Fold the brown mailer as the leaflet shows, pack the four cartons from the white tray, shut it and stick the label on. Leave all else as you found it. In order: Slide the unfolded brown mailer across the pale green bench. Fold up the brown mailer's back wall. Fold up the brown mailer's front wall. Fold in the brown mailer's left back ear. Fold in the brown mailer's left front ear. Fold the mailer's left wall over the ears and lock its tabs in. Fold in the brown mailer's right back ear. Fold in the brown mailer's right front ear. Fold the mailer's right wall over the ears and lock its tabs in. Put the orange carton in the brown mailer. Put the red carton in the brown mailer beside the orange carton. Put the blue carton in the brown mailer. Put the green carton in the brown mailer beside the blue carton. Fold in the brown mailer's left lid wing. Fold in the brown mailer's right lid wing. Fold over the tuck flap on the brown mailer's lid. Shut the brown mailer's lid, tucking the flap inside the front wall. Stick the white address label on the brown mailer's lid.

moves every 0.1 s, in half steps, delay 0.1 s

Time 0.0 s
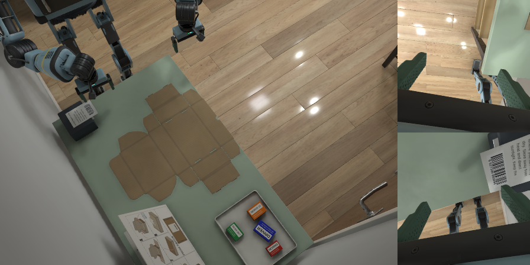C568 R390850438500600500411500454110e321817466 L482852495500600500411500454110e481799572

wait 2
B499503498
B498506496
B497508494
B497510492
B496513490
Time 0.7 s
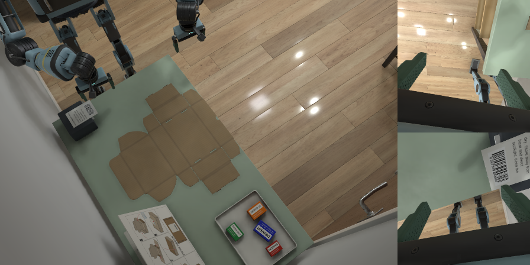C568 R390850439500600500410500455110e321817468 L483852495500600500411500455110e482799572

B495516489
B495518487
B494521485
B493523484
B492525482
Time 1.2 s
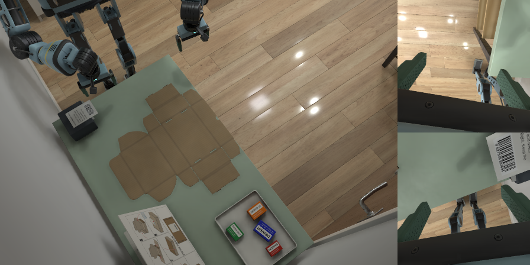C568 R392850444500600500408500460110e324817475 L487852495500600500409500459110e490799572

B492527481
B492529479
B491531478
B490532476
B490534475
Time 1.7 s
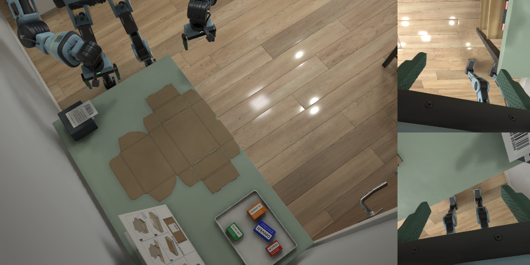C568 R395850452500600500406500467110e330817488 L494852496500600500406500467110e502799572

B490535475
B489537474
B489538473
B489539472
B489539472
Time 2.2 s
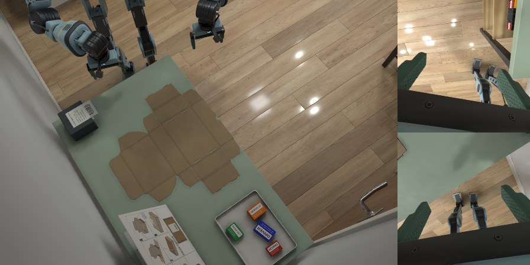C568 R401850463500600500403500478110e340817507 L503852495500600500403500477110e522799570

B488540471
B488541471
B488541470
B489541471
B489540471
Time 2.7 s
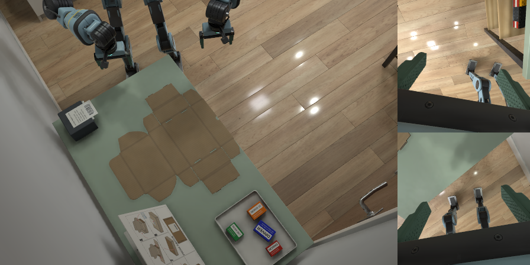C568 R406850472500600500401500487110e350817520 L512852494500600500401500487110e536799567

B488540471
B488540471
B489539472
B489538472
B489537473
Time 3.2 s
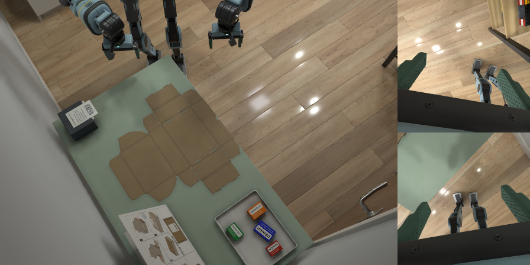C568 R414850481500600500400500498110e363817535 L521852492500600500400500498110e553799561

B489536474
B490535475
B490534476
B491532477
B491530478
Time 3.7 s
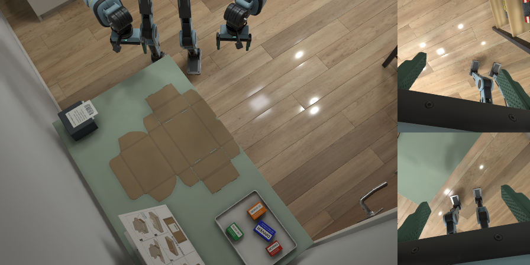C568 R421850488500600500400500508110e375817547 L529852489500600500400500507110e567799555

B492528480
B492526482
B493524483
B494522484
B494519486
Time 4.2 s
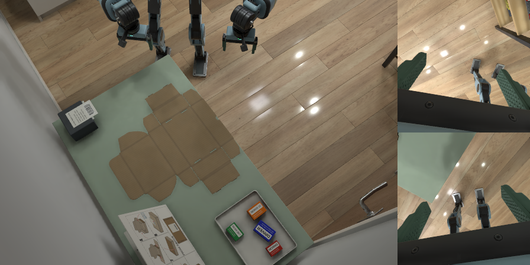C568 R427850493500600500401500515110e386817555 L535852486500600500401500514110e578799549

B495517488
B495514489
B496512491
B497509493
B498507495
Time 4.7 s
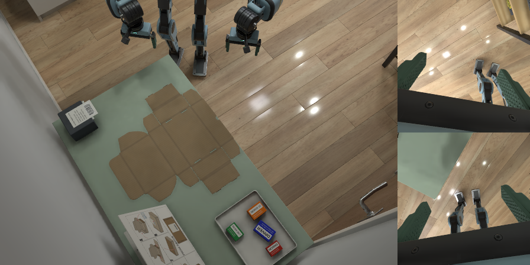C568 R431850496500600500402500519110e393817561 L538852484500600500402500518110e585799545

hold
B500502499
B500502499
B500503498
B500505497
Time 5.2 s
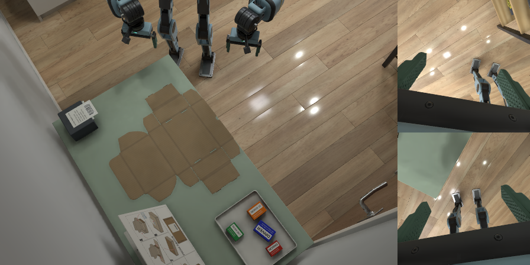C568 R431850496500600500402500520110e394817561 L538852484500600500402500519110e586799544

B501508495
B501510493
B501512492
B501514491
B502516489
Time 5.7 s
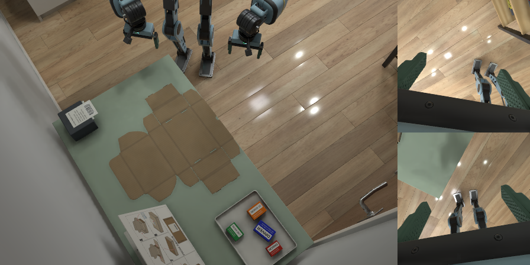C568 R433850496500600500402500522110e398817561 L540852481500600500402500521110e588799541

B502518488
B502520486
B502522485
B502524484
B502525483
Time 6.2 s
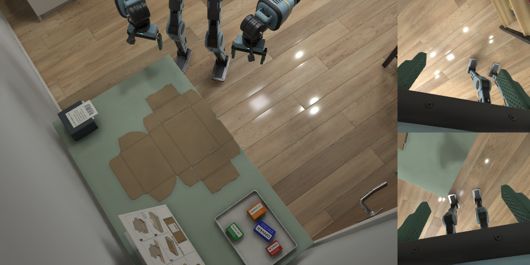C568 R437850494500600500404500527110e405817562 L544852474500600500404500526110e594799532

B503527482
B503529481
B503530480
B503531479
B504533478
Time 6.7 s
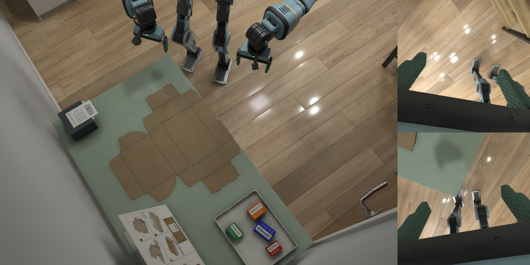C568 R444850492500600500406500534110e416817562 L548852465500600500406500533110e603799519

B504534477
B504535476
B504536475
B504538475
B504538475
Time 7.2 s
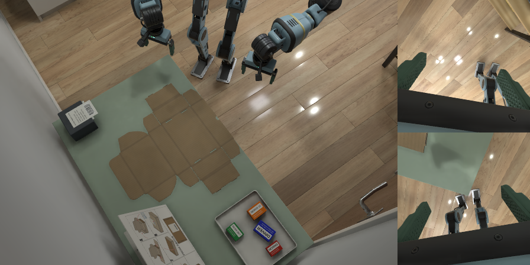C568 R451850489500600500409500542110e429817561 L552852452500600500409500541110e612799502

B504539474
B504540473
B505540473
B505540473
B505540473
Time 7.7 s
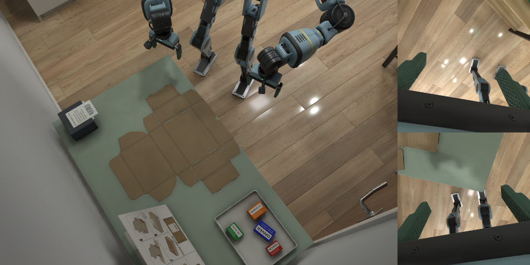C568 R460850484500600500414500552110e447817558 L557852436500600500414500551110e621799478

B504541472
B504541472
B504541473
B505541473
B505540473
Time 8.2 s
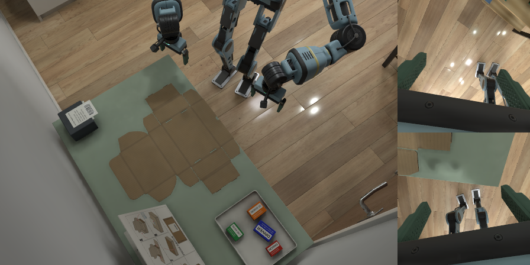C568 R467850480500600500419500559110e459817554 L559852423500600500419500559110e627799460

B505540473
B504539473
B504539474
B504538475
B504537475
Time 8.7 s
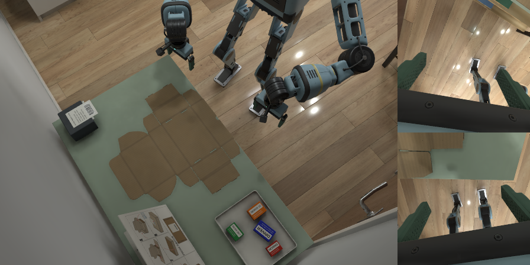C568 R474850474500600500426500567110e474817549 L559852408500600500425500567110e631799438

B504536475
B504535476
B504534478
B503532478
B503531479
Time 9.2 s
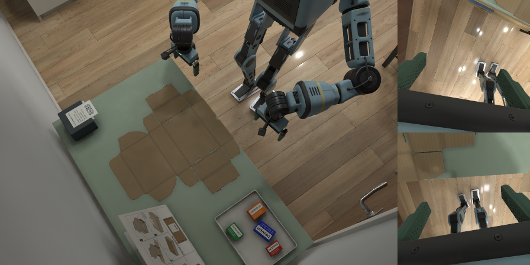C568 R479850468500600500432500573110e486817543 L559852395500600500432500573110e632799418

B503530480
B503528481
B503526482
B502525483
B502523485
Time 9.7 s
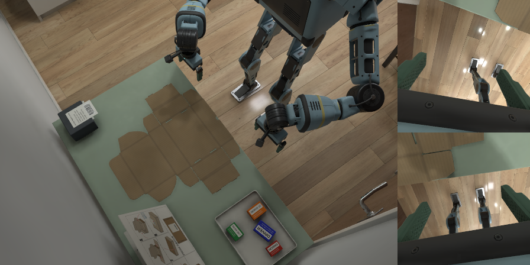C568 R483850463500600500438500578110e496817537 L557852384500600500437500578110e632799402

B502521486
B502520487
B502518488
B502515490
B501513491
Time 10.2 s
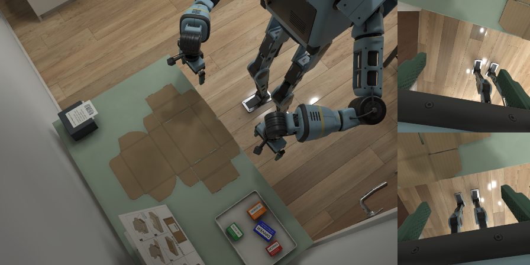C568 R486850459500600500442500581110e503817532 L556852377500600500441500581110e632799390

B501511492
B501509494
B501507495
B500505497
B500503498
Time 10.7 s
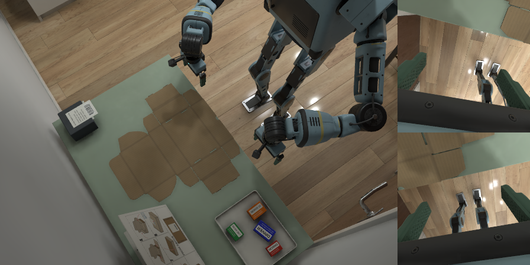C568 R487850457500600500444500583110e506817530 L555852373500600500443500582110e631799384

hold
hold
hold
R500498500 L500498500
R500496500 L500496500
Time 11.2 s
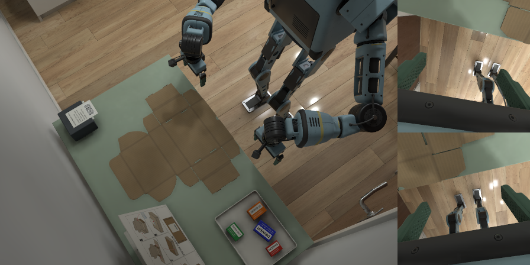C568 R487850457500600500444500583110e506817529 L555852373500600500443500582110e631799384

Re490514498 Le502506492
R500498500e485524495 L498498500e503514486
R500500500e481534494 L500500500500500500500e501520484
Re468520495 Le502518482
Re450512504 Le500524482
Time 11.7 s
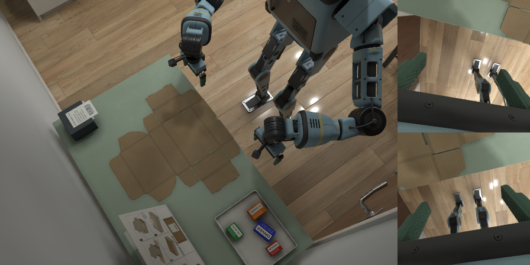C568 R487850457500600500444500583110e502822528 L555852373500600500443500582110e631802380

Re440508506 Le500528482
Re440504504 Le498532481
Re442504502 L500496498e495534483
R500496498e447504499 Le495536485
R500498498e453504498 Le493536486
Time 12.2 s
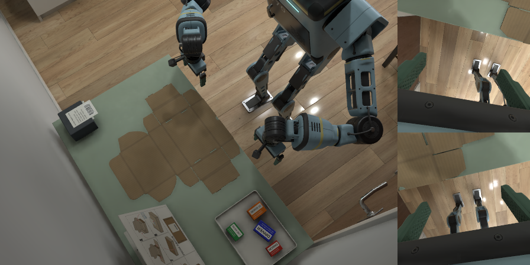C568 R487850457500600500444500583110e489824529 L555852373500600500443500582110e631809377

Re460504498 L500498500e491534486
R500500500e466506497 L500500500e490534488
Re472506496 L500502500e490534490
Re476506497 Le489528492
R500502500e480506496 L500502500e491524492
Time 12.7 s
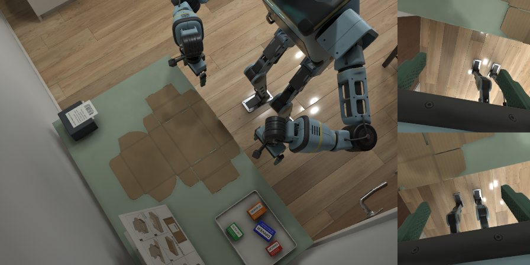C568 R487850457500600500444500583110e479825528 L555852373500600500443500582110e629819373

Re484504497 Le493520494
Re490502498 L500502500e493516496
L500504500e492512498
R500504500
hold
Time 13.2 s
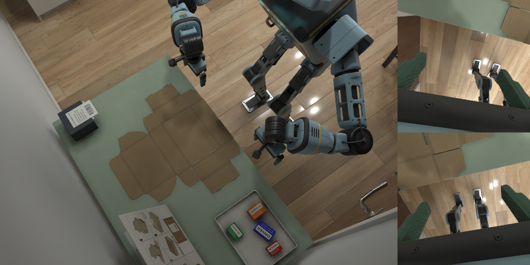C568 R487850457500600500444500583110e475826527 L555852373500600500443500582110e627824372

hold
R500502500
hold
hold
R487502542e475480550
R474502587e457460601
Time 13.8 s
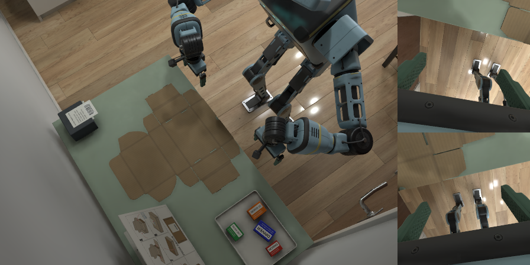C568 R487850458500600500443500582110e475826527 L555852373500600500443500582110e627824372

R466500607e458448624
R467500608e472444625 L491500502
R470500606500500498500e484442625 L455506509494500507500e472492496
R470500604e498460620 L414514519489500516500e450488494
R468502606e509482612 L393516525488500520500e433500500
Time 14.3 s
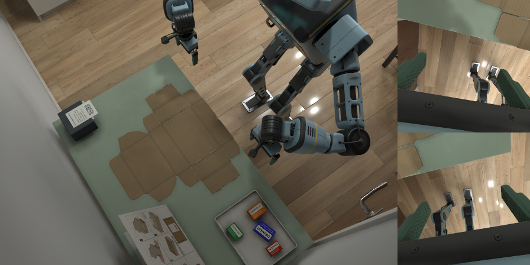C568 R478850486500600500444500583110e467813557 L549853375496600497443500582110e625824371

R468502606 L389514524488500520500
R468500604 L389514524486500520500
R472500596 L391516524485500521500
R482500559 L389514524487502522500
R494500521 L391514522487500522500
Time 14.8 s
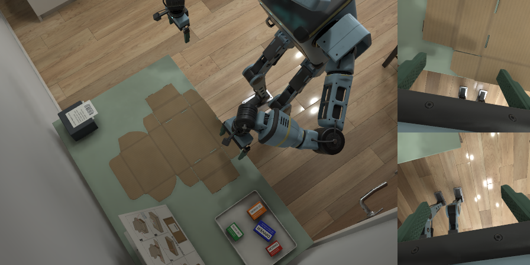C568 R470850512500600500444500583110e472810587 L519857381478596485443500582110e605827374

L390516520485500521500
L389516522485500521500
L388512526485500521500
L391512524487500522500
L395516523488500520500
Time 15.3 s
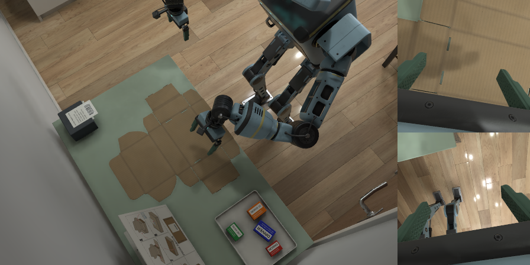C568 R470850513500600500444500583110e473809589 L489861387461588473444500583110e585831382

L402518520488500520500
L421528518489500516500
L444540513492500511500
L470554508
L489560502499500504500
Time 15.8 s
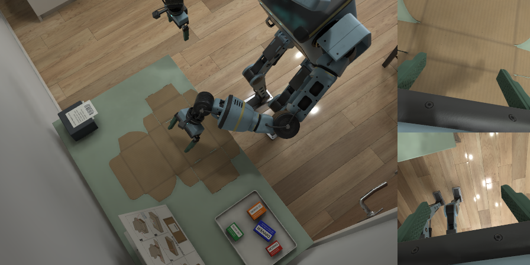C568 R470850513500600500444500583110e473809589 L468868391450580465444501583110e571835394

L500542500
hold
hold
hold
L500502500
L500506500
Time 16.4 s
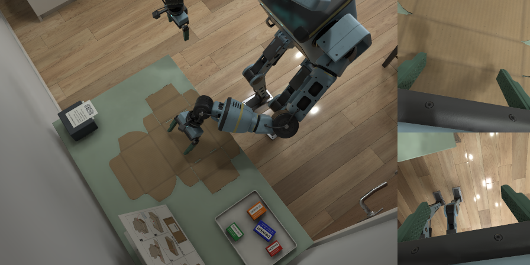C568 R470850513500600500444500583110e473809589 L468875391449579465444500583110e571838396

L500510500
L500512500
L500512500
L500512500
L500512500
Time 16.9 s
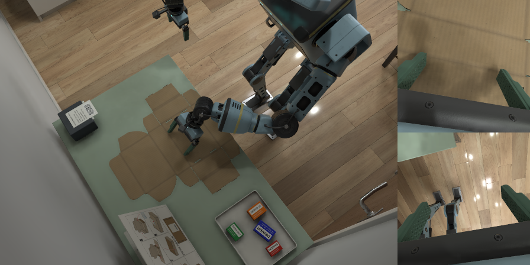C568 R470850513500600500444500583110e473809589 L468878391449579465444500583110e571839396

L500512500
L500512500
L500500500
hold
hold
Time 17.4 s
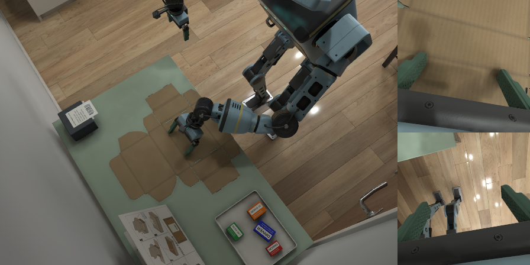C568 R470850513500600500444500583110e473809589 L468879391449579465444500583110e571840397

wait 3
R500500500500500500460 L500502500
R500500500500500500460 L500508500
R500500500500500500460 L503514505
R500500500500500500460 L520514533
R498502500500500500466 L538516565
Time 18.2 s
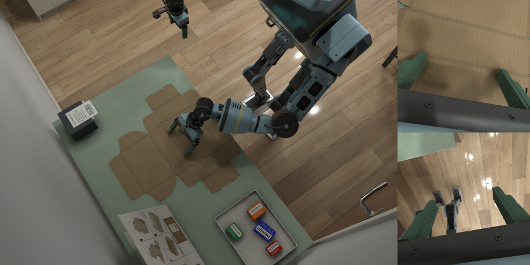C568 R470850513500600500444500583078e473809589 L468879391449578465444500583110e572840397

L544516585
R500500500 L539516588
L528516592503500496500e494520521
L517516595
L506516597
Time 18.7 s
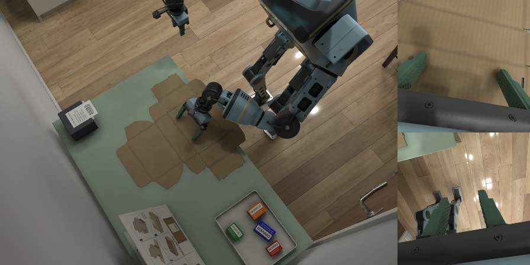C568 R470851513500600500444500583044e473809589 L476879410448578464443500582110e574846399

L498516600
L495516601
L493516603e462508557
L493516601503500496500e464504558
L495514593
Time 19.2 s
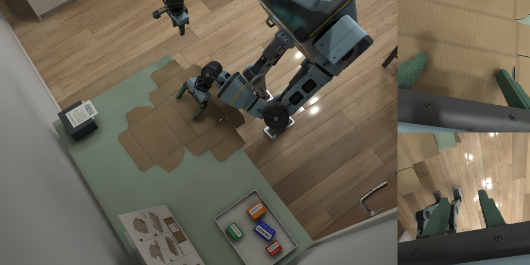C568 R470850513500600500444500583044e473809589 L476879434449578464443500582110e566849411

L497514563
L499510526
L503482496505502497500
L508452481511500498500
L511442457528498502500
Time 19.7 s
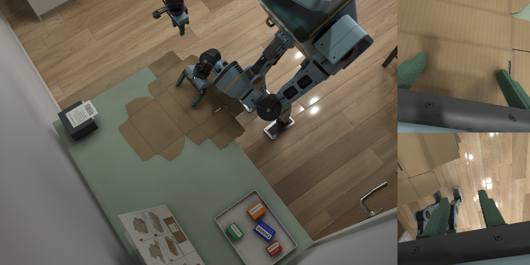C568 R470851513500600500444500583044e473809589 L475878446449579465443500582110e562849418

R498506498500496502500 L518458442546496505500
R488538479503480515500 L521472427554494507500e562514435
R477570463504462529500 L523478421554494505500e568512438
R477576452503454535500 L523480417554494505500e568512447
R483564452502450537500 L523480419556492507500e568512457
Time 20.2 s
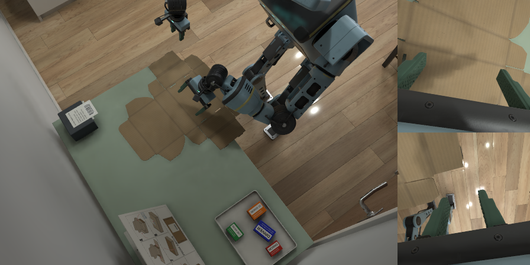C568 R467858509490599501433492574044e472813586 L480867430447584495440467573110e574851403

R493544447502450537500 L525478419556492507500e562510466
R501526445501450535500 L523476419554494507500
R510512441501450535500 L520480422554494507500
R518502441501450535500 L517484428554494505500
R529492439499450535500 L511490437553488501500
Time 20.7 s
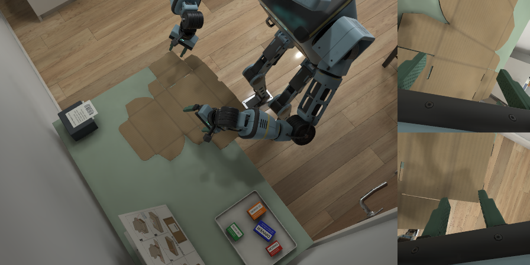C568 R466869495459591491414465537044e470819575 L486861409440573532440432543110e589853395

R539488439497450536500 L503496447552482496500
R549490439497452536500e494508452 L496504458550478494500
R558492438496452538500e495510446 L493510464550478494500
R566490438494454540500e500518439 L491512465550478494500
R576492440492456539500e506524434 L489510463549478492500
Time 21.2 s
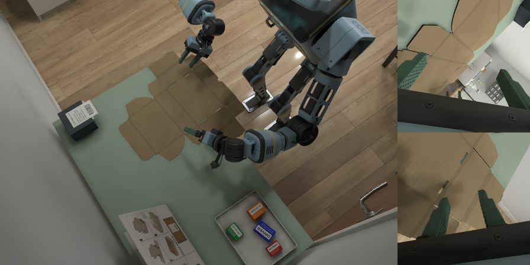C568 R477867478441573466422437499044e469822563 L487861395434553553436423496110e591855395

R585496444491458541500e510528424 L489508463549478492500
R592500450489462545500e518536414 L489508463549478492500
R599502455486466548500e528542404 L492510462549478492500
R604502462486470550500e541550400 L490510461550478494500
R608506471483474552500e558574416 L490510461550478494500
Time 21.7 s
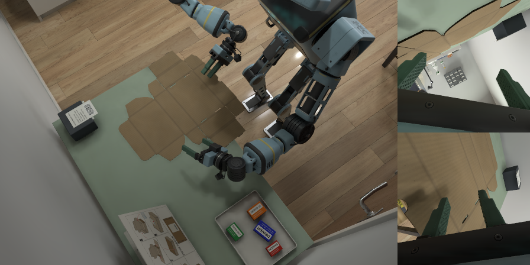C568 R501866464435543437458411483044e473830541 L485863385425531559436441450110e588855398

R602506480484480548500e567588442 L490510459549478492500
R565504493488490530500e546560473 L490508459549478492500
R523500499e518520493 L490510461546478493500
L493506476529486496500
R498500500500500500500
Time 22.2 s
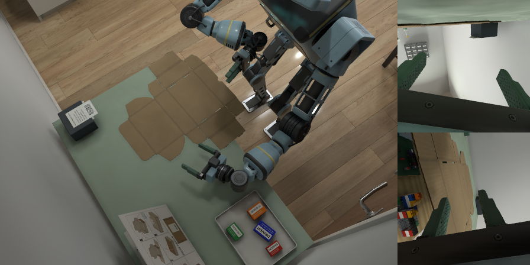C568 R521867460436514425491401490044e485845528 L482865374415510552447476418110e584854399

L500500498
hold
R498504502 L500502500500500500460
R495526515497504504500e510530529 L500500500500500500460
R490548527493510507500e522558553 L500500500500500500460
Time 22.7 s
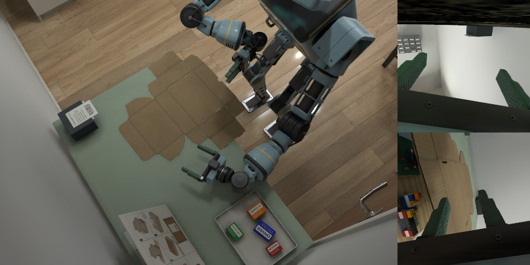C568 R521867460436514425491401490044e485845528 L482866373414508550449480416102e584854399

R483554521491510506500e526556554 L500500500498500500460
R477548503492508509500e522542543 L500500502500500500460
R469536483494510507500e521534535 L500500500500500500460
R459524471497510504500e523530529 L500502500500500500460
R452512464497510504500e519524524 L500498500500500500470
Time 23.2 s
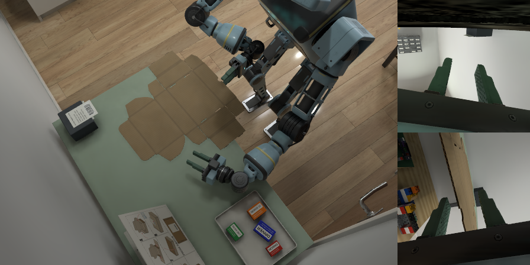C568 R515879462429504430497400497044e491858540 L482866373414509550449480416030e584855399

R449506461497510504500e514514509 L500500500
R447502458497510504500e506502489
R449502459497510504500e501496478
R468502475
R489500492500502500500
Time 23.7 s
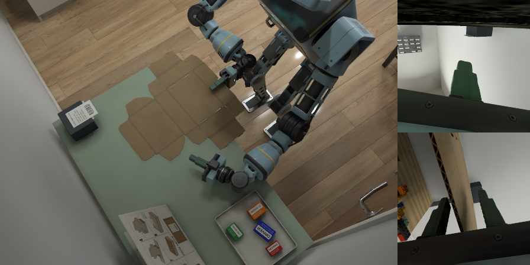C568 R502881451422500438500400500044e494861540 L482866373414509550449480416000e584854399

hold
hold
R500500500500500500460
R500500500500500500460
R500500500500500500464
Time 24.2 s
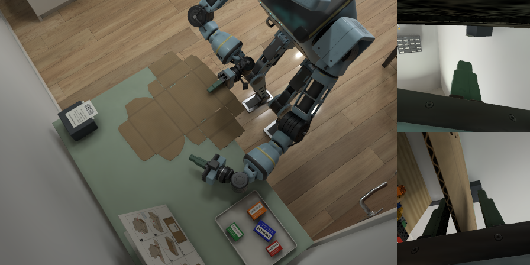C568 R500881450421500438500400500036e494861540 L482866373414509550449480416000e584854399

hold
hold
hold
hold
hold
R502480492500502502500 L493500494
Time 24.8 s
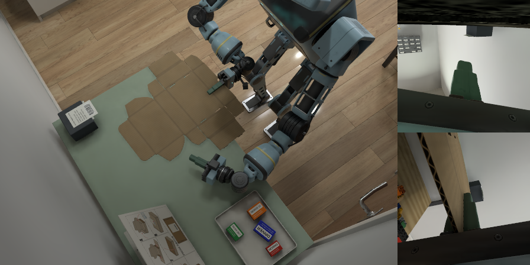C568 R500881450421499438501400501002e494860540 L482866373414509550449480416000e584854399

R503458486497504505500 L488500491
R504444482492506509500
R503444484492506511500e515508489
R506444483492504511500e519516496 L500500500
R505450485494504509500e519516496 L497500504
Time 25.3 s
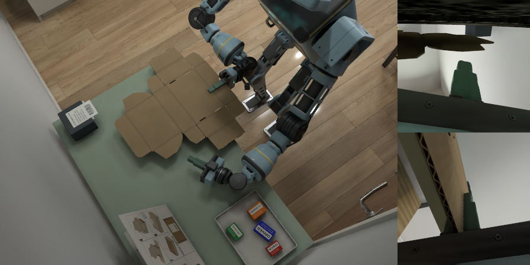C568 R501869447419492442506400504002e495861536 L480866372414508550449480416000e581852399

R502468490496504507500e511508494 L483502525
R500488498497502504500 L467500548
L459500561
L456500562
L459500561
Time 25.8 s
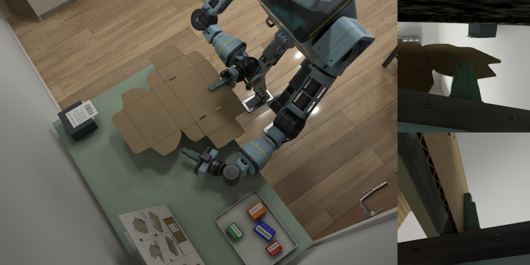C568 R502863445418488444510401507002e498863536 L473866382414509550449480416000e580855403

R500504500 L462500555
R500522500502500498500 L477500534
R500544500505500495500 L491500512
R500556498506498491500
R502558500508500489500 L502496500
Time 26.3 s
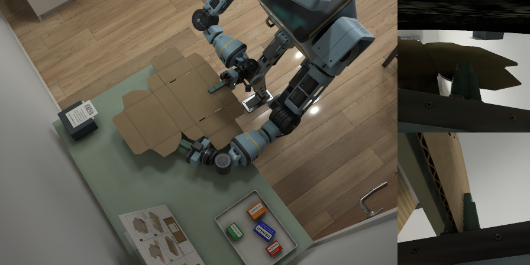C568 R501869445418490444508400506002e499864536 L467866391414509550449480416000e576857409

R502560500512500490500e511510504 L511482506500506498500
R502560502512498490500e507508504 L520470514503512495500
R502540502510498492500 L528462520506520491500
L535462528509528488500
R500508500509500494500 L542466533507532485500
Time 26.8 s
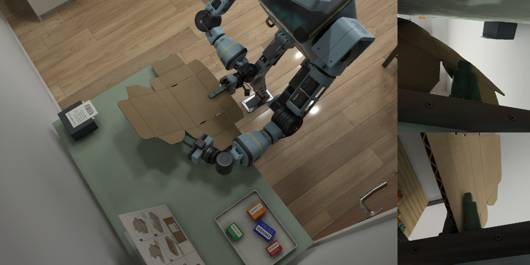C568 R502881445418496443503400504005e502867538 L471861395421511560439485422000e578857407

L546478536504532480500
L544498544501534478500
L539512549497534475500
R500504498 L532520554492532470500
L524524554486532460500
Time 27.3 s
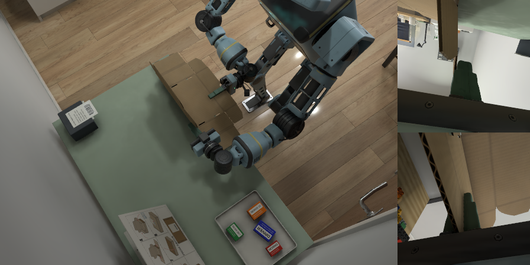C568 R501881446416497445502400502003e502867537 L483858405445524580418501443000e578853402

L514536550482530451500
L507548546478526447500
L508546542469516451500
L516536530457510460500
L522534521451506469500
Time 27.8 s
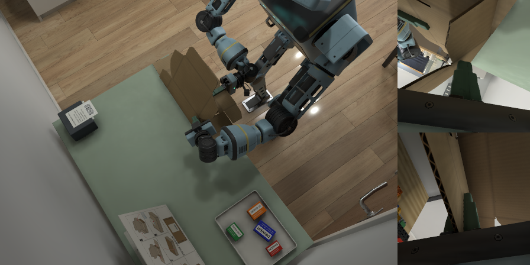C568 R501880446416498446501400503003e503867537 L487866415478557579414526457000e570843401

L519530518449504479500e508496491
L518528514451500492500
L516530511456496505500
L516536511465494509500
L516542513474494509500
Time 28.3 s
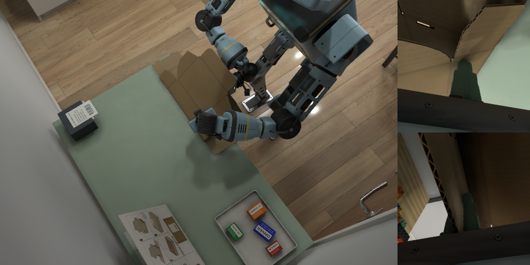C568 R501881446417498444501400501002e503867538 L491871418484587546416512447000e573844398

L521548519485496503500
L526552522
L524550521
hold
L519546518
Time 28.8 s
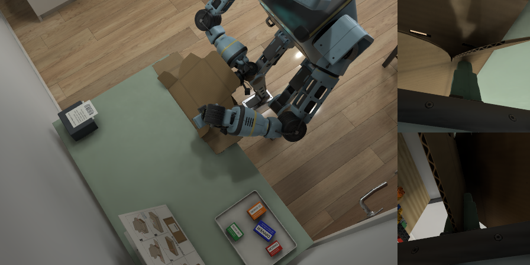C568 R502880446418499443501400501002e502867538 L493874419476590535418500443000e579848397

hold
hold
hold
hold
hold
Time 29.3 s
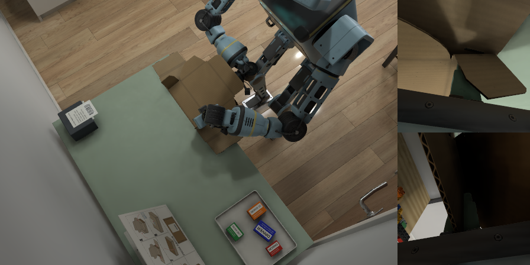C568 R502880446418499443501400501002e502867538 L494876419477591535418501443000e580849397

L497502504517506487500
L483478494532510484500
L472466488551508490500
L469464481565504501500
L469462473572498527500
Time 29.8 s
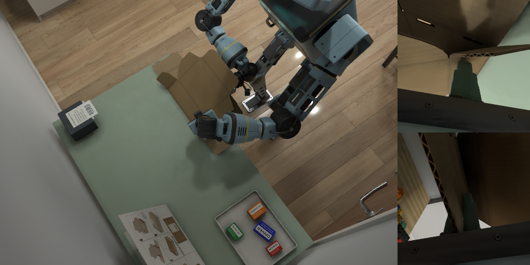C568 R502881445417498444501400501002e502867538 L490870418486579560416522451000e573844399

L468454465571490553500
L464454448555474571500
L462456429536458575500
L496464420508472559500
L541474421480498537500
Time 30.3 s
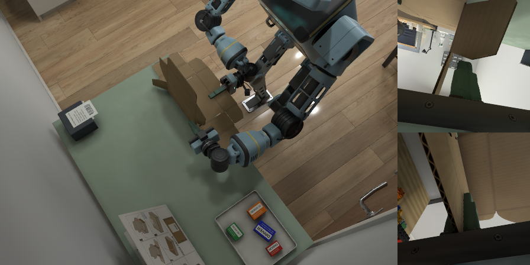C568 R502881445418498443501400501002e502867538 L482858405445525580418500443000e577850401

L562482439464514527500
L563492462458520524500
L557504493452522525500
L551514519447524528500
L546522536447526530500
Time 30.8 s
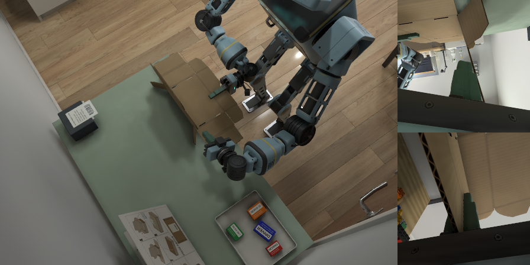C568 R502881445418498443501400501002e502867538 L497855395448540576416460464000e587851394

L541522541446526532500e556524495
L529522545447526528500
L515522548448528524500
L493524552447534520500
L476526554446536515500
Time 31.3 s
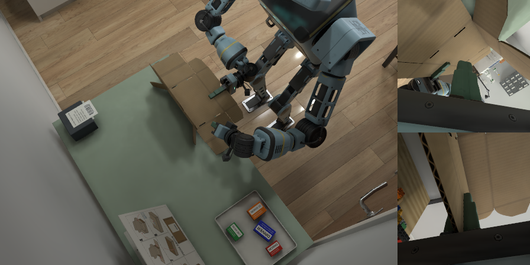C568 R502881445418498443501400501002e502867538 L505861407453563562427433513000e599856393

L466526556446536513500
L464530558447536511500
L457536559456532507500
L453542560467528501500
L456548552478522497500
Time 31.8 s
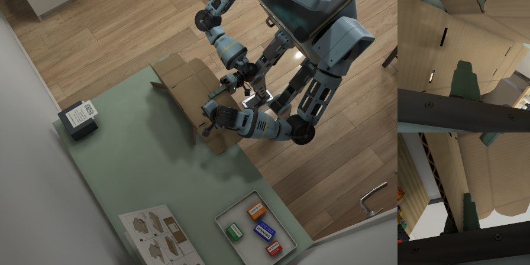C568 R502881445418498443501400501002e502867538 L495870423463583542446444563000e588854396

L463550541484516497500
L474550525492508498500
L487544514
L497528505500500500500
L497522504
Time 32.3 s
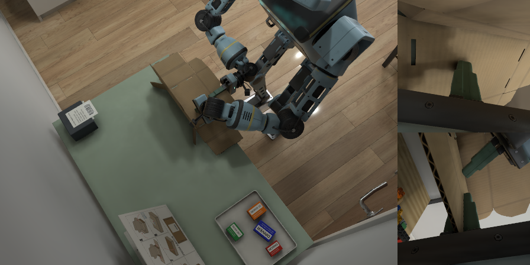C568 R502880445418499443501400501002e502867538 L488880430468587537453452574000e579854402

hold
hold
R498502500500500500500
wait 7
R498502500500500500540 L497524504
R499502504500500500540 L497528505
R507500524502500498540
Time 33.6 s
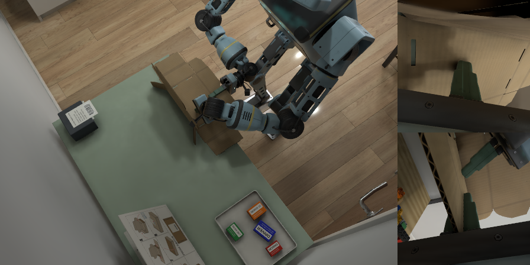C568 R502880445418499443501400501005e502867538 L488880430468587537453452574000e579854402

R515494546 L497528504
R519488555
R519482555e501508543
R518476551500500498500e508512549
R515472548503500496500e514516552
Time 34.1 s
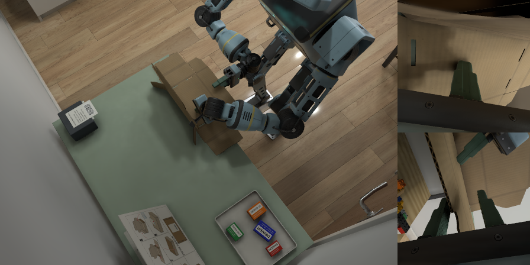C568 R506878456418500443500400500042e502868546 L488880430468587537453452574000e579854402

R499466533508502489500e512512541
R483460515512502482500
R472456496515502477500
R468456485517500475500
R464460476515500475500
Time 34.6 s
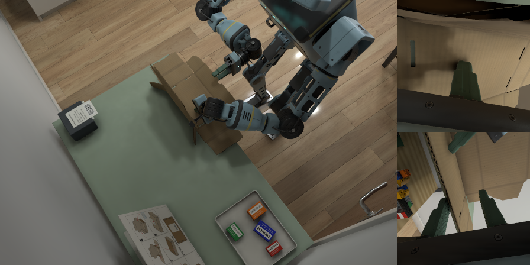C568 R505868463419520445484402489046e501869553 L488880430467587537453451573000e579854402

R457468471515500477500
R454478466515500479500
R450486465511500484500
R446496464506502491500
R446502464e480480488
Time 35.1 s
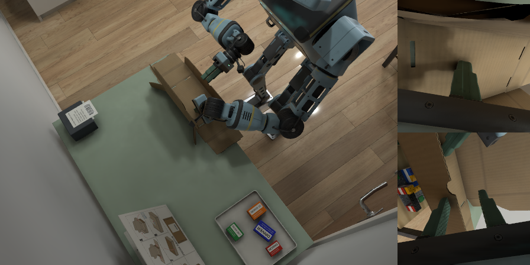C568 R495862456425541448466409476045e498865547 L488880430467587537453451574000e579854402

R450512467e481484494
R451520469 L504530503
R461536473500500502500
R466542479
R473550484
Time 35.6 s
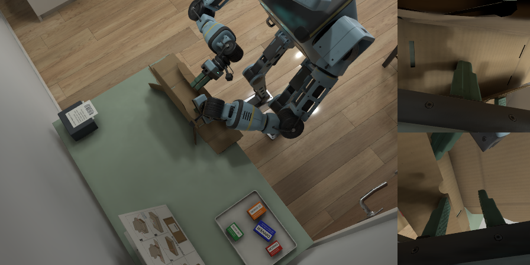C568 R485864449426543448465410476044e494862545 L487880430466587537453451574000e579854402

R476554487
R478550487
hold
hold
hold
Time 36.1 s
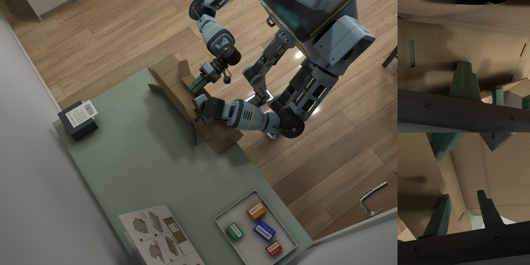C568 R483867448425541448466409477042e495863546 L487880430466587536454451574000e579854402

hold
hold
hold
hold
hold
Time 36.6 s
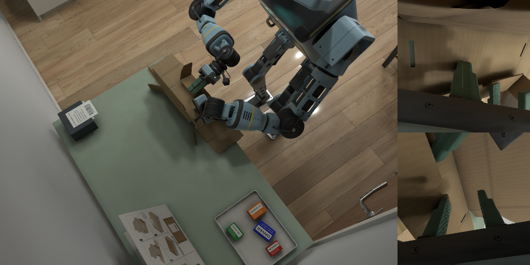C568 R482869447425541448466409477043e495863546 L487880430466587536453451574000e579854402

R507504507502502498460
R523486519502502498460
R539482530500502500467
R550490537e512510509
R559510541e518516514
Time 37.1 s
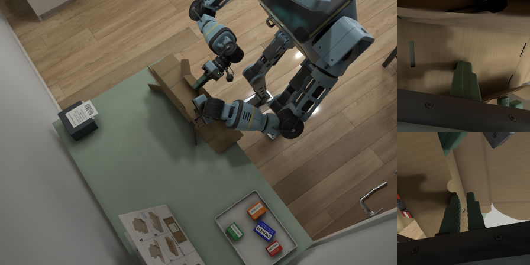C568 R487866451425542448466409476004e496864546 L487880430467587537453451574000e579854402

R557516538499502496500e523520515
R540510523495504476500
R519496506489508455500
R509490498487510444500
R509488496485508442500 L506524499
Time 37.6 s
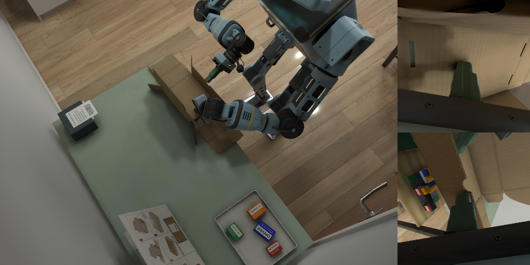C568 R499866458432552448450415481000e501868549 L487880430467587537453451574000e579854402

R509486496484508441500 L516498481501494496500
R509484496485510444500 L531470459504488499500
R513484497485510444500 L541456439512484502500
R515482495485508444500 L545462432520482504500
R513482497485508444500 L550482427526482503500
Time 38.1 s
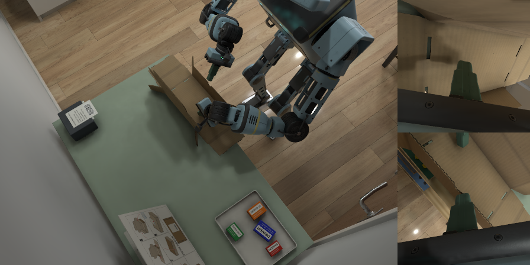C568 R502862457462573444413452497000e508872545 L493875423464585538448448568000e585854398

R509480496485510444500 L551494423530480502500
R502482492487512446500 L545500420532480503500
R490484488490516449500e504498482 L531502419530480502500
R469488483500530459500e462476484 L504502421529478500500
R445492480510542469500e433458480 L475502423527478495500
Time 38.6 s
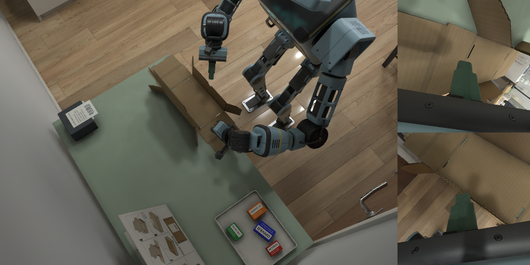C568 R504857456495577436400501510000e514874540 L505872402453572551440432541000e601856392

R431500478517548475500e425448478 L451504431524482493500
R428506475519550475500e429444479 L439504438518484493500
R434522474519550477500e444448484 L434504456509490498500
R442542476518550481500e462462486 L432506472502496498500
R452564478518548483500e490484481 L438506495
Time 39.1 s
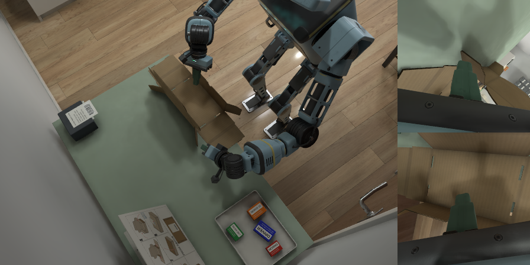C568 R487858449491587452417520552000e496861534 L493873385447563557433428518000e588849391

R463578482517544485500e511502478 L450508516
R480574488512528492500 L466508536498500502500
R491566492 L486508548498500502500
R497556495 L509510553495504503500
R498544500 L526510550495506505500
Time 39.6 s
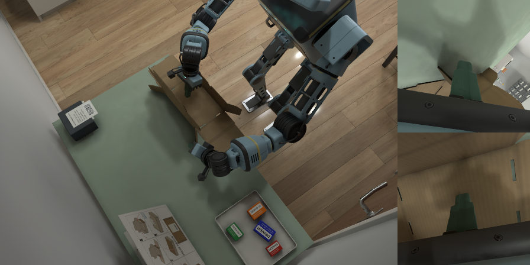C568 R478876445487593466439519577000e497861531 L481874390447564557433428518000e578846395

R500526500 L538508532497504504500
L544512525498504502500
L541510521488506508500
L543504521479508514500
L537504528474510517500
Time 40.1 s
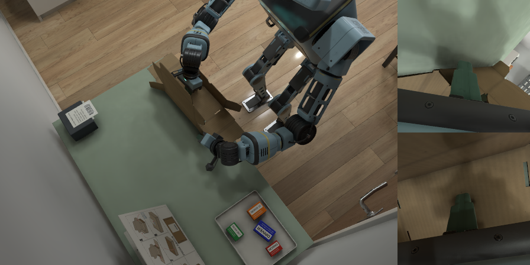C568 R478879444486593465439520577000e498862532 L491876398447565554437427526000e591855396

L528504532472512517500
L514506540472512517500
L507506544472510517500
L496506550474510517500
L484504550476512517500
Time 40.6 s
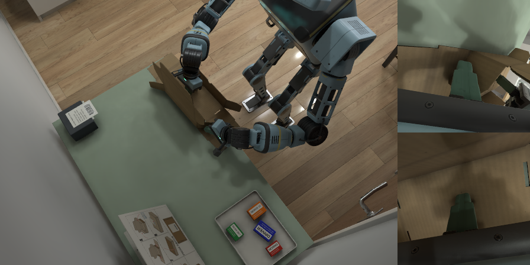C568 R478879444486593465439520577000e498862532 L498877408441569542452428550000e603862397

L475504544478514518500
L470504535480512518500
L464504525485508513500
L457502520493506507500
L455500509497502504500
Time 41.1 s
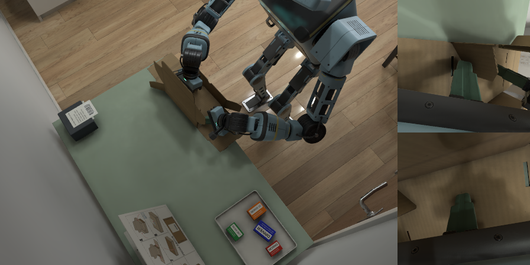C568 R478879444486593465439520577000e498862532 L492878418434566535469434568000e601864401

L461502502
L476502497500500500500
hold
hold
hold
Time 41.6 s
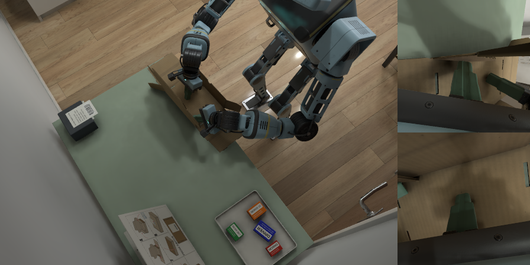C568 R478879444486593465439520577000e498862532 L485878420434566535471434569000e595863403

R502522500
R502524500 L501500496
L520500494
L543502490502498498500
L552502478510494492500e545500479
L548500467518490483500
L537500448527486477500
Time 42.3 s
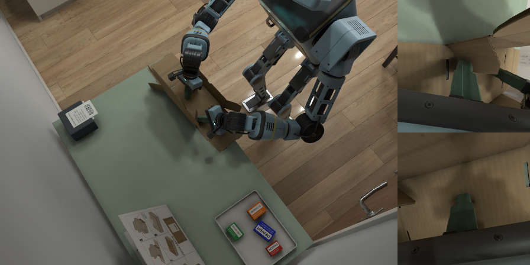C568 R478879444486593465439520577000e498862532 L492877418434566535468433567000e601864401

L533498439532486476500
L556490448527494479500
L587484465518502483500
L603484485507508487500
L604488501499510494500
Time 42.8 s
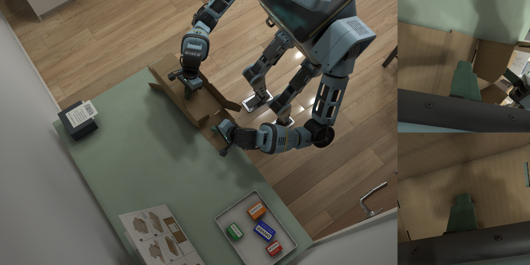C568 R478879444486593465439520577000e498862532 L507875406444569546450428548000e610860394

L602494521492512498500
L599498535487512503500
L588500547489510504500
L578502555493506503500
L557504561498504500500
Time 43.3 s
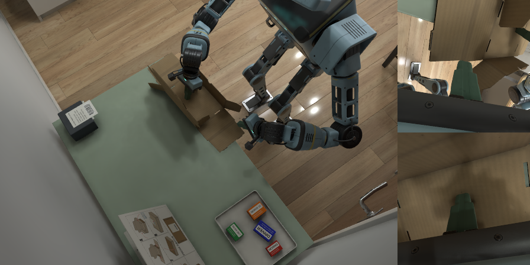C568 R478879444486593465439520577000e498862532 L534873412449573546454432557000e635857392

L536506565
L505508564
L480508559
L459508539498500500500
L450508514
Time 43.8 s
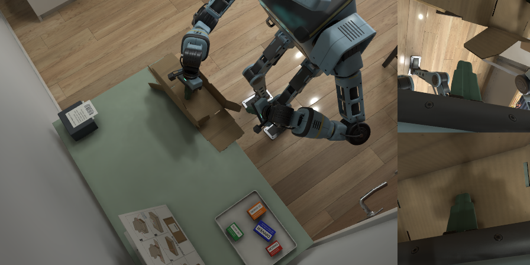C568 R478879444486593465439520577000e498862532 L541874429449573546455432559000e641859396

L444508486496500497500
L441508467
L452506457498498498500
L466504456
L469502461501500496500
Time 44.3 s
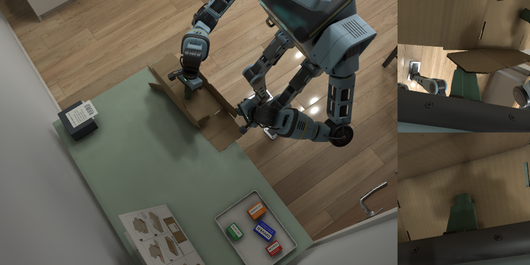C568 R478879444486593465439520577000e498862532 L528876425450575544454435560000e627862395

L466504468503500495500
L460506477506500493500
L454506484506500493500
L450504496504500493500
L449504508504500493500
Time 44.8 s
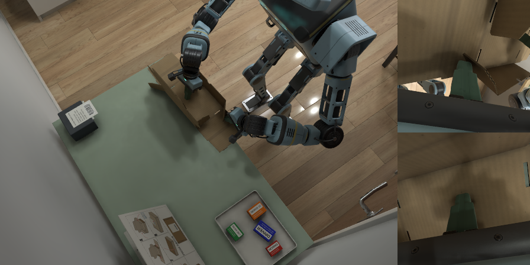C568 R478879444486593465439520577000e498862532 L518877418454576546451435558000e616861394

L454504517506498493500
L462506525506498493500
L469506530506500493500
L474504536504500493500
L484502540503500495500
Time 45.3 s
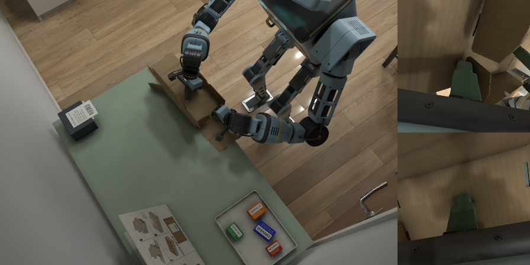C568 R478879444486593465439520577000e498862532 L507877423459577550446436555000e602861397

L493502543
L503502544
L510502539
L508502522
hold
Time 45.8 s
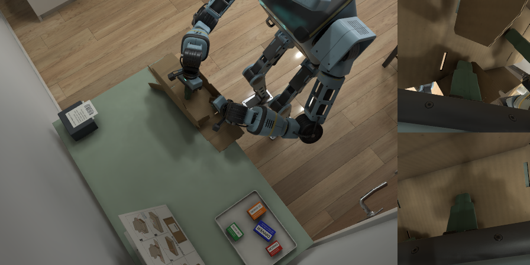C568 R478879444486593465439520577000e498862532 L507878434461577551445436554000e599863400

hold
L497500495
L491500474
L488502450
L498502440498500502500
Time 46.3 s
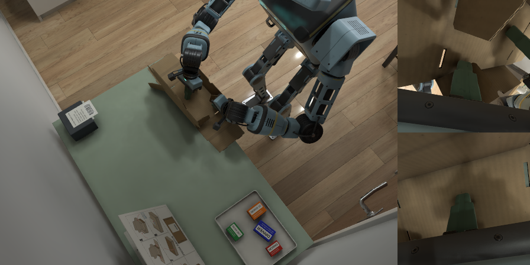C568 R478879444486593465439520577000e498862532 L506877433461577551445436554000e599863400

L514500442497500505500
L531498447494500509500
L545496462494500511500
L561490492496500511500
L571484523500500512500
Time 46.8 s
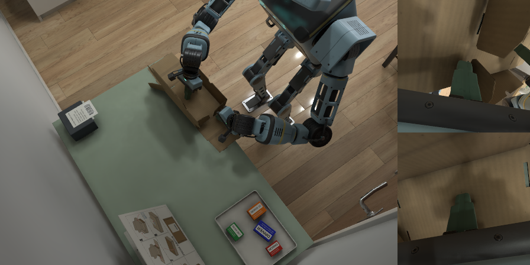C568 R478879444486593465439520577000e498862532 L512877420457576548449435556000e608861395

L567482540501502515500
L554484546501502515500
L527486546
L503490546502500502500
L478492538
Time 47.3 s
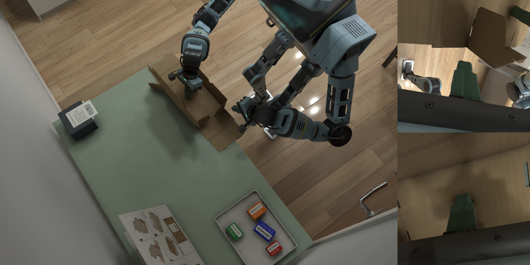C568 R478879444486593465439520577000e498862532 L527872430448571548457430557000e626863396

L463496523
L454498503
L455502489
L470502488
L491502492
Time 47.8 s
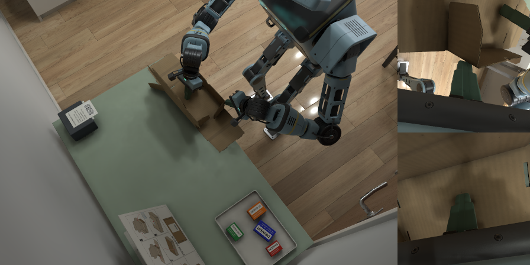C568 R478879444486593465439520577000e498862532 L519871434449571548457430557000e616865398

L518502493
L540504492
L551508482506494501500e569500502
L549508471512490502500e574498505
L531506478508492502500
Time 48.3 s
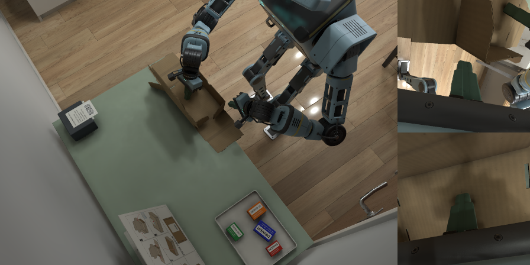C568 R478879444486592465439520577000e498862532 L525872432447570548456429555000e624864398

hold
hold
hold
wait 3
L496502497
hold
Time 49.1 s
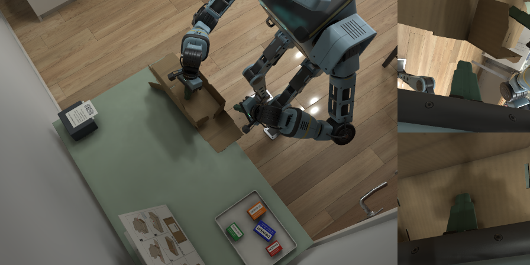C568 R478879444486592465439520577000e498862532 L529872429445568549455427551000e630864398

hold
hold
L509524494507476506540
L519546488514450511540
L526556485516440513540
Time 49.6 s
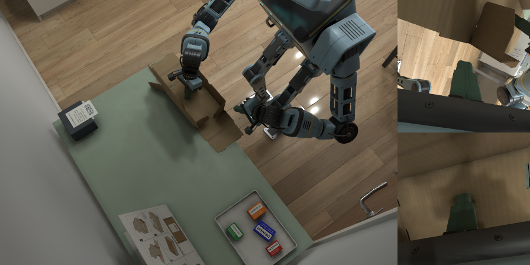C568 R478879444486593465439520577000e498862532 L530876428438565544451424543006e634865400

L522554484515440515540e593530611
L515560487511444515537e570532627
L507564487508448512500
L491562486504454509500
L475554483501460506500
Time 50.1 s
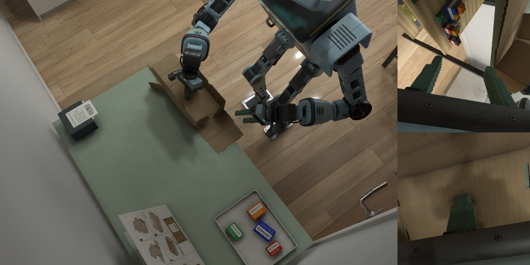C568 R478879444486592465439520577000e498862532 L534891425415552513449415508065e655873429

L460534475500472502500
L456512468500482500500
L472470468500494500500
L497436475500506500500
L507420477494520499500
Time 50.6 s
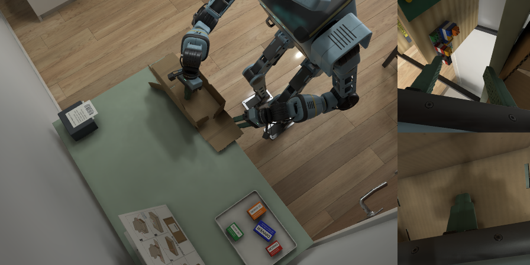C568 R478879444486592465439520577000e498862532 L527892418413550498450413499065e646879443

L503420474488532500500
L493418476483540503500
L481416482480546506500
L461416490476552509500
L442420496475556511500
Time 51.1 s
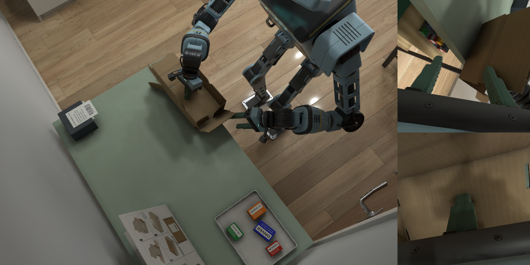C568 R478879444486592465439520577000e498862532 L525871413415550519456415528065e644872415

L420436504477556514500
L404456511479554514500e374476449
L404478521479548512500
L415496525478538508500
L441512527472520496500
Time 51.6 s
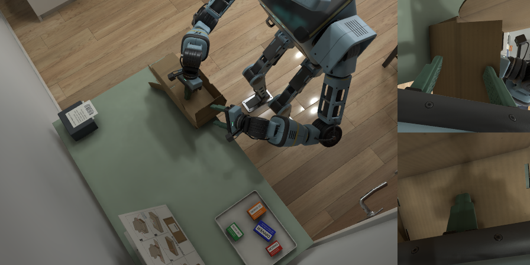C568 R478879444486592465439520577000e498862532 L501858416428549549489422562065e611862396

L464524527466504485500
L479534520463490480500
L490538510463482482500
L498538500468482489500
L500540492473486492500
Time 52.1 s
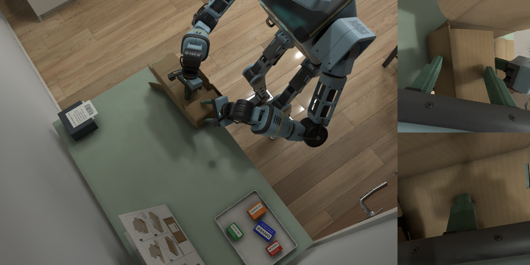C568 R478879444486592465439520577000e498862532 L496864421433569528477445580065e602859395

L497540483469482490500
L492536478462478486500
L489530475456472485500
L488534471455468480500
L488542467456466475500
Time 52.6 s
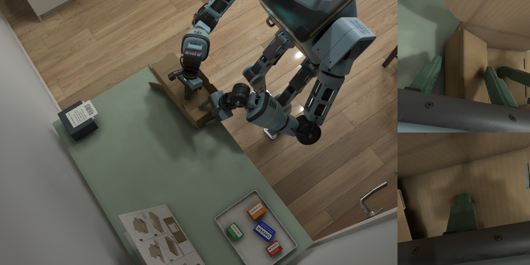C568 R478879444485592464439520577000e498862532 L495869418437577492458474587067e596859397

L491552465461466471500
L497560467472476476500
L500566469
L504576470
L504586470491492484500
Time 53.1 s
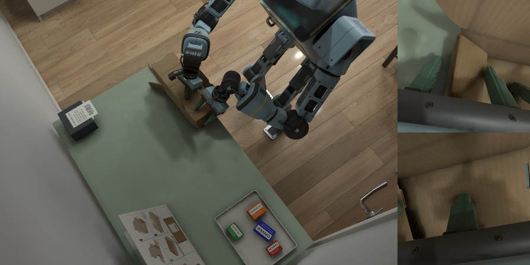C568 R478879444485592464439520577000e498862532 L492871417445578469443493582067e586858402

L506584471
hold
hold
hold
hold
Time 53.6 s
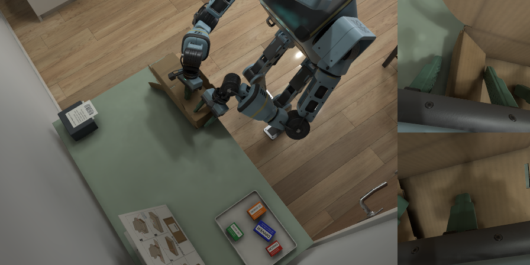C568 R478879444485592464439520577000e498862532 L492873417444577469443492582067e587859403

hold
hold
hold
L516572471491492474460
L523580468492492470460
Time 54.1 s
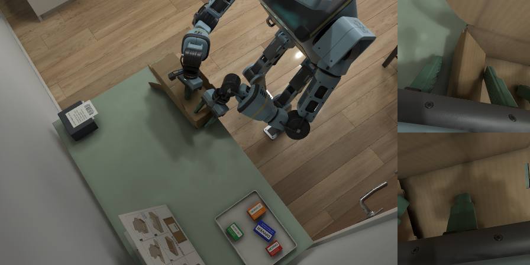C568 R478879444485592464439520577000e498862532 L492874416445577468442493581066e587859403

L523578470492492472460
L525572466491492476460
R497504493500500500510 L497504493502500500460 B500500500
R497502493500500500505 L497504493500500498460
L500506492495500495460
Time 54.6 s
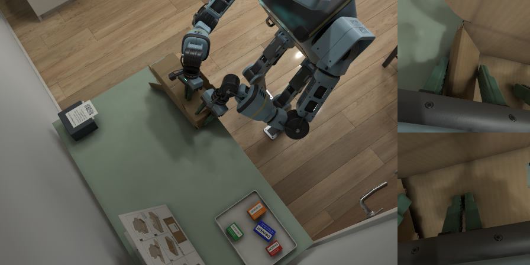C568 R478878443486592463439522576009e499863532 L491875417445578472443489581045e587860403

L505508497493498493460
L502506500497500495460
L500506500499500496490
L500506502500500498490
L500506502500500498490
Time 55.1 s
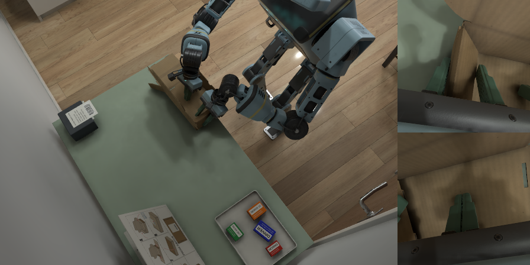C568 R478879443485592463439521577000e498862532 L492875416447579469442493581041e586860403

hold
hold
hold
hold
hold
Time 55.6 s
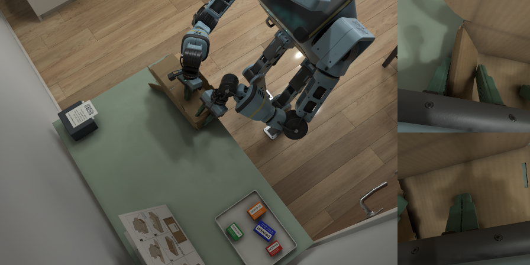C568 R478879443485592463439521576000e498862532 L492875416448579467442495581039e586860403

hold
L497504504504502501490
L497504505504502501490
L497504505504502501490
L499504506502502500490
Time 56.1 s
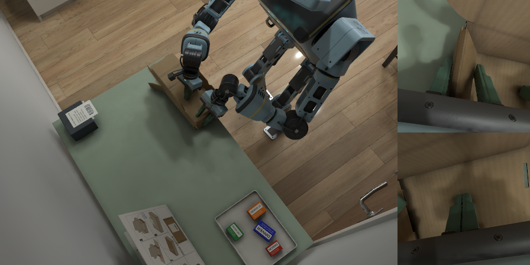C568 R478879444485592463439521577000e498862532 L492875416448579468441494581034e586860403

L499504506502502500490
L497504505504502501490
L497504505504502501490
L497504505504502501490
L496504507504502501490
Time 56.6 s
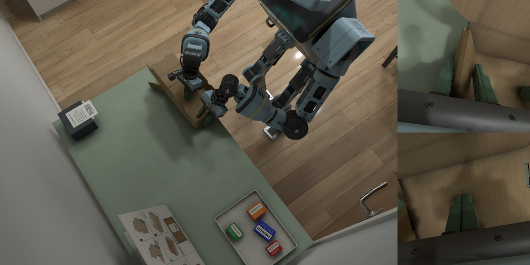C568 R478879444485592464439521577000e498862532 L492876415448579468441494581028e586860403

L496504507504502501490
L496504507504502501490
L496504507504502501490
L496504507504502501490
L496504507504502501490
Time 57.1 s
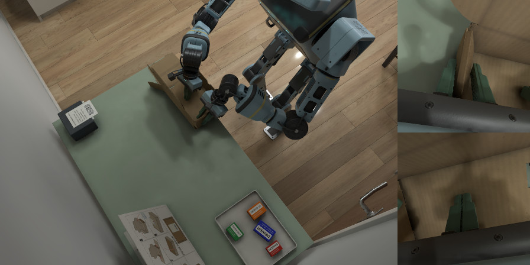C568 R478879444485592464439521577000e498862532 L492876415448579467441495581023e586860403

L496504507504502503490
L496504507504502503490
L496504507506502501490
L496504509506502501490
L496504509504504501491
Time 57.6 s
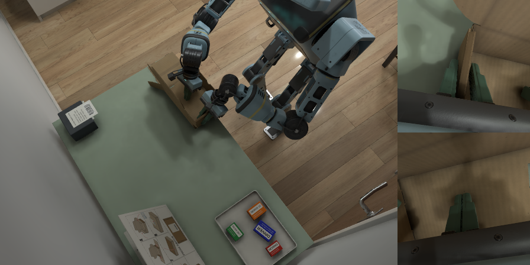C568 R478879444485592464439520577000e498862532 L492876415448579467441495581017e586860403

L496504509504504501491
L496502507504502503492
L496502509505502503493
L496502507506502501494
L496502509506502501495
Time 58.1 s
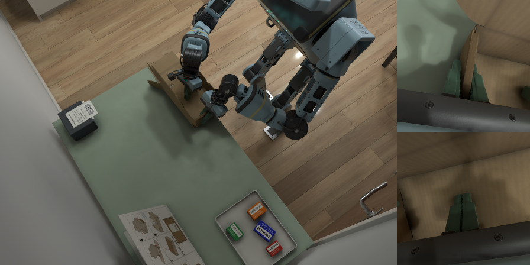C568 R478879444485592464439520577000e498862532 L492876415448579467441495581011e586860403

L496502509505502503495
R500506498 L496502509506504501497
R500510498 L497504505501502496500
R500516500500500500500 L497508504495500493500
L497514504
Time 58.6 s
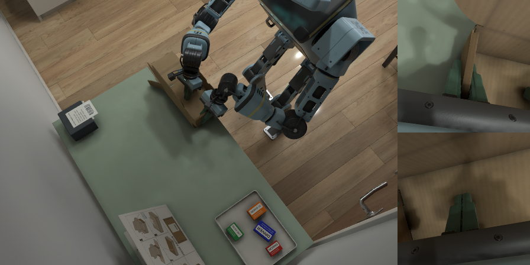C568 R478879444485592463439520577000e498862533 L492876415451579463441501581009e584859404

R500516500502500498500 L497524504501500496500
L497532504e504504503
L497540504e506506501
L497540504
hold
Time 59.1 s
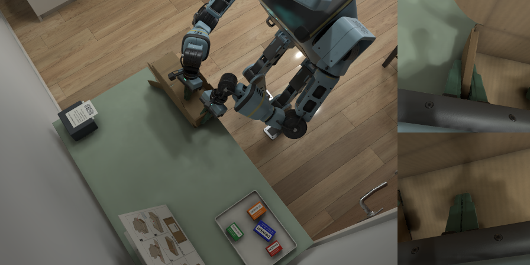C568 R478879444484592464439520577000e498862532 L492876415451579463441501581009e584859403

hold
L497544504
L497550504
L497550504
hold
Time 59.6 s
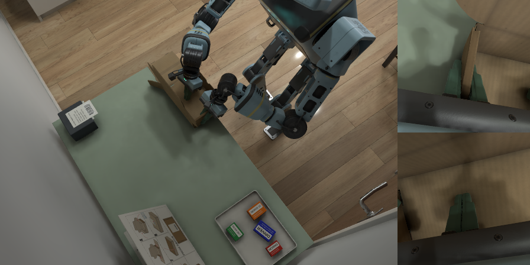C568 R478879444484592463439520577000e498862532 L492877415451579463441501581009e584859404

hold
hold
hold
hold
hold
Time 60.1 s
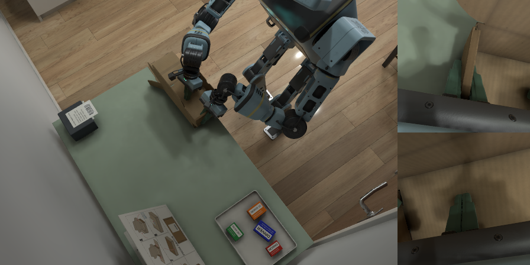C568 R478879444484592463439520577000e498862533 L492877415452580464441501581009e584859404

hold
hold
hold
L501550504503500496500
L505554505506498493500
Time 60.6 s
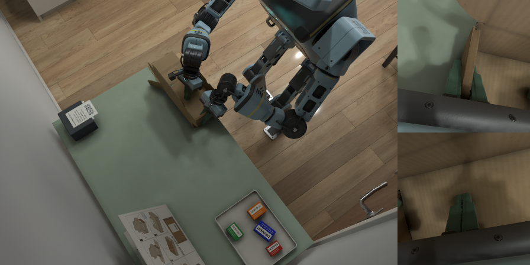C568 R478879444484592463439520577000e498862533 L492877415452580464441501580009e584859404

L505556503506500493495
L504552503503500496495
L504552503500500498495
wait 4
L504552503500500498509
hold
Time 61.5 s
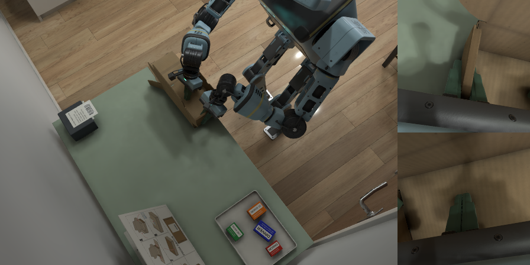C568 R478879444484592463439520577000e498862532 L493878415453581465440500580009e584859404

L502548500500500502509
L500544500497500504500
hold
hold
hold
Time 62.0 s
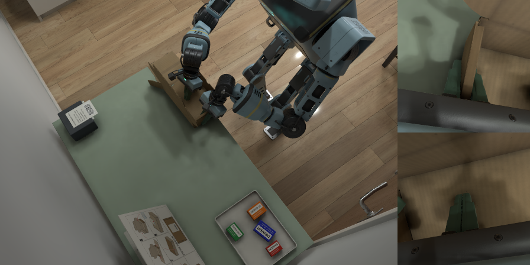C568 R478879444484592463439520577000e498862532 L493879416456584467440500580010e583859404

hold
hold
hold
L498540498495500505490
hold
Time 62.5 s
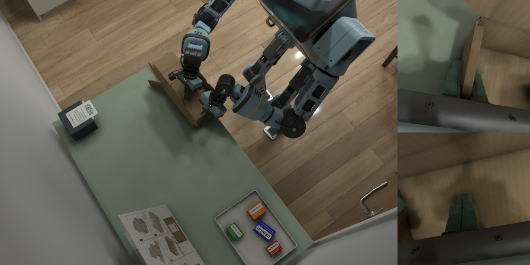C568 R478879444484592464439520577000e498862532 L493879416457584468440500580010e583859404

hold
hold
hold
L498544498494500507509
L498548498
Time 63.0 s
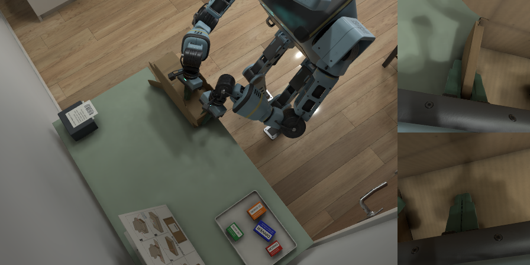C568 R478879444484592464439520577000e498862532 L493879416457584467440501580009e583859404

hold
L500548498
hold
hold
hold
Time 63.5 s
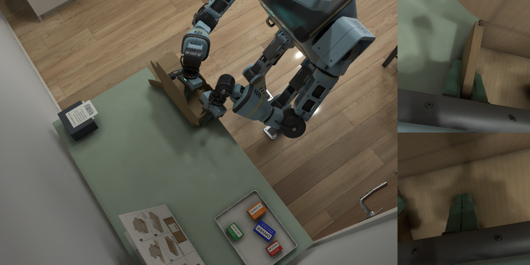C568 R478879444484592463439520577000e498862532 L493879416457584468440500580010e583859404

L496504497500500500500
hold
L495502497497500505509
hold
hold
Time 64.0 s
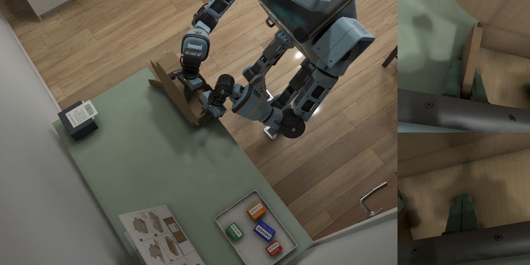C568 R477879444485592464439520577000e498863532 L493879416457585468441501581010e583859404

L498502500500500500500
hold
hold
hold
L498502500500500500516
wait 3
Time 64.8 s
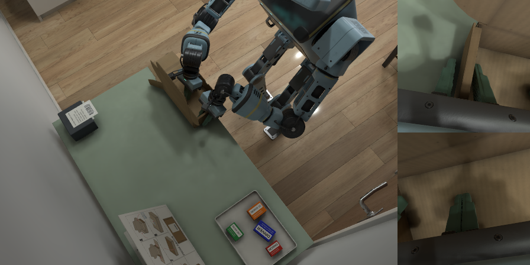C568 R477879444485592464439520577000e498862532 L493878416457585468441501581026e583859404

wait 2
R500514502501498496500
R486498520495496476500 L500504498496498507500
R469480543489496455500 L502502498
R455468560486498448500 L505480503498500500500
R454464562484498448500 L507448504501500496500
R449474569485506456500e471486553 L508422510506500493500
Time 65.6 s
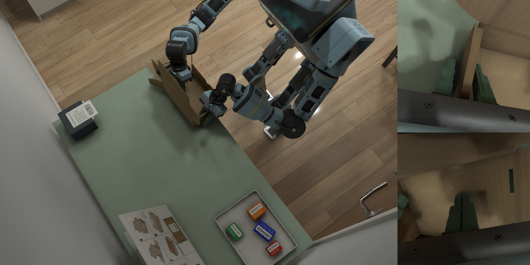C568 R472875451510590458445541573000e495862537 L493877416456583466440501580026e583859404

R441486576485516464500e474490568 L506418520511500488500
R436494581486522469500 L494434540517504487500
R437500579488522471500 L482460556525508489500e452472517
R429502559490522471500 L470500565530508492500e466472505
R422504533492522470500 L464534566534508493500e479482504
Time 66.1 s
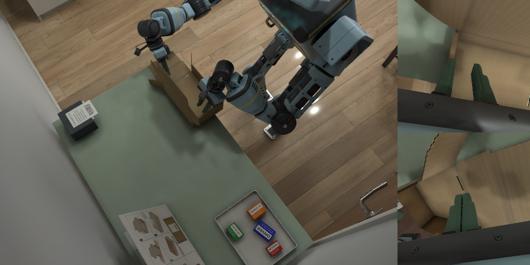C568 R456871471532575443473565571000e491860552 L493859424463590479443495582026e571851406

R418504501494524470500 L467560550528508494500e493506515
R417506477497524473500 L475572534517504497500e504524521
R425506460500516482500 L485572521508502500500e513528517
R436506452 L494564511
R454506448 L497556504502500500500
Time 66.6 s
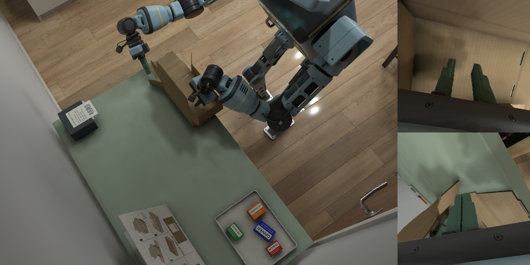C568 R435872471538563432505572569000e482849544 L485873436466594499446481582026e569853410

R475506444 L500550502
R499506445 L500536500
R524510454 L500538500
R541514470501500504500
R553516491499496506500
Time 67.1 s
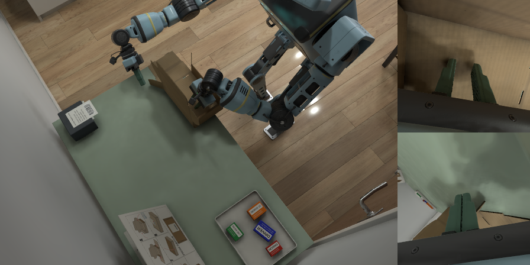C568 R433873457537563432505572570000e481842532 L485879436465594499446481582025e571855411

R551512513497494505500
R539510529
R535508530497496505500
R530502535494494519500
R535506530492490527500
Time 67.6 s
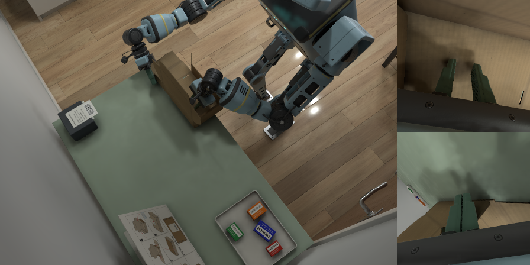C568 R443875462536564432499573568000e487854541 L485879436465594499446481582025e571855411

R537506520492488531500
R539504508494488531500
R543504499494488531500
R544506487494488531500
R542506474492488529500
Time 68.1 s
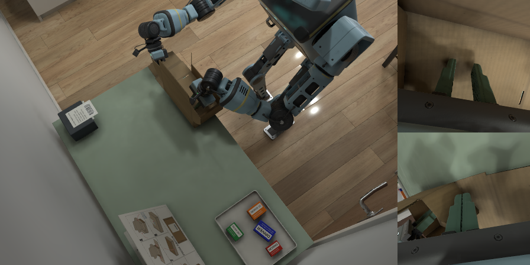C568 R455875467523568430471573562000e496865553 L485879436465594499446481582026e571855411

R536506465490488529500
R529506461490488527500
R517504459491488523500
R507502455493492515500
R497504454
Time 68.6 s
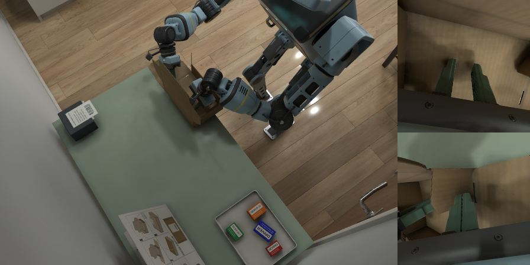C568 R464876458513567427447567552000e502870553 L485879436465594499446481582026e571855411

R490504457
R488502467500500500500
hold
R493502496500500500500
hold
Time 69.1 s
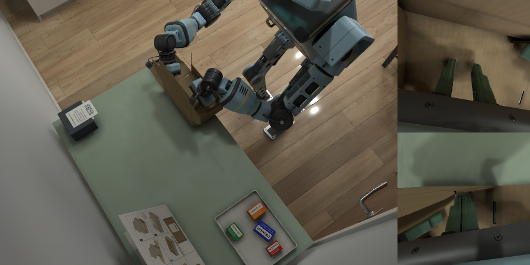C568 R463876449512566426444566550000e501868547 L485879436465594499446481582025e571855411

hold
hold
hold
R493506496
hold
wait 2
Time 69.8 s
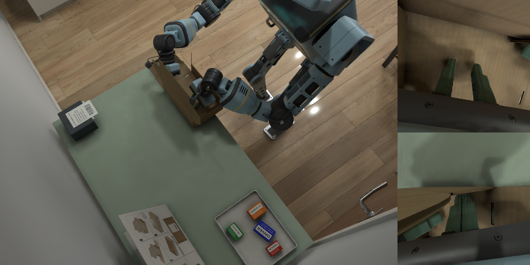C568 R463877450512566426444566550000e501868547 L485879436465594499446481582026e571855411

hold
R494502501 L500536500
R500502518
R506502542500502498500
R499502555504506489500
R483502554509510477500
R461500549513514466500
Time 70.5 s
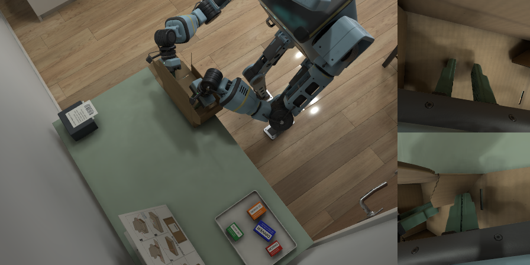C568 R463876457513566426447567551000e502869553 L485879436465594499446481582025e571855411

R451498549514514460500
R469492571513506468500
R495486595510498480500
R518484602508494489500
R535488595505490497500
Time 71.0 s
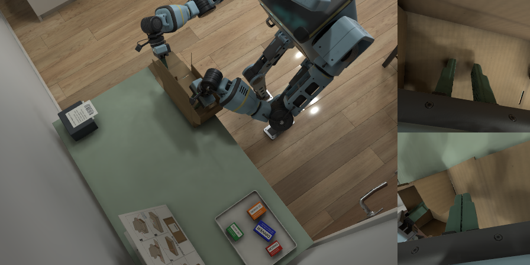C568 R456874476526569433470572563000e496865560 L485879436465594499446481582025e571855411

R551492588503488507500
R563496580501486513500
R572500568501488513500e544498595
R576504555e547494589
R577506534500496502500e551502562
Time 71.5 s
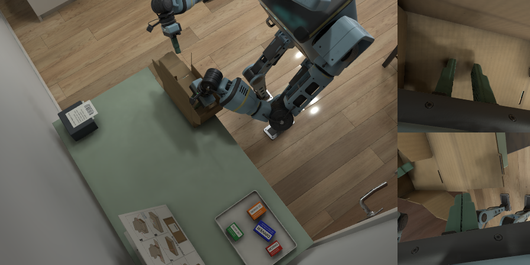C568 R471872499528573437460568561000e505866582 L485879436465594499446481582025e571855411

R571506511
R561508484
R549508461
R523508448502500500500
R497510446
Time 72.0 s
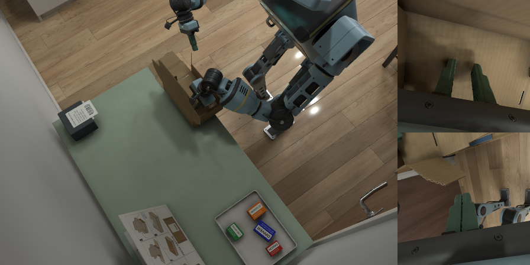C568 R489873500528573437459568561000e515869590 L485879436465594499446481582025e571855411

R469510451504500501500
R450510457504502501500
R443506470
R445506478502500500500
R450504484502500498500
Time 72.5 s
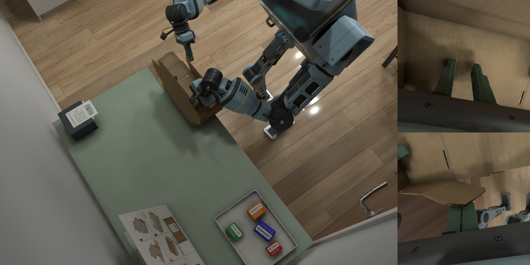C568 R482875489526575439459566563000e507869578 L485879436465594499446481582025e571855411

R457506481505500495500
R465506470506500493500
R469506461506502493500
R479506453506502493500
R488506449506500493500
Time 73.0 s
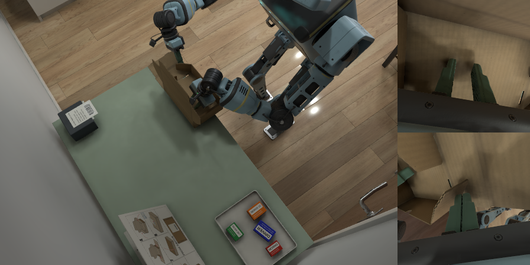C568 R472876482530576442461565565000e499866569 L485879436465594499446481582025e571855411

R500506451506500493500
R509506455506502493500
R516506460506502493500
R524506464506500493500e507508467
R532504472
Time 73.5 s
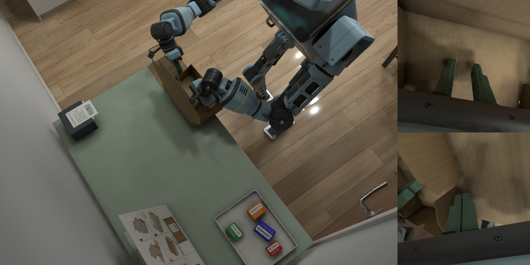C568 R473876470535577446466564569000e496865557 L485879436465594499446481582025e571855411

R539502478500500498500
R539502488
R538502496
R523502499500500498500
hold
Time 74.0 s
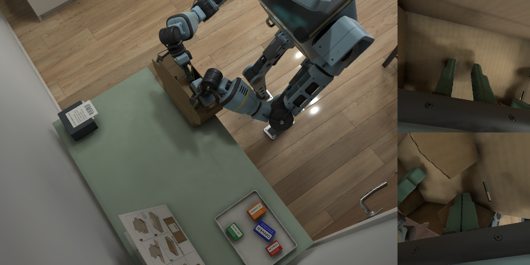C568 R483877466536577447467564570000e500868555 L485879436465594499446481582025e571855411

hold
R492504498
R471504500
R450502504500500500500
R441500516497500504500
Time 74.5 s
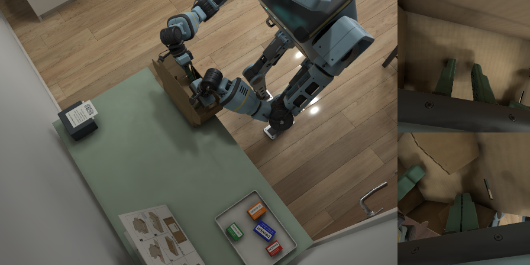C568 R482877466536577447467564570000e499868554 L485879436465594499446481582025e571855411

R446502532497500505500
R460500547494500507500
R478496555492500509500
R515490556489502506500
R550484553485504501500
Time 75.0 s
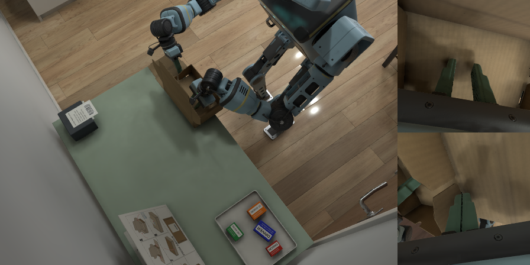C568 R471876476532576444464565567000e497865562 L485879436465594499446481582025e571855411

R567480551482506498500
R564480548484506497500e566524565
R539488530490504498500
hold
hold
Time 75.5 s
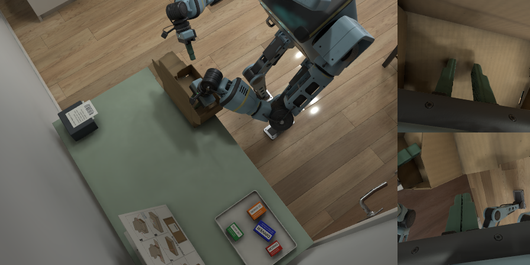C568 R486871489529568433466573559000e511871579 L485879436465594499446481582025e571855411

hold
R492526511493522494540
R486548526484546490540
R485558534482558490540
R481558531481558492540e636528522
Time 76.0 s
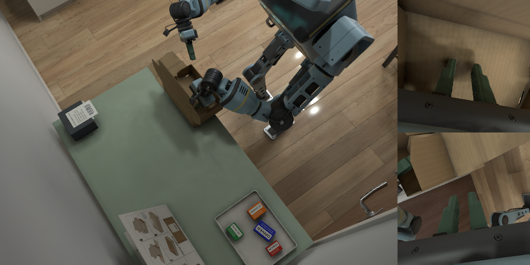C568 R484876491520563425479578559023e521874584 L485879436465594499446481582025e571855411

R483564523485554493528
R485568511489550496500
R482562496492544500500
R475552483494536501500
R463534470498526500500
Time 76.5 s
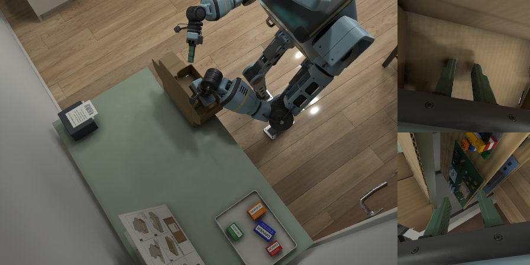C568 R480892496483552416510586551048e552879584 L485879436465594499446481582025e571855411

R454512466500518500500
R461470482500506500500
R475436503500494500500
R477422514503480507500e431494518
R474420509502468511500
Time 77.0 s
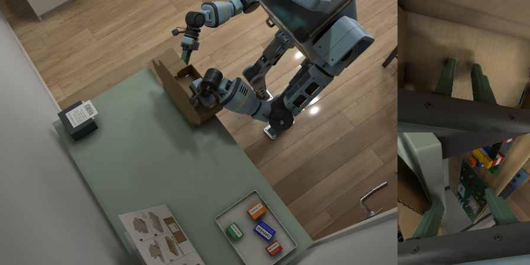C568 R472889492474550418515586548065e549882576 L485879436465594499446481582025e571855411

R472418498503460517500
R472418486502454521500
R474418466499448524500
R477422444497444526500
R478438420495444525500e389464434
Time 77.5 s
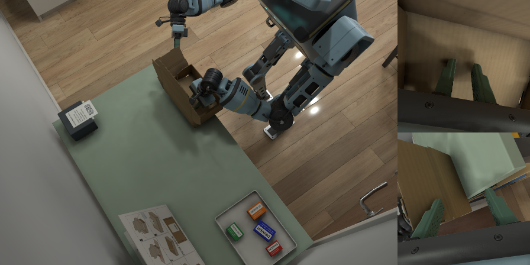C568 R466867490497550413482585549065e521876580 L485879436465594499446481582026e571855411

R479458404493446525500e406466413
R490482402494454521500e430468414
R497500414500464520500e452472427
R506514434513480525500
R511524455525496530500
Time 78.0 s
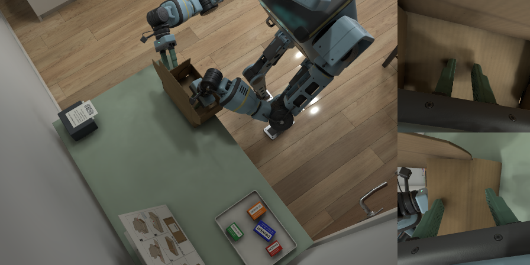C568 R463857467526549417444578528065e498866560 L485879436465594499446481582025e571855411

R511532476528510530500
R506538489526518530500
R498542498521518527500
R491542502516514522500
R483536503519516524500
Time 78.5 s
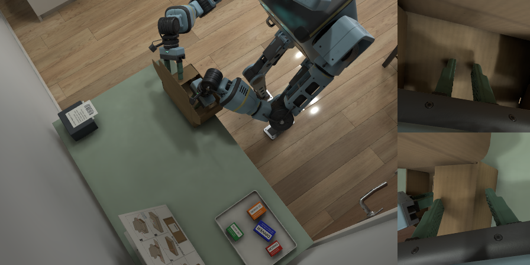C568 R466864461504570429429552547065e496865558 L485879436465594499446481582025e571855411

R476530499522522531500
R472524496525528536500
R472524496529530537500
R473524494532530535500
R477524493531530529500
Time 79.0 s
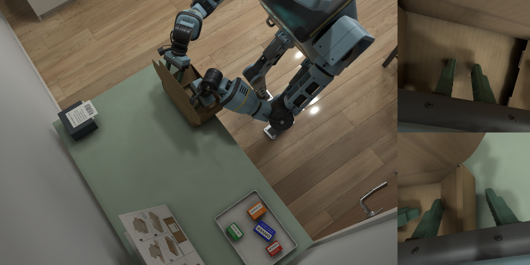C568 R461871461470580448431520570065e497865555 L485879436465594499446481582025e571855411

R485516495521520517500
hold
hold
hold
R494502499500500500460
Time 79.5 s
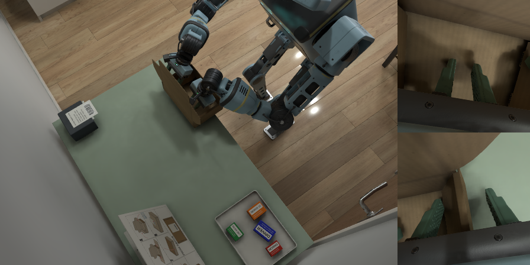C568 R458874460452581465441500580065e496864548 L485879436465594499446481582025e571855411

R494504499500500500460
R496504499500500500460
R496504499500500500460
hold
R491506506
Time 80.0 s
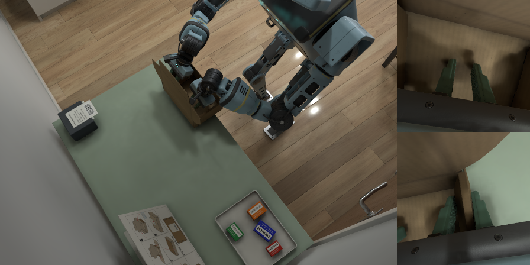C568 R459874459453580464440501580022e496865548 L485879437465594499446481582025e571855411

hold
hold
hold
R498520498502498500497
R498528500
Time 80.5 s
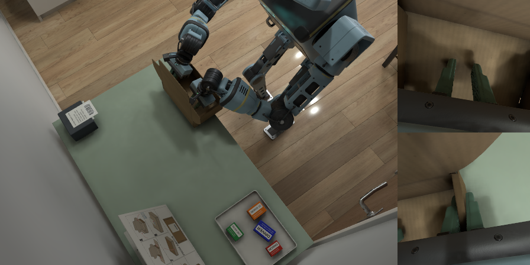C568 R458874461452580465441500581008e496864548 L485879437465594499446481582025e571855411

R498540500
R498550500500498498509
R498560500
R496546497500498498509
R496544497
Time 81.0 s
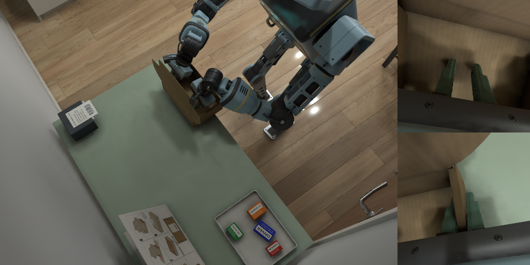C568 R458877461453581465441500581010e497865549 L485879437464593499446481582025e571855411

hold
R495542497
hold
hold
R495540497
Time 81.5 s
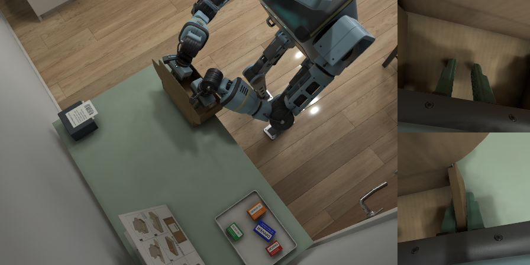C568 R458878461454582466441500581010e497865548 L485879437464593499447480582025e571855411

R495528497497498505506 L500514498
R495504497 L501476496
R495492497 L499436496
R495490497 L497406495
R500496500500500502500 L506412489500502498500
L515428475501502496500e489454463
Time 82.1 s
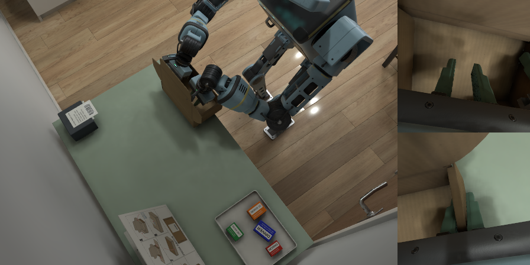C568 R457876460452581465440500580009e497865549 L485868436466594500446480582026e567851410

R495502487 L527446457501502494500e507444436
R483502466500502500500 L541462441504500491500e524438421
R475500452 L551472433505500487500e540436416
R474502450500502500500 L554476425505502487500e549432420
R473502452500502500500 L554478425505502487500e556430426
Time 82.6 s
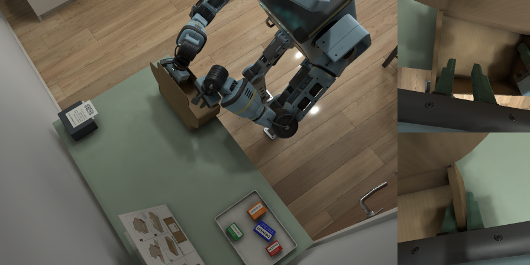C568 R454876454452581465441500581009e496864543 L493854424472596502446483582026e571836394

R472502449500504502500 L556478426505500487500e556436436
R479502461 L557480424505500485500e556444446
R490502481 L555478424505502487500e551456460
L543482441504502491500
L522492474501500494500
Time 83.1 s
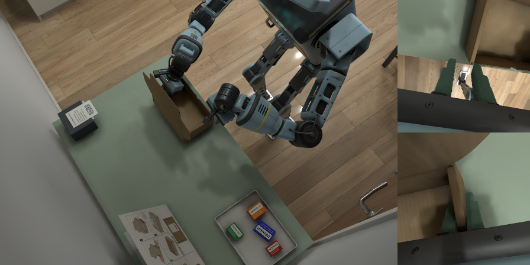C568 R449876444452581467443500582009e495859532 L508847403484598506445486582026e586820378

hold
hold
R500502500 L498502500
R500502500500500502537 L516502483498500500540
L548502457496498501540
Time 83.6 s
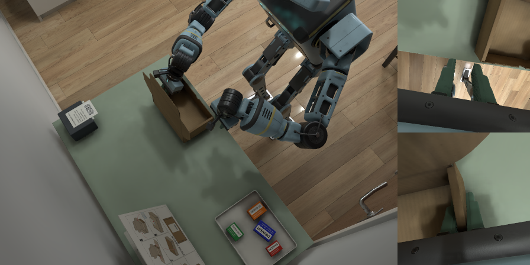C568 R449876444452581467443500582009e495859532 L511846400486599507444486582026e588819377

R505478503500500498500 L572504437495496503540
R512438509503500495500 L580504431494494501540
R519410516506500493500 L580502431494494501540
R525410526506500491500 L577504432494496501531
R533424539507500485500e479472494 L577504432494496501500e596482489
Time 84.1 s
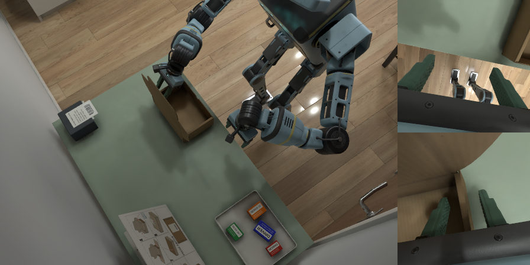C568 R451865446454583468443500582046e492856530 L528846385484599501441490580093e608819371

R541442558511498478500e478478506 L577502432494496501500e595476493
R547458571512498474500e461470533 L577502434494494501500
R549468578510498473500e435444568 L572504439494496501500
R548472582510500471500e427424587 L570502439494496501500
R551474588512500470500e439422589 L572502437494496501500
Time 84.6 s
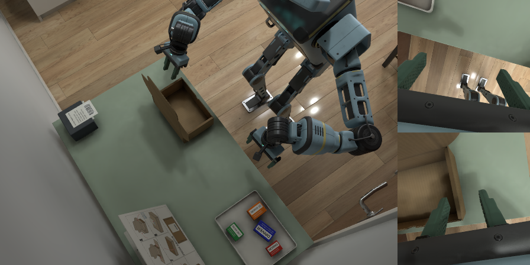C568 R462850461470592474442504581046e482847537 L549847367483598495438494578110e632813370

R557472591512498470500e454430584 L575502432493494503500
R559470592512498470500e467440579 L578502430493494503500
R559470592513498468500e478446577 L579504433494496501500
R557468591513498468500e483442580 L577502432494496501500
R550470582510498471500e490444576 L577502432494494501500
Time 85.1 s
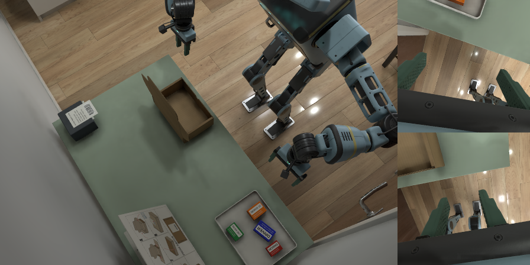C568 R477843485495599484442510581046e471830559 L570848349482598488435497576110e653805375

R529482547506500483500e497466546 L578502430493494503500
R509494514504500493500 L568502438493496503500
R502502500 L540504465
hold
hold
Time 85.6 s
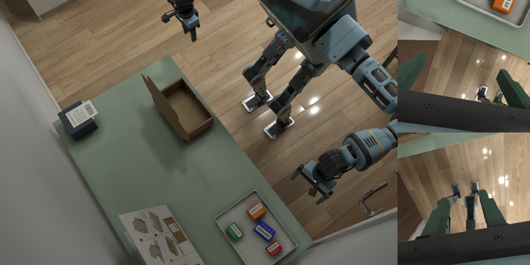C568 R483839496508599489443513581046e470822569 L587848334481597483433500574110e665797381

hold
hold
hold
R502498500 L500498500
R504498501
R504498501
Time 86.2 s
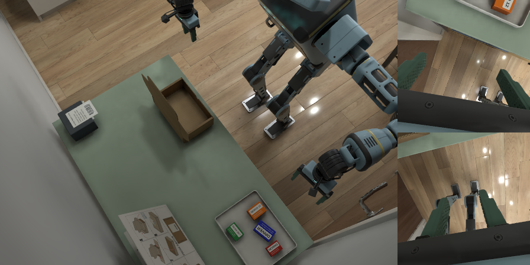C568 R483839496508599489443513581046e470822569 L587848334481597483432500574110e665797381

hold
hold
hold
B507500500
B521500500
B536500500
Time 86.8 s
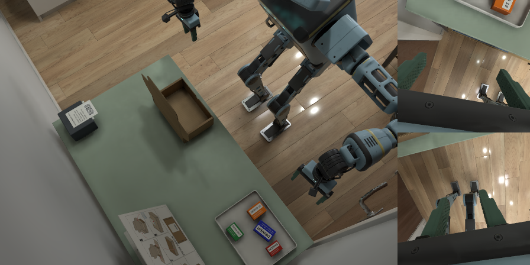C568 R484838496508599489443513581046e469822569 L587847334481596482432500574110e664797381

L491506496 B548500500
B552501500
B549501500
B538500500
B523500500
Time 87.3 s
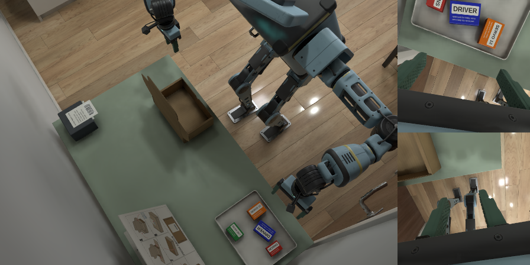C568 R463839482508599489443513581046e450822555 L566848320481597483432500574110e645797367

hold
L507496504
hold
hold
hold
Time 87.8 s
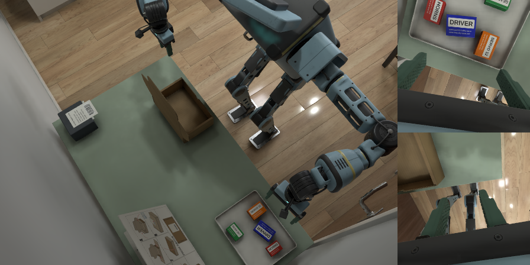C568 R459838479508599489443513581046e445822552 L563848317481597482432500574110e640796364

hold
hold
L483534513500506500460
L462568525500512500460
L453584531500514500460
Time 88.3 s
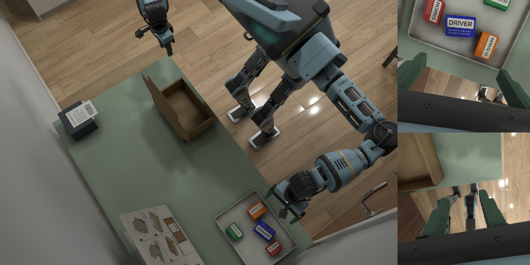C568 R459838479508599489443513581046e445822552 L561850318481597483434500575103e639797364

L455580528500512500473
L463574521500510500500
L471570510
L480566500
L487558495
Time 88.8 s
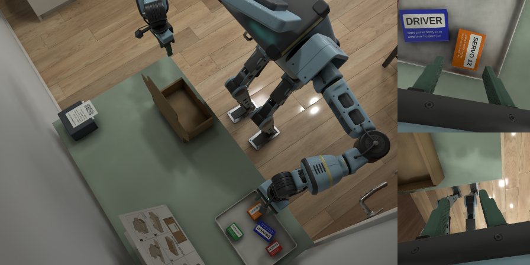C568 R459838479508599489443513581046e445822552 L550871324479597485441500581062e632805360

L493534496
L496512499500502500500
hold
hold
L500500498500500500479
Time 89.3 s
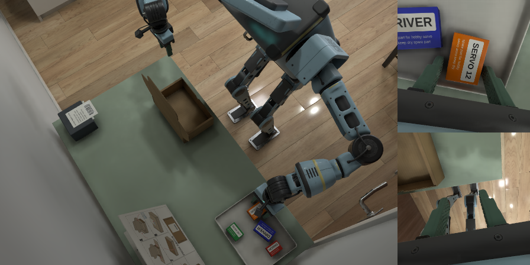C568 R459838479508599489443513581046e445822552 L548879323479597485442500581062e629809359

hold
hold
hold
hold
L500500502500500502495
hold
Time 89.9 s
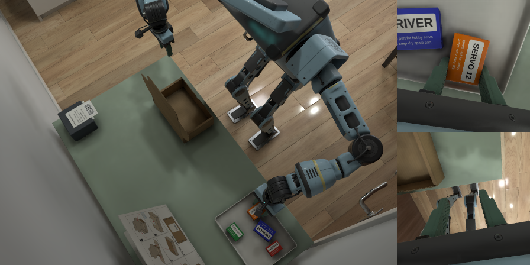C568 R459838479508599489443513581046e445822552 L548879323479597485442500581045e629809359

L502500500500500500500
hold
L500494500
L502464502
L502430509
L494414521
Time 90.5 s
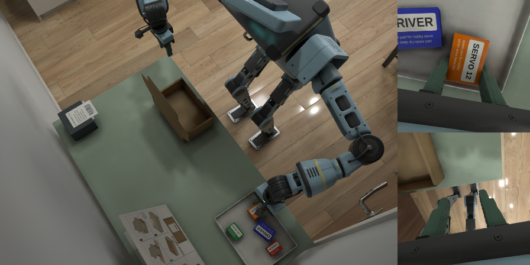C568 R459838479508599489443513581046e445822552 L549877323479597485442500581044e630808359

L481418535
L463430550
L451440561
L442454572
L441468580e449520481
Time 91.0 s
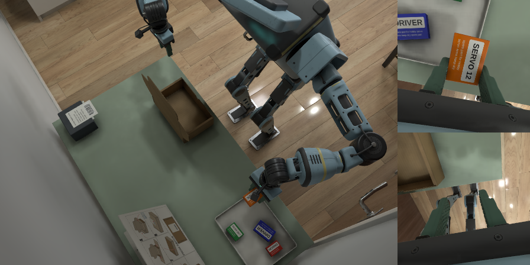C568 R459838479508599489443513581046e445822552 L540855336479597485442500581044e626808357

L440484584
L439494585500502500500
L439500589
L439500589
L439500589
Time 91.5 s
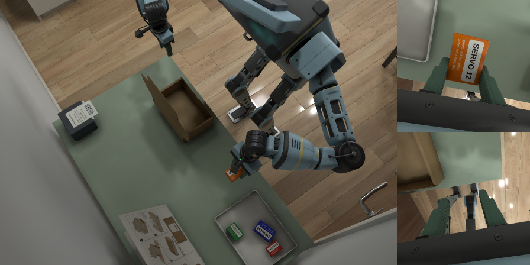C568 R459838479508599489443513581046e445822552 L525852356479597485442500582044e612814353

L439500589
L439500589500502500500
L439500589e398520511
L439498589e399502516
L441500590e400488518
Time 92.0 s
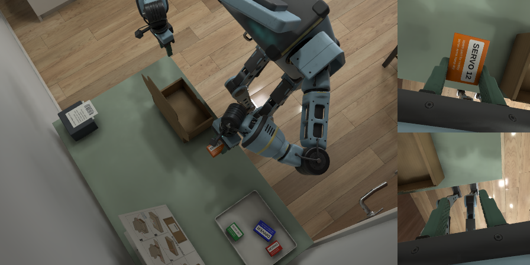C568 R459838479508599489443513581046e445822552 L509852380479597485443500582044e585822354

L441500590e401478522
L439500589e402478529
L439498589502502502500e405470535
L441500590e407478544
L441498590e410474551
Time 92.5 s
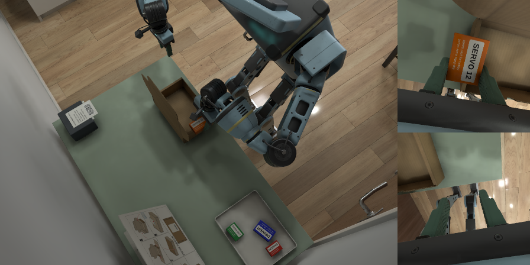C568 R459838479508599489443513581046e445822552 L492852405479597485443500582044e558816361

L441500590e413470557
L439500589e417478565
L441502586
L446512573
L452530555
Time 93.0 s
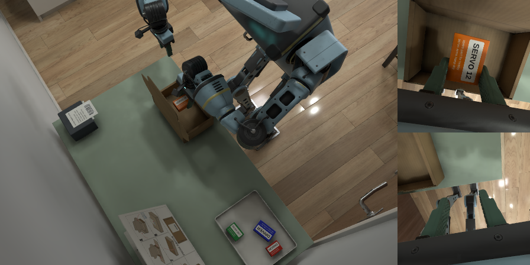C568 R459838479508599489443513581046e445822552 L476852429479597485443500582044e535811377

L463556531
L472574506
L479582492e502536509
L482580488
L486570491e506542509
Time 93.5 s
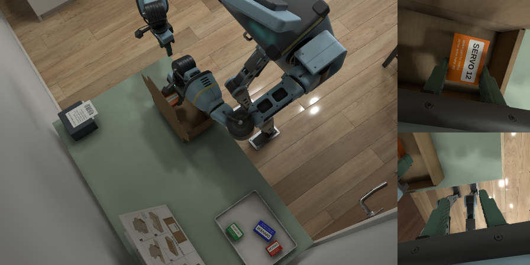C568 R459838479508599489443513581046e445822552 L466868435479597485443500582044e529818386

L489556492e506538509
L493530494
hold
hold
hold
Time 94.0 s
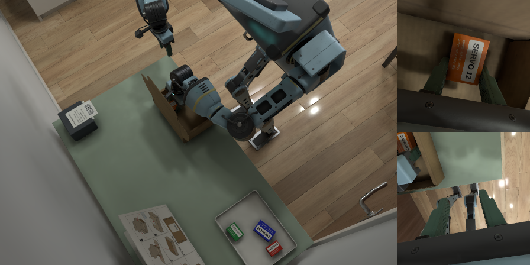C568 R459838479508599489443513581046e445822552 L463880434478597486444500583044e530825388

hold
hold
hold
hold
L500500500500500500512
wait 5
L505480503
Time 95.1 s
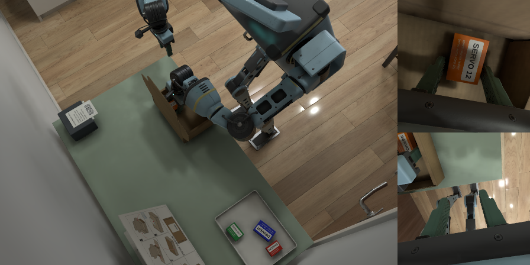C568 R459838479508599489443513581046e445822552 L463880434478597486443500583056e530825388

L512444509
L518414512
L522406513
L526412501e497454487
L534426485498500498500
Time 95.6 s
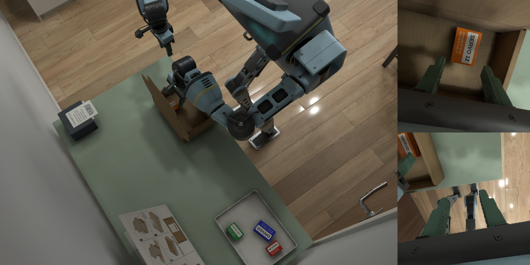C568 R459838479508599489443513581046e445822552 L467864436478596486443499582056e529819386

L543450460
L550474437
L557492420
L561498413
L561500411e586496432
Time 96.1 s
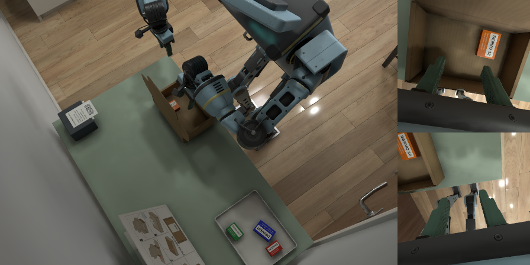C568 R459838479508599489443514581046e445822552 L479852424478597485444500583056e539814374

L559502410e591494437
L559502410500498500500e595496444
L560502408500494500500e598496453
L556500405500484498500
L554502405500470498500
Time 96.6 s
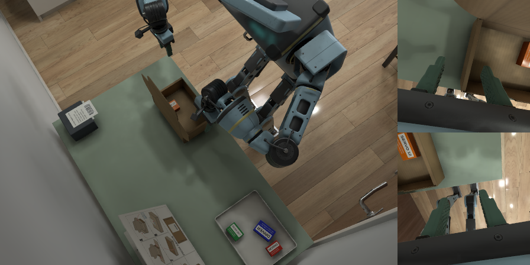C568 R459838479508599489443514581046e445822552 L495852399478596485442500581056e564813358

L553502403500460500500
L553504403498458500500
L551502402498460500500
L551504402500460500500e573486491
L553504403500460500500e571484494
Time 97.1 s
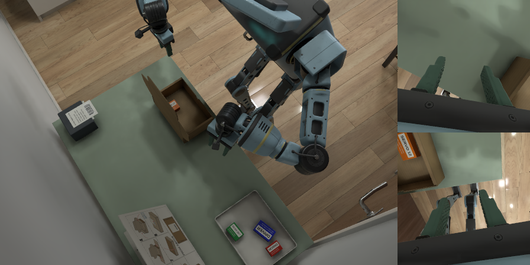C568 R459838479508599489443513581046e445822552 L510853373485596479418500558056e587812352

L553502403500458500500e564488499
L551502402500458500500e557490502
L551504402500460500500
L552502405498460498500
L552502405498460500500
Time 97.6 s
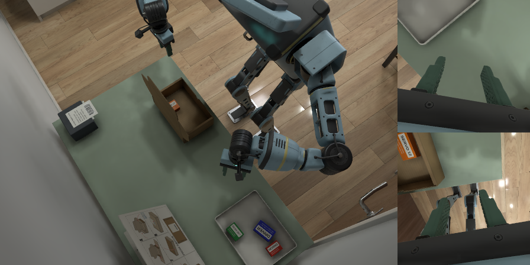C568 R459838479508599489443513581046e445822552 L524854347494597475403500523056e604809352

L552504405500460500500
L553504403500460500500
L553502403500460500500
L552502405498460500500e508490500
L552502405498460500500
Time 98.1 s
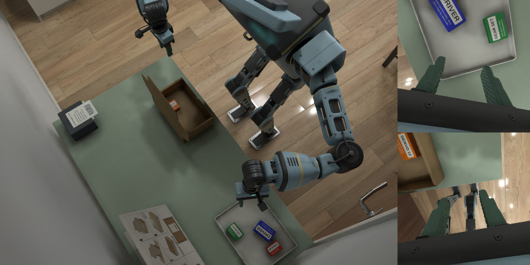C568 R459838479508599489443513581046e445822552 L539854321504597475401500486056e611808353

L552500407498460500500
L552502407500460500500
L550504406500460500500
L540502427498468500500
L519500465
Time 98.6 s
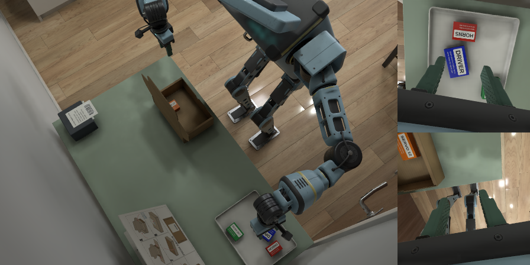C568 R459838479508599489443513581046e445822552 L553855296513597478414500450056e609807352

hold
L498500500498500500500
L498500500
hold
hold
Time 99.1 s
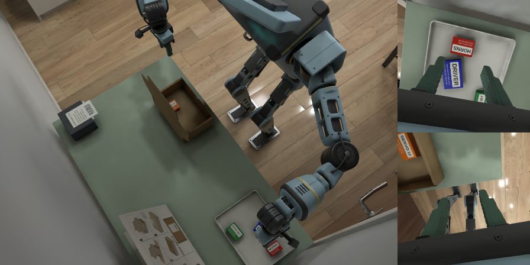C568 R459838479508599489443513581046e445822552 L556855291515597478417500444056e607808352

L506538491500500500512
L513574484
L516588481
L514576482e495516503
L511568486
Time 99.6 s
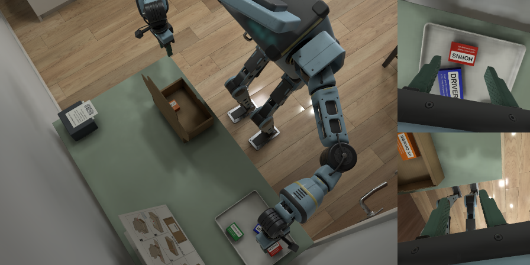C568 R459838479508599489443513581046e445822552 L558867288515597479417500444068e607811352

L509558488
L506538493
hold
hold
hold
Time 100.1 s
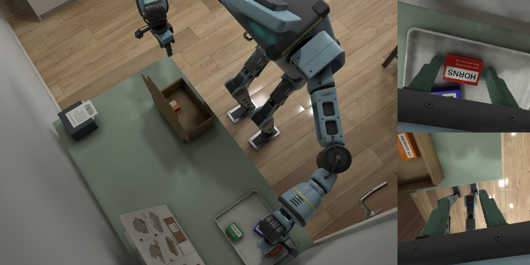C568 R459838479508599489443513581046e445822552 L560879285515597478417500444068e604815352

L500500500500500500479
hold
hold
hold
hold
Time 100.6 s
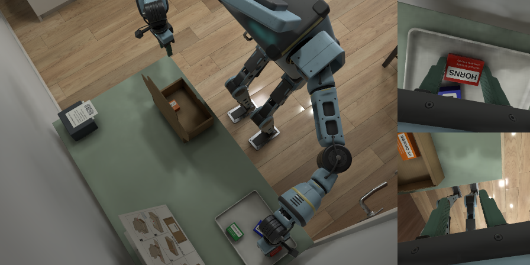C568 R459838479508599489443513581046e445822552 L560879286515596478417500444051e605815352

hold
L497464505500500500495
L491430512
L484416527500506500500
L479422543500516500500
L469432559500526500500
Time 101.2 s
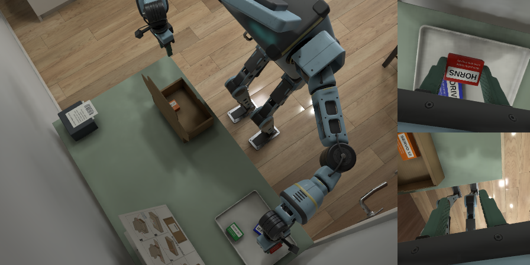C568 R459838479508599489443513581046e445822552 L558865290514596477415500447051e609810352

L462444574502532500500
L458456585502536498500
L455466589502538498500e514482501
L452478592502538500500e512490502
L451488596502538500500e502498500
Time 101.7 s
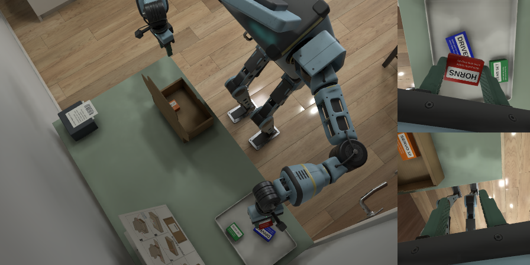C568 R459838479508599489443513581046e445822552 L548853308508596475404500472051e614806353

L451496596500538500500
L451502598500538500500
L449500598502538500500
L449502598502538500500
L451502598502538500500
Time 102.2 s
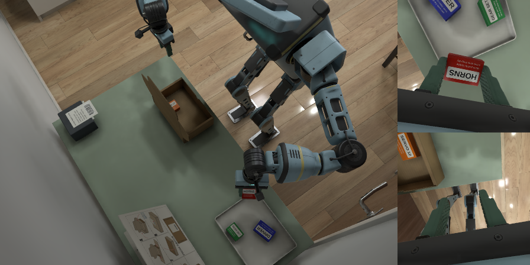C568 R459838479508599489443513581046e445822552 L535852334498596473400500507051e612807353

L451502598500538498500e458504493
L451500596500538498500
L450500596502538500500
L451500598502538500500
L451500598500538500500
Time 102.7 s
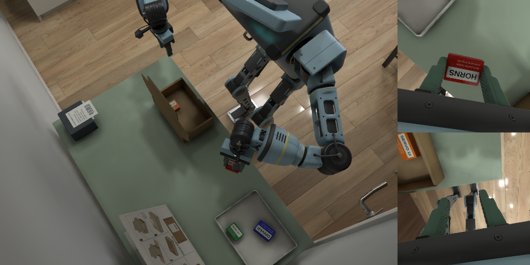C568 R459838479508599489443513581046e445822552 L521852360489597476409500542051e600809351

L451500598500538500500e426508503
L451500598502538500500e425508507
L451498598502536500500e420508512
L451500598500536500500e415506517
L450500596500532500500
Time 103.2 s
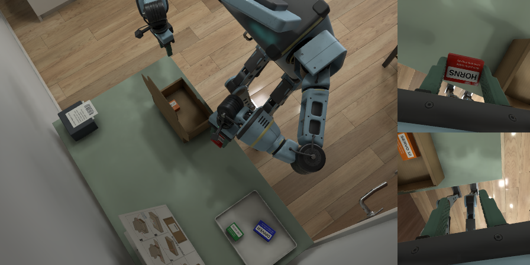C568 R459838479508599489443513581046e445822552 L508852387482597482429500570051e580812353

L448500593500526500500
L444500593
L442500590e402500549
L441500590e408476548
L441500588e413472555
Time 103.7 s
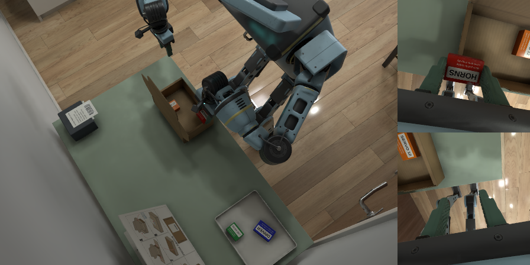C568 R459838479508599489443513581046e445822552 L493852412479597485443501582051e554814363

L441500588502502500500e417486565
L441500586
L447514577
L456528562500500502500
L470554539
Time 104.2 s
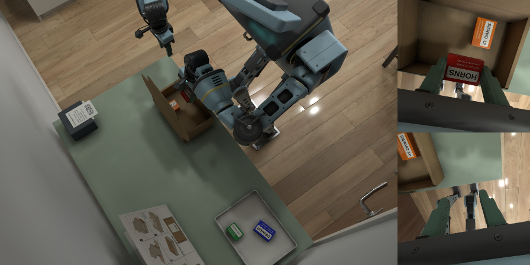C568 R459838479508599489443513581046e445822552 L478853435479597485443501582051e532811380

L482574517
L491582502e505538505
L494580499e508536502
L495570497e508534502
L496558497e507530504
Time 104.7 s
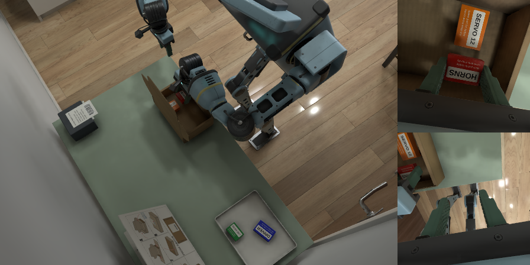C568 R459838479508599489443513581046e445822552 L473871440479597485443500582051e529820386

L498532498e506514501
hold
hold
hold
L500500500500500500512
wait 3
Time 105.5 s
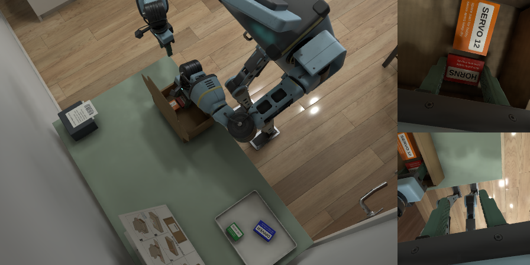C568 R459838479508599489443513581046e445822552 L472879439479597485443500582051e530824387

hold
hold
hold
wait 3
L502480502
L504442503
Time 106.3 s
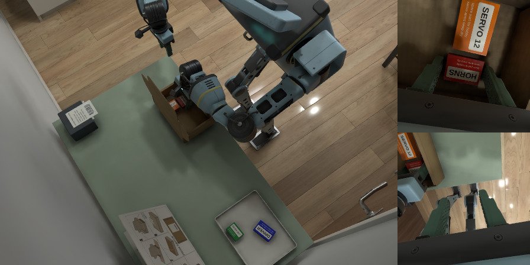C568 R459838479508599489443513581046e445822552 L472879439479597485443500582063e530823387

L504414503
L506404501
L514410493e499450485
L524426474
L536452452
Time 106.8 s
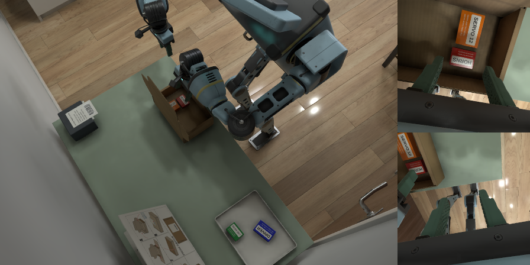C568 R459838479508599489443513581046e445822552 L474859440478597485444500583063e529814385

L547476430
L556492418
L559500412e580498429
L561500411e588496432
L561500411e595496438
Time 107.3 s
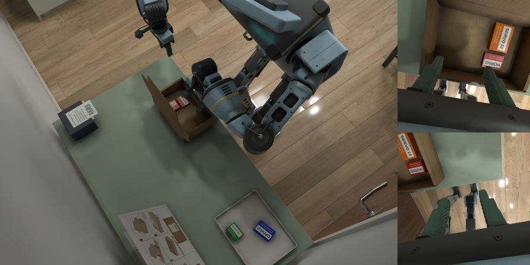C568 R459838479508599489443514581046e445822552 L487852421478597485443500582063e544811369

L559502410e599498447
L558502410500498500500e603496454
L558502410500496498500
L556502407500494498500
L554504407500492500500
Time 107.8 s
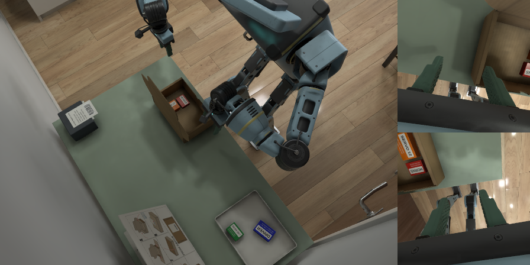C568 R459838479508599489443514581046e445822552 L503852397479597485442500582063e572810355

L552504407498492500500
L552502407498492500500
L552502407500490500500e597484498
L554504405500490500500e591484505
L554504405500492500500e586488510
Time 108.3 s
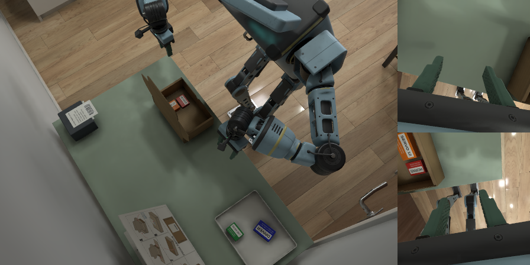C568 R459838479508599489443514581046e445822552 L518853372480597484436500577063e599808351

L554504407500492500500e579484512
L552504405500492500500
L552502407498492500500
L552502407498492500500
L554504407500492500500
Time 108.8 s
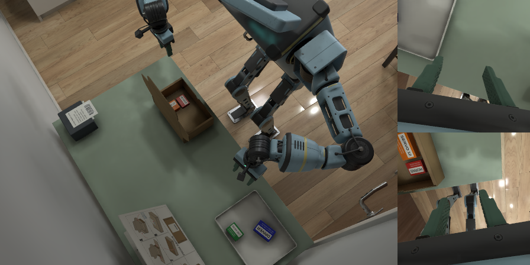C568 R459838479508599489443513581046e445822552 L532854346481597482431500572063e620804355

L554504405500490500500
L552502405500490500500
L552502407500492498500
L554502407498492500500
L554504407498492500500
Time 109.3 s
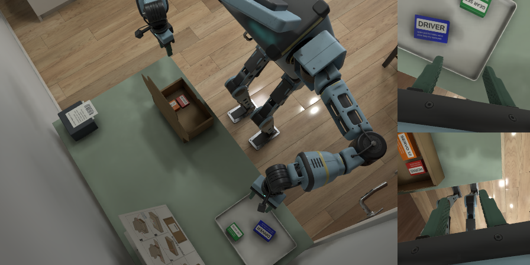C568 R459838479508599489443513581046e445822552 L547854321483597481425500567063e629803358

L542502427500494500500
L519500465500496500500
L504500493
hold
hold
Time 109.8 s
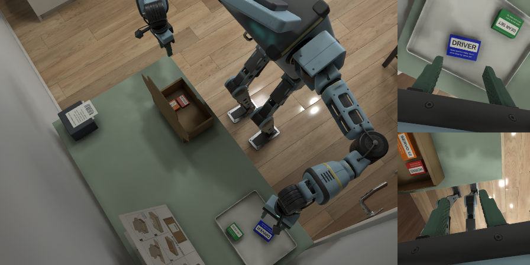C568 R459838479508599489443513581046e445822552 L556855306484597480422500563063e630802358

hold
hold
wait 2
L493540493500500500525
L489576485
L487588483500502500500
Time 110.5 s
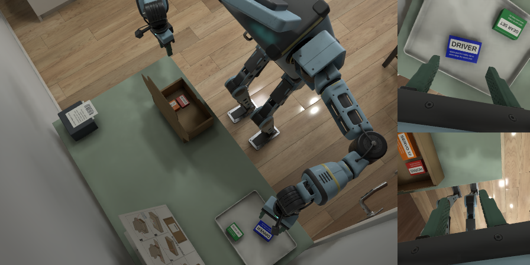C568 R459838479508599489443513581046e445822552 L555861306484597480422500563080e629803358

L487576483
L488566487e475512491
L490556490
L493532493
L498514498
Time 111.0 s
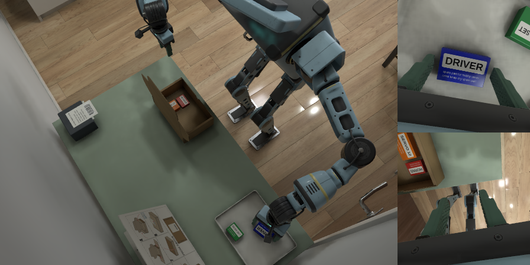C568 R459838479508599489443513581046e445822552 L552879302484597480423500564088e622808356

hold
hold
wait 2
L500500500500500500479
hold
hold
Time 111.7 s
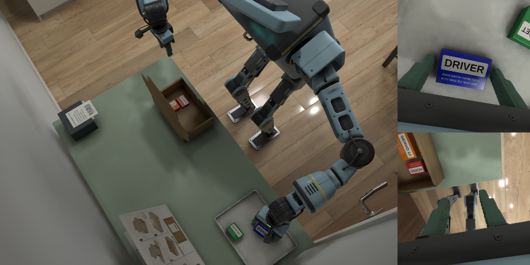C568 R459838479508599489443513581046e445822552 L552879302484597480423500564082e622808355

hold
hold
hold
L503464505
L504430511
L493416523
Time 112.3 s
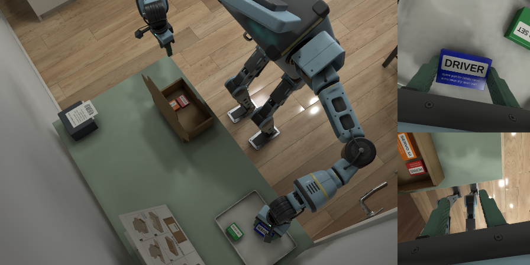C568 R459838479508599489443513581046e445822552 L552874302483596480423500564071e623807356

L480424537500502500500
L465432552500506500500
L454442564500506498500
L446454575500508498500
L443466578500508500500
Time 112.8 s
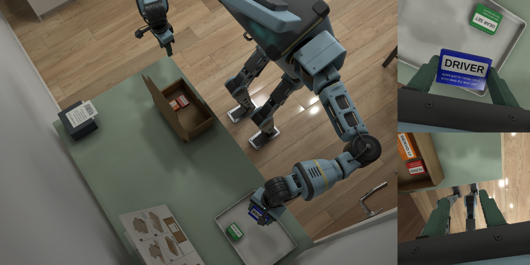C568 R459838479508599489443513581046e445822552 L544856315483597480425501566071e624804356

L442480584502508500500
L443490586502508500500e468498489
L443496588500508500500
L443498588500508500500
L444502591500508500500
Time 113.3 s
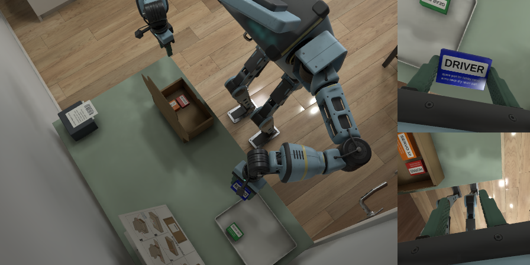C568 R459838479508599489443513581046e445822552 L527852341482597481431501572071e613805353

L442502590502508500500
L442500590502508500500
L442500590500508500500
L444500591500508500500
L442500590500508500500e416504503
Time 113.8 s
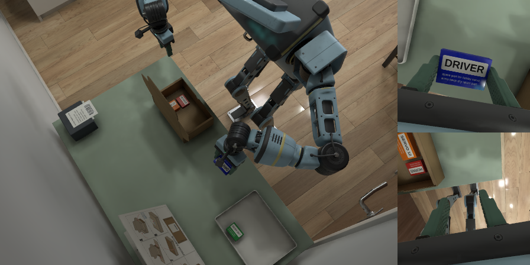C568 R459838479508599489443513581046e445822552 L513852362480597483436500577071e599807351

L443500588500508500500e415502507
L443500588500508500500e412504512
L444502591502508500500e410508518
L442500590502508500500e407504524
L443500588500506500500
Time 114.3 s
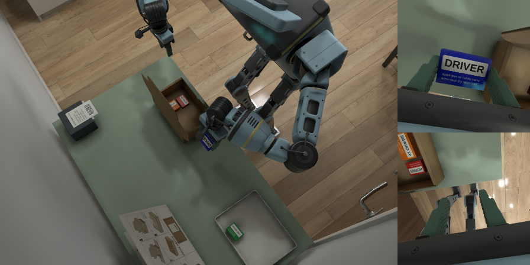C568 R459838479508599489443513581046e445822552 L497852387479597485441500581071e575809354

L441498588500504502500
L441498588
L444504584
L449518569
L455534552e447512540
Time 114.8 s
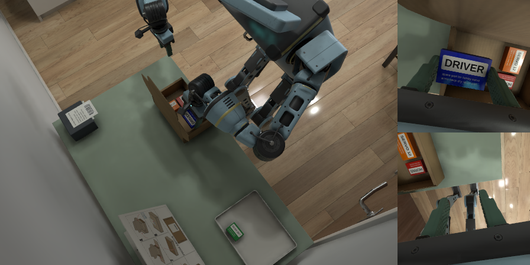C568 R459838479508599489443513581046e445822552 L481853410479597485443500582071e550810364

L464556525e470522528
L473574505e488536518
L481582494e500540510
L484578490e502536509
L486566489
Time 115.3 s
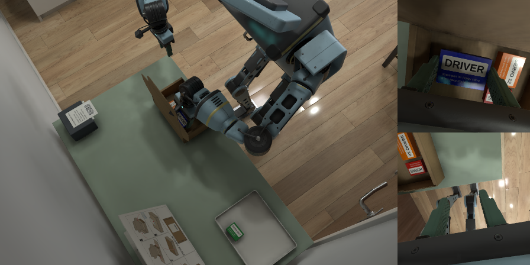C568 R459838479508599489443513581046e445822552 L473870414479597485443500582071e543818371

L490554490
L495530495
hold
L500500500
L500500500
L500500500500500498512
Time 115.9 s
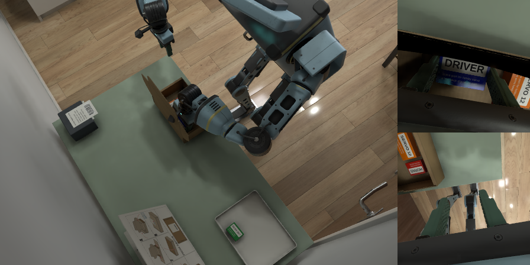C568 R459838479508599489443513581046e445822552 L471880412478596485444500583071e543823373

hold
hold
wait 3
L500494500
L505462505
L512428509
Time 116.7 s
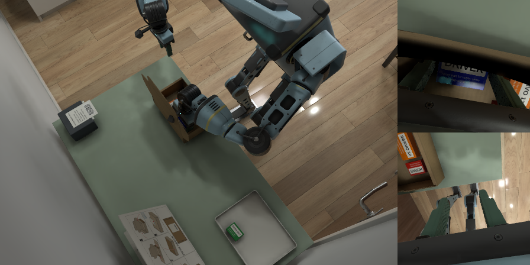C568 R459838479508599489443513581046e445822552 L471879412479597485444500583083e543823373

L518406512e496452489
L523404509e499448487
L530418492
L539438471
L548464447
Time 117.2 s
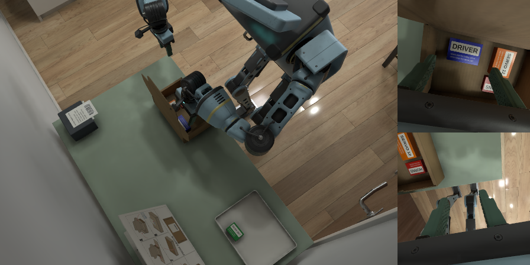C568 R459838479508599489443514581046e445822552 L477857414479597485444500583083e544812369

L554484425
L557496412
L556500407e591492456
L550502404500498500500e592488462
L547504401
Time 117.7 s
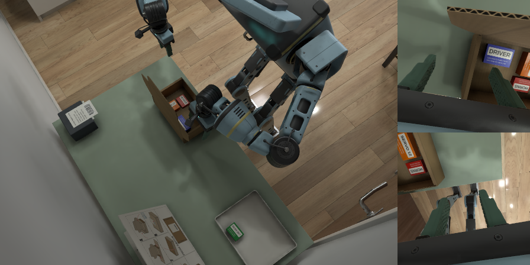C568 R459838479508599489443514581046e445822552 L491852394479597486444500583083e564810357

L541504400500498498500
L540504398
L540504398500498500500
L542504398
L541502400498498500500e566488495
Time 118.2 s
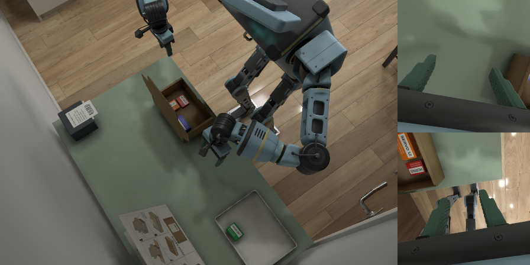C568 R459838479508599489443514581046e445822552 L503853367479597486442500582083e587809352

L541504400498496500500
L540504398
L542504398500498500500
L542504398500498500500
L542504398
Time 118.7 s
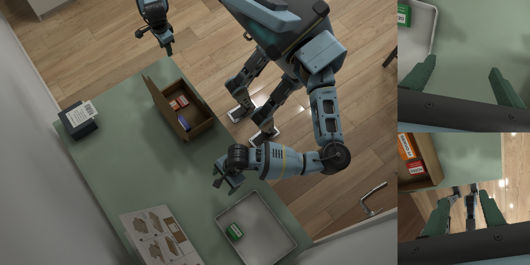C568 R459838479508599489443513581046e445822552 L514854340480597485441500580083e602807351

L539502400500498500500
L539504400e510490500
L542504398498498500500
L538502406
L524502442500498500500
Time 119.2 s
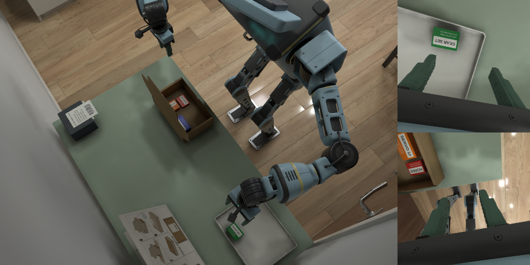C568 R459838479508599489443513581046e445822552 L526855310480597485439500580083e606806352

hold
L498500500
hold
L498506500498500500491
L493538494
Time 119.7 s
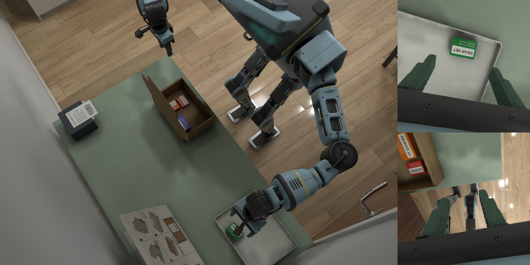C568 R459838479508599489443513581046e445822552 L528855305480597485439500579083e606806352

L486572491
L482584488
L484576489
L486568491
L488558491
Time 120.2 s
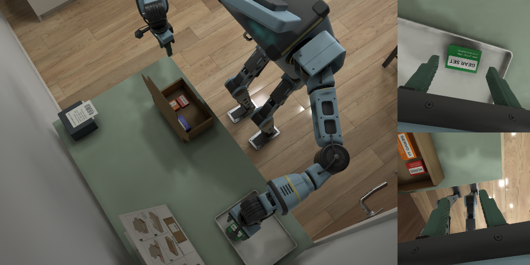C568 R459838479508599489443513581046e445822552 L525871302480597484439501579074e601812352

L493534494
hold
hold
hold
hold
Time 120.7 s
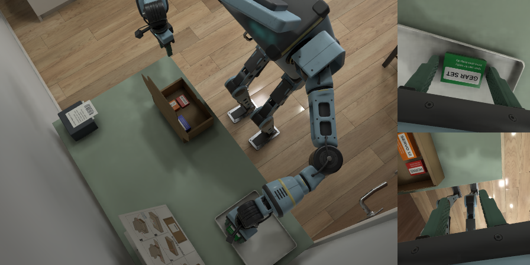C568 R459838479508599489443513581046e445822552 L523879301480597484439501579074e598815352

hold
L500500500500498500479
hold
hold
hold
hold
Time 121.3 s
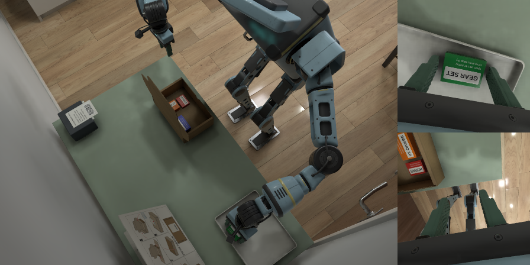C568 R459838479508599489443513581046e445822552 L523879301480597484438501579074e598815352

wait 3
L500500500500500500495
hold
hold
R493492486499518485500e496482501 L503466505
R483484472499536473500e493466503 L504430511e519468496
R478480467498542469500e491458502 L501414523
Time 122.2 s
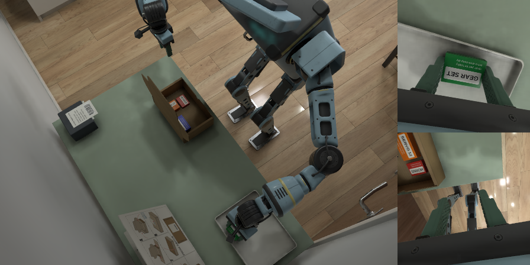C568 R458838478512599489448516584046e444821552 L523877302480597484438501579057e599814352

R478480467497542467500e493464503 L493422542502502500500
R479480465497544467500e496480497 L484432560
R479478465499544467500 L474438574
R477480465498542469500 L472454586500502498500
R477482465498542469500 L473468592
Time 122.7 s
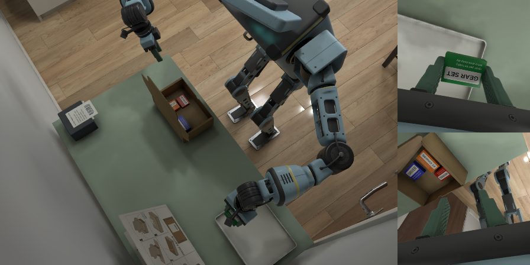C568 R453832469534591478492526596046e443814551 L520856314480597484439500579057e603807351

R477480465497544467500 L473480599500502500500
R477478463497544467500 L475492601
R475478462498542469500 L475500603502502500500e482500498
R475478462498542469500 L473502603e472498498
R475478464498544469500 L472500605502502500500
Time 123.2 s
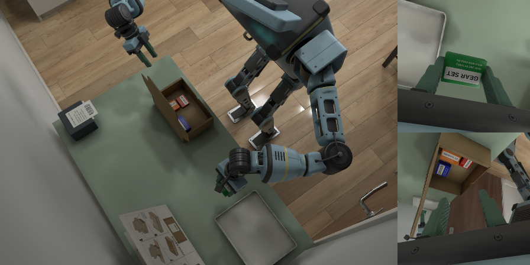C568 R446826458549577458541522588046e443816547 L513852344480597484440501580057e599806351

R473478464498544469500 L474498605
R473480464497542467500 L476500605500502500500
R475482462496542469500 L475500603500504500500
R483490462497536473500 L475500603e438502505
R496500460498528481500 L475500603e431500508
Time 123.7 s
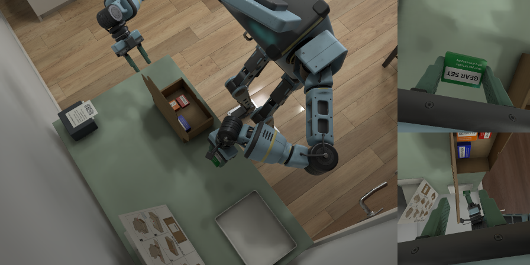C568 R439820448549561437576505564046e443818546 L505852372479597485442500581057e586808352

R511518457498516489500 L475500603500502498500e424504513
R521530455 L473502603e416508519
R528536455500500500500 L465500599502502500500e413506527
R530538455 L458500595e409504534
R532538454 L450500594
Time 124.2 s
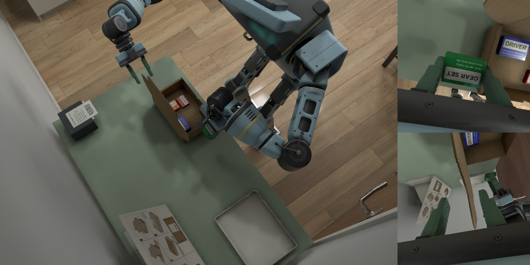C568 R443826437547557433582500557046e444822542 L498852396480597485443500582057e568809356

R531538457 L447502589
R520524473 L449514577
L457530560
L470554537
L482574517e489534516
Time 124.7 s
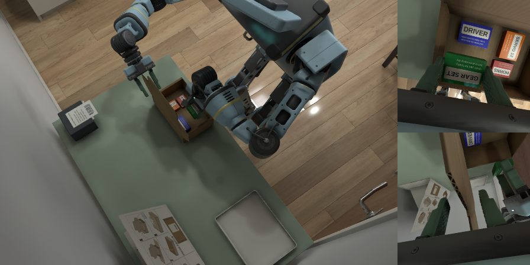C568 R449833429547557433582500557046e445825536 L485855418480597486443500582057e546812368

L491582504e501536506
L496580499e507538504
L496570497
L496556497
L500532498
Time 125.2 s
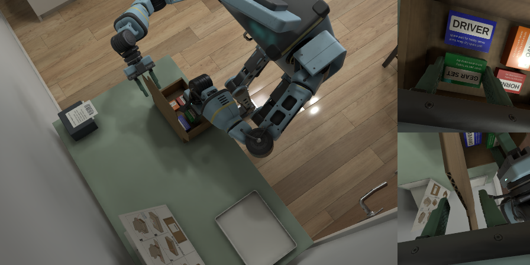C568 R449833429546557433582500557046e445825536 L482875420479597486443500582057e545822371

L500510500
hold
hold
R500500500500500500460 L500500500500500500512
R500500500500500500460
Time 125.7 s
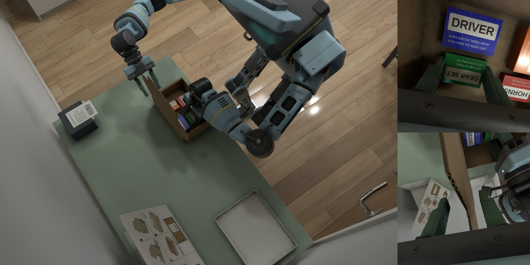C568 R448833429546557433582500557045e445826536 L482880420479597486443500582064e545824371

R500500500500500500460
R500500500500500500469
hold
hold
hold
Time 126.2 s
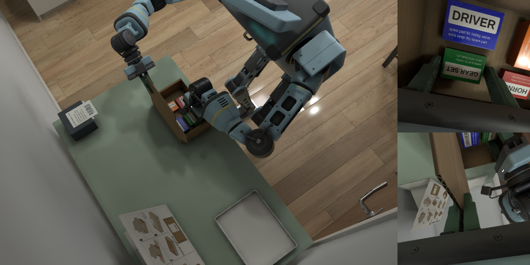C568 R449833429547557433582500557002e445826536 L482880420479597486443500582069e545824371

hold
L502480498
L506444499
L513418495504502501500
L519414488508502502500e520456473
L521426476518494504500e543468462
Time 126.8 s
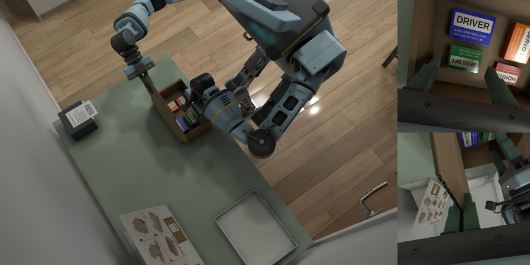C568 R448833429546557433582500557002e445825536 L484867419478597488444498583069e546820369

L522446464533478507500e569490455
L523466450543466507500
L522476441547460508500
L519482439547460508500
L517486438548460504500
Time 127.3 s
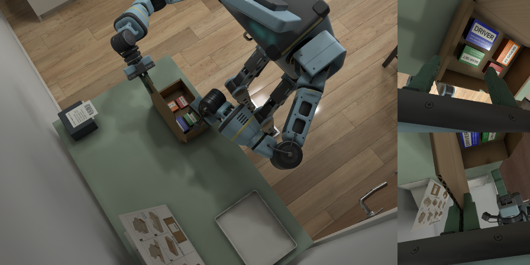C568 R448833429546557433582500557002e445826536 L490855407471595514426468560069e565817358

L515488440547462500500
L510490441548462494500
L508490440549462490500
L506490440548464487500
L504492440548464487500
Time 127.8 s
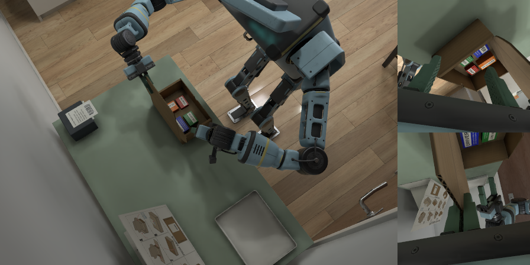C568 R448833429546557433582500557002e445826536 L493852391464583543411455512069e586821354

L500492441550464488500e527504499
L487492442548464485500e510502500
L467492442546466483500
L442494445545468481500
L423498447545470479500
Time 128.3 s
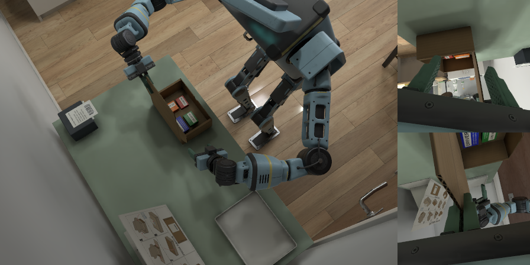C568 R449833429546557432582500557002e445826537 L489849375456564563410474465069e590823354

L416498462541474480500
L419498485534478485500
L436498515524484491500
L454500546513492497500
L479500561504498501500
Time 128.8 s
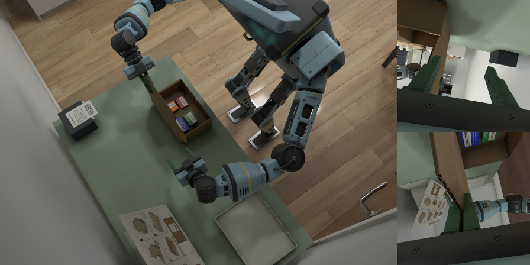C568 R448833429546557433582500557002e445826536 L470849370451548572418501443069e569826359

L505500562502500502500
L525500558e543508490
L531500559
L523500566
L510500569
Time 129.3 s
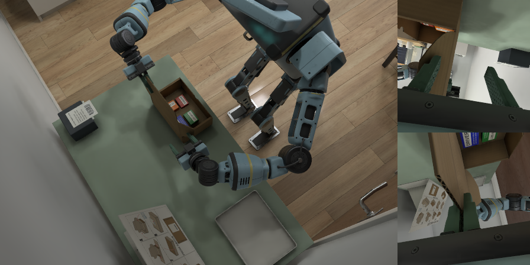C568 R449833429548557434581499558002e445825536 L473849386450547572418501443069e575829358

L492500570
L476500567
L475500552
L486500526
hold
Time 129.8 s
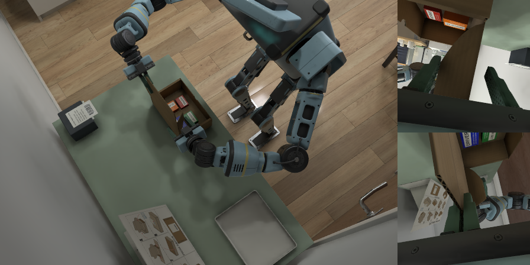C568 R448833429546557433582500557002e445825537 L469849402450547573417501444069e573831360

L498500498
hold
L496500499500500500460
L492500498500500500460
L490500498500500500460
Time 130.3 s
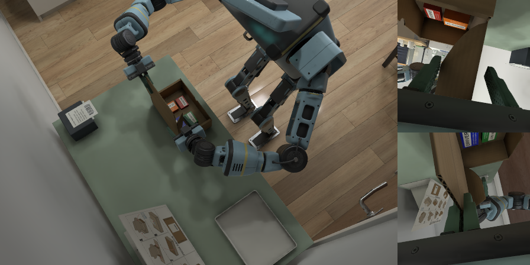C568 R448833429546557432583500556002e445825537 L469849402451547573417501444061e573831360

L493500494500498500460
L499500496500498500490
L500500498500500500490
L500500500500500500491
L498500500500500502479
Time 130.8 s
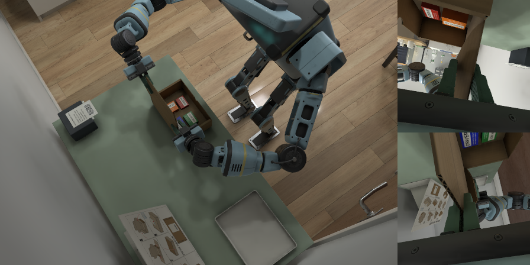C568 R449833429547557433582500557002e445825536 L468849401450547573418501443009e572831360

L502500502
hold
hold
R498500500500502500540
R498500500500502500540
R498500500500502502540
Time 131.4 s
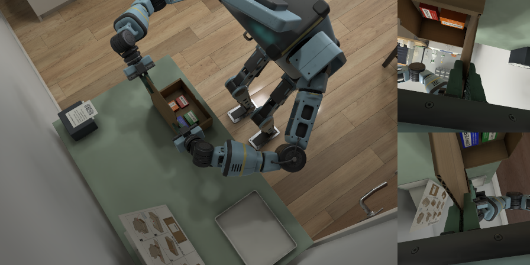C568 R449833429548557433582499558006e445825536 L468849402450547573417500444007e572831360

R500500500500502502535
hold
hold
hold
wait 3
R491488514
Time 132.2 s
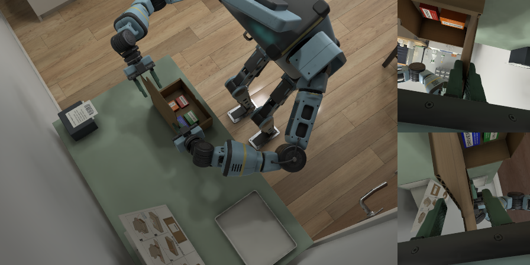C568 R448833429546558433582500557056e445825536 L468849402450547573417500444007e572831360

R471466539
R458452555
R452452555
R447462540495500497500
R437474520488500491500
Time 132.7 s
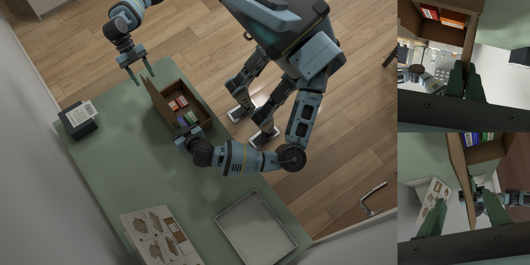C568 R441824439546558433582500557056e444821542 L468849402450547573417500444007e572831360

R433492500482500486500
R434512484479500483500
R449532481473500482500
R470552486466500479500
R495558495466502477500
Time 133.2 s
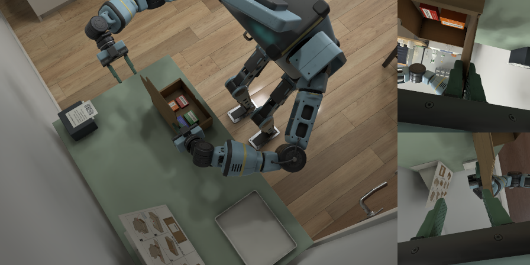C568 R424824439553539424582500557056e444824537 L468849402450547573417500444007e572831360

R515556505470502479500
R534544513477500485500
R549532518484500489500
R558518518491500494500
R561510513496500497500
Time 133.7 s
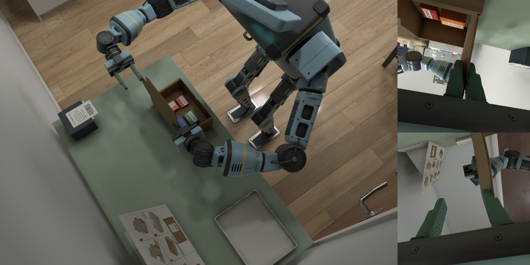C568 R429837441556509418582500557056e452842541 L468849402450547573417500444007e572831360

R564508497e515520534 L498500500500496498500
R563506480500498500500e510514519
R558504465
R552502456
R539502459
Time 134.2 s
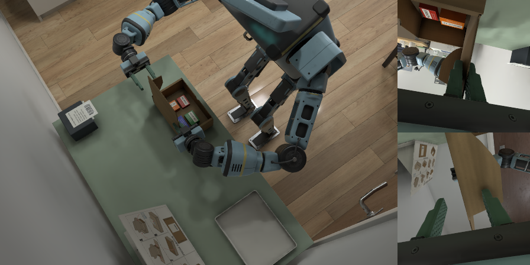C568 R445838439556506418583500556055e456848548 L468849402451547574417500445007e572831360

hold
R506500493
hold
hold
hold
R500498492500500500460
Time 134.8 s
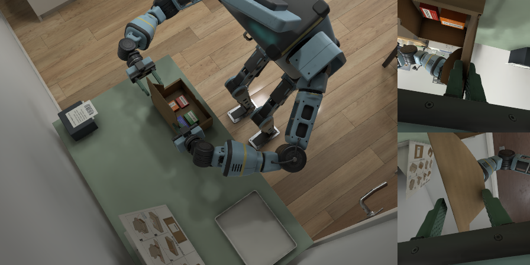C568 R449838434557507418582500557056e457849545 L468849402450547573418501443007e572831360

R497498485500500500460
R496498481500502500460
R495498483500502500463
R498498489
hold
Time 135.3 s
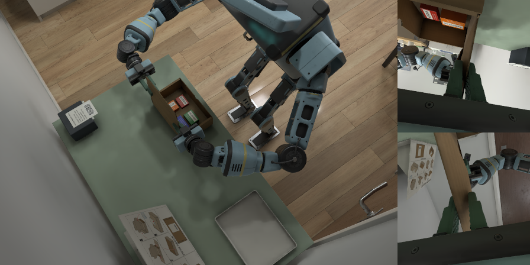C568 R449838430557507418582500557008e456848541 L468849402451547573417500444007e572831360

hold
hold
hold
hold
L498500502500498500540
L498500502500498500540
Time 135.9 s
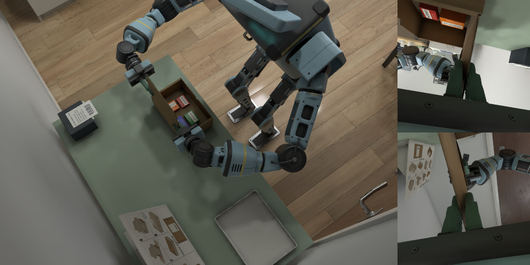C568 R449838430558507419581500558007e456848541 L468849401451547573417500444007e572831360

L498500502500498500540
L500500500500498500529
hold
hold
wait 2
L510490484
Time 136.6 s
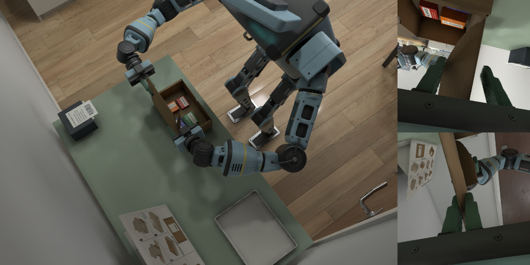C568 R449838430557507418582500557007e456848541 L468849402450547573418501443056e572831360

L526470454e524474483
L529454439507500495500e522470482
L514450442519498488500
L491452453531498478500
L473450464538498473500
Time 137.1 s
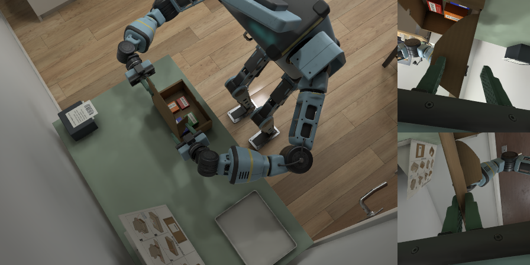C568 R449838430556507418582500557007e456848541 L473841391451544575418508443056e575827357

L459452481543496470500
L453452500541494468500
L448454524539494467500
L443454547536494467500
L460462553526496475500
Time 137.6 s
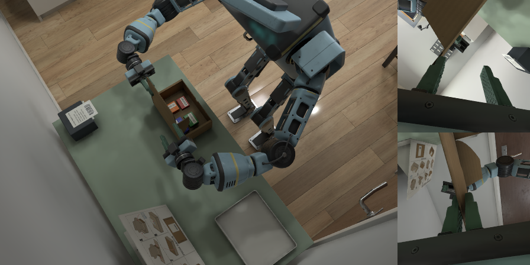C568 R449838430556507418582500557007e456848541 L462828388458526587429550451056e558823363

L496472538513498488500
L528484524
L540492523e546506477
L543502529
L544512532
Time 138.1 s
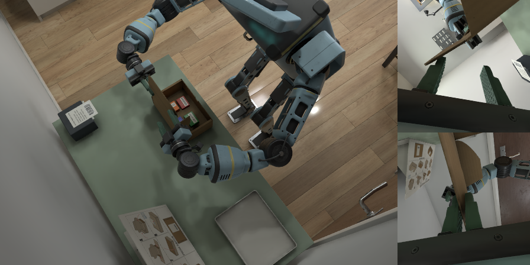C568 R449837430558507419581501558007e456848541 L462821398458520589437564456055e559823362

L541522531500502500500
L536528526
L523534519
L506540509
L497544504
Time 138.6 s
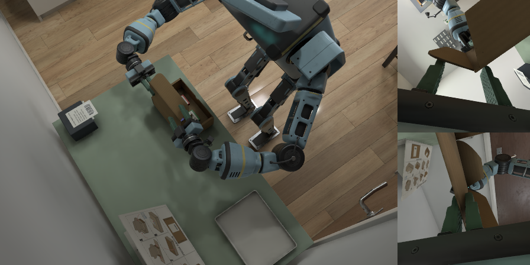C568 R450838430559507420580501560007e456848540 L470827404458519589437564456056e569829360

L497548504
L501540504
L501524504
hold
L500510502498500500497
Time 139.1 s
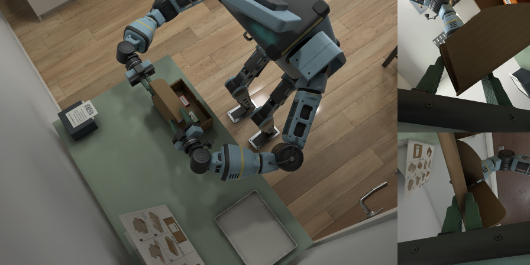C568 R449838430558507419581500558007e456848541 L470834404458519589436564457056e569831361

hold
hold
hold
hold
R496498497500504500538
hold
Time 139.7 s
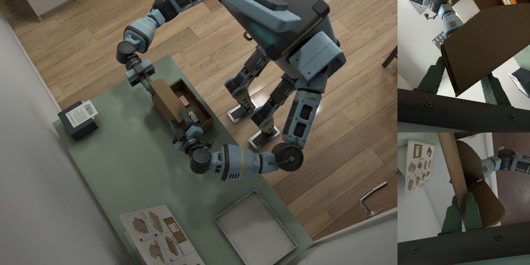C568 R449838430558507419581500558007e456848541 L470834404458519589436564456054e569832361

R496500497
hold
hold
hold
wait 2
R489500516
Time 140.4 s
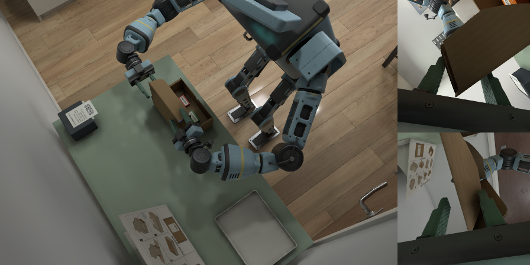C568 R449837430557507418582500557045e456848541 L470834404458519589436563456054e569832361

R468498544
R454494566 L507508506493502507500
R450494571 L520512514484502519500
R456494562499500514500 L530516521480500528500
R464494546500500539500 L536520524477500534500e551508490
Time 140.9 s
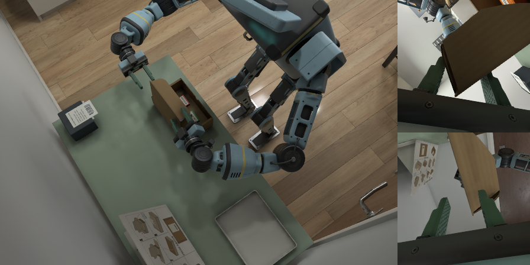C568 R440837442557507418582500557045e455847548 L472834406457521588432557454054e572832361

R471494533498498557500 L539524527471500539500
R474494529497496563500 L539530527469500541500
R471496531499494565500 L538536524469500541500
R471494531499492565500 L536540522469502543500
R471494531499488563500 L533542519471502541500
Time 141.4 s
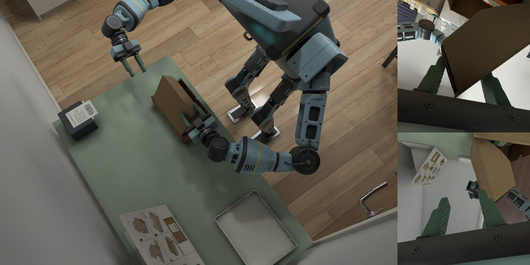C568 R432835452549531419571540558045e452839555 L482840413448525582419517444054e586836359

R471496531500486561500e489466522 L529544516471500539500
R470496528502484562500 L524544513472500537500
R470496525502484562500 L520546512474500536500
R472496517502482562500 L514544509475500534500
R472502508504480560500 L511540506478500528500
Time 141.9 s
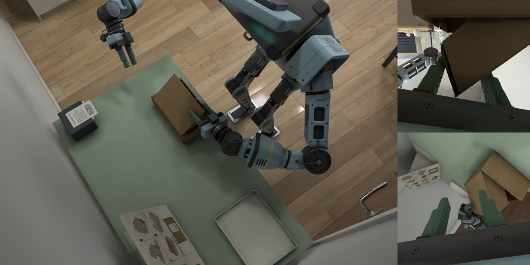C568 R424834460533555423529571564045e450831560 L489850418439524576421473445054e598842362

R470506498506480558500 L507536504481500525500
R468508485506478558500 L506532501483500521500
R470512477506476558500 L504524501494500507500
R471512474506476558500 L504512501509500486500
R471512474509474557500 L502502500519500467500e489480485
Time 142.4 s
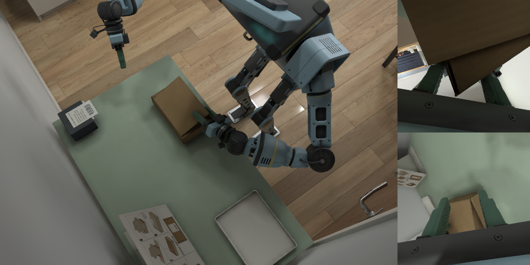C568 R416836459512571431475570567045e447827557 L491858419435522573428451451054e603847366

R473512474511474557500 L502500498525500458500
R473510474513474558500 L500502498527500459500
R471510474513472556500 L502508500527500459503
R471508474515472554500 L502512500524500462500
R473510474517472555500 L500516500521500468500
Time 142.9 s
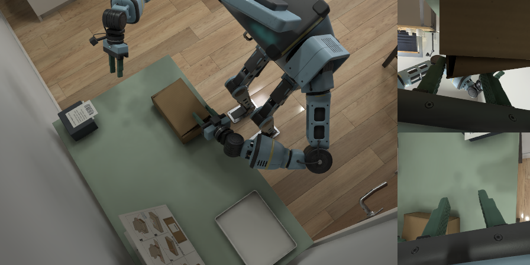C568 R408838451488577438429537560045e445825551 L492858420443526578418489444056e599844363

R473508474517472555500 L500520500515500477500
R473508474518472553500 L500522500509500488500
R470506475520472553500e495488483 L500518500503500495500
R473506474522470553500e495486483 L500512500
R473508474524472552500
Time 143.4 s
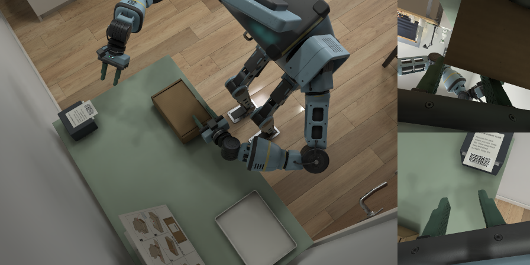C568 R401841445465575444409486539045e444823545 L492861419447525581418510444056e597845364

R473508474524472550500
R473506474524472550500
R473506474526474550500
R473506474528474551500
R473506474528474551500
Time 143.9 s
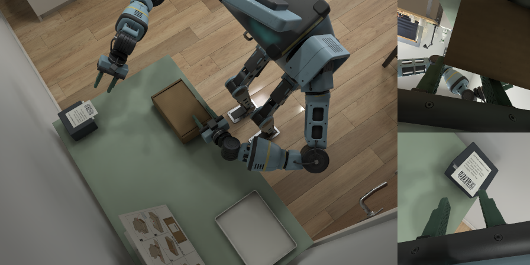C568 R394842438445566449421439507045e444821539 L492862419447524581418510444056e597845364

R473504474530474551500
R475506474531476549500
R482504478525482538500
R490502490512492519500
hold
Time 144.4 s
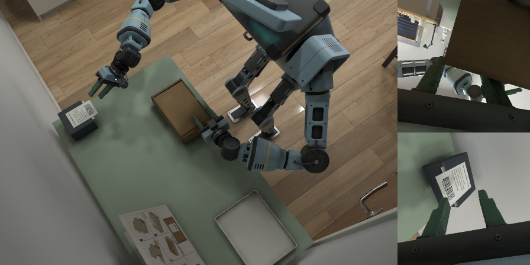C568 R387844431430551450457414472045e444820533 L492862419447524581418510444056e597845364

hold
hold
hold
R498528502489502516483e503516513 L486488497489500492472
R499554504477502530500 L471464492482500488500
R499564504474500536500 L454452486474502486500
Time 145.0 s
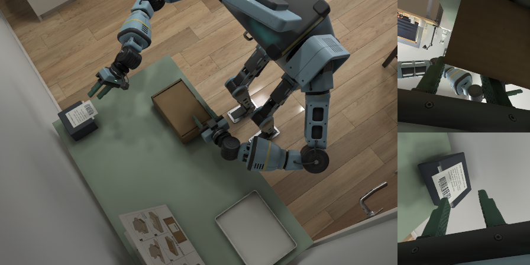C568 R387845431426545450463411474041e444821534 L491861419448528581418510444055e596843363

R495554503476502538500 L448460485464502484500
R494548499476502536500 L443468480459502483500
R488542491480500528500 L434468474453502480500
R478534487488500520500 L430468473451502480500e391420502
R469520481494500511500 L453478482468502487500e427442505
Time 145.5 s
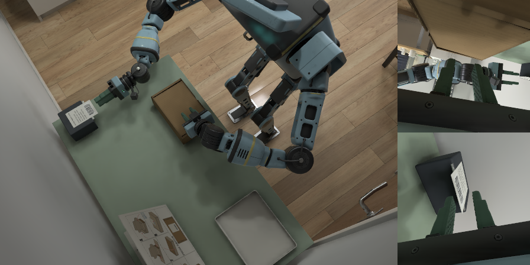C568 R385859430417509445492400495028e452841534 L477851414456559567418504443028e575828358

R470510479
R480500486 L500500498498500500500
hold
hold
hold
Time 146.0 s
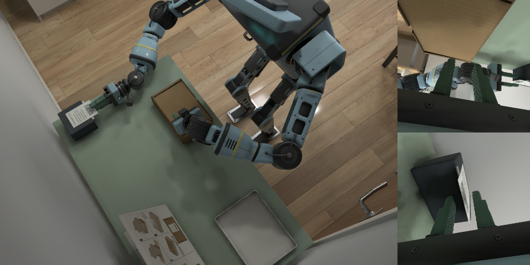C568 R379862426417503444497400498028e454843527 L471848412460571558418500443028e565820359

R500500500
hold
R500500500500500500472
hold
hold
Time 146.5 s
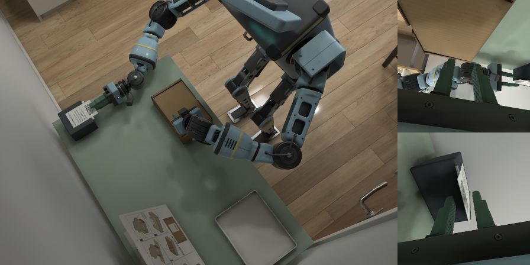C568 R379862427417503444497400498022e454843527 L471848412460571558418500443028e565820359

hold
hold
hold
hold
hold
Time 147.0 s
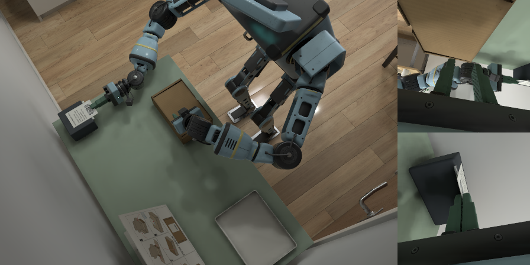C568 R379861427417503444498400499000e454843527 L471848412460571558418500443028e565820359

R507482504500500502500
R516456510497500504500e486484526 L500500500
R529436518496500507500
R530430521496500507500
R539436518496500507500
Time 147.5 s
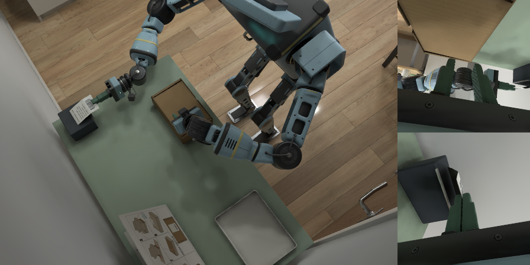C568 R383852430417499444501400501000e452841532 L471848412460571558418500443028e565820359

R550442514497500505500
R571462511
R586478508e502504521
R597494506e505510513
R601498505500500498500e509518504
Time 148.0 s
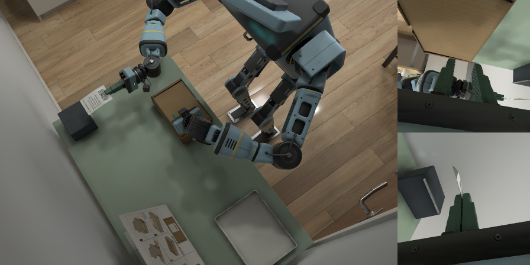C568 R401841433417496444504400502000e451840541 L471848412460571558418500443028e565820359

R605500503e513524497
R606500502e517526489
R606502502500502500500e518528483
R606502502500502498500e519530477
R606502502e522532472
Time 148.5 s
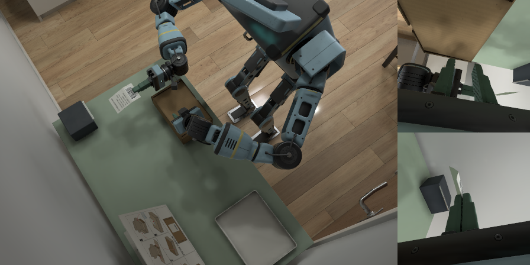C568 R429841434417498445502400501000e454845540 L471848412460571558418500443028e565820359

R605500503500500498500e525534468
R605500503e528534463
R606502502e534536456
R604504501500502500500e539538451
R602512503502502498500e543538452
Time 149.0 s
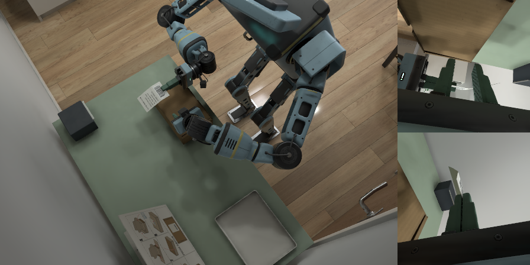C568 R458841436417499445501400500000e461854531 L471848412460571558418500443028e565820359

R589526502502500498500e550544467
R573544503501500496500e561554490
R548564504504500493500e554548507
R528566504506500491500e534528513
R512544500
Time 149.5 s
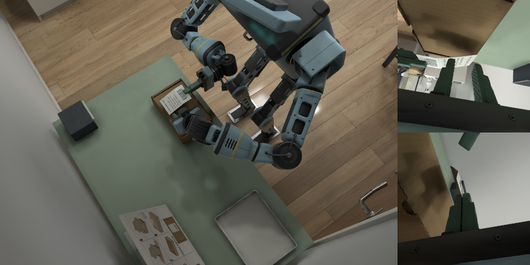C568 R477852437417505445496400497000e475866525 L471848412460571558418500443028e565820359

hold
R500504500500500498500
hold
R500502500500498500500 L495502503
R502506498500494500500 L467512520494500507500
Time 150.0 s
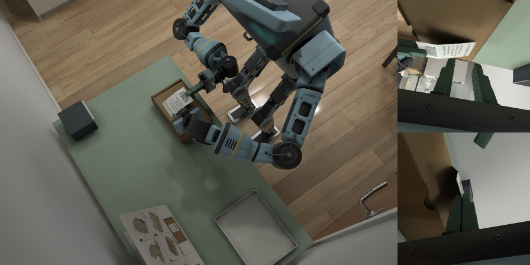C568 R478856437417507445494400497000e477868527 L471848412460571558418500443028e565820359

R505512497500490500500 L439524538489500516500
R504516499500492500500 L434532543488500520500
R504516499 L442534535488498518500
R502510498 L461538522491498512500
L479540514
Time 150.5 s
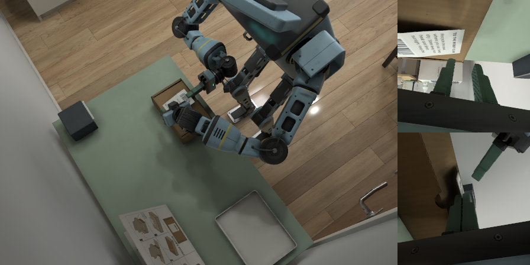C568 R479860436420507441494400496000e476868529 L456855421451570552419484444028e556824364

L491540506
L497534504
L500520500
hold
hold
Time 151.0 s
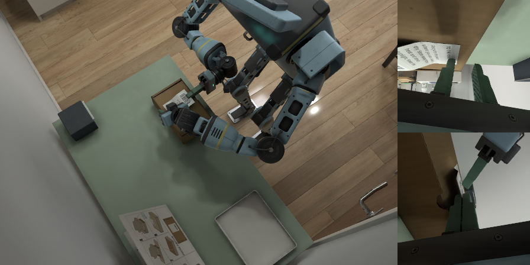C568 R478860436420507441494400496000e476868529 L454861422449569551419483444028e554828367

R500500500500500500513
hold
hold
hold
hold
hold
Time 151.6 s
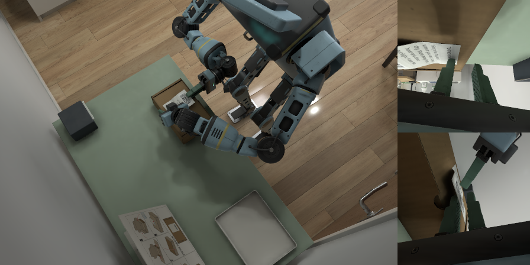C568 R479859436420506441495400497012e476868529 L454861422449569552419483443028e554828367

R507504504
R519500508
R534498515
R547496522
R550494525e543528509 L511514504498500498500e503496496
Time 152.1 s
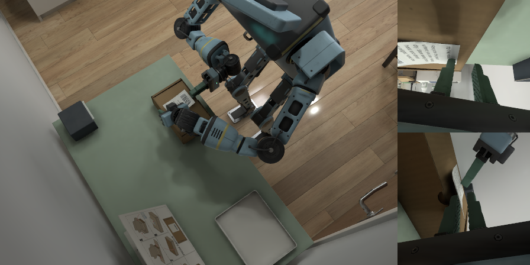C568 R484859439420507441494400496013e478869529 L454861422449569552419483443028e554828367

R552496525e563538521 L524512513501500496500
R541498519e557532522 L534510521501500494500
R521498508e530516512 L540510525
L538510524
L538510524498500498500
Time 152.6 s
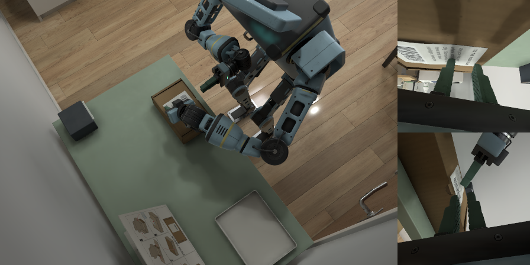C568 R493858443420507441494400496013e490876533 L462862427450569552419485443028e557828365

R498502500 L538510524
L540510525
L537508526
L537508526500500498500
L531508519
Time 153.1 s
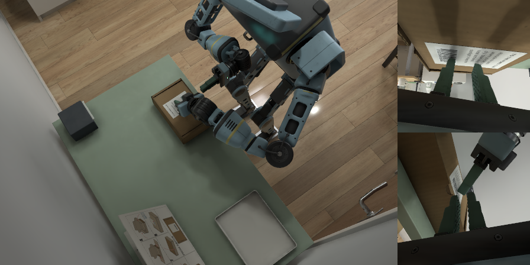C568 R493858443420507441494400496013e490876533 L471862434451569552419486443028e562829363

hold
L504506501498500498500
hold
hold
R527478497500502500537e531512480 L510472480501500496523e509474486
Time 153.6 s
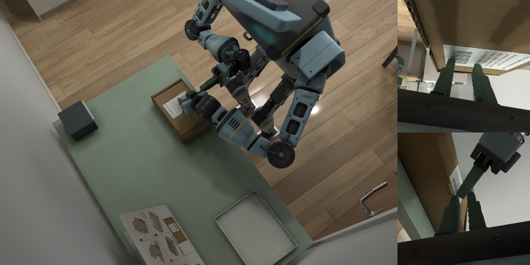C568 R493858443420507441494400496013e490876533 L474862436451570553419486443028e563829363

R548460494500504500500e566524467 L521440457501500494500
R540468494500504500500e558518477 L528426434503500495500
L532438423506500491500
L532448417506500491500
L532452413506502491500
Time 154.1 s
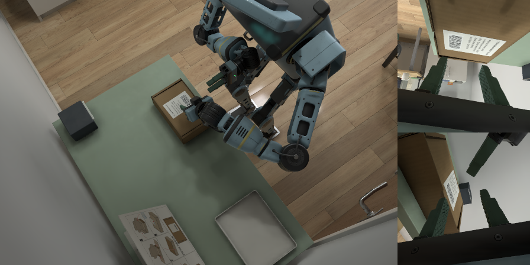C568 R500852443418507443494400496050e500880529 L481847419456571555419494442051e574819356

L535452411506502491500
L534456417506500493500
L521474449503500495500
L506490483
hold
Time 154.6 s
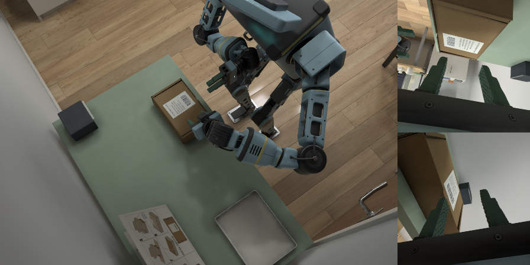C568 R500852442418507443494400496050e499879529 L488838403460571558418500443051e583815353

hold
hold
hold
hold
hold
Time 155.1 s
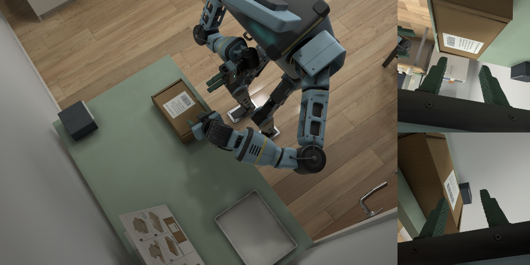C568 R500852442418507443494400496050e499879529 L488838403460571558418501443051e583815353

hold
hold
hold
hold
hold
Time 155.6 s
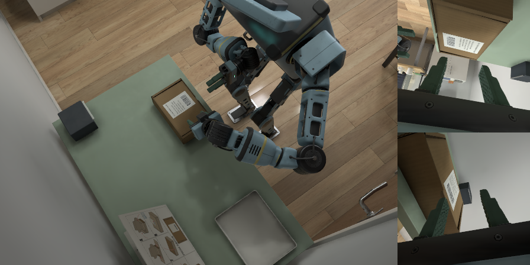C568 R500852442418507443494400496050e499879529 L488838403460571558418501443051e583815353

done
